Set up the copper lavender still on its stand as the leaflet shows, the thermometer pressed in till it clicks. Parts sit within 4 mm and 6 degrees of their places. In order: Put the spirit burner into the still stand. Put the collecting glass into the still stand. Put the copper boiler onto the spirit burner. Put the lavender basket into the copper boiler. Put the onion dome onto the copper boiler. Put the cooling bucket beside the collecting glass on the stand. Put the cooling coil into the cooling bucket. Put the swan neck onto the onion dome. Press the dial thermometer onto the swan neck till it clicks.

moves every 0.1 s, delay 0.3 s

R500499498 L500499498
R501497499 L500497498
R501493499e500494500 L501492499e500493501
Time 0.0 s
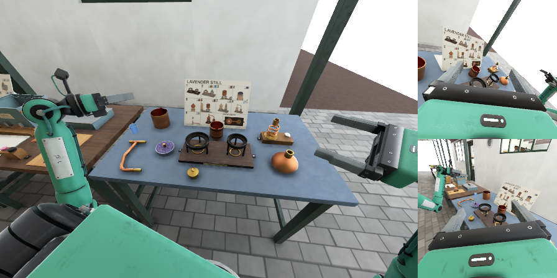C542 R565552310426507567564478573110e616634243 L429555364580507560558464427110e386634292

R500486498e499487499 L501485499e501486500
R500480498e499481499 L500479498e501480500
R500475498e501477502 L500475498e499476501
R501472499e503474504 L500472498e497474503
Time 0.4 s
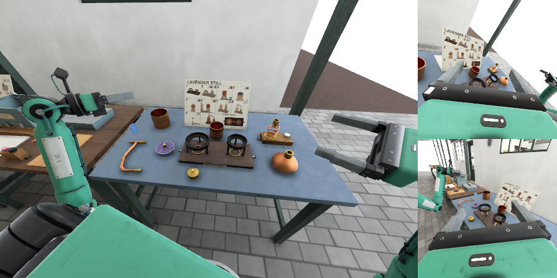C542 R565552310426507567564478573110e617634243 L429554364580507560558464427110e386634292

R501474499e501476503 L501474499e498476502
R501478498e499479500 L501477499e500478501
R500479498e499480499 L501478498e501479500
R500477498e500478500 L500477498e500478501
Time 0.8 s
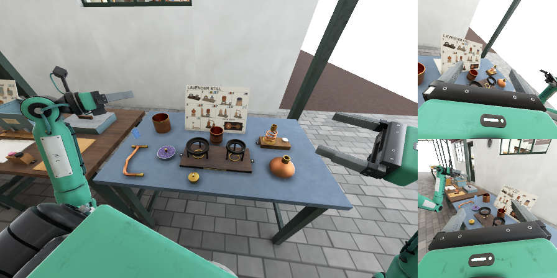C542 R565551310426507567564478573110e617633244 L429553364580507560558464427110e385633293

R500477498e500478501 L500477498e500478500
R501478498e499480500 L500478498e500479500
R501479499e499480500 L501478498e500479500
R500479499e500479500 L501478499e500479500
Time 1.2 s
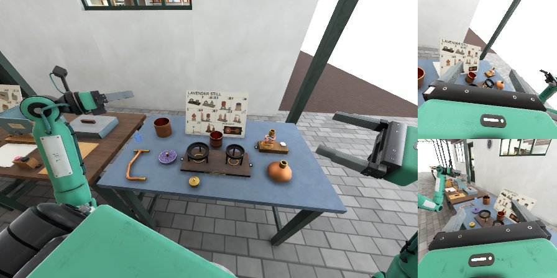C542 R565550310426507567564478573110e617633244 L429553364580507560558464427110e385633293

R500479498e500480499 L501479499e500479500
R501479498e499480499 L500479498e501480500
R501482498e497482497 L500481498e503482499
R500487498e496487495 L500487498e504486497
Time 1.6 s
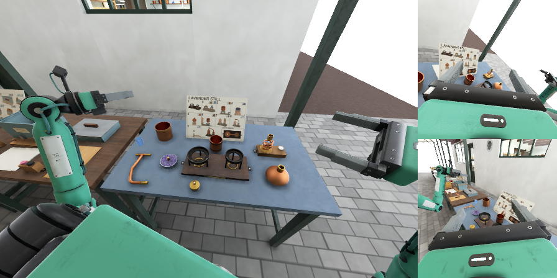C542 R565551310426507567564478573110e617633244 L429553365580507560558464427110e385633292

L501494498
hold
R501499499
L500498499
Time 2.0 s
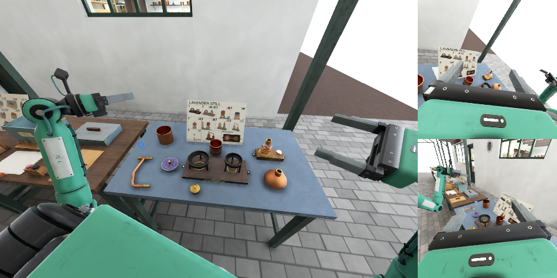C542 R565553310426507567564478573110e616635243 L429555364580507560558464427110e387635291

hold
L500498498 B500501500
B502509500
B505524500
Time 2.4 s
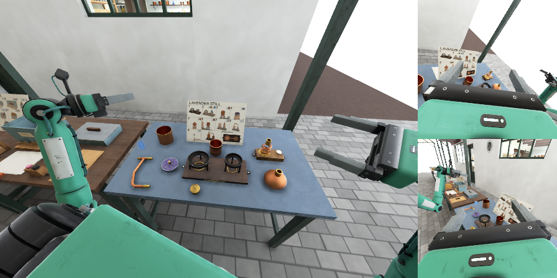C542 R565552310426507567564478573110e616634243 L429555364580507560558464427110e387634291

B508539500
B510549500
B511551500
B509545500
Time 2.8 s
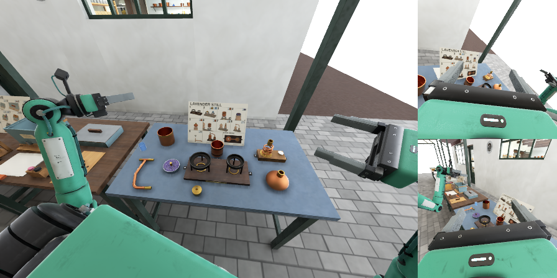C542 R565553310426507567564478573110e614634244 L429554365580507560558464427110e384634293

B506532501
B503517501
hold
hold
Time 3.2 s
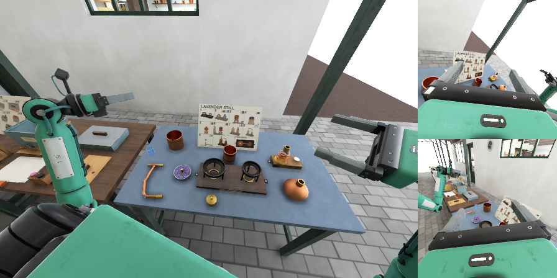C542 R566552309426508567564478574110e619634241 L430555364580507560557463427110e389634290

hold
hold
hold
hold
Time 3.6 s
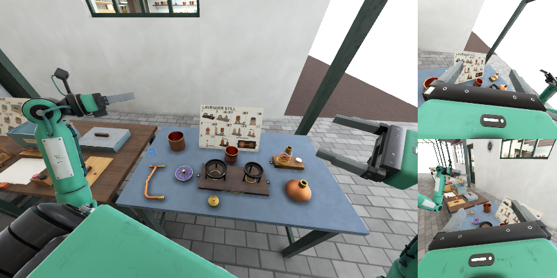C542 R565552310426507567564478573110e616635243 L429554364580507560558464427110e386634292

hold
hold
hold
hold
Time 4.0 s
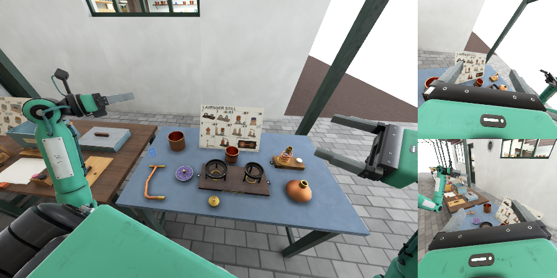C542 R565552310426507567564478573110e617634243 L429555364580507560558464427110e387634291

R504508503497503500500 L506509495500501503460
R509519508494506499500 L514520490500503506460
R514529513491509498500 L522530486499505508460
R518536517489511498500 L527537483499506511460
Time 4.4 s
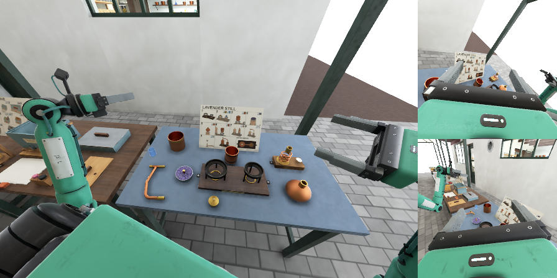C542 R566554311427508568565479573110e617635242 L430556364580508559558464427102e387635291

R520540519488513498500e499508482 L528543482499507512500
R520542520488513498500e497508484 L529545481499507513500
R520543520487513497500e498506487 L529545480498507513500
R520542519487514497500 L529545480498508513500
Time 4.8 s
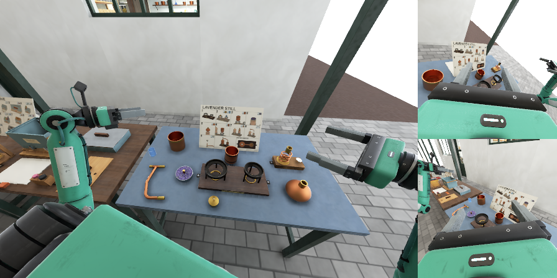C542 R572568318438521576575488565110e617638234 L440572358583521553556472422070e389640283

R520541518487514498500 L528545481498508513500
R521542519487513498500 L528545481499507513500e502506481
R520542519487513497500 L528544481499507513500e503505483
R520542518487513497500 L528544481499507513500e501503485
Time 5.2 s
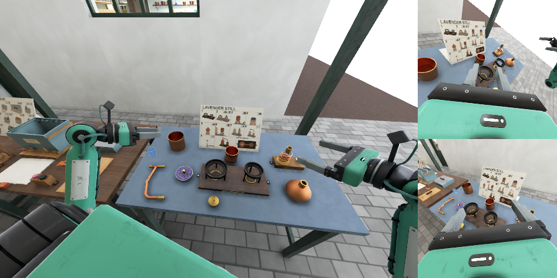C542 R580586327455538581586496550110e616640229 L453591351582537543552480417040e389643273

R520541518487514498500 L528545480498507513500
R519541517487514498500 L527545480498507512500
R519540517487513497500e494502509 L526544481499507512500
R519541517487513497500 L526544481499507513500
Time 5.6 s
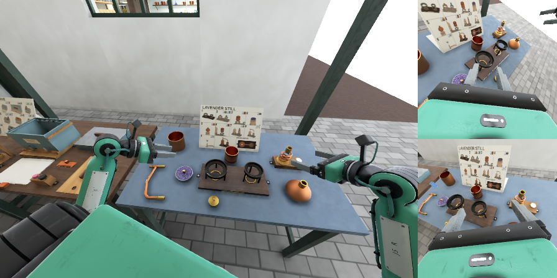C542 R589605336472555579594501533110e615641229 L465611343578553534547488413040e390645265

R519539516488513497500 L527544481499507513500
R517536514489512498500 L526544481498507513500e506504502
R514527511491509498500 L526544481498507513500e510506504
R509519507494506499500 L526543481499507512500e511506506
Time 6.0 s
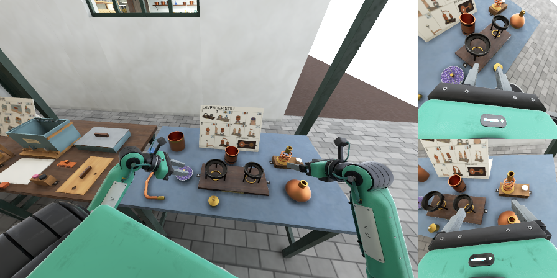C542 R597623343489570571599501515110e613641233 L477630336570567526539494408040e390646262

R504509503497503499500 L525541482499507512500e512507506
R501502500 L522538483499507511500e515507506
L517529486499505509500
L512521490499503506500
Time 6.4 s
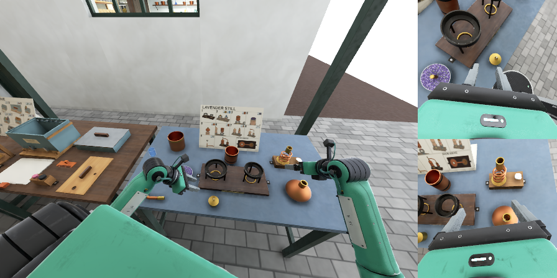C542 R601632347497577564600500505110e612641236 L488648328558579517531498405040e395648263

L506510494500502503500
L502503497500501501500
hold
hold
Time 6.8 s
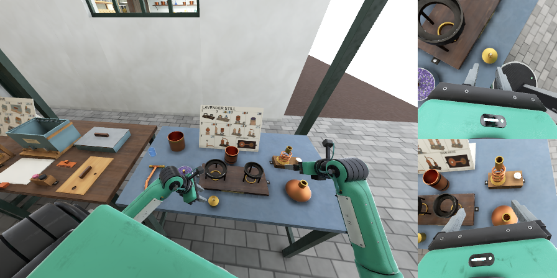C542 R601632347497577564600500505110e612641236 L493658324552585514525500403040e398650265

hold
hold
R499498498
L499498499
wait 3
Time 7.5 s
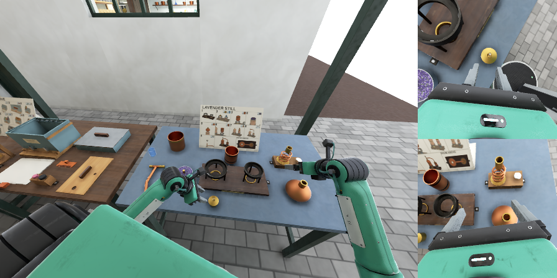C542 R601632347497577564600500505110e612641236 L493658324551585513525500403040e398650265

L510505500
L520511502
L525517503
L522520503
L517519501
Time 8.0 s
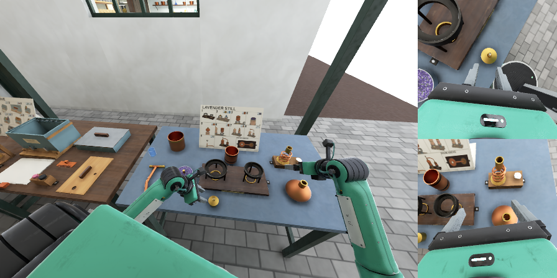C542 R601632347497577564600500505110e612641236 L496659325551585513525500403040e402651266

L511516501
L506510500
L503505500
hold
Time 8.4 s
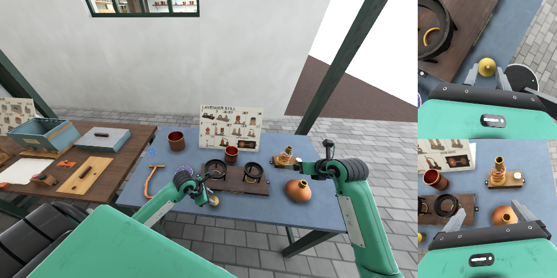C542 R601632347497577564600500505110e612641236 L505667326551585513525500403040e407654266

hold
L500500499500500500460
hold
hold
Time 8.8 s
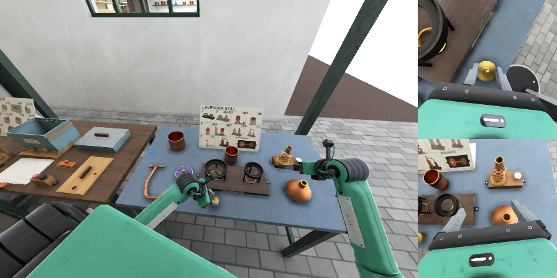C542 R601632347497577564600500505110e612641236 L506670326552585513525500403040e408654266

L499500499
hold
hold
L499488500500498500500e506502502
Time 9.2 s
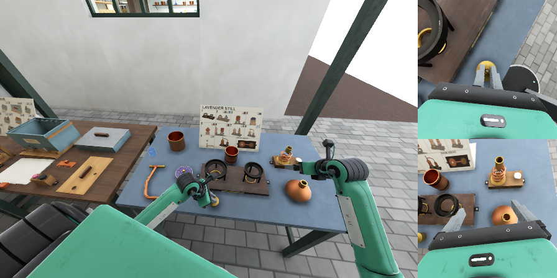C542 R601632347497577564600500505110e612641236 L506670327552585513525500403013e408654266

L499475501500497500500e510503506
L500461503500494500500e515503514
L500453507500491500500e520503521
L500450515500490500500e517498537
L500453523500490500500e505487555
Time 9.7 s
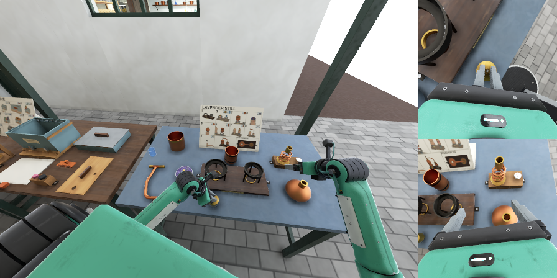C542 R601632347497577564600500505110e612641236 L506663327551585515528500404014e411655268

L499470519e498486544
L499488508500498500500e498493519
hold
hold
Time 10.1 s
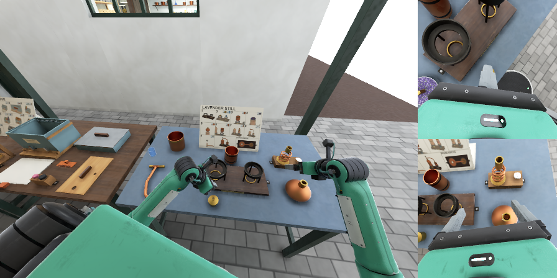C542 R601632347497577564600500505110e611641236 L506643334548585522542500409000e414651285

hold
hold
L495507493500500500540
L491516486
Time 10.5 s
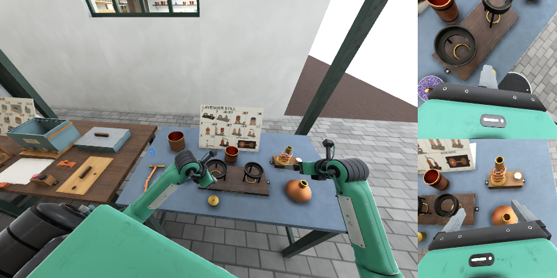C542 R601632347497577564600500505110e612641236 L506642335548585522542500409000e414651286

L486525479500501500500
L484529476
L486525479
L490517485
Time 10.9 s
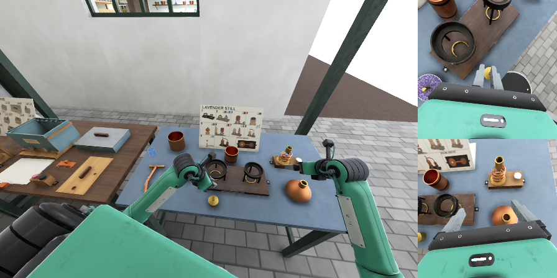C542 R601632347497577564600500505110e612641236 L503647331548585522542500409036e408651278

L495509492
hold
hold
hold
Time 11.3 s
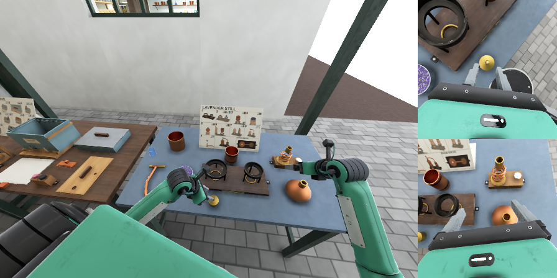C542 R601632347497577564600500505110e612641236 L499657324548585521541499409040e400650269

L504507501e506503498
L509516504501501500500e510505497
L513521505
L513521505500500500500
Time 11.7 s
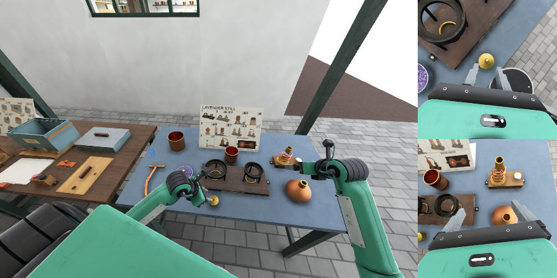C542 R601632347497577564600500505110e612641236 L499658324549585521541499409040e400650268

L510518505
L508515503
L505509502
L503504500
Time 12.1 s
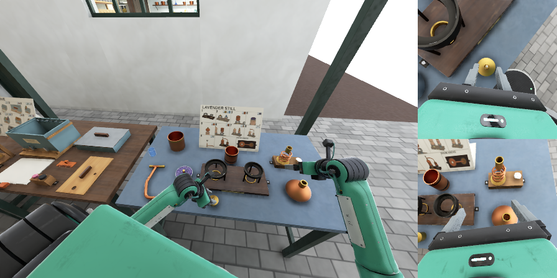C542 R601632347497577564600500505110e612641236 L504667327548585521541500409040e404652267

hold
hold
L499499500500500500460
hold
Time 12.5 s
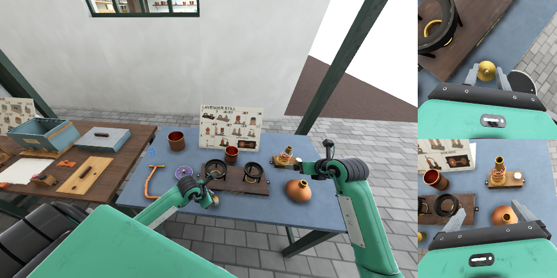C542 R601632347497577564600500505110e612641236 L506670327548585521541500409040e406653267

hold
L500500499
hold
hold
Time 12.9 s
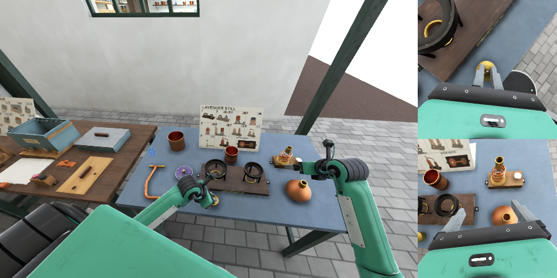C542 R601632347497577564600500505110e612641236 L506669327548585521541500409013e406653267

L500488499500499500500
L500475500500498500500
L500461503501497500500
L500453506501496500500e519502523
L501449514500495500500e523500533
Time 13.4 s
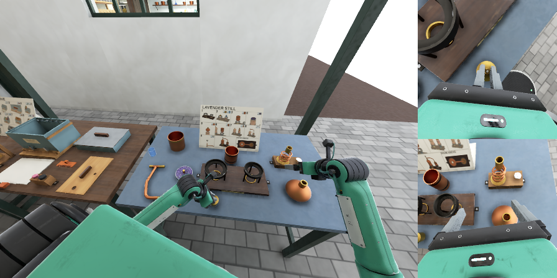C542 R601632347497577564600500505110e612641236 L506665328548585522542500409013e407653269

L502452523500495500500e514489552
L502457533500495500500e500476567
L501465540500495500500e493468567
L501476545500495499500e498474550
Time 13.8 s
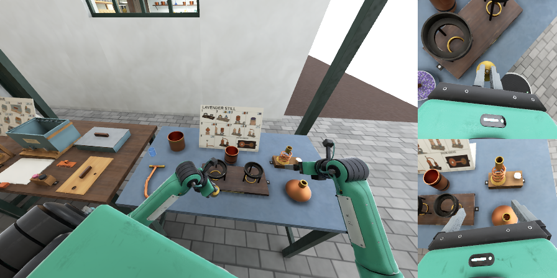C542 R601632347497577564600500505110e612641236 L506645334546585526548500412013e413652284

L501487544500495499500e506485530
L501495536500496499500
L501500525501497500500
L500502512
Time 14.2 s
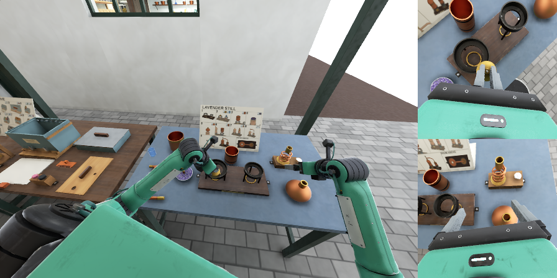C542 R601632347497577564600500505110e612641235 L507635351545585528554500416013e413641304

hold
hold
hold
L500499499
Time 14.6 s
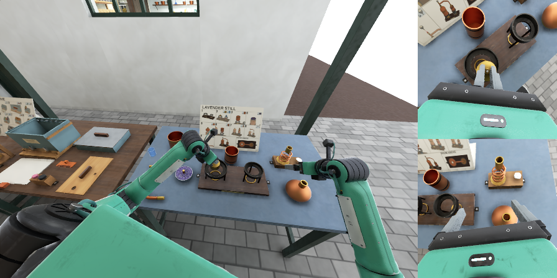C542 R601632347497577564600500505110e612641235 L507636358544585530556500417013e414640307

hold
L502501503
L505505511
L507511514
L505518511
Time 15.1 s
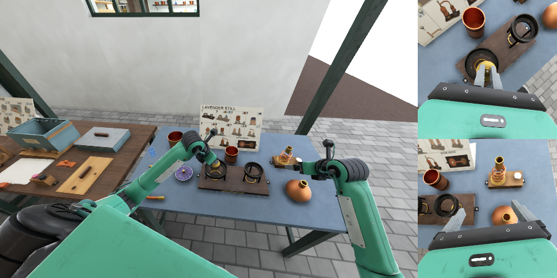C542 R601632347497577564600500505110e612641236 L507636359544585530556500417013e414640307

L502521505
L500520501
L499518499e500506490
L499519499
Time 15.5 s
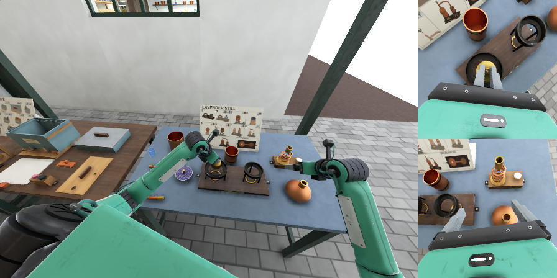C542 R601632347497577564600500505110e611641235 L510643364544585530556500417013e414641306

L500522499
L500526499
L499528499
L499526498
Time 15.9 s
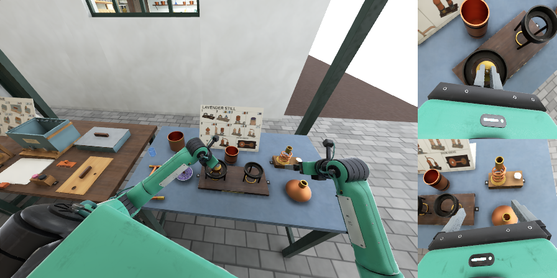C542 R601632347497577564600500505110e612641236 L510652364544585530556500417013e414643302

L499521499
L499514499
L499508499
hold
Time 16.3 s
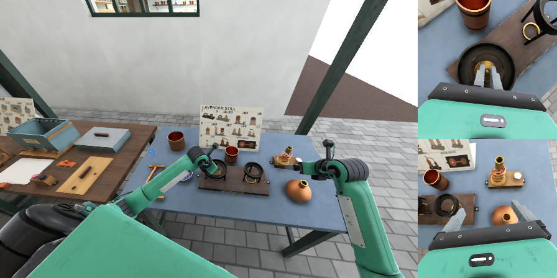C542 R601632347497577564600500505110e612641236 L510663364544585530556500417013e412645298

L500501499
hold
hold
L500499499
hold
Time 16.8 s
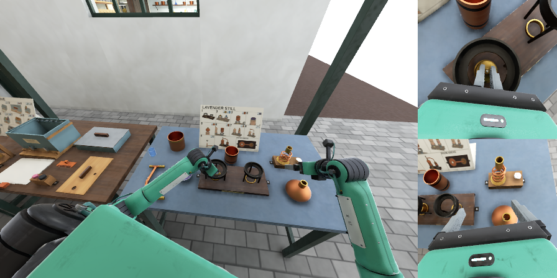C542 R601632347497577564600500505110e612641236 L510665364544585530556500417013e412646297

hold
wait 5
L500499499500500500514
hold
hold
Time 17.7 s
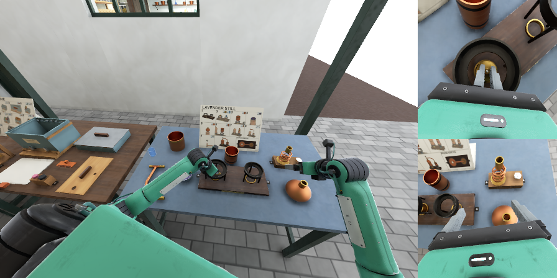C542 R601632347497577564600500505110e612641236 L510665364544585530556500417013e412645297

hold
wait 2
L494490496
L489480492
L483469488
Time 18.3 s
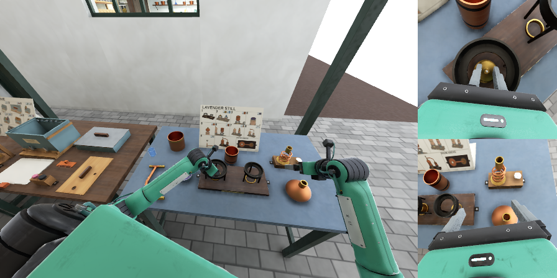C542 R601632347497577564600500505110e612641236 L510665364544585530556500417027e412645297

L479464488499498500500
L472469494498493501500
L465478502497489501500
L456489511495485502500e483494496
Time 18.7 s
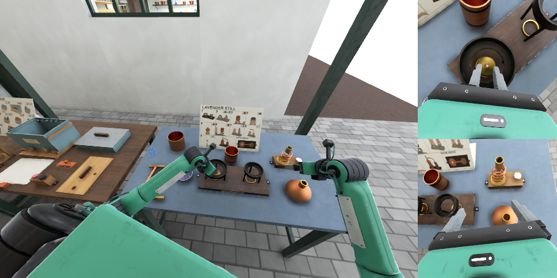C542 R601632347497577564600500505110e612641235 L504656361544585530557500418027e406643298

L449497519495483502473e482494494
L448503523495482502500e482493494
L448505523495482502500e482492495
L448505523495482502500e484492496
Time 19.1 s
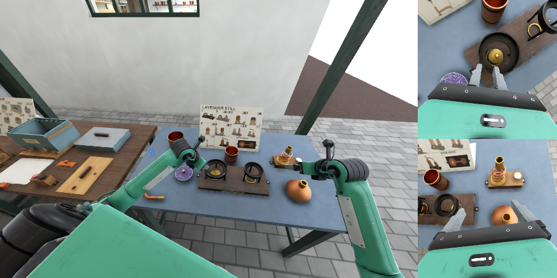C542 R601632347497577564600500505110e612641236 L488648363537587532570497429027e398640296

L448506523495482503500e486492497
L448506523495482503500e488492499
L449506522495482503500e490493500
L448505522496482503500e492493501
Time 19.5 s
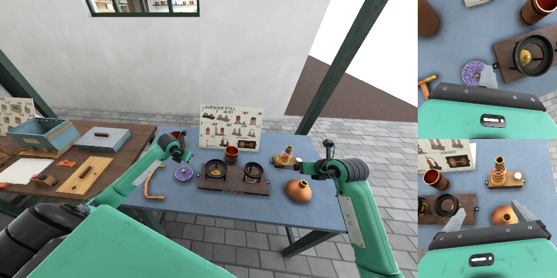C542 R601632347497577564600500505110e612640236 L466651373526591534586494450000e391636294

L448504522496482502500e493493503
L449505522495482502500e494492506
L449505522495483503500e496492509
L449504522495483503500e497491510
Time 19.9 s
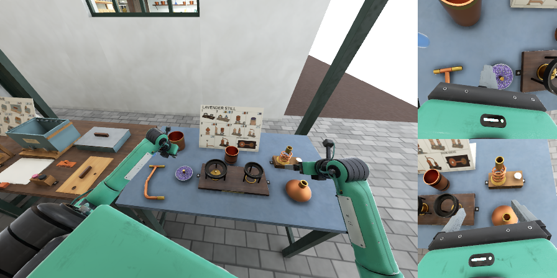C542 R601632347497577564600500505110e612641235 L444654383514594532597494475000e386633293

L449504521496482502500e498491511
L451504520496483502500e497489513
L455504519496484503500e490481515
L464503515497487503500e490481514
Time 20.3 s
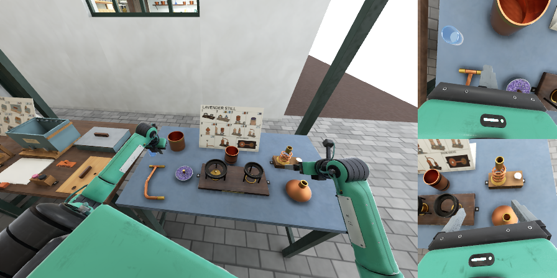C542 R601632347497577564600500505110e612641235 L422657393504596526600496500000e384629297

L475500510498491502500
L488499503
hold
L500499498
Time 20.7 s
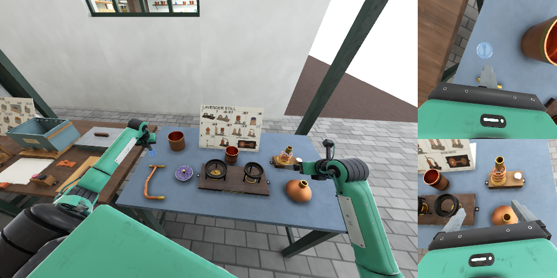C542 R601632347497577564600500505110e612641235 L405659400496598521598500522000e381623302

hold
hold
hold
hold
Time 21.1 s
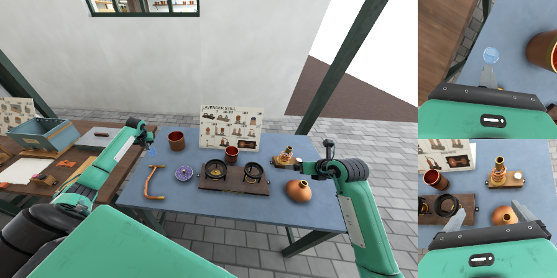C542 R601632347497577564600500505110e612641235 L403659401495598520597500524000e381623302

L502498498
hold
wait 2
L500502503497499499500
L500505507493499498500
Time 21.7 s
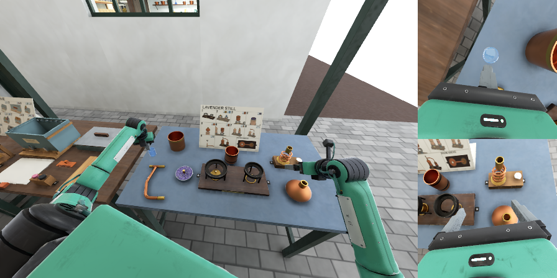C542 R601632347497577564600500505110e612641235 L403659401495598520597500523000e381623302

L501507510491500498500
L501507510491500498500
L500509509491500498500
L500511508491500498500
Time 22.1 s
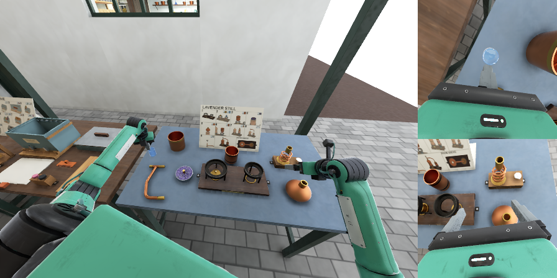C542 R601632347497577564600500505110e612641236 L403661403497599514597500524000e385621308

L500516505
L501520502
L500518499500500500500
L500512499
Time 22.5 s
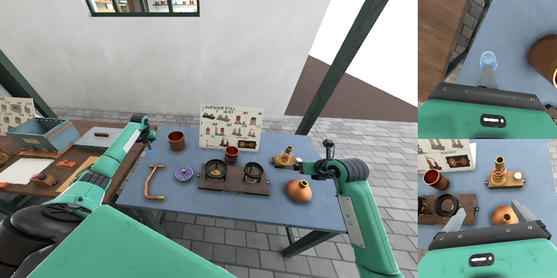C542 R601632347497577564600500505110e612641235 L403666408500600500597500524000e391619316

L500506499
L501501498501500500519
L501497498
L500494499
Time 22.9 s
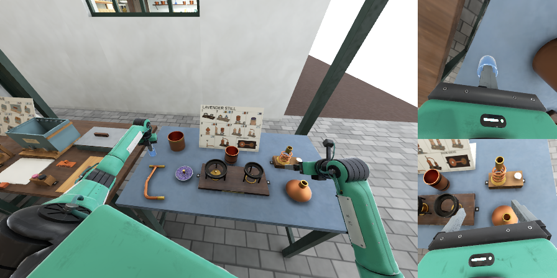C542 R601632346497577564600500505110e612641235 L403673408500600499597500524000e392621316

hold
hold
hold
hold
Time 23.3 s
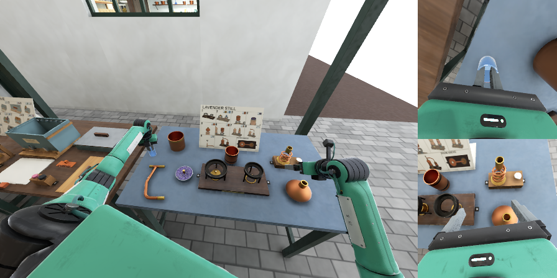C542 R601632346497577564600500505110e612641235 L403672408500600500597500524013e392620315

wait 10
L503486498500502500500
L508474496500505500500
L520467492500508500500e493491502
L534468486500511500500e494493501
L544471483500513500500e495493502
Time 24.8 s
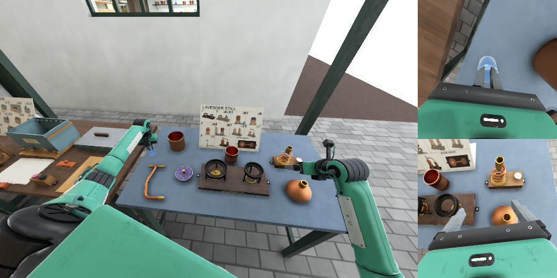C542 R601632346497577564600500505110e612641235 L404669408500600500598500522013e391619315

L549476481500514500500e498493505
L551480480499514500500e500492507
L552481480499514500500e502490510
L552481480500514499500e504488513
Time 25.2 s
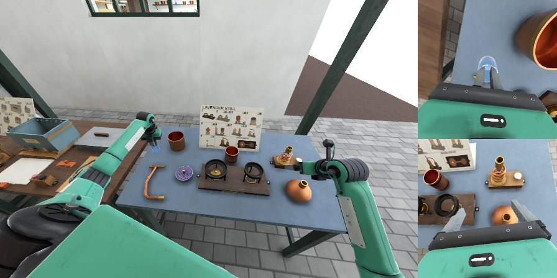C542 R601632347497577564600500505110e612641235 L419657403500600501600500505013e388616316

L552482480500514499500e506487515
L552484480500513499500e510488517
L553484480500513500500e513487519
L553485480499514500500e517487521
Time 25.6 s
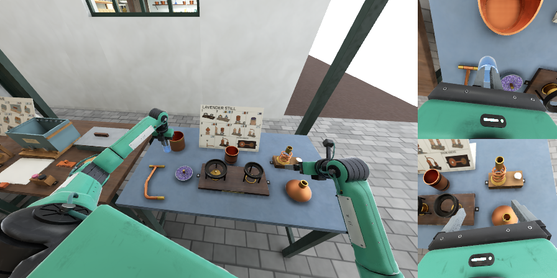C542 R601632347497577564600500505110e612641235 L440649395500600501599500485013e388611320

L554486480499514499500e520488521
L555487480500514499500e523488521
L554487479500514499500e527491521
L553489479500514499500e530491521
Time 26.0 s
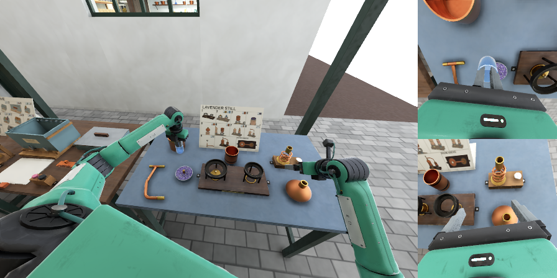C542 R601632347497577564600500505110e612641235 L462643387499600500594501465013e394606328

L554490479500514500500e532487522
L554490480500513500500e535487521
L553492479500513499500e539492518
L553493479499514499500e540490517
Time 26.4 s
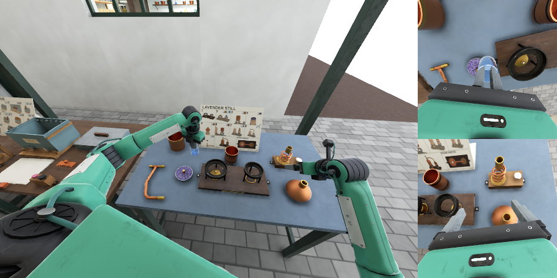C542 R601632346497577564600500505110e612641235 L485639378500600500584500446013e405601337

L553493480500514500500e543491515
L554494479500514500500e547495512
L554496478500514499500e549500508
L553497479500513499500
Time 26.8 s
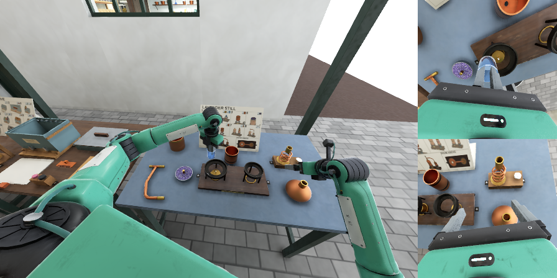C542 R601632346497577564600500505110e612641235 L507636370500600500572500431013e421597344

L552497480500513500500
L551498480500513500500
L548498481500513499500
L538499484500510499500
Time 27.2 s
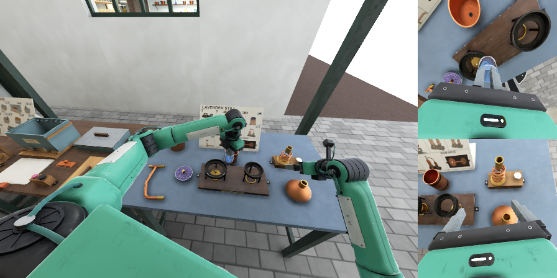C542 R601632346497577564600500505110e611641235 L530635362500600500557500418013e442596347

L526498489500507499500
L512499494
L503499498
L499499499501500500500
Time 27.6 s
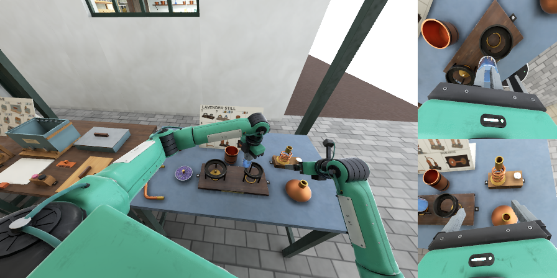C542 R601632346497577564600500505110e611641235 L548634355500600500542500409013e457595346

hold
hold
hold
hold
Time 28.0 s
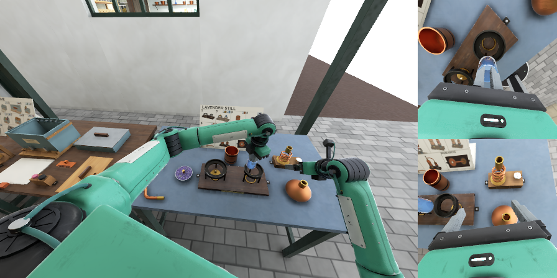C542 R601632346497577564600500505110e611641235 L550634354500600500541500409013e458595346

L498499500
L497499500
L497499500
hold
hold
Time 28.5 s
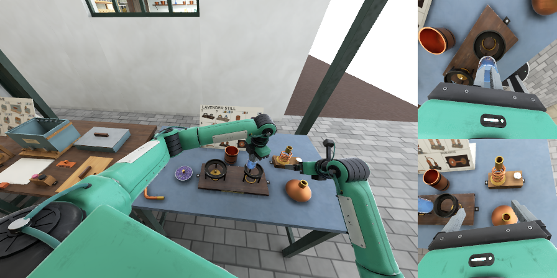C542 R601632346497577564600500505110e611641235 L550634354500600500541500409013e458595346

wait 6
L510502503499500500500
L519507507
L519515506
L512522504
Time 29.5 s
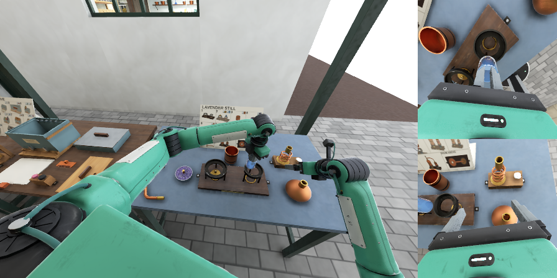C542 R601632346497577564600500505110e611641235 L550634355500600500541500409013e459595346

L504523501
L500521499
L498521500
L499524500
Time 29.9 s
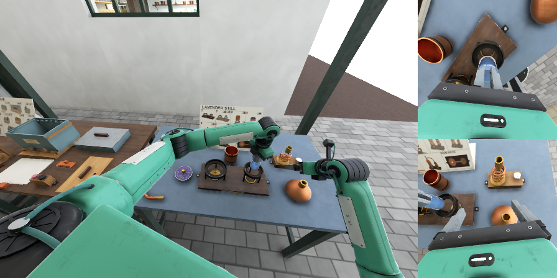C542 R601632346497577564600500505110e611641235 L557642357499600499541499409013e465597344

L499529499
L499532499
L498532499e501517491
L498529499
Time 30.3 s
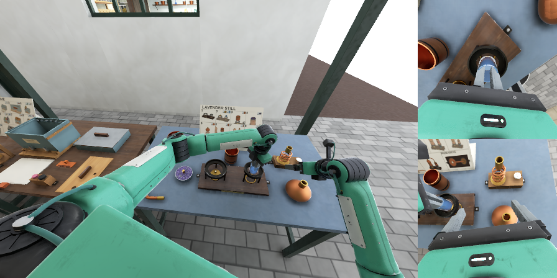C542 R601632346497577564600500505110e611641235 L558652357500600499541499409013e465601342

L498522499
L499514499
L499507499
hold
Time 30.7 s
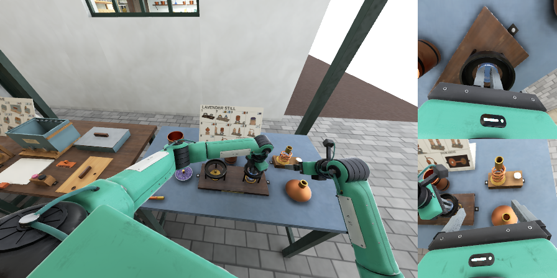C542 R601632346497577564600500505110e611641235 L557666357500600499541499409013e465607339

hold
hold
hold
L499500500500500500493
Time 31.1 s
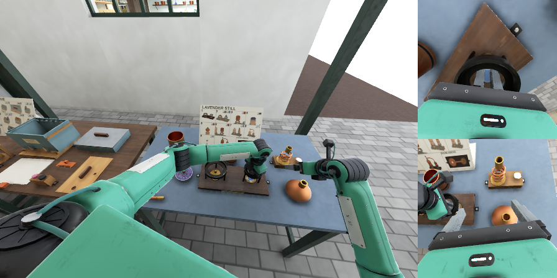C542 R601632346497577564600500505110e611641235 L557668357500600499541499409013e465608339

L499500500500500500493
L499499499500500500493
hold
hold
hold
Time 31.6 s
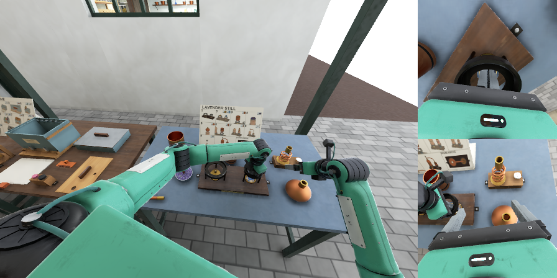C542 R601632346497577564600500505110e611641235 L557669357500600499541499409000e465608339

L499487500
L499474500
L500461500
L498455500
L494458502502498498500
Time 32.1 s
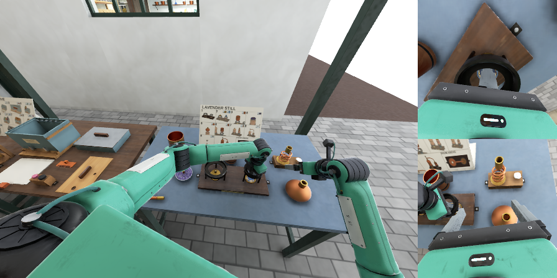C542 R601632346497577564600500505110e611641235 L557665357500600499541499409000e465606340

L488466506503495497500
L474478514504493496500
L462486521505491495500
L454495525506490495500
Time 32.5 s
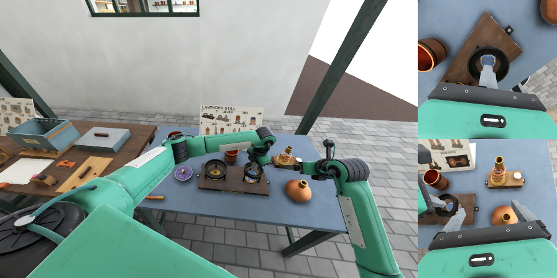C542 R601632346497577564600500505110e611641235 L556648358502600501543500409000e461599344

L451499526506490495538e450506500
L451501526506490495500
L451502526507489494500
L452501527507489494500
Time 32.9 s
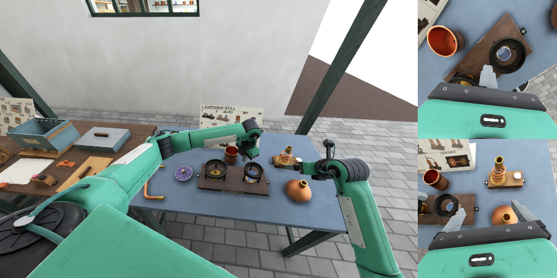C542 R601632346497577564600500505110e611641235 L540644367508599510554504416000e441599346

L451501527507490495500
L452501526506490495500
L452501526506490495500
L451501526507490495500
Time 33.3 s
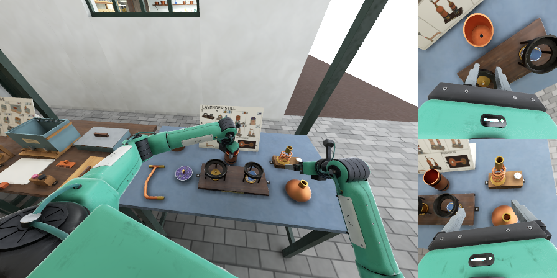C542 R601631346497577564600500505110e612641235 L520644379514597521567506426038e420600342

L451500526507489494500
L451501526507489494500
L451500526507490495500
L452500526507490495500
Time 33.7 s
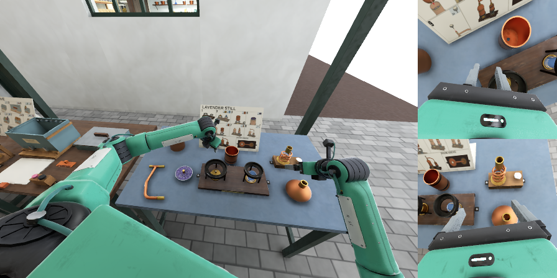C542 R601632346497577564600500505110e612641235 L500645390517593532578507438038e401599336

L452500526507490494500
L451501525506490494500
L451500525507489495500
L453499525507490495500
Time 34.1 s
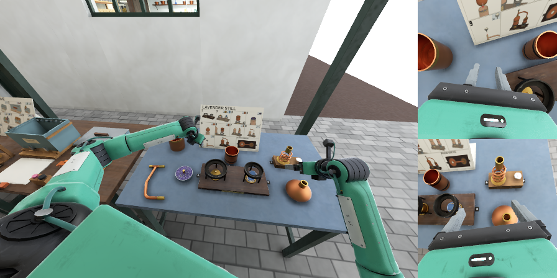C542 R601631346497577564600500505110e612641235 L479646402519588544587505451038e387596328

L457500523506491495500
L466499518505493496500
L476499511504494498500e492493495
L488499505502497499500e497495499
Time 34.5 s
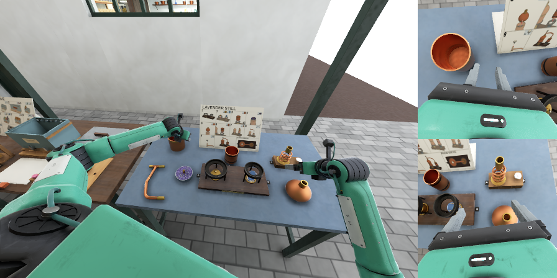C542 R601631347497577564600500505110e612641235 L459646413519582554594502465038e377593321

Le501500501
hold
hold
hold
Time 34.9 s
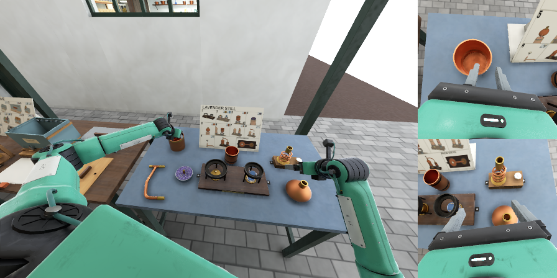C542 R601632347497577564600500505110e612641235 L450647418518579559596500472038e374591319

hold
L501498498
L502498497
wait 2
L501499499
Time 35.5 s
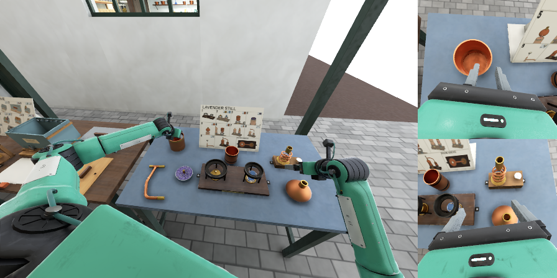C542 R601632347497577564600500505110e612641235 L450647417518579559596500471038e374591319

hold
L502502500
L505510504
L509518509
L509522512
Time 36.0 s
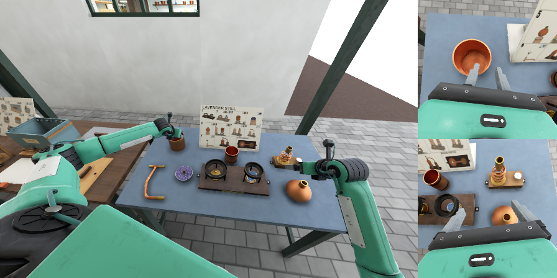C542 R601632347497577564600500505110e612641235 L451647417518579559596500472038e375592320

L508523514
L507521514
L505517512
L503512509
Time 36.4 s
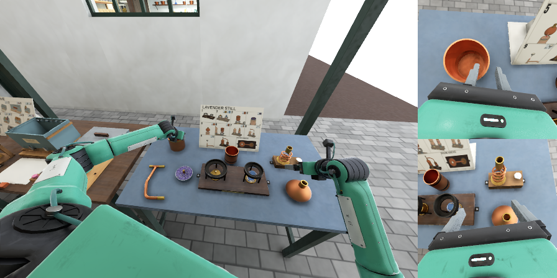C542 R601632347497577564600500505110e612641235 L454656423518579559596500471038e381597323

L502508505
hold
L501500499
L500498499500500500462
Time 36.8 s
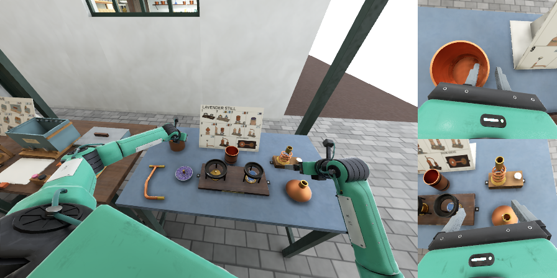C542 R601632346497577564600500505110e612641235 L456663427518579559596500472038e386601325

hold
hold
hold
hold
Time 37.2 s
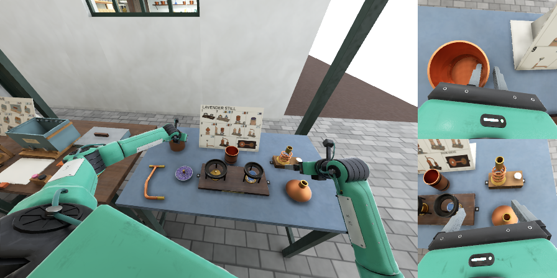C542 R601632346497577564600500505110e612641235 L456663428518579559596500472007e386601325

hold
L502487497501502501500
L506475493501505501500
L514465482501508500500
L523464468500512500500
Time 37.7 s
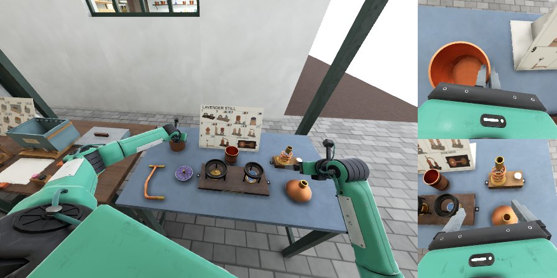C542 R601632346497577564600500505110e612641235 L456663427518579558596499471008e386601325

L530468459500514501500
L533474455500514501500e491489497
L534479454501514500500e494492498
L534480454501515500500e496494499
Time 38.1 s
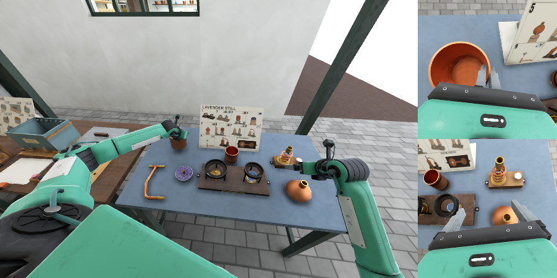C542 R601632346497577564600500505110e612641235 L463650418526579556591499459008e380595323

L535480453500515500500e499496501
L535478453500515500500
L534479453500515500500
L534479453501514500500
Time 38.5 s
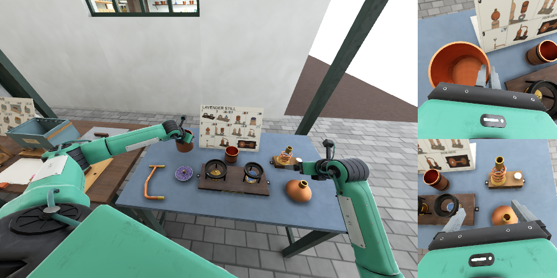C542 R601632346497577564600500505110e612641235 L477642399537579549581500441008e377592322

L534479454501514500500
L532481456500513500500
L524485465500511501500
L517488476501508501500
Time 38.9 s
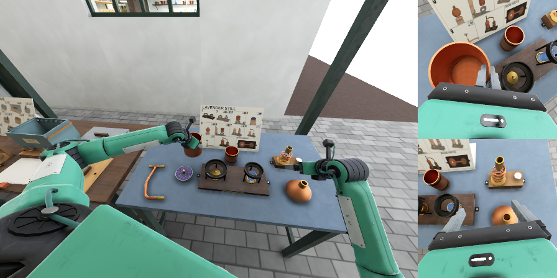C542 R601632346497577564600500505110e612641235 L491634380546579541567499426008e379592323

L509492487501504500500
hold
L500498498
hold
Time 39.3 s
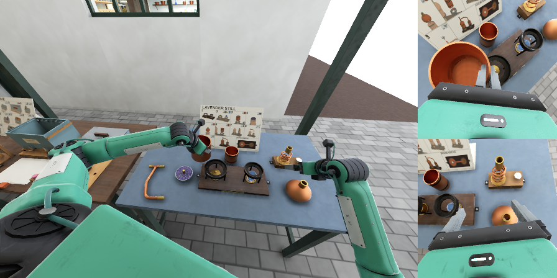C542 R601632347497577564600500505110e612641235 L500629367551579534556500417008e381593325

L502498498
L510498492
L519498485e516507510
L528499479502500500500e524511513
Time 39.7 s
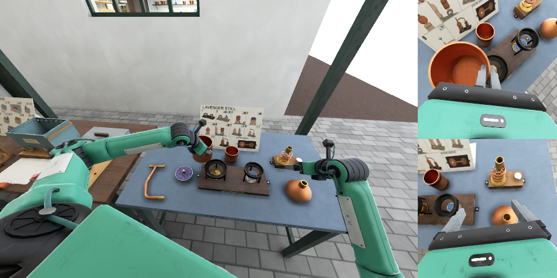C542 R601632346497577564600500505110e612641235 L500629367552579534555499417008e382593325

L532499476
L532502476
L527506479
L517514485501501501500
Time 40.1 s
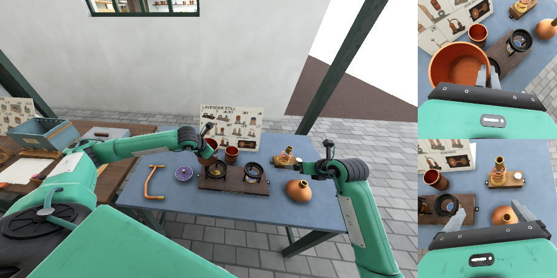C542 R601632346497577564600500505110e612641235 L510629360551579535556500417008e390598330

L508520491
L502518496
L499513498
L498511499
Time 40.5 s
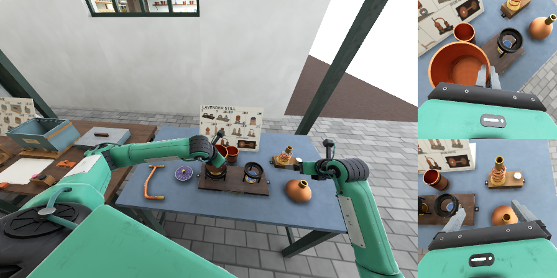C542 R601632346497577564600500505110e612641235 L518635354551579534555501416008e398604331

L499510499
L499505499
hold
L500498499
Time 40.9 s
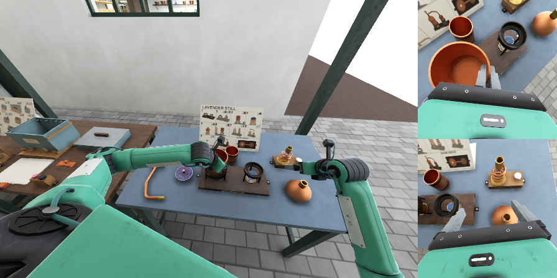C542 R601632346497577564600500505110e612641235 L518641354551579535555501417008e398607330

hold
hold
hold
L499498499
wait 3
L500499499
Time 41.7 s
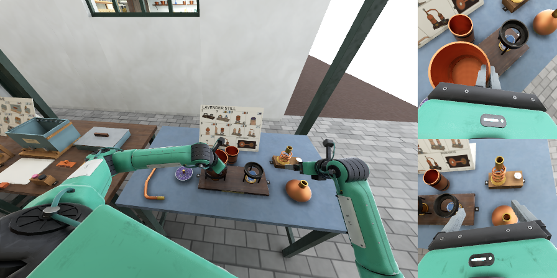C542 R601632346497577564600500505110e612641235 L518642354551579534555501417008e397607329

L499501499
L499502499
L500498499
hold
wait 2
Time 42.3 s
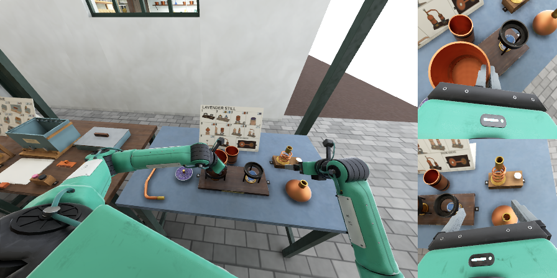C542 R601632347497577564600500505110e612641236 L518642354551579535555501417008e397607330

hold
hold
L499499499500500500521
hold
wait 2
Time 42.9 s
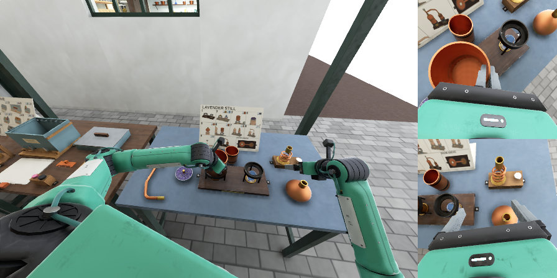C542 R601632347497577564600500505110e612641235 L518642354551579534555500417008e397607330

hold
hold
L494489495
L487478490
L480470487500499500500
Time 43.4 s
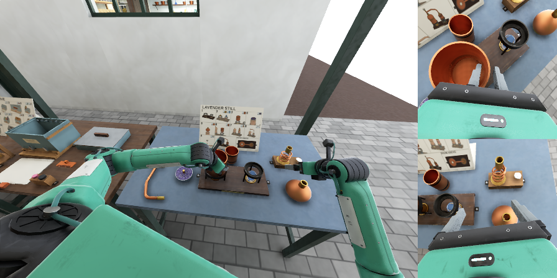C542 R601632347497577564600500505110e612641235 L518642354551579534555500417029e397607330

L476469486500498500500
L470479490500496500500
L464495497500495500500
L457512504500493500500
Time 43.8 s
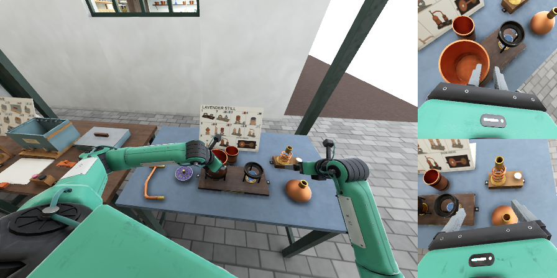C542 R601632347497577564600500505110e612641235 L512633350551579535556500417029e390601328

L452524509500491500515
L451530511500491500500e462479471
L452531511500491500500
L453531511500491500500
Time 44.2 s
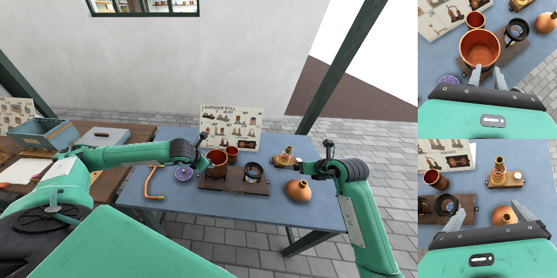C542 R601632347497577564600500505110e612641235 L496633350548579539563500422029e375595318

L453531511500491500500
L454530511501491500500
L457528510501492500500
L466522508500494500500
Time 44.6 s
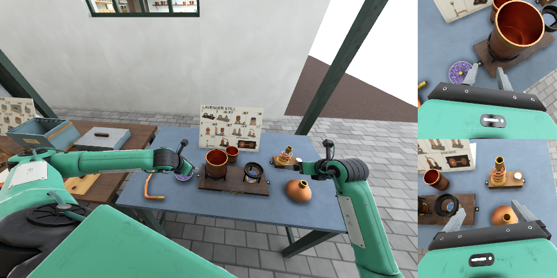C542 R601632347497577564600500505110e612641236 L476647355542579545573500432044e362586307

L476515505500495500500
L488508502
L497502499
hold
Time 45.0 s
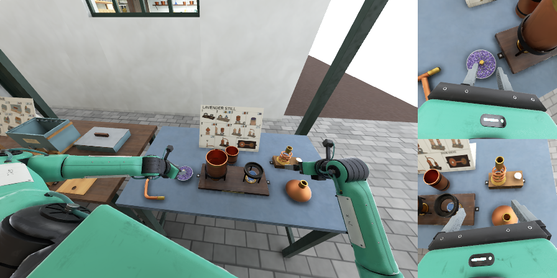C542 R601632347497577564600500505110e612641236 L460658359538579549580499440044e358580302

L500498499
L501499500
L505506504
L510514508
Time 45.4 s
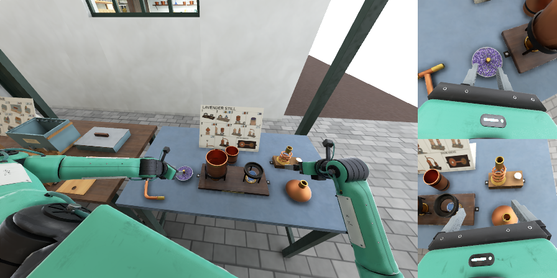C542 R601632347497577564600500505110e612641236 L458659360537578550581500441044e357580301

L512519511
L512520512
L509517510e513518510
L507513507
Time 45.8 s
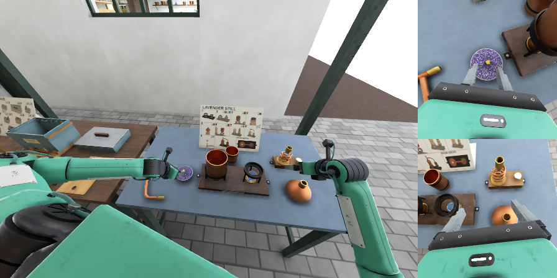C542 R601632347497577564600500505110e612641236 L461665363537578550581500441044e360586304

L504507504
L503504501
L501501500
hold
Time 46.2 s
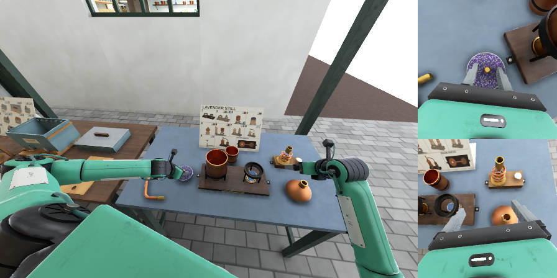C542 R601632347497577564600500505110e612641236 L464671367537578550581500441044e364592306

hold
L500499499500500500460
L500499499500500500460
L501498499500500501460
hold
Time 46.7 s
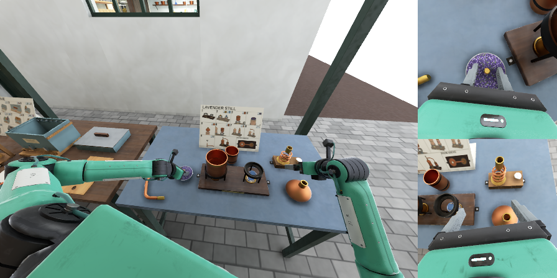C542 R601632347497577564600500505110e612641236 L464671367537578550581500441044e364592306

L501499499500500500500
L500499499
hold
hold
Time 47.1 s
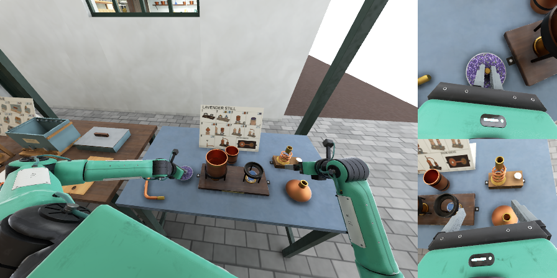C542 R601632347497577564600500505110e612641236 L464671367536579550581500441013e364592307

hold
L500486498
L501472498500501500500
L502457498500502500500
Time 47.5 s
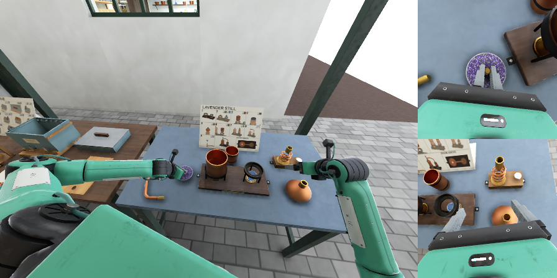C542 R601632347497577564600500505110e612641236 L464671368537579550581500441013e364592307

L503449498500503500500
L504443498500504500500
L506442497500504500500
L510442496500503499500
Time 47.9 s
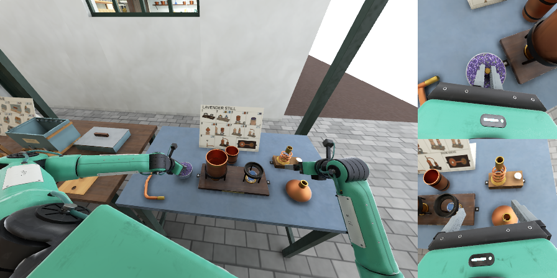C542 R601632347497577564600500505110e612641236 L465655367538579549579500439013e361584306

L514444494500503499500
L521447492501504500500e506496511
L529452489500504500500e515504520
L539461486500503500500
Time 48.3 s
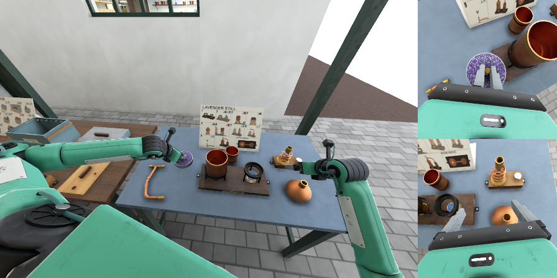C542 R601632347497577564600500505110e612641236 L468632366540579546576499435013e360577306

L546472483500503500500
L550484482500503500500
L549494482500503500500
L540501485500503500500
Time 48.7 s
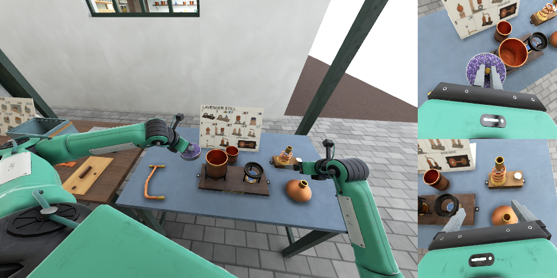C542 R601632347497577564600500505110e612641236 L483615361542579544572500431013e369582317

L527503489501502499500
L513502493
hold
hold
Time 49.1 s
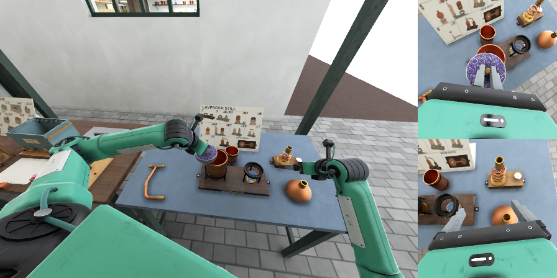C542 R601632347497577564600500505110e611641235 L499615355544579543570500428013e384592328

L500499499
L502499501
L509500507e510500507
L516501514
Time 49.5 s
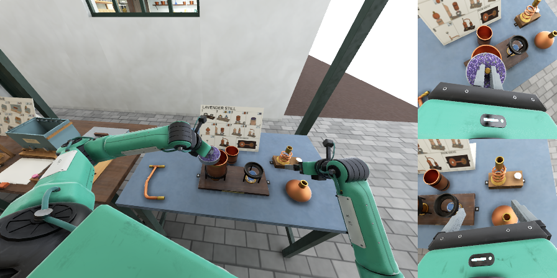C542 R601632347497577564600500505110e612641235 L500615354545578543569500428013e385593328

L521505519
L520510518
L513517511
L505521504
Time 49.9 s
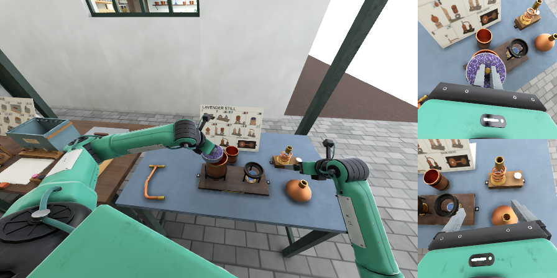C542 R601632347497577564600500505110e612641236 L506616360545579543569500428013e391594332

L501521500
L499519499
L499522498
L500526499
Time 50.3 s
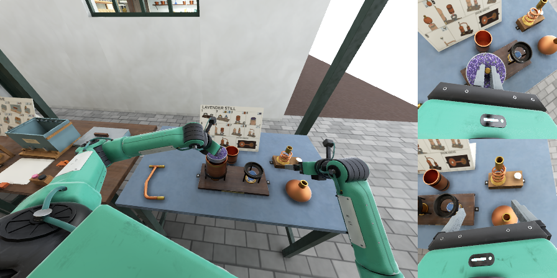C542 R601632346497577564600500505110e612641235 L510625364545578543569500428013e394599332

L500527499500500501500
L499525499
L499519498
L500512498
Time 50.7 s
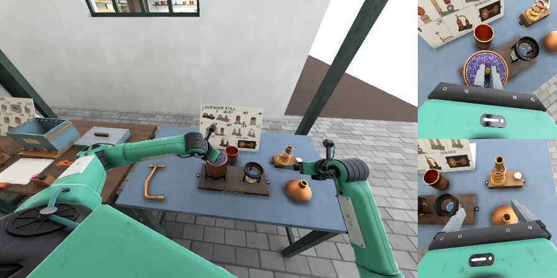C542 R601632347497577564600500505110e612641235 L510635364544579543570500428013e393603329

L500506498
hold
hold
L500500499500501501515
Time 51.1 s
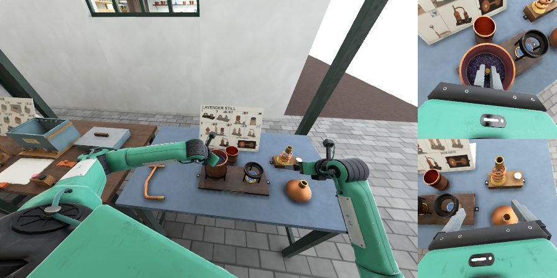C542 R601632347497577564600500505110e612641235 L510642364545578543570500428013e393606328

hold
L500499499501500500500
hold
hold
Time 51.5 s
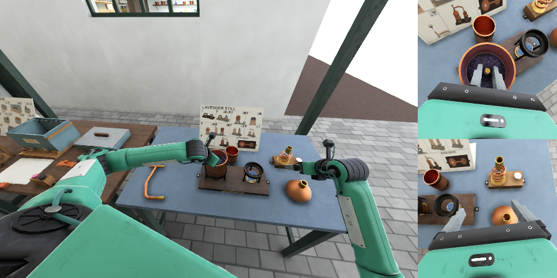C542 R601632347497577564600500505110e612641235 L510642364544579543569500428028e393605328

hold
R505504493500502500460 L495491495e496492502
R511511486500503500460 L490481490
R517518477500505500469 L485472484500500500500
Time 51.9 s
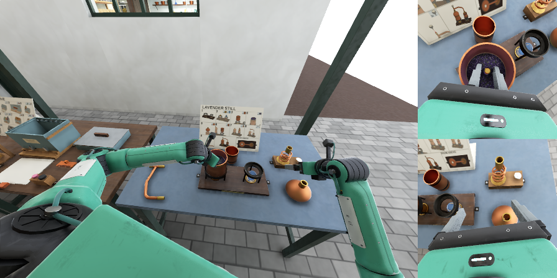C542 R601632347497577564600500505110e612641235 L510642364545578543569500428028e393606328

R522521472500507500500 L482468481
R523523471500508500500 L479471486500498500500
R522522474500507500500 L477479494500496500500
R517518480500505500500e497505474 L470492505500494500500
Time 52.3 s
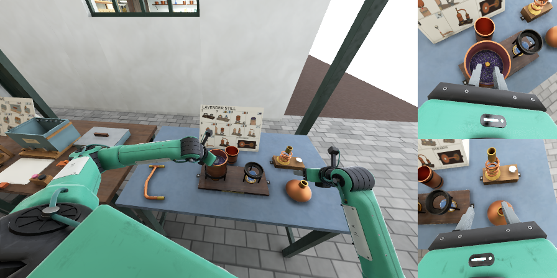C542 R608638339501577564600500498065e613643224 L504632358545578543569500428028e387599327

R512512486500504500500 L463503515501492499500
R505506492 L459511522501491499500
L458515526501491499532
L459517527501491500500
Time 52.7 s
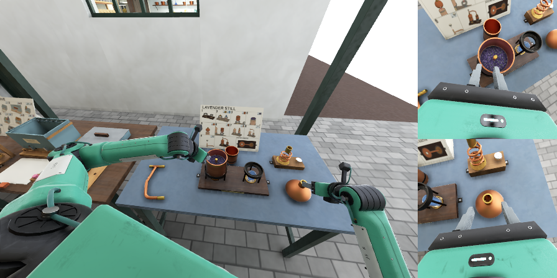C542 R615646330506577564599500490065e612645213 L491628360541578547575500434028e376593321

L460518527501491500500
L462517526501491500500
L464515523501491499500
L472511517501493499500e492490493
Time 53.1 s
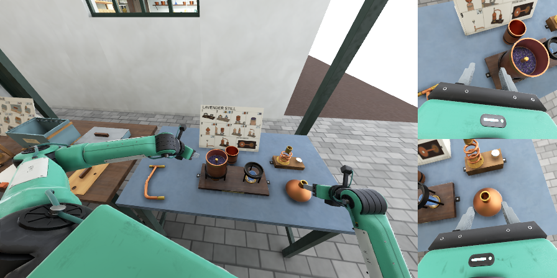C542 R616647330507577564599500489065e613645212 L475635371535577553583500445060e367587313

L481508512501496500500
L490503506
L497500501500499500500
hold
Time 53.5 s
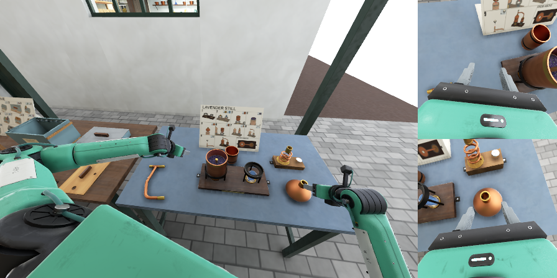C542 R616646330507577564599500489065e613645212 L463641380530576557588500453060e363582309

hold
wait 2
R499506506
R498513513
R498518518
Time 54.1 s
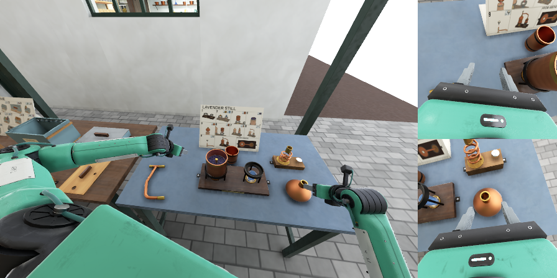C542 R616646330507577564599500489065e613645212 L462641380530576557589500454060e362582309

R499520519
R500519517
R501516514
R502512510
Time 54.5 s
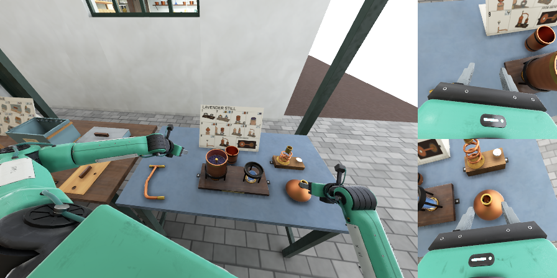C542 R615652336507577564599500489065e610646217 L462641380530576557589500454060e362582309

R501509507
hold
R500501500
hold
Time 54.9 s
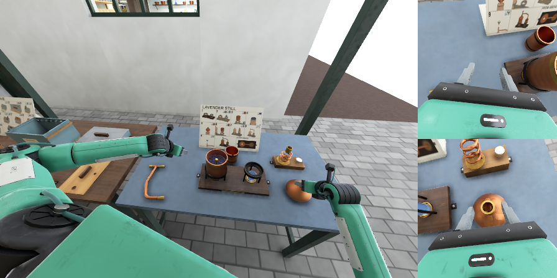C542 R616659342507577564599500489065e608647220 L462641380530576557589500454060e362582308

R501499499500500500460
R500499499500500500460
R500499499500500500460
R500499499500500500461
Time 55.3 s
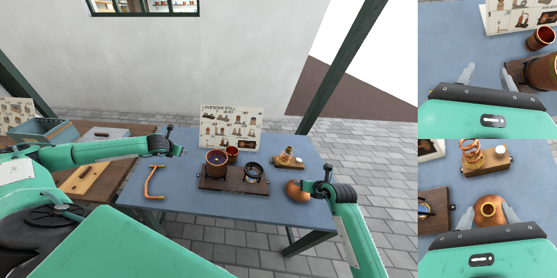C542 R616660342507577564599500489061e608647220 L462641380530576557589500454060e362582309

hold
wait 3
R499487499501498500500
R495474499501496500500
R485461501500493499500e506493515
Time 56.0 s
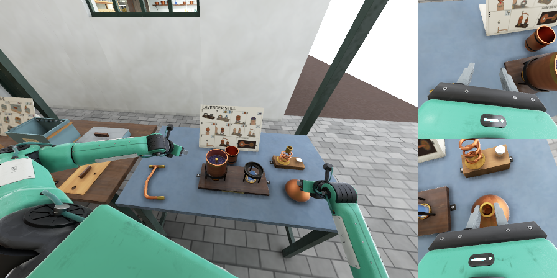C542 R616660342507577564599500489032e608647220 L462641380530576557589500454060e362582309

R473456503500491500500 L500499498
R463455506501490500500
R457459507501489500500
R454463507500489500500
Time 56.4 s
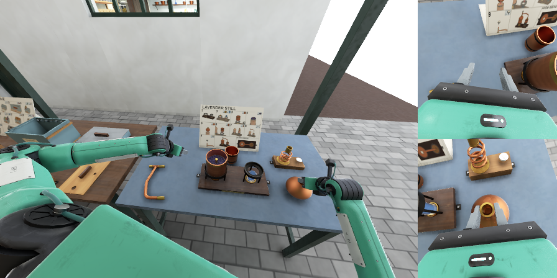C542 R611649343503577564600499496032e610644225 L461641380530576557589500454060e362582308

R453464507500489500500e492493533
R451465507501489500500e489493535
R450467507501489500500e488492535
R450469507500489500500e487490536
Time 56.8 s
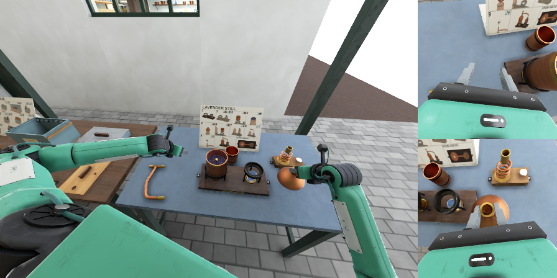C542 R593633346493577563599500512032e609641238 L462641380530576557589500454060e362582308

R450471507500489500500e494484535
R449473507500489500500e499480534
R449474507501489500500
R447476507501489501500
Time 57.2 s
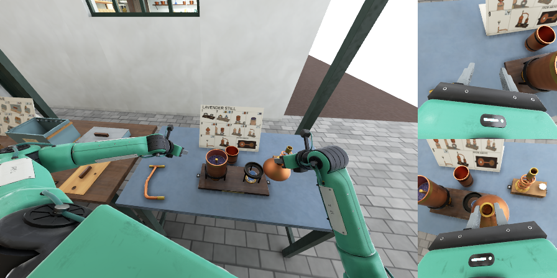C542 R572620349483577561596500528032e605637252 L462641380530576557589500454060e362582308

R446478507500488501500e490479533
R447481507500489500500e491477532
R451483507501490500500e484482529
R461487505501492500500e480490522
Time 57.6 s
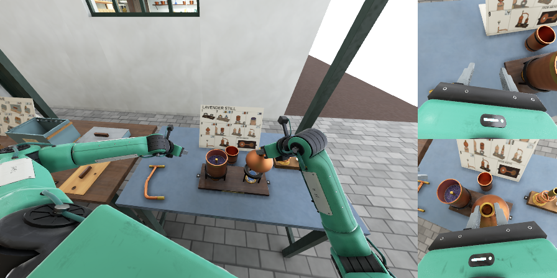C542 R549610353472577558590500543032e601629267 L462641380530576557589500454060e362582308

R474491502500495500500
R487495500500497500500
R496497499
hold
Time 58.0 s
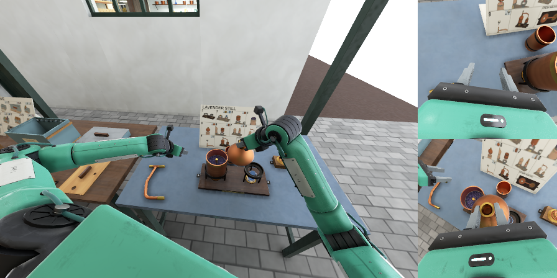C542 R530605356466577554584500554032e594623276 L462641380530576557589500454060e363582308

hold
R501498498
hold
hold
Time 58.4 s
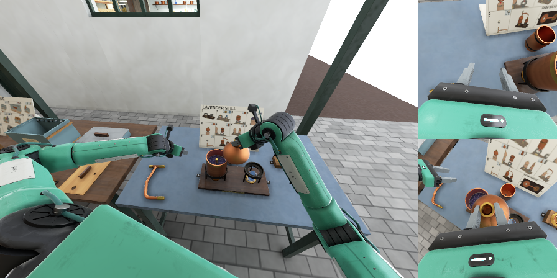C542 R528604356465577553583500556032e593623277 L462641380530576557589500454060e362582308

R502498497
hold
hold
hold
R490499503
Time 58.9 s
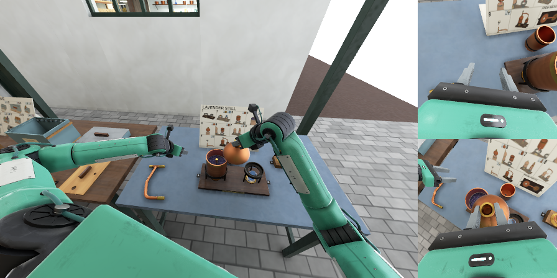C542 R528604356465577553583500556032e594623276 L462641380530576557589500454060e362582308

R478499507
R468499511501500501500
R464501512
R466504512e473497512
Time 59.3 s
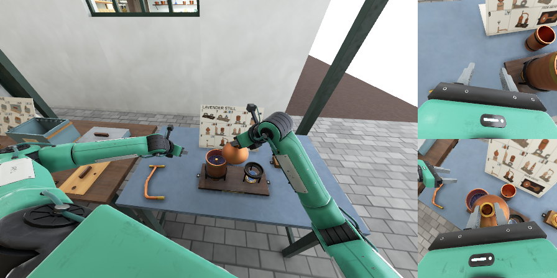C542 R524604358465577553583500556032e591622279 L462641380530576557589500454060e362582308

R471508510
R481515506
R491520502
R498518499
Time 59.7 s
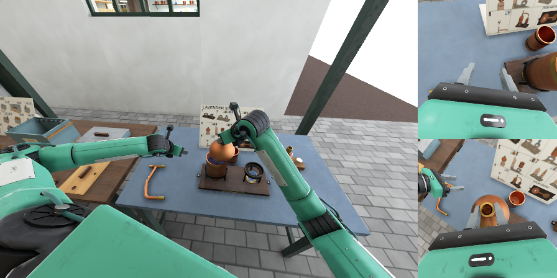C542 R510607364464576554583500556032e581621283 L462641380530576557589500454060e363582308

R501513498
R501510498
R500510498
R500506498
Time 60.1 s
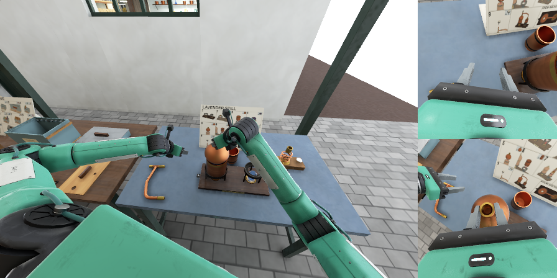C542 R507615365464576554583500556032e580624281 L462641380530576557589500454060e363582308

hold
hold
R501499498
R501501498
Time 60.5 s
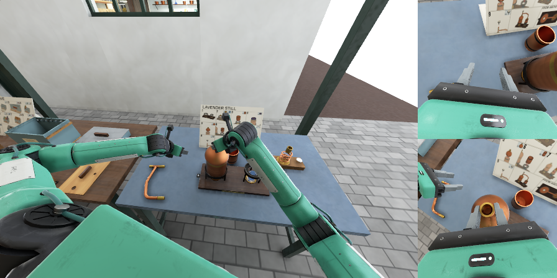C542 R507618365464576554583500556032e580625279 L462641380530576557589500454060e363582308

R500502498
R501498498
hold
R500498499
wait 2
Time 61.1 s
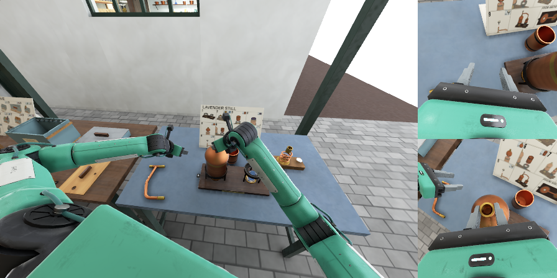C542 R507618365464576554583500556032e581625279 L462641380530576557589500454060e363582308

R501498498
R501499498500500500520
hold
hold
hold
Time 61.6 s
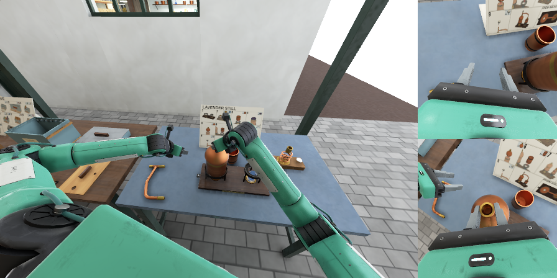C542 R507618365464576554583500556032e581625279 L462641380530576557589500454060e363582308

hold
hold
R504491493
R509482487
R514474483
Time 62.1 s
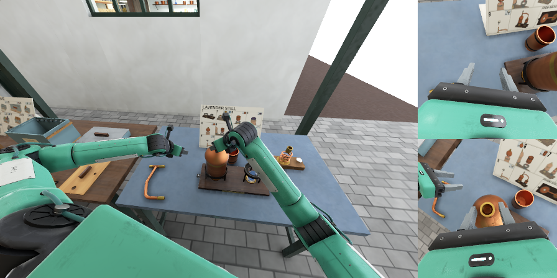C542 R507618365464576553583500556052e581625280 L462641380530576557589500454060e363582308

R517472484
R519478495500500501500
R521487509
R526495522e509493502
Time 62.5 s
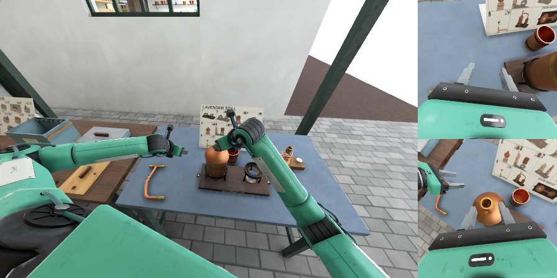C542 R512609359464576554583500556052e585623280 L462641380530576557589500454060e363582308

R532502530501500500540e510493501
R534511533501500500540e511496499
R534519532501500500540e510499497
R530526529501500501531
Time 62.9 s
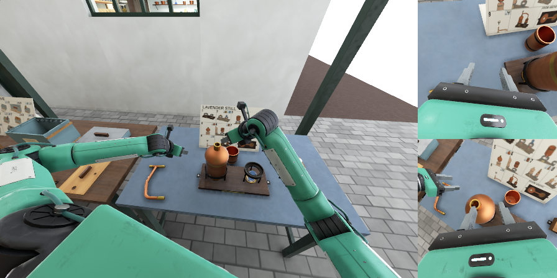C542 R523606368463576554583501556058e589620281 L462641380530576557589500454060e363582308

R528532526
R522538521502500500500
R517542516502500500500
R511546510e496515489
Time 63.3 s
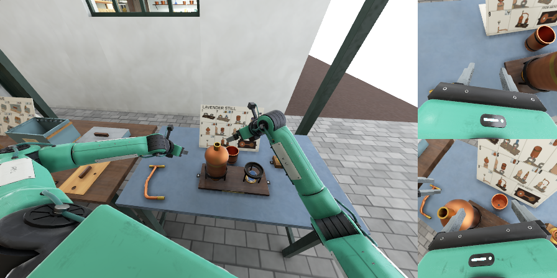C542 R536617381463575554583501556110e593620279 L462641380530576557589500454060e362582308

R507549506501500501500e493517487
R503549503e493517487
R502544501e494514489
R501535499501500500500
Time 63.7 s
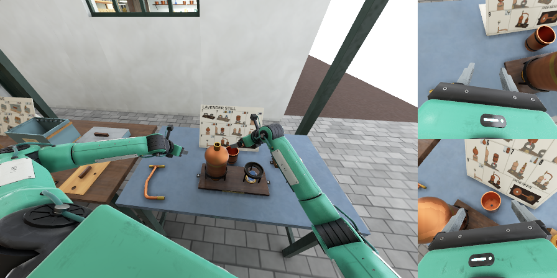C542 R541637387462574556583501556110e592626274 L462641380530576557589500454060e362582308

R501523499
R501511498
hold
hold
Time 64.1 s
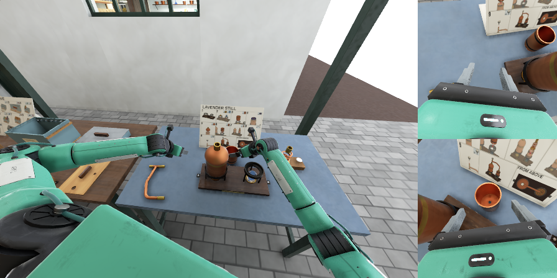C542 R541652387462573556583500556110e590630270 L462641380530576557589500454060e362582308

hold
R496508507
R492517514
R488522518
R487522519
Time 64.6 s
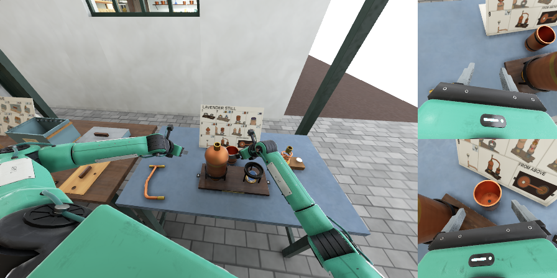C542 R541653387462573556583500556110e589631271 L462641380530576557589500454060e362582308

R488522518
R489520515
R492515511
R494510508
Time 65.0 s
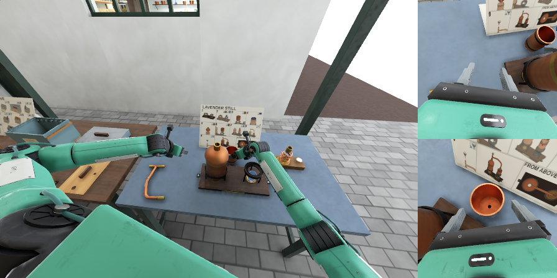C542 R536663396462573556583500556110e581628277 L462641380530576557589500454060e363582308

R497505503
hold
hold
hold
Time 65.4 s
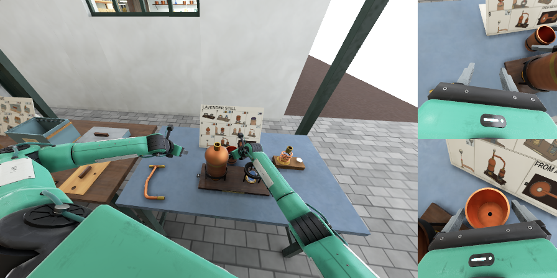C542 R533670401462573556583500556110e576626280 L462641380530576557589500454060e363582308

R501499499500500500460
R501499499500500500460
R500498499501500500460
R500498498500500500460
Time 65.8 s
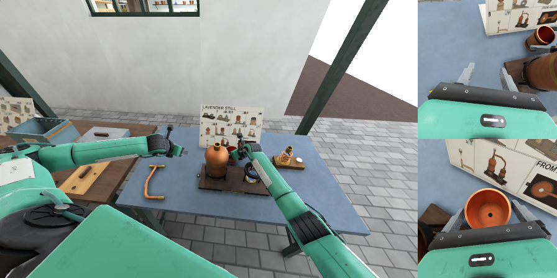C542 R533670401462573556583500556104e576626280 L462641380530576557589500454060e363582308

R500498498500500500490
R500498499500500500490
R500498499501500500490
hold
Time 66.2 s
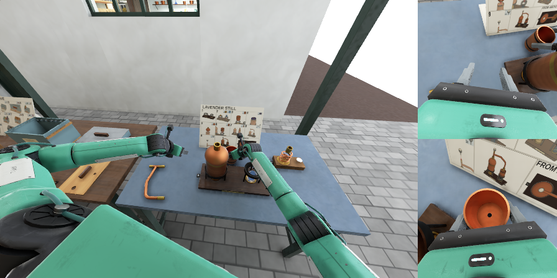C542 R533670401462573556583500556083e576626280 L462641380530576557589500454060e362582308

R501498498
hold
hold
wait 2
R501498499
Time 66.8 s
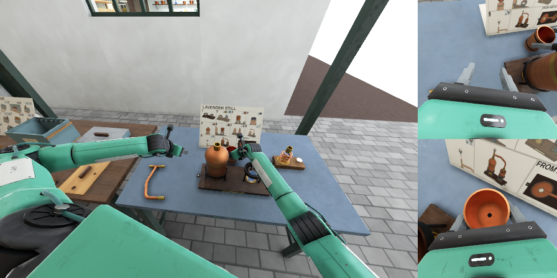C542 R533670401462573557583500556083e577626280 L462641380530576557589500454060e363582308

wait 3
R500487499
R501474498500501500500
R502460494500503500500e507497500
R503453488500503500500e510500497
R504451479501503501500e514503493
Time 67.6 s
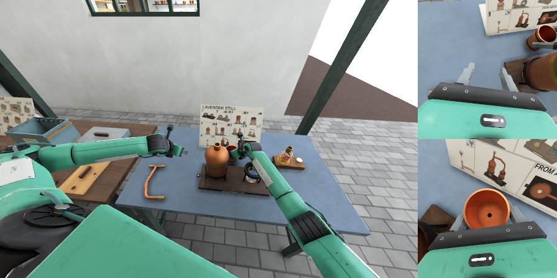C542 R533666401462573557583500555083e578625280 L462641379530576557589500454060e362582308

R506455471501504501500
R508462463500504500500
R508467458500504500500
R509472454500504500500
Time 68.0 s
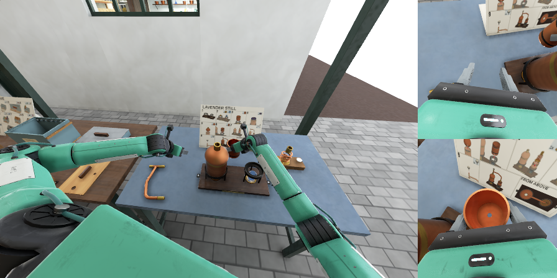C542 R535647393465573559586500551083e584627276 L462641379530576557589500454060e363582308

R509477451500503501500
R510482449500503501500e516515474
R510487449500503500500e514516472
R509493449500504500500
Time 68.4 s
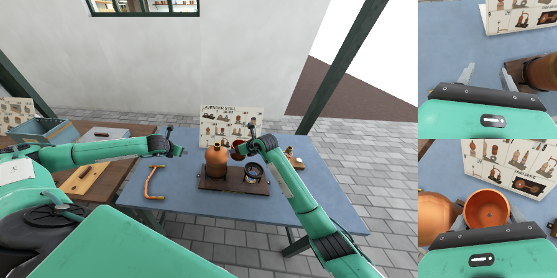C542 R538635375469573561589500546083e594632267 L462641380530576557589500454060e362582308

R508497452
R506500462499502501500
R505501474499502500500
R503501486
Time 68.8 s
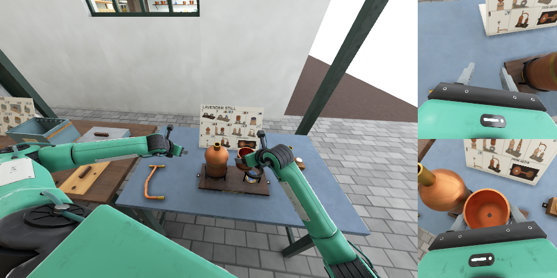C542 R542631354472573563591500542083e600639254 L462641380530576557589500454060e362582308

hold
hold
hold
hold
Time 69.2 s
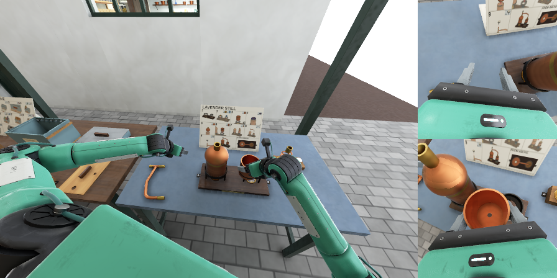C542 R543632348473573562592500540083e602640250 L462641380530576557589500454060e362582308

hold
hold
R501499498
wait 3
R507499505
R515499513
R522499520
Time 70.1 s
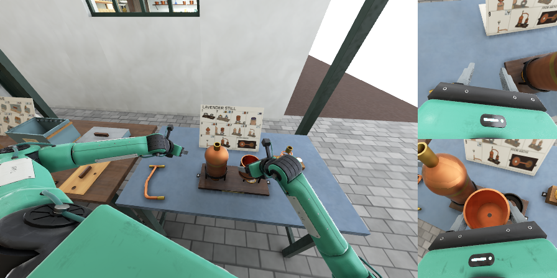C542 R543632348473573562592500540083e602640249 L462641380530576557589500454060e362582308

R525501523
R523506522
R518511516
R510516508
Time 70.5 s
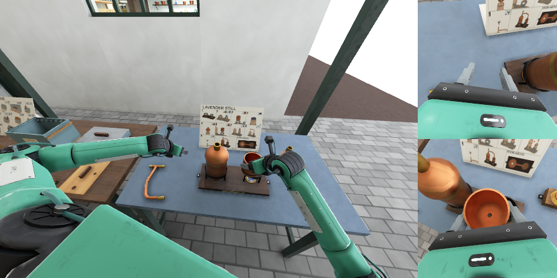C542 R550632354473573562592500540083e605637252 L462641380530576557589500454060e362582308

R504518502e495506494
R501516499
R500512499
R501510499
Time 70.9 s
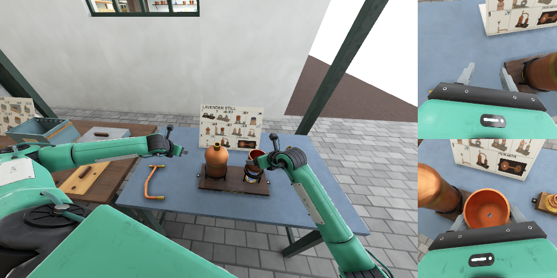C542 R556638361473573562592500540083e605638251 L462641380530576557589500454060e362582308

R501509498
R500505498
R499501499
hold
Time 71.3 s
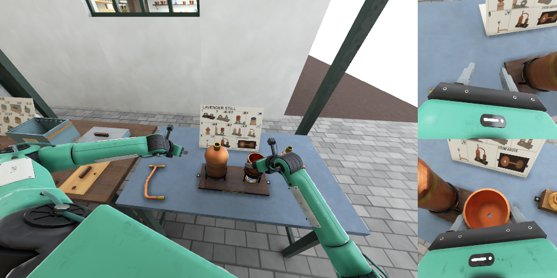C542 R556644361473573562592500540083e604639249 L462641380530576557589500454060e362582308

hold
R500498499
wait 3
R500498498
hold
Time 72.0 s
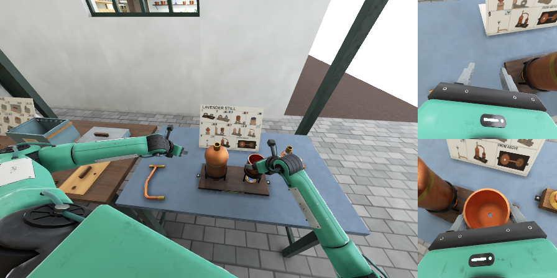C542 R556645361473574562592500540083e604639249 L462641380530576557589500454060e362582308

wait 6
R500499498500500500521
hold
hold
hold
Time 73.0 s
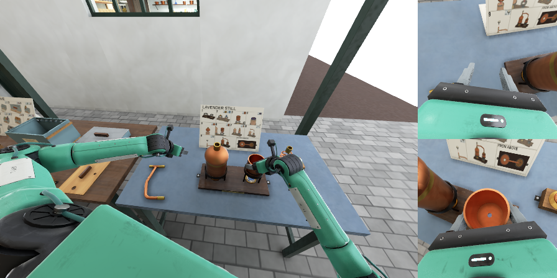C542 R556645361473573562592500540083e604639248 L462641380530576557589500454060e362582308

hold
hold
R501499499
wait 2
R503491492
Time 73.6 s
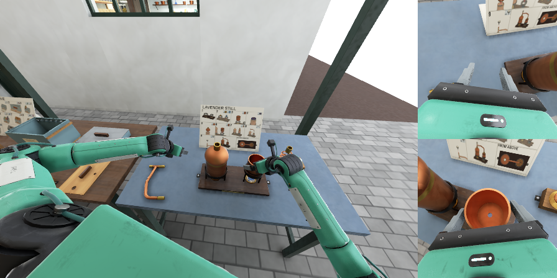C542 R556645361473573562592500540104e604639249 L462641380530576557589500454060e362582308

R506482483500500501500
R511472474
R514466470
R519467478500501500500
R524473489499502500500
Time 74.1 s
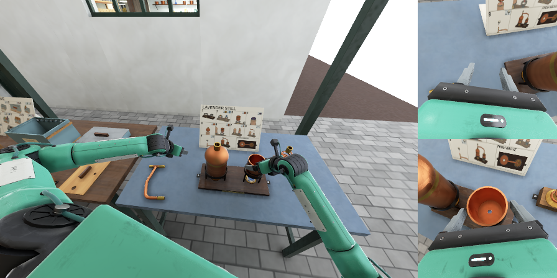C542 R558638355473573562592500540104e608638246 L462641380530576557589500454060e362582308

R532480506499503500500
R540487518499503500460
R545492525499503500460e509486512
R547497526499503499464
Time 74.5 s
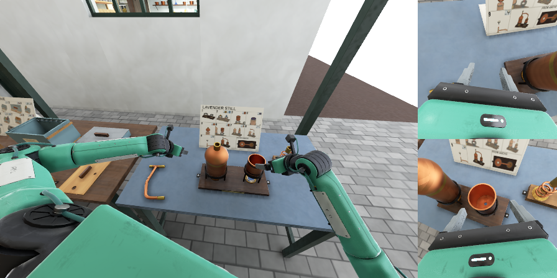C542 R568627351475574563593500538104e615634245 L462641380530576557589500454060e362582309

R547503527499504499500
R548507527499504499500
R546512526499504500500
R545516525499504500500
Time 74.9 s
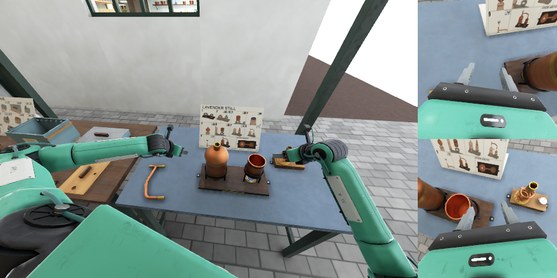C542 R588626363478575562594500533062e619628250 L462641380530576557589500454060e362582308

R543519524499504499500
R539520522500503499500e497493513
R530517517500502499500e495496512
R520512511500502500500e496496509
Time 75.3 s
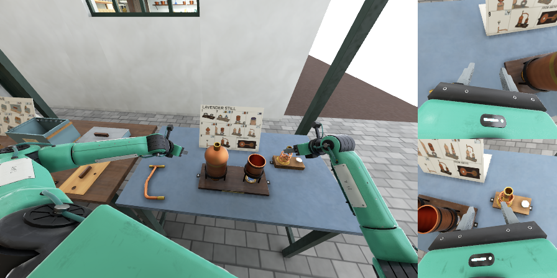C542 R607632374482576562596501528062e621623254 L462641380530576557589500454060e362582308

R510505505
R503502500
hold
hold
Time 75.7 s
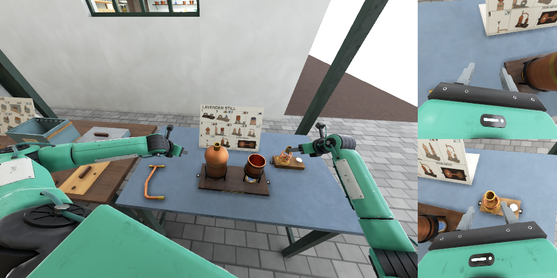C542 R616638380483577562597501525062e620621257 L461641380530576557589500454060e362582308

hold
hold
R500499499
hold
R500499499
R500499499
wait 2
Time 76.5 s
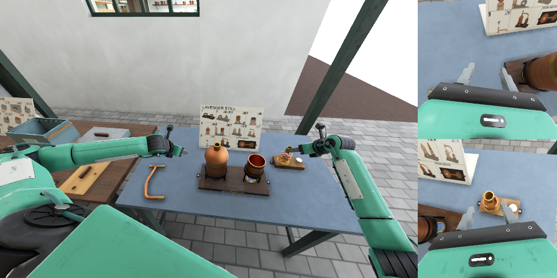C542 R616638380483576562597501525062e620621257 L461641380530576557589500454060e362582308

R500505505
R500512512
R500518516
R499518517
R497517515
R497515512
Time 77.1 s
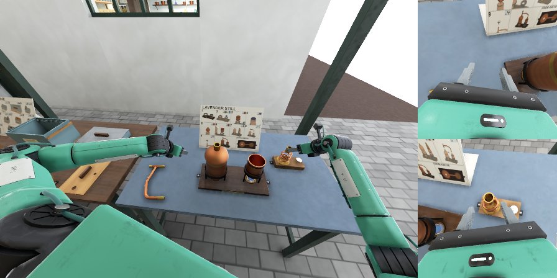C542 R616642384483576562597501525062e617621261 L461641380530576557589500454060e362582308

R498512509
R498508506
R499504503
hold
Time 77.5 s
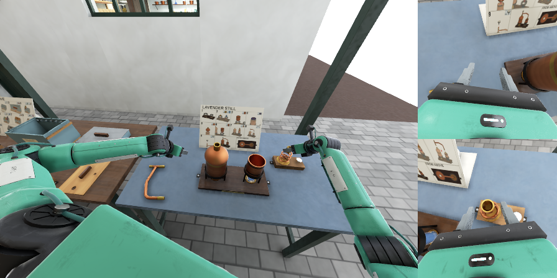C542 R615650390483577562597501525062e613620266 L462641380530576557589500454060e362582308

hold
R500498498500500499460
R500499498500500499460
R501499498500500500460
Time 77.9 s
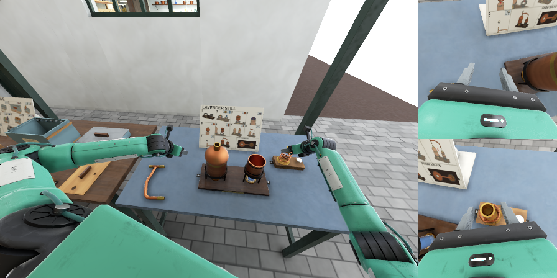C542 R614651392483576562597501525062e612620266 L461641380530576557589500454060e362582308

R501499498500500501467
hold
hold
R500488499
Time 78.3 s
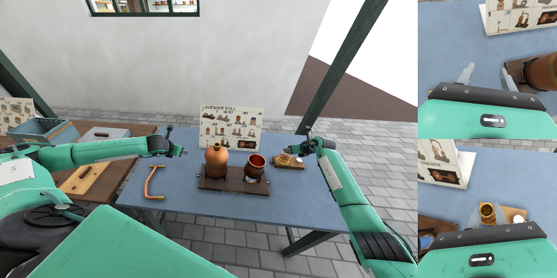C542 R614651392484577562597500525030e613620266 L462641380530576557589500454060e362582308

R499476498
R495464493e505494502
R489460487e505498498
R481459480
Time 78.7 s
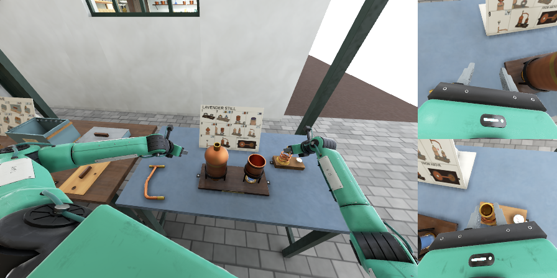C542 R614649392484577562597501525030e613618267 L461641380530576557589500454060e362582308

R475464474
R470468470
R468470469500500500500
R468471469
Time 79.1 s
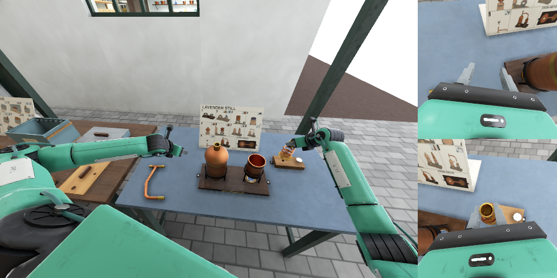C542 R608633386484577562597500525030e617619263 L461641380530576557589500454060e362582308

R468471469e499505494
R467470468e498505497
R467470468
R467471468
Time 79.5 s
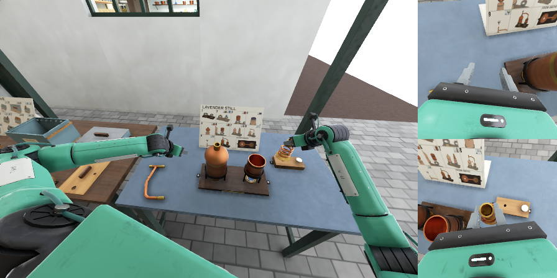C542 R595620373484577562597500525029e618621259 L461641380530576557589500454060e362582308

R467471469501500501500
R469472470
R471474472500500500500
R477479478
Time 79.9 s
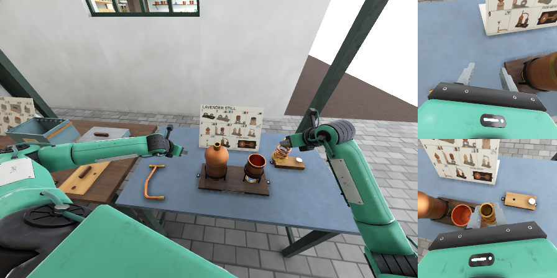C542 R581608360484577562597500525029e618621259 L462641380530576557589500454060e362582308

R484485484
R492492491e502495503
hold
hold
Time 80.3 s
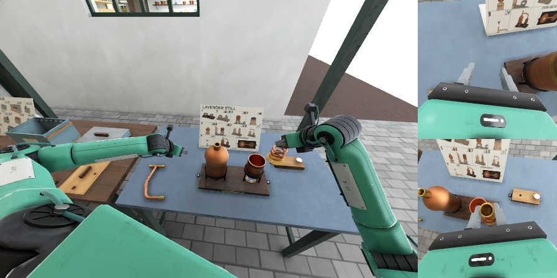C542 R570599351484577562597500525029e617620262 L462641380530576557589500454060e362582308

hold
R491498507
R481499515
R474501521
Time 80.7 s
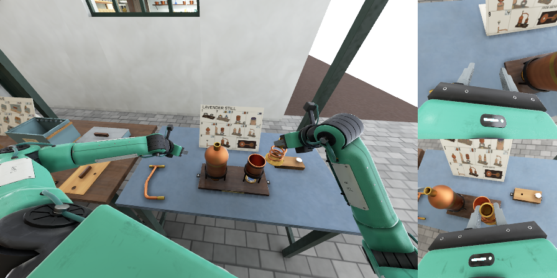C542 R569598349484577562597500525029e618619262 L462641380530576557589500454060e362582308

R473505522
R480512516500500500500
R489521508
R497523501
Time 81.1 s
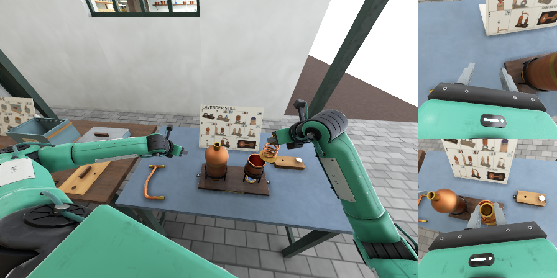C542 R561599357484577562597500525029e611617270 L462641380530576557589500454060e362582308

R501521499e496513490
R501521499
R500525499
R501529499
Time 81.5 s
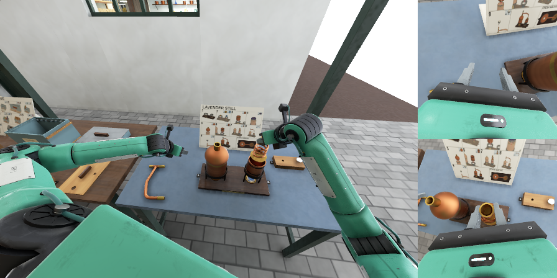C542 R556607360484577562597500525029e609621268 L462641380530576557589500454060e362582308

R501532498
R500533498
R500531498
R500524498
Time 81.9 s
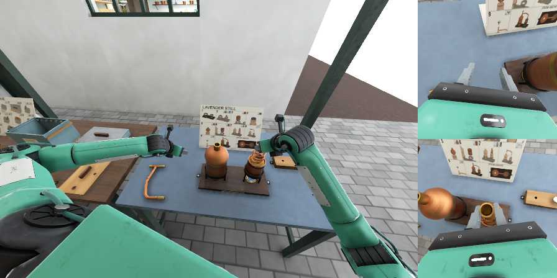C542 R557619360484577561597500525029e609627262 L462641380530576557589500454060e362582308

R500516499
R500507499
hold
hold
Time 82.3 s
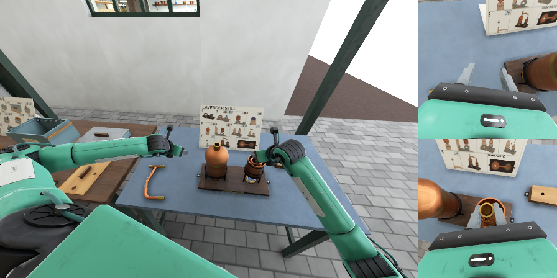C542 R556631360484577562597500525029e608631257 L462641380530576557589500454060e362582308

hold
R500500498
R501501498
R501502498
R500499499
hold
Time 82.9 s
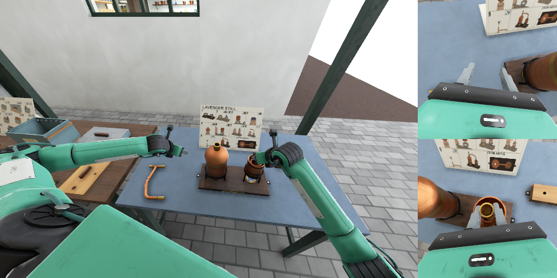C542 R556633360484577562597500525029e608632257 L462641380530576557589500454060e362582308

R500499499
hold
hold
hold
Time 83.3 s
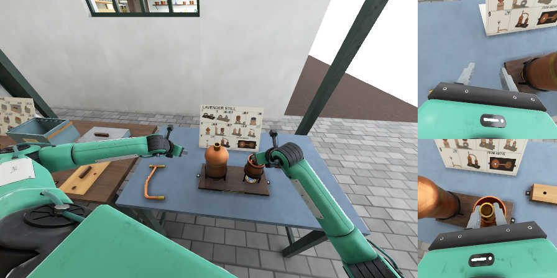C542 R556633360484577561597500525029e608631257 L462641380530576557589500454060e362582308

R500499499500500500519
hold
hold
hold
R501499498
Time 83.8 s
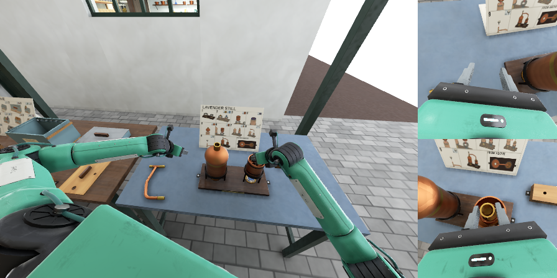C542 R556633361484577561597500525048e608631257 L462641380530576557589500454060e362582308

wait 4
R503490491 L492502496501504499486
R505480483 L483506493501509498500
R509475479500501501500 L472510488502514498500
R514477481500502501500 L467512485502517497500
R526487490500504500500 L466514482502518497500
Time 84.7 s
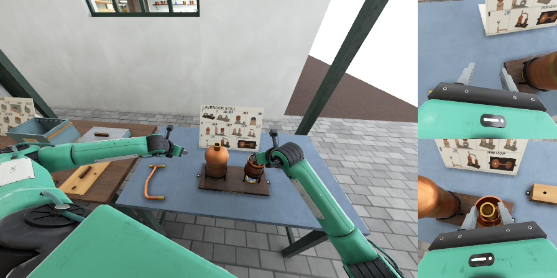C542 R557630358484577561597500525048e610631256 L459642379533576556587499450046e359578305

R535496499500505500500 L469514481502518497500
R535503503500504500500 L476511484502514497500
R526504504500503500500 L483507488501510498500
R520505503500502500500 L488505489501508499500
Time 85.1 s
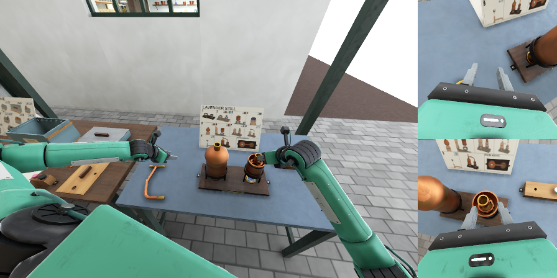C542 R565623353486577562598500521048e616629253 L447648373549573548572497431046e353564296

R518504504500502500500 L489505489501507499500
R519505504501503500500 L490505489501506499500
R519504504501503500512 L490505489501507499500
R521505504500502500500 L488506488501508499500
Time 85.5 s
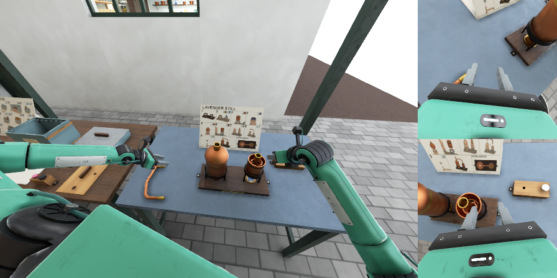C542 R576625355489577563599501517048e619628250 L439652368558570542562497421046e351558292

R523505505500503500500 L487506487501508498500
R524506505500503500500 L487506485501509498500
R524507505500503500500 L487506484501509498500
R531508507500504500500e502500496 L485509479501512498500
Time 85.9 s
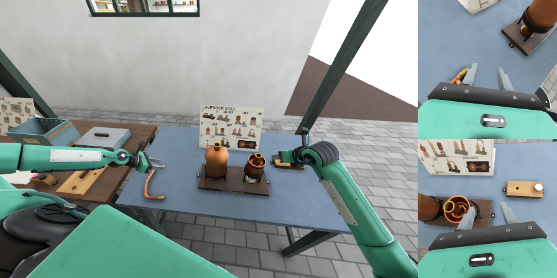C542 R584628358491577563599501513060e622627248 L434655364563569537553497416046e350557290

R542511510501505500500 L480513472502516497500
R551514513501506500500 L476515465502518496500
R554515514500507500500 L476515461502519496500
R552514513500507500500 L479515460502519497500
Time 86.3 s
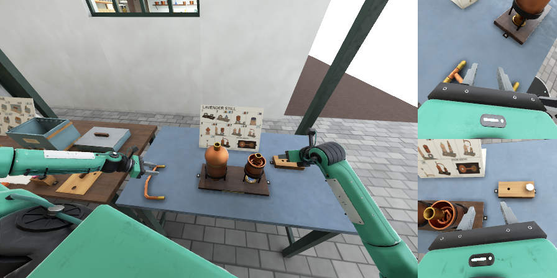C542 R596631361494577564600501508060e623627246 L428659356570566527539496408046e349557287

R550514513501506500500 L481515460502519497500
R543512510501505500500 L485513464502517497500
R533509507500505499500 L490509472502513498500
R520504504 L494505482501508499500
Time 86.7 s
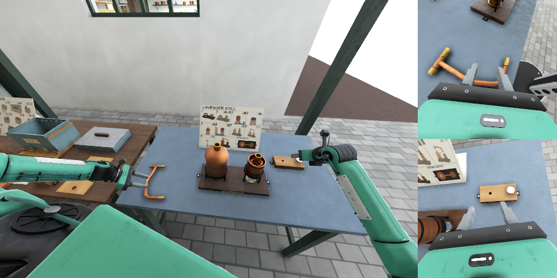C542 R618638368500577564600501498060e626624246 L418665341579561510514498401046e349556286

R509501501
L500500497
hold
hold
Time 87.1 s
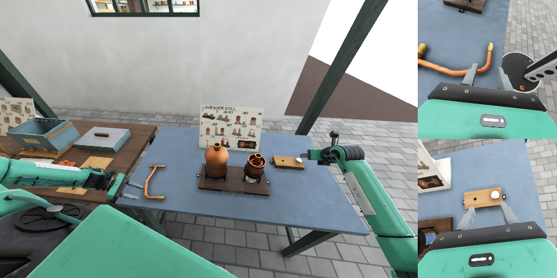C542 R630641371504577564600500493060e627622247 L414669331581558498497501400046e349557287

L510503499
L519507498
L525511498
L526513498
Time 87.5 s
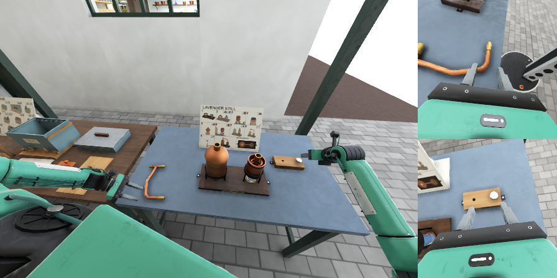C542 R630641371504577564600500493060e627622247 L415670331581558498497500400046e349558287

L522513498
L517511498
L511507498
L506503498
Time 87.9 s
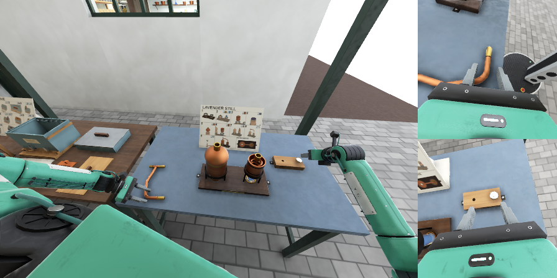C542 R630642371504577564600500493060e627622247 L425675331581558498497500400046e351563292

L504501499
L504501499
L504501499
L503501499
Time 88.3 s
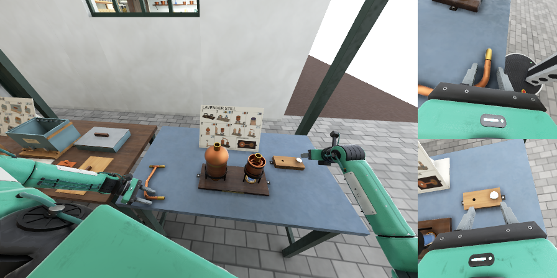C542 R630641371504577564600500493060e627622247 L428677330581558498497500400046e352565294

hold
hold
L501499499500500500460
R500499499 L501499499500500500460
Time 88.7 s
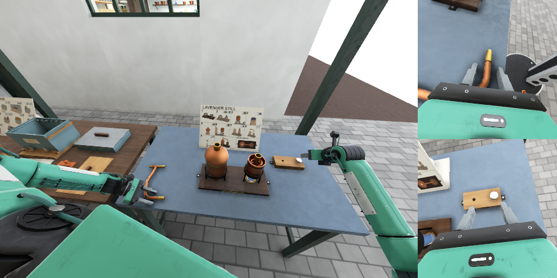C542 R630642371504577564600500493060e627622247 L429678330581558498497500400046e352566294

L501499499500500500460
L500499499500500500477
hold
hold
hold
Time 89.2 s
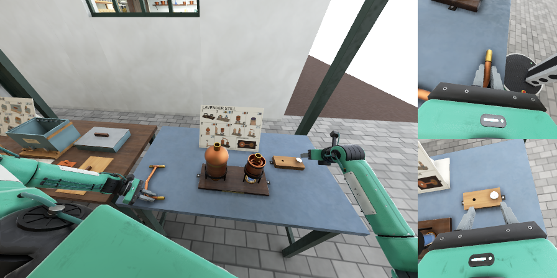C542 R630641371504577564600500493060e627622247 L429678331581558498497500400015e352566295

hold
L500488498
L502475499500499501500
L508463500501495505500
L515458500500491509500e490475474
L521463499500490510500
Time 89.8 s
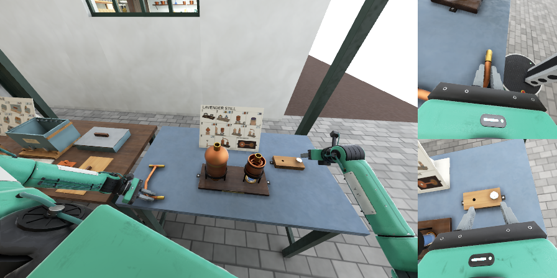C542 R630641371504577564600500493060e627622247 L430673330581559498498499400015e351563292

L524470500501491509500
L524476500500492509500
L523479501499493508500
L522481500499494506500
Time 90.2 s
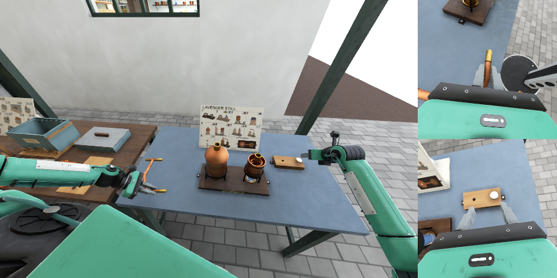C542 R630641371504577564600500493060e627622247 L437659331572569508511500401015e348553284

L521482499499494506500
L521482499499494506500
L524481499499492507500
L527478500499491508500
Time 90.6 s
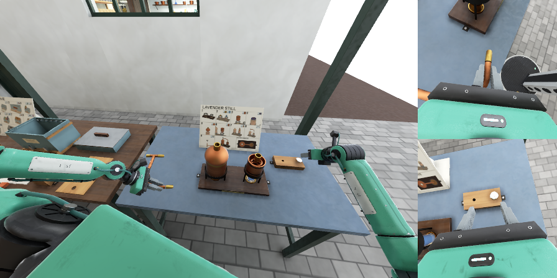C542 R630641371504577564600500493060e627622247 L447651331563577512520499402015e350549287

L530475501498490510500
L535472502497489511500
L539469502496488511500
L542468502495487511500
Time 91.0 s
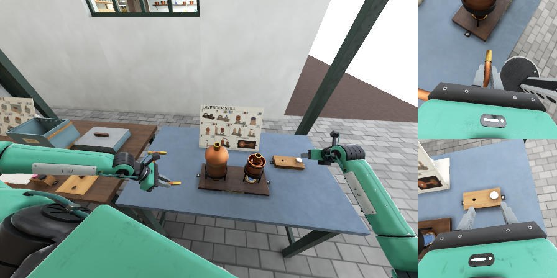C542 R630641371504577564600500493060e627622247 L457642331552584517532499405015e351555291

L542468502494487512500e551570560
L543468502493487512500e568559567
L544469503492488511500
L545470503492488511500
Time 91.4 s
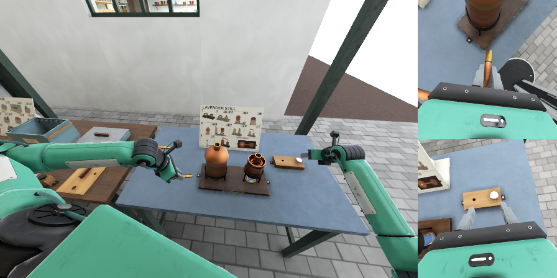C542 R630641371505577564600500493060e627622247 L474629333534592518549500413015e363581310

L545469503492488511500e583505556
L544469504491489511500e574478549
L543470506491489510500e564458541
L543471508491488509500e558451532
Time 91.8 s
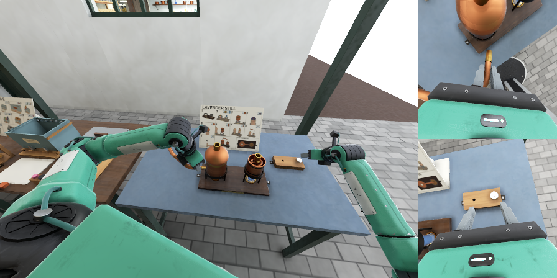C542 R630641371504577564600500493060e626622247 L491616335515598512564499424015e395593335

L543471510490488509500e554450524
L543471511490488508500e552448517
Re497502503 L543472512490487507500e549446511
L543473513490487507500e548446505
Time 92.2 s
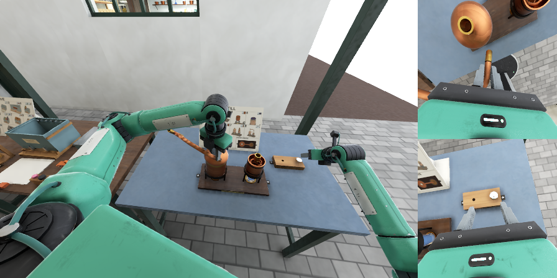C542 R630641371504577564600500493060e626622246 L509605339500600499577500436015e420574350

L543473515489488506500e549452500
L544473516489488505500e550460496
L544476517489488505500e554473494
L544482517488488505500e558482491
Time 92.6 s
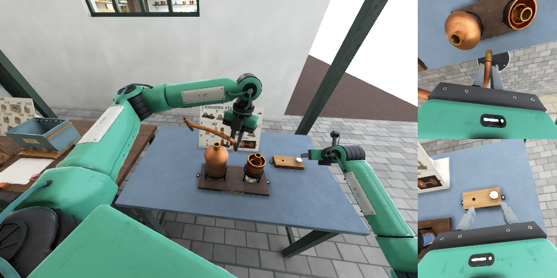C542 R630641371504577564600500493060e626622247 L528592345490598482587500451015e440550353

L543491518488488505500e558492488
L537506516490489503500e551505489
L529522512490489502500
L519536507489489502500
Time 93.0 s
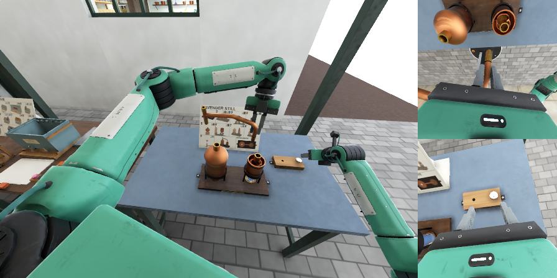C542 R630642371504577564600500493060e626623246 L547586353488592463595500468015e463542349

L510543502489490503500
L502538499491492502500
L499526498494494501500
L498512498
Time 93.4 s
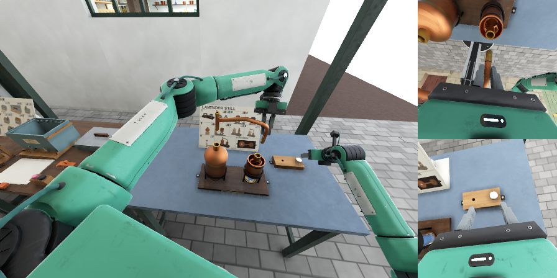C542 R629641371504577564600500493060e625623246 L557598357492584447599499483015e476552347

L498503498
hold
L498500499500500501500
hold
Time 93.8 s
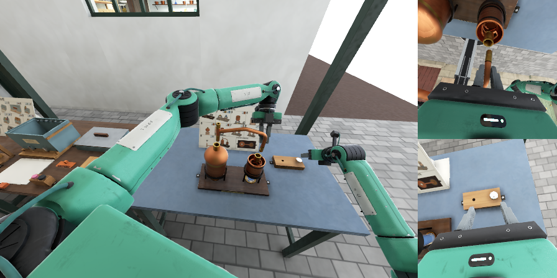C542 R630641371504577564600500493060e626623246 L558605357494581442599499489015e476557347

L498499499
hold
hold
L497498499
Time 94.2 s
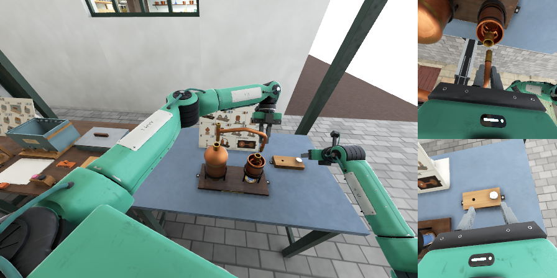C542 R630641371504577564600500493060e625623246 L558606357494581442599500489015e476558347

L496498499
hold
hold
hold
L497506498499500500500
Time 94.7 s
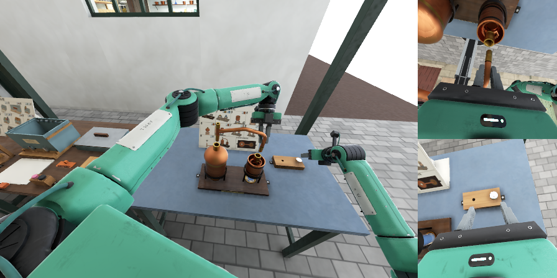C542 R630641371504577564600500493060e626623246 L557605357494581442599500489015e475557347

L496512498498500500500
L496513498
L497510499
L498509499500501500500
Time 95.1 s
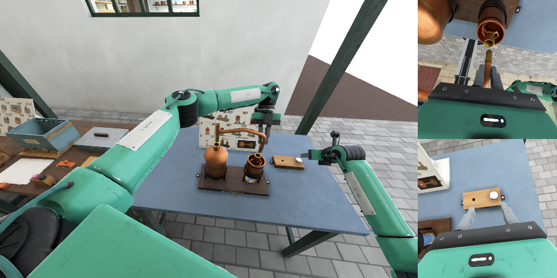C542 R630641371504577564600500493060e625623246 L557608356494581441599499489015e475559348

L498508499
L498508498
L498507499
L499504499
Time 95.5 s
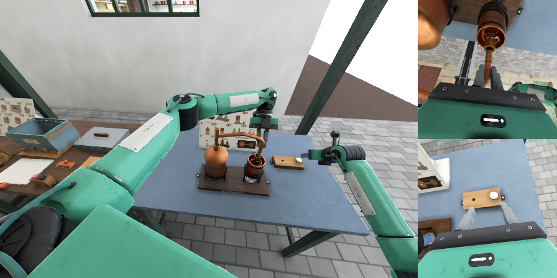C542 R630641371504577564600500493060e625623246 L556613356494580441599499488015e475562348

L499501498500499500500
hold
hold
L498499499
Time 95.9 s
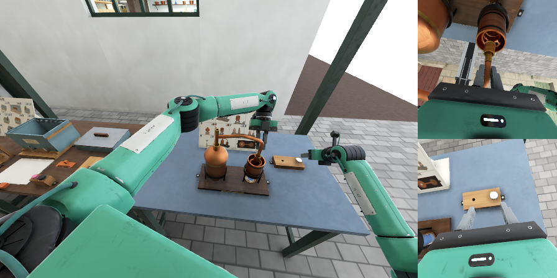C542 R630641371504577564600500493060e625623246 L556615356493580441599500487015e476563347

L498501499
L498503499
L498504499
L498504499
L498503499
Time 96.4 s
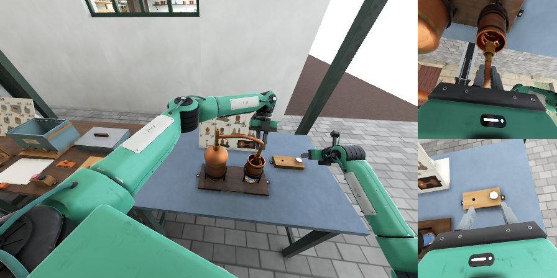C542 R630641371504577564600500493060e625623246 L556616356492580441599500488015e476563347

L498503499
L498504498
L498504498
L498504499
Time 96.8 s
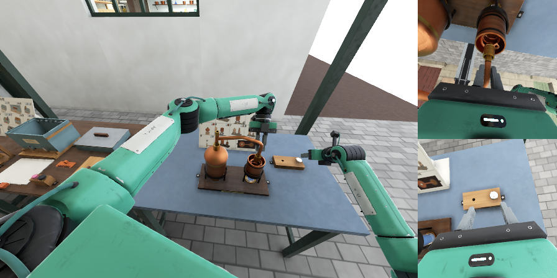C542 R630641371504577564600500493060e626623246 L557618356494580441599499488015e476564347

L498503499
L498504499
L498499499
hold
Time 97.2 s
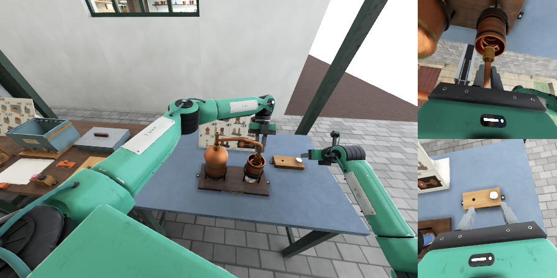C542 R630641371504577564600500493060e626623246 L557619357494580441599499488015e476565347

hold
hold
L498498498
hold
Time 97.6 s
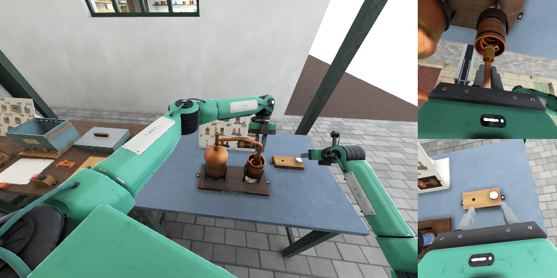C542 R630641371504577564600500493060e625623246 L556619357494580441599499488015e476565347

L498499498500500500519
hold
hold
hold
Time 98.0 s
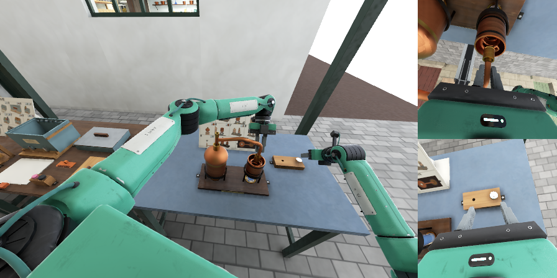C542 R630641371504577564600500493060e625623246 L556619356494580441599499488023e476565347

hold
hold
hold
R501505503501497500500 L499489506
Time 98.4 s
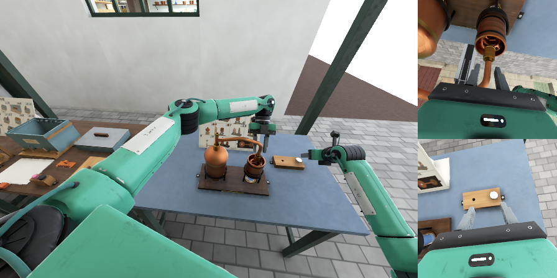C542 R630641371504577564600500493060e625623246 L556619356493580441599499488034e476565347

R504513506501493500500 L499479513
R508522510502489500500 L497472519503500499500
R510527513502486500500 L490473521507501498500
R510529513502485500500 L474477519511502497500
R509527512503485500500 L458485514514502497500
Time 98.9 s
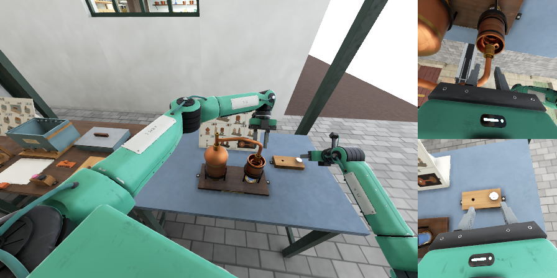C542 R632647373498576565600500502060e625622247 L556613361494581442599499488034e478562347

R506520510502488500500 L447491510515501497500
R504514506501492500500 L444495508516501496526
R501506502501496500500 L443499507517502497500
L444500506516502497500
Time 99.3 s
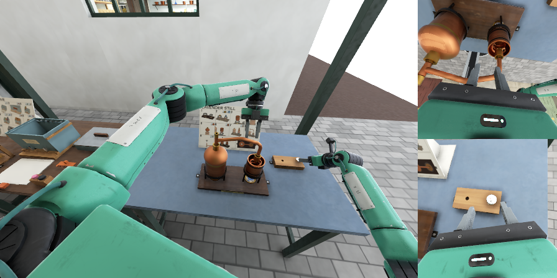C542 R636659379485574566597501522060e623621252 L542606368496591458599498485034e458553352

R500499499 L445501506516502497500
L444503506516502497500
L444505507516502497500
L444506507516502497500e441498483
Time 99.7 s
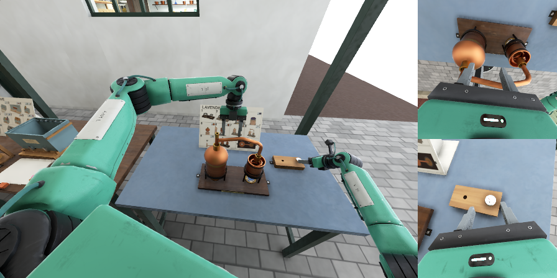C542 R637661380482573566597501526060e623620254 L518606371500598482598496482060e429548351

L445507506516502497500
L446507506516502497500
L446509506516502497500
L445510507516502497500
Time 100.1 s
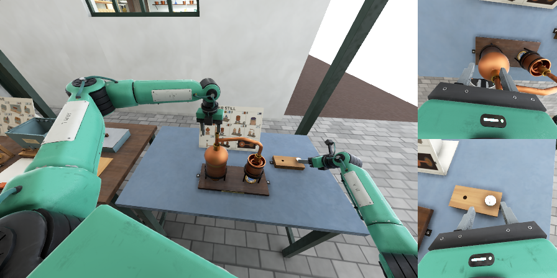C542 R637661380482573566597500526060e623620254 L495609374505600506598496478060e402548344

L445511506516502497500
L446512506517501497500
L447513506517501497500
L448513505516502497500
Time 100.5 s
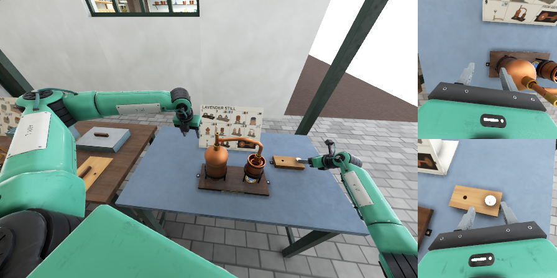C542 R638661380482573566597500526060e623620254 L472613377511595529597497475060e378554329

L449513505516502497500
L452513504515502497500
L463511503512501498500
L475507501508501499500
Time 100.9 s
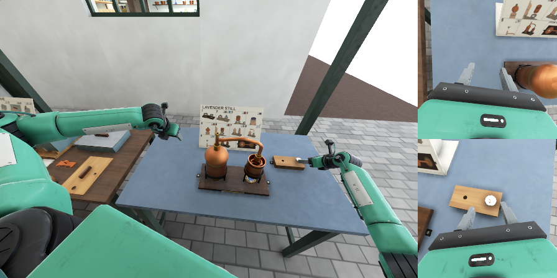C542 R638661380482573566597500526060e623620254 L450619380516585551596499472060e360560308

L487503500504501499500
hold
hold
hold
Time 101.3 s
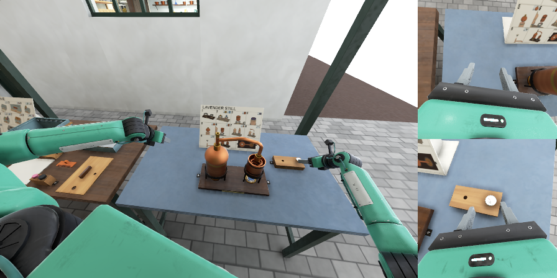C542 R638661380482573566597500526060e623620255 L439623381520577561595500470060e353562296

L501499499
hold
L502499499
L503499499
hold
L501499499
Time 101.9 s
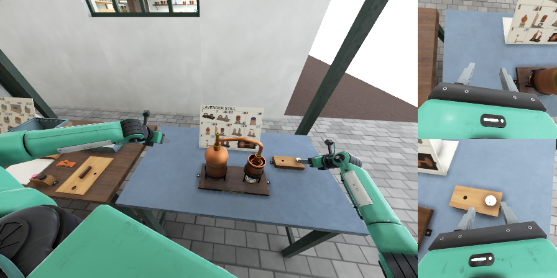C542 R638661380482573566597500526060e623620255 L439623382520577561595499470060e352562296

hold
hold
R502505504
R503512509
R501516513
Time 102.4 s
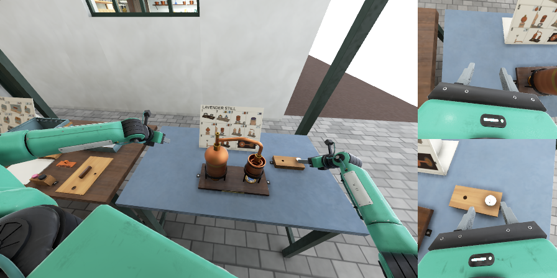C542 R638661380482573566597500526060e623620255 L439623382520577561595499470060e353562296

R499516515
R497514513
R498510509 L500499498501500500500
R499506505
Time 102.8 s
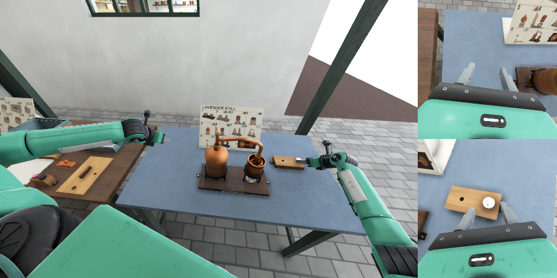C542 R638666385482573566597501526060e619618262 L439623382520577561595499470060e353562296

R499503502 L501498498
hold
hold
R500499499500500500460
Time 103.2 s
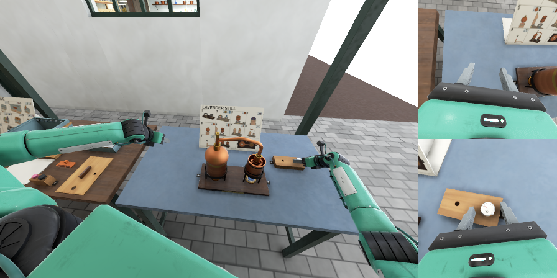C542 R638671389482573566597500525060e616617266 L439623382520577561595500470060e353562296

R500499499500500500460
R500499498500500500460
R501499498500500500467
hold
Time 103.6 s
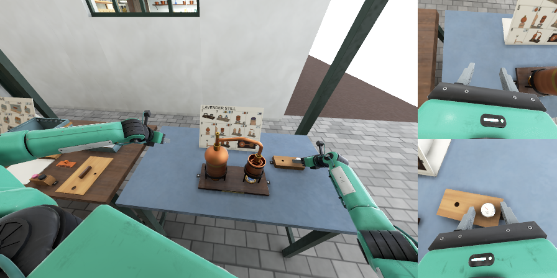C542 R637671389483573566597500525042e616617267 L439623382520577561595500470060e353562296

hold
hold
R500487498
R499474498
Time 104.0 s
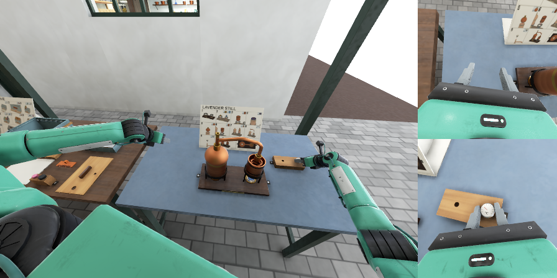C542 R638671389483573566597500525033e616616267 L439623382520577561595500470060e353562296

R496461498
R489454498e508496495
R481451498e506497496
R472454498500500500500
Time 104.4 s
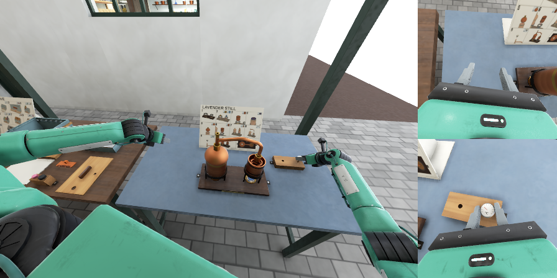C542 R637662389483573566597500525033e619616264 L439623382520577561595500470060e353562296

R466458499
R461462498
R457466498
R456468497
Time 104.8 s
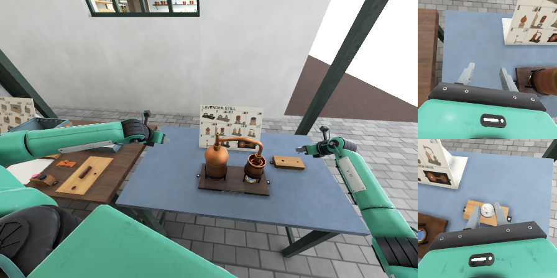C542 R626643389483573566597500525033e622615262 L439623382520577561595500470060e353562296

R455468496
R456468495501500500500e491500510
R456469494e489501511
R456471493
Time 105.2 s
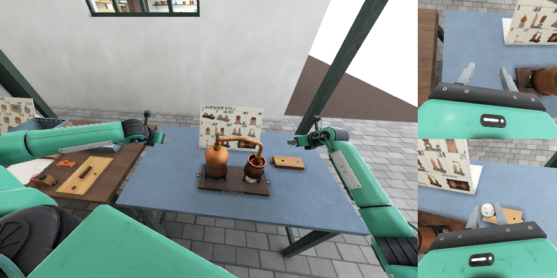C542 R607629388482574565597500526033e621614264 L439623382520577561595500470060e353562296

R455471491
R455471490
R454472488
R454472487
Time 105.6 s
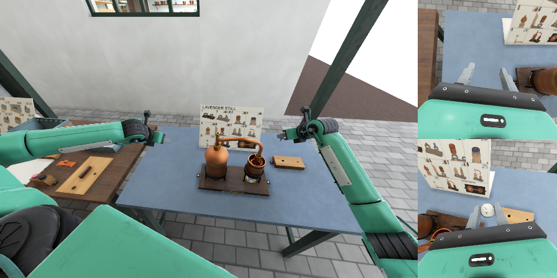C542 R588617385483573566597500526033e617614268 L440623382520577561595500470060e353562296

R454473486500501500500
R455474485
R454476483e480497517
R455476482
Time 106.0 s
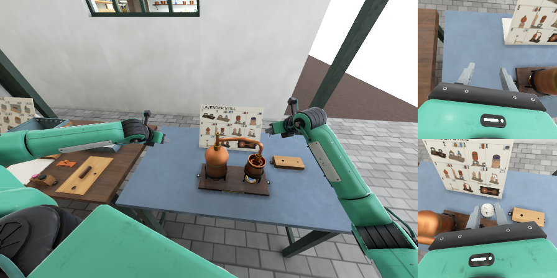C542 R568605381483573566597500525033e612612274 L440623382520577561595500470060e353562296

R454476481
R455477480
R454479478e484487517
R455479477e491479517
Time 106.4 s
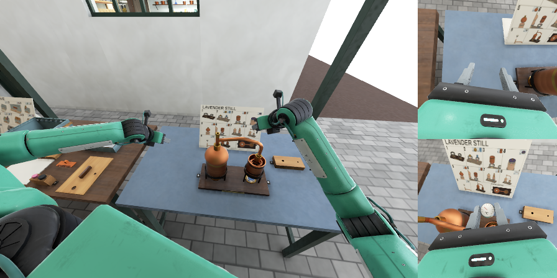C542 R549595374483573566597500525033e604610281 L440623382520577561595500470060e353562296

R455480476e495471518
R456481475e496467519
R457482475e494467518
R460484476e494467516
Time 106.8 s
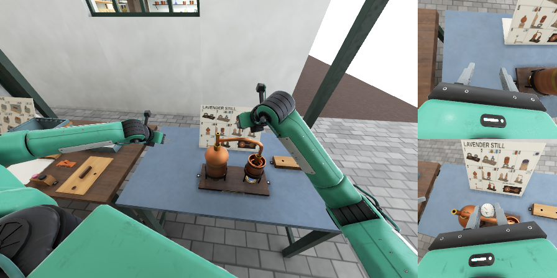C542 R529587364483573566597500525033e599602288 L440623382520577561595500470060e353562296

R469487480e492473513
R479491485e494480509
R490496492e498489504
R498498497501500500500
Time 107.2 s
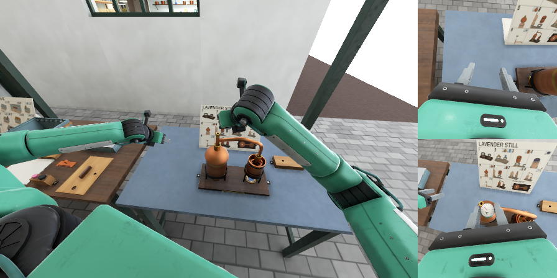C542 R513580355483574566597500525033e596588295 L440623382520577561595500470060e353562296

R501499498
hold
hold
hold
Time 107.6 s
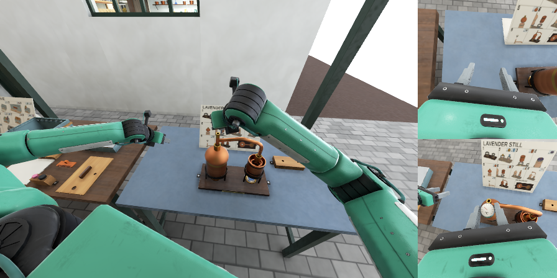C542 R510580353483573566597500525033e596585296 L440623382520577561595500470060e353562296

R498499508
R495501517
R494504524
R494508524501500501500
R496514517
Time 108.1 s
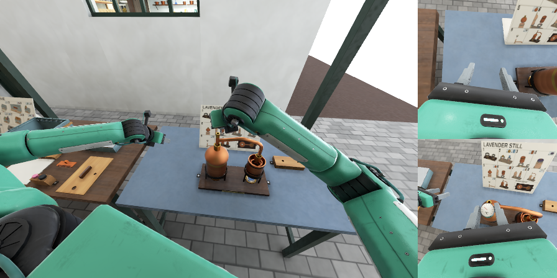C542 R509580357483573566597500525033e594584297 L440623382520577561595500470060e353562296

R498519508
R500517502
R501513499
R500509498
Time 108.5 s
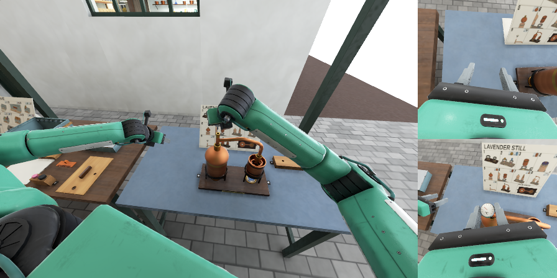C542 R507586365483573566597500525033e592587297 L440623382520577561595500470060e353562296

R500508498
R500507498
hold
hold
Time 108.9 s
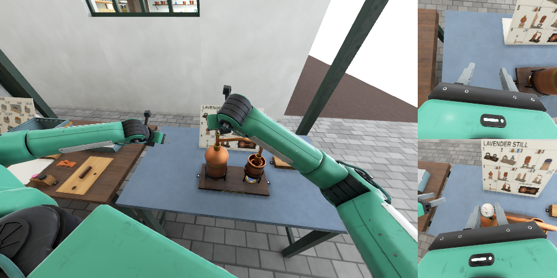C542 R507590366483572567597500525033e593589296 L440623382520577561595500470060e353562297

R501499500
R501491499
R501483495
R503478488
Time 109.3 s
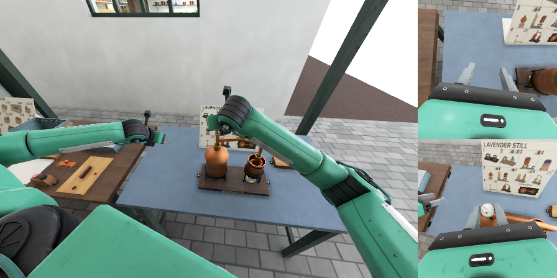C542 R507590366483572567597500525033e593589296 L440623382520577561595500470060e353562297

R505480478
R508486472
R508490475
R506493481499500500500
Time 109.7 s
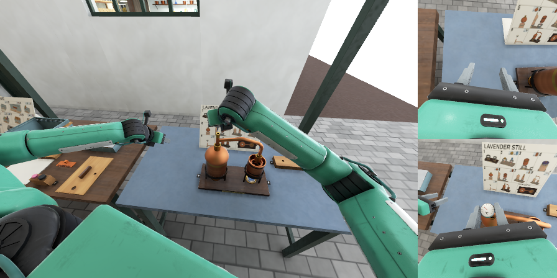C542 R508583361482573566597500525033e594585297 L440623382520577561595500470060e353562296

R503496489
hold
hold
hold
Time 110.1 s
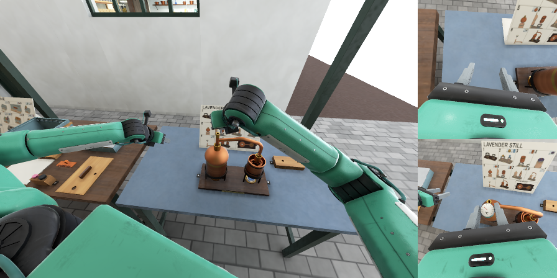C542 R510580354482573566597500525033e596585296 L440623382520577561595500470060e353562296

hold
hold
R501499498
hold
R501499498
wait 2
R499499507
R496500517
R494504523501500500500
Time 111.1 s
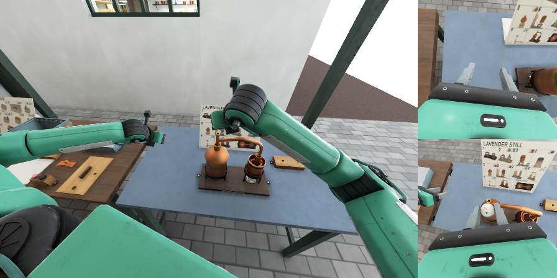C542 R510580353483573566597500525033e596585296 L440623382520577561595500470060e353562296

R493508524
R496514517
R499519508e496513498
R501517501501500500500e498514497
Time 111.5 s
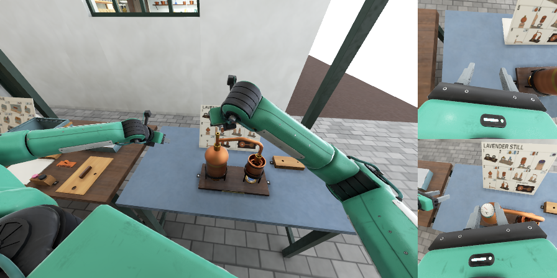C542 R508581361483573566597500525033e593584297 L440623382520577561595500470060e353562296

R501513499
R500509498
R500508498
R500505498
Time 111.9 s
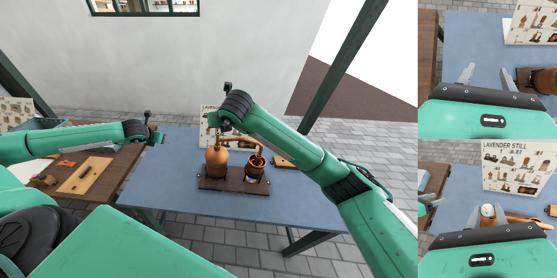C542 R507588365483573566597500525033e592589296 L440623382520577561595500470060e353562296

hold
hold
hold
R500502499
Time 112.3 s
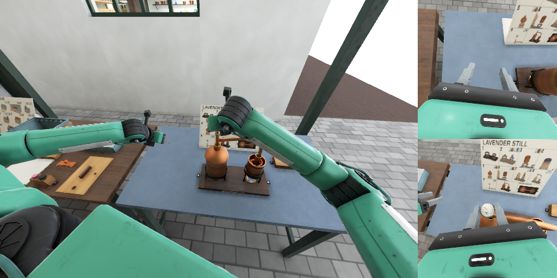C542 R507591365483572567597500525033e593590296 L440623382520577561595500470060e353562296

R500504499
R500506499
R500507499
R500505499
R500507499
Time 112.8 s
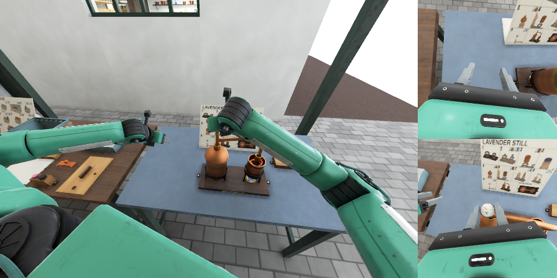C542 R507592365483573567597499525033e593591295 L440623382520577561595500470060e353562296

R500508499
R500510499
R499512499
R499510499
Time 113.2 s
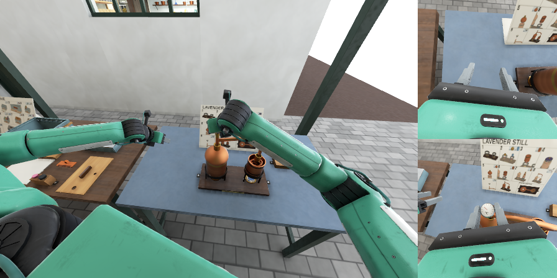C542 R507593366483572568597500525033e593591295 L440623382520577561595500470060e353562297

R499512499
R500515500
R500500500499500500500
hold
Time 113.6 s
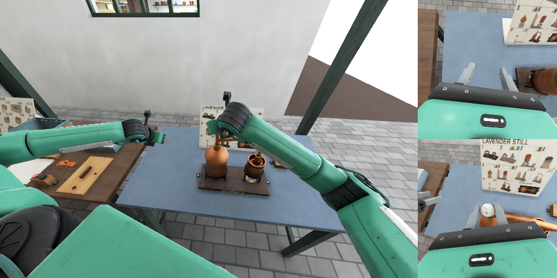C542 R507594366483571568597500525033e593592295 L440623382520577561595500470060e353562297

R499498500499500500500
hold
hold
hold
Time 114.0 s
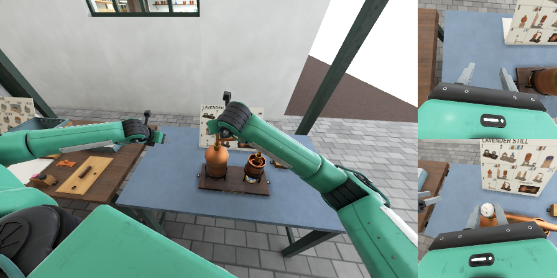C542 R507594365483572567597500525033e593592294 L440623382520577561595500470060e353562296

hold
R500498499499499500520
hold
hold
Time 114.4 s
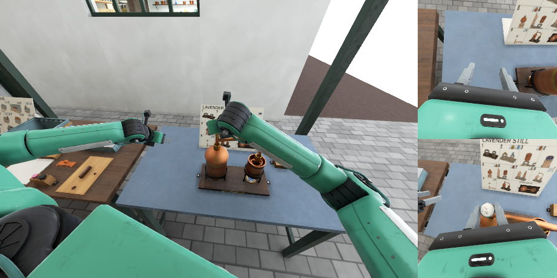C542 R507595365483572567597500525033e593592295 L440623382520577561595500470060e353562296

R501499498
hold
hold
hold
R503490490
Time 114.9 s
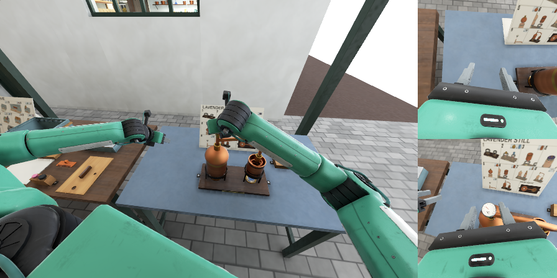C542 R507594365483573566597500526053e593591295 L440623382520577561595500470060e353562296

R507482482
R515479479500501500500
R526482481499501500500
R541490487
R552498494498501500507
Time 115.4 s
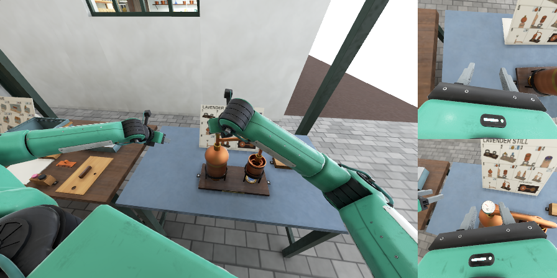C542 R509590361483573567597500526053e596589294 L440623382520577561595500470060e353562296

R558504499
R558505501498501500500
R557506501498501499500
R557506501498501499500
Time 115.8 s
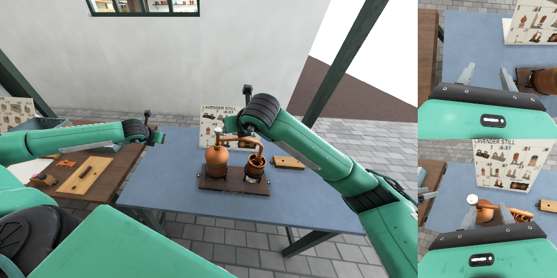C542 R527586357484574565597500524060e611590286 L440623382520577561595500470060e353562296

R558507501
R558506501499501500500
R557506501498502500500
R552506501
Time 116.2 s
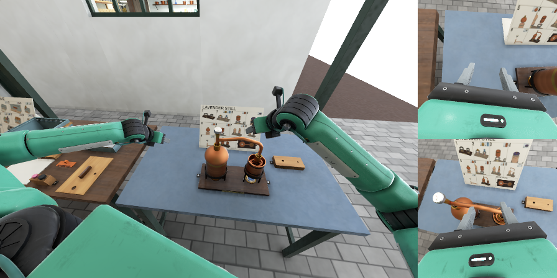C542 R551590358485576564597500523060e626592274 L440623382520577561595500470060e353562296

R542505500
R529502499
R515501499499501499500
R505500499
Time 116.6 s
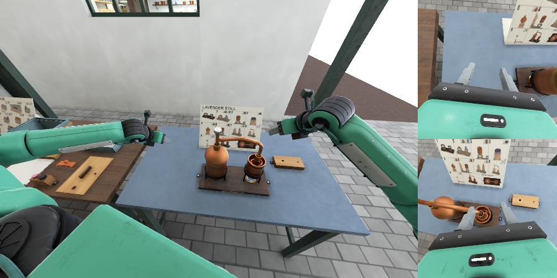C542 R573592360486577563598501521060e635592263 L440623382520577561595500470060e353562296

R500499499500500500500
hold
hold
hold
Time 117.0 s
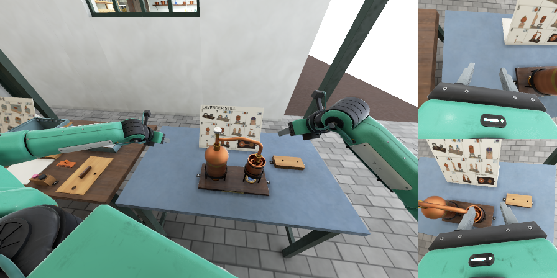C542 R579593360487577562598500521060e637592261 L439623382520577561595500470060e353562296

hold
hold
hold
hold
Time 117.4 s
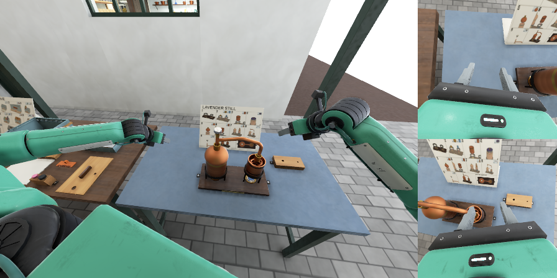C542 R579593360487577562598500521060e637592261 L439623382520577561595500470060e353562296

hold
hold
hold
hold
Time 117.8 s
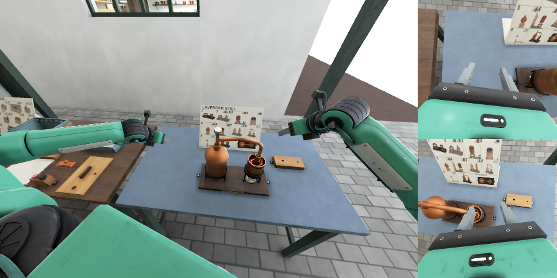C542 R579593360487577562598500521060e637592261 L440623382520577561595500470060e353562296

done
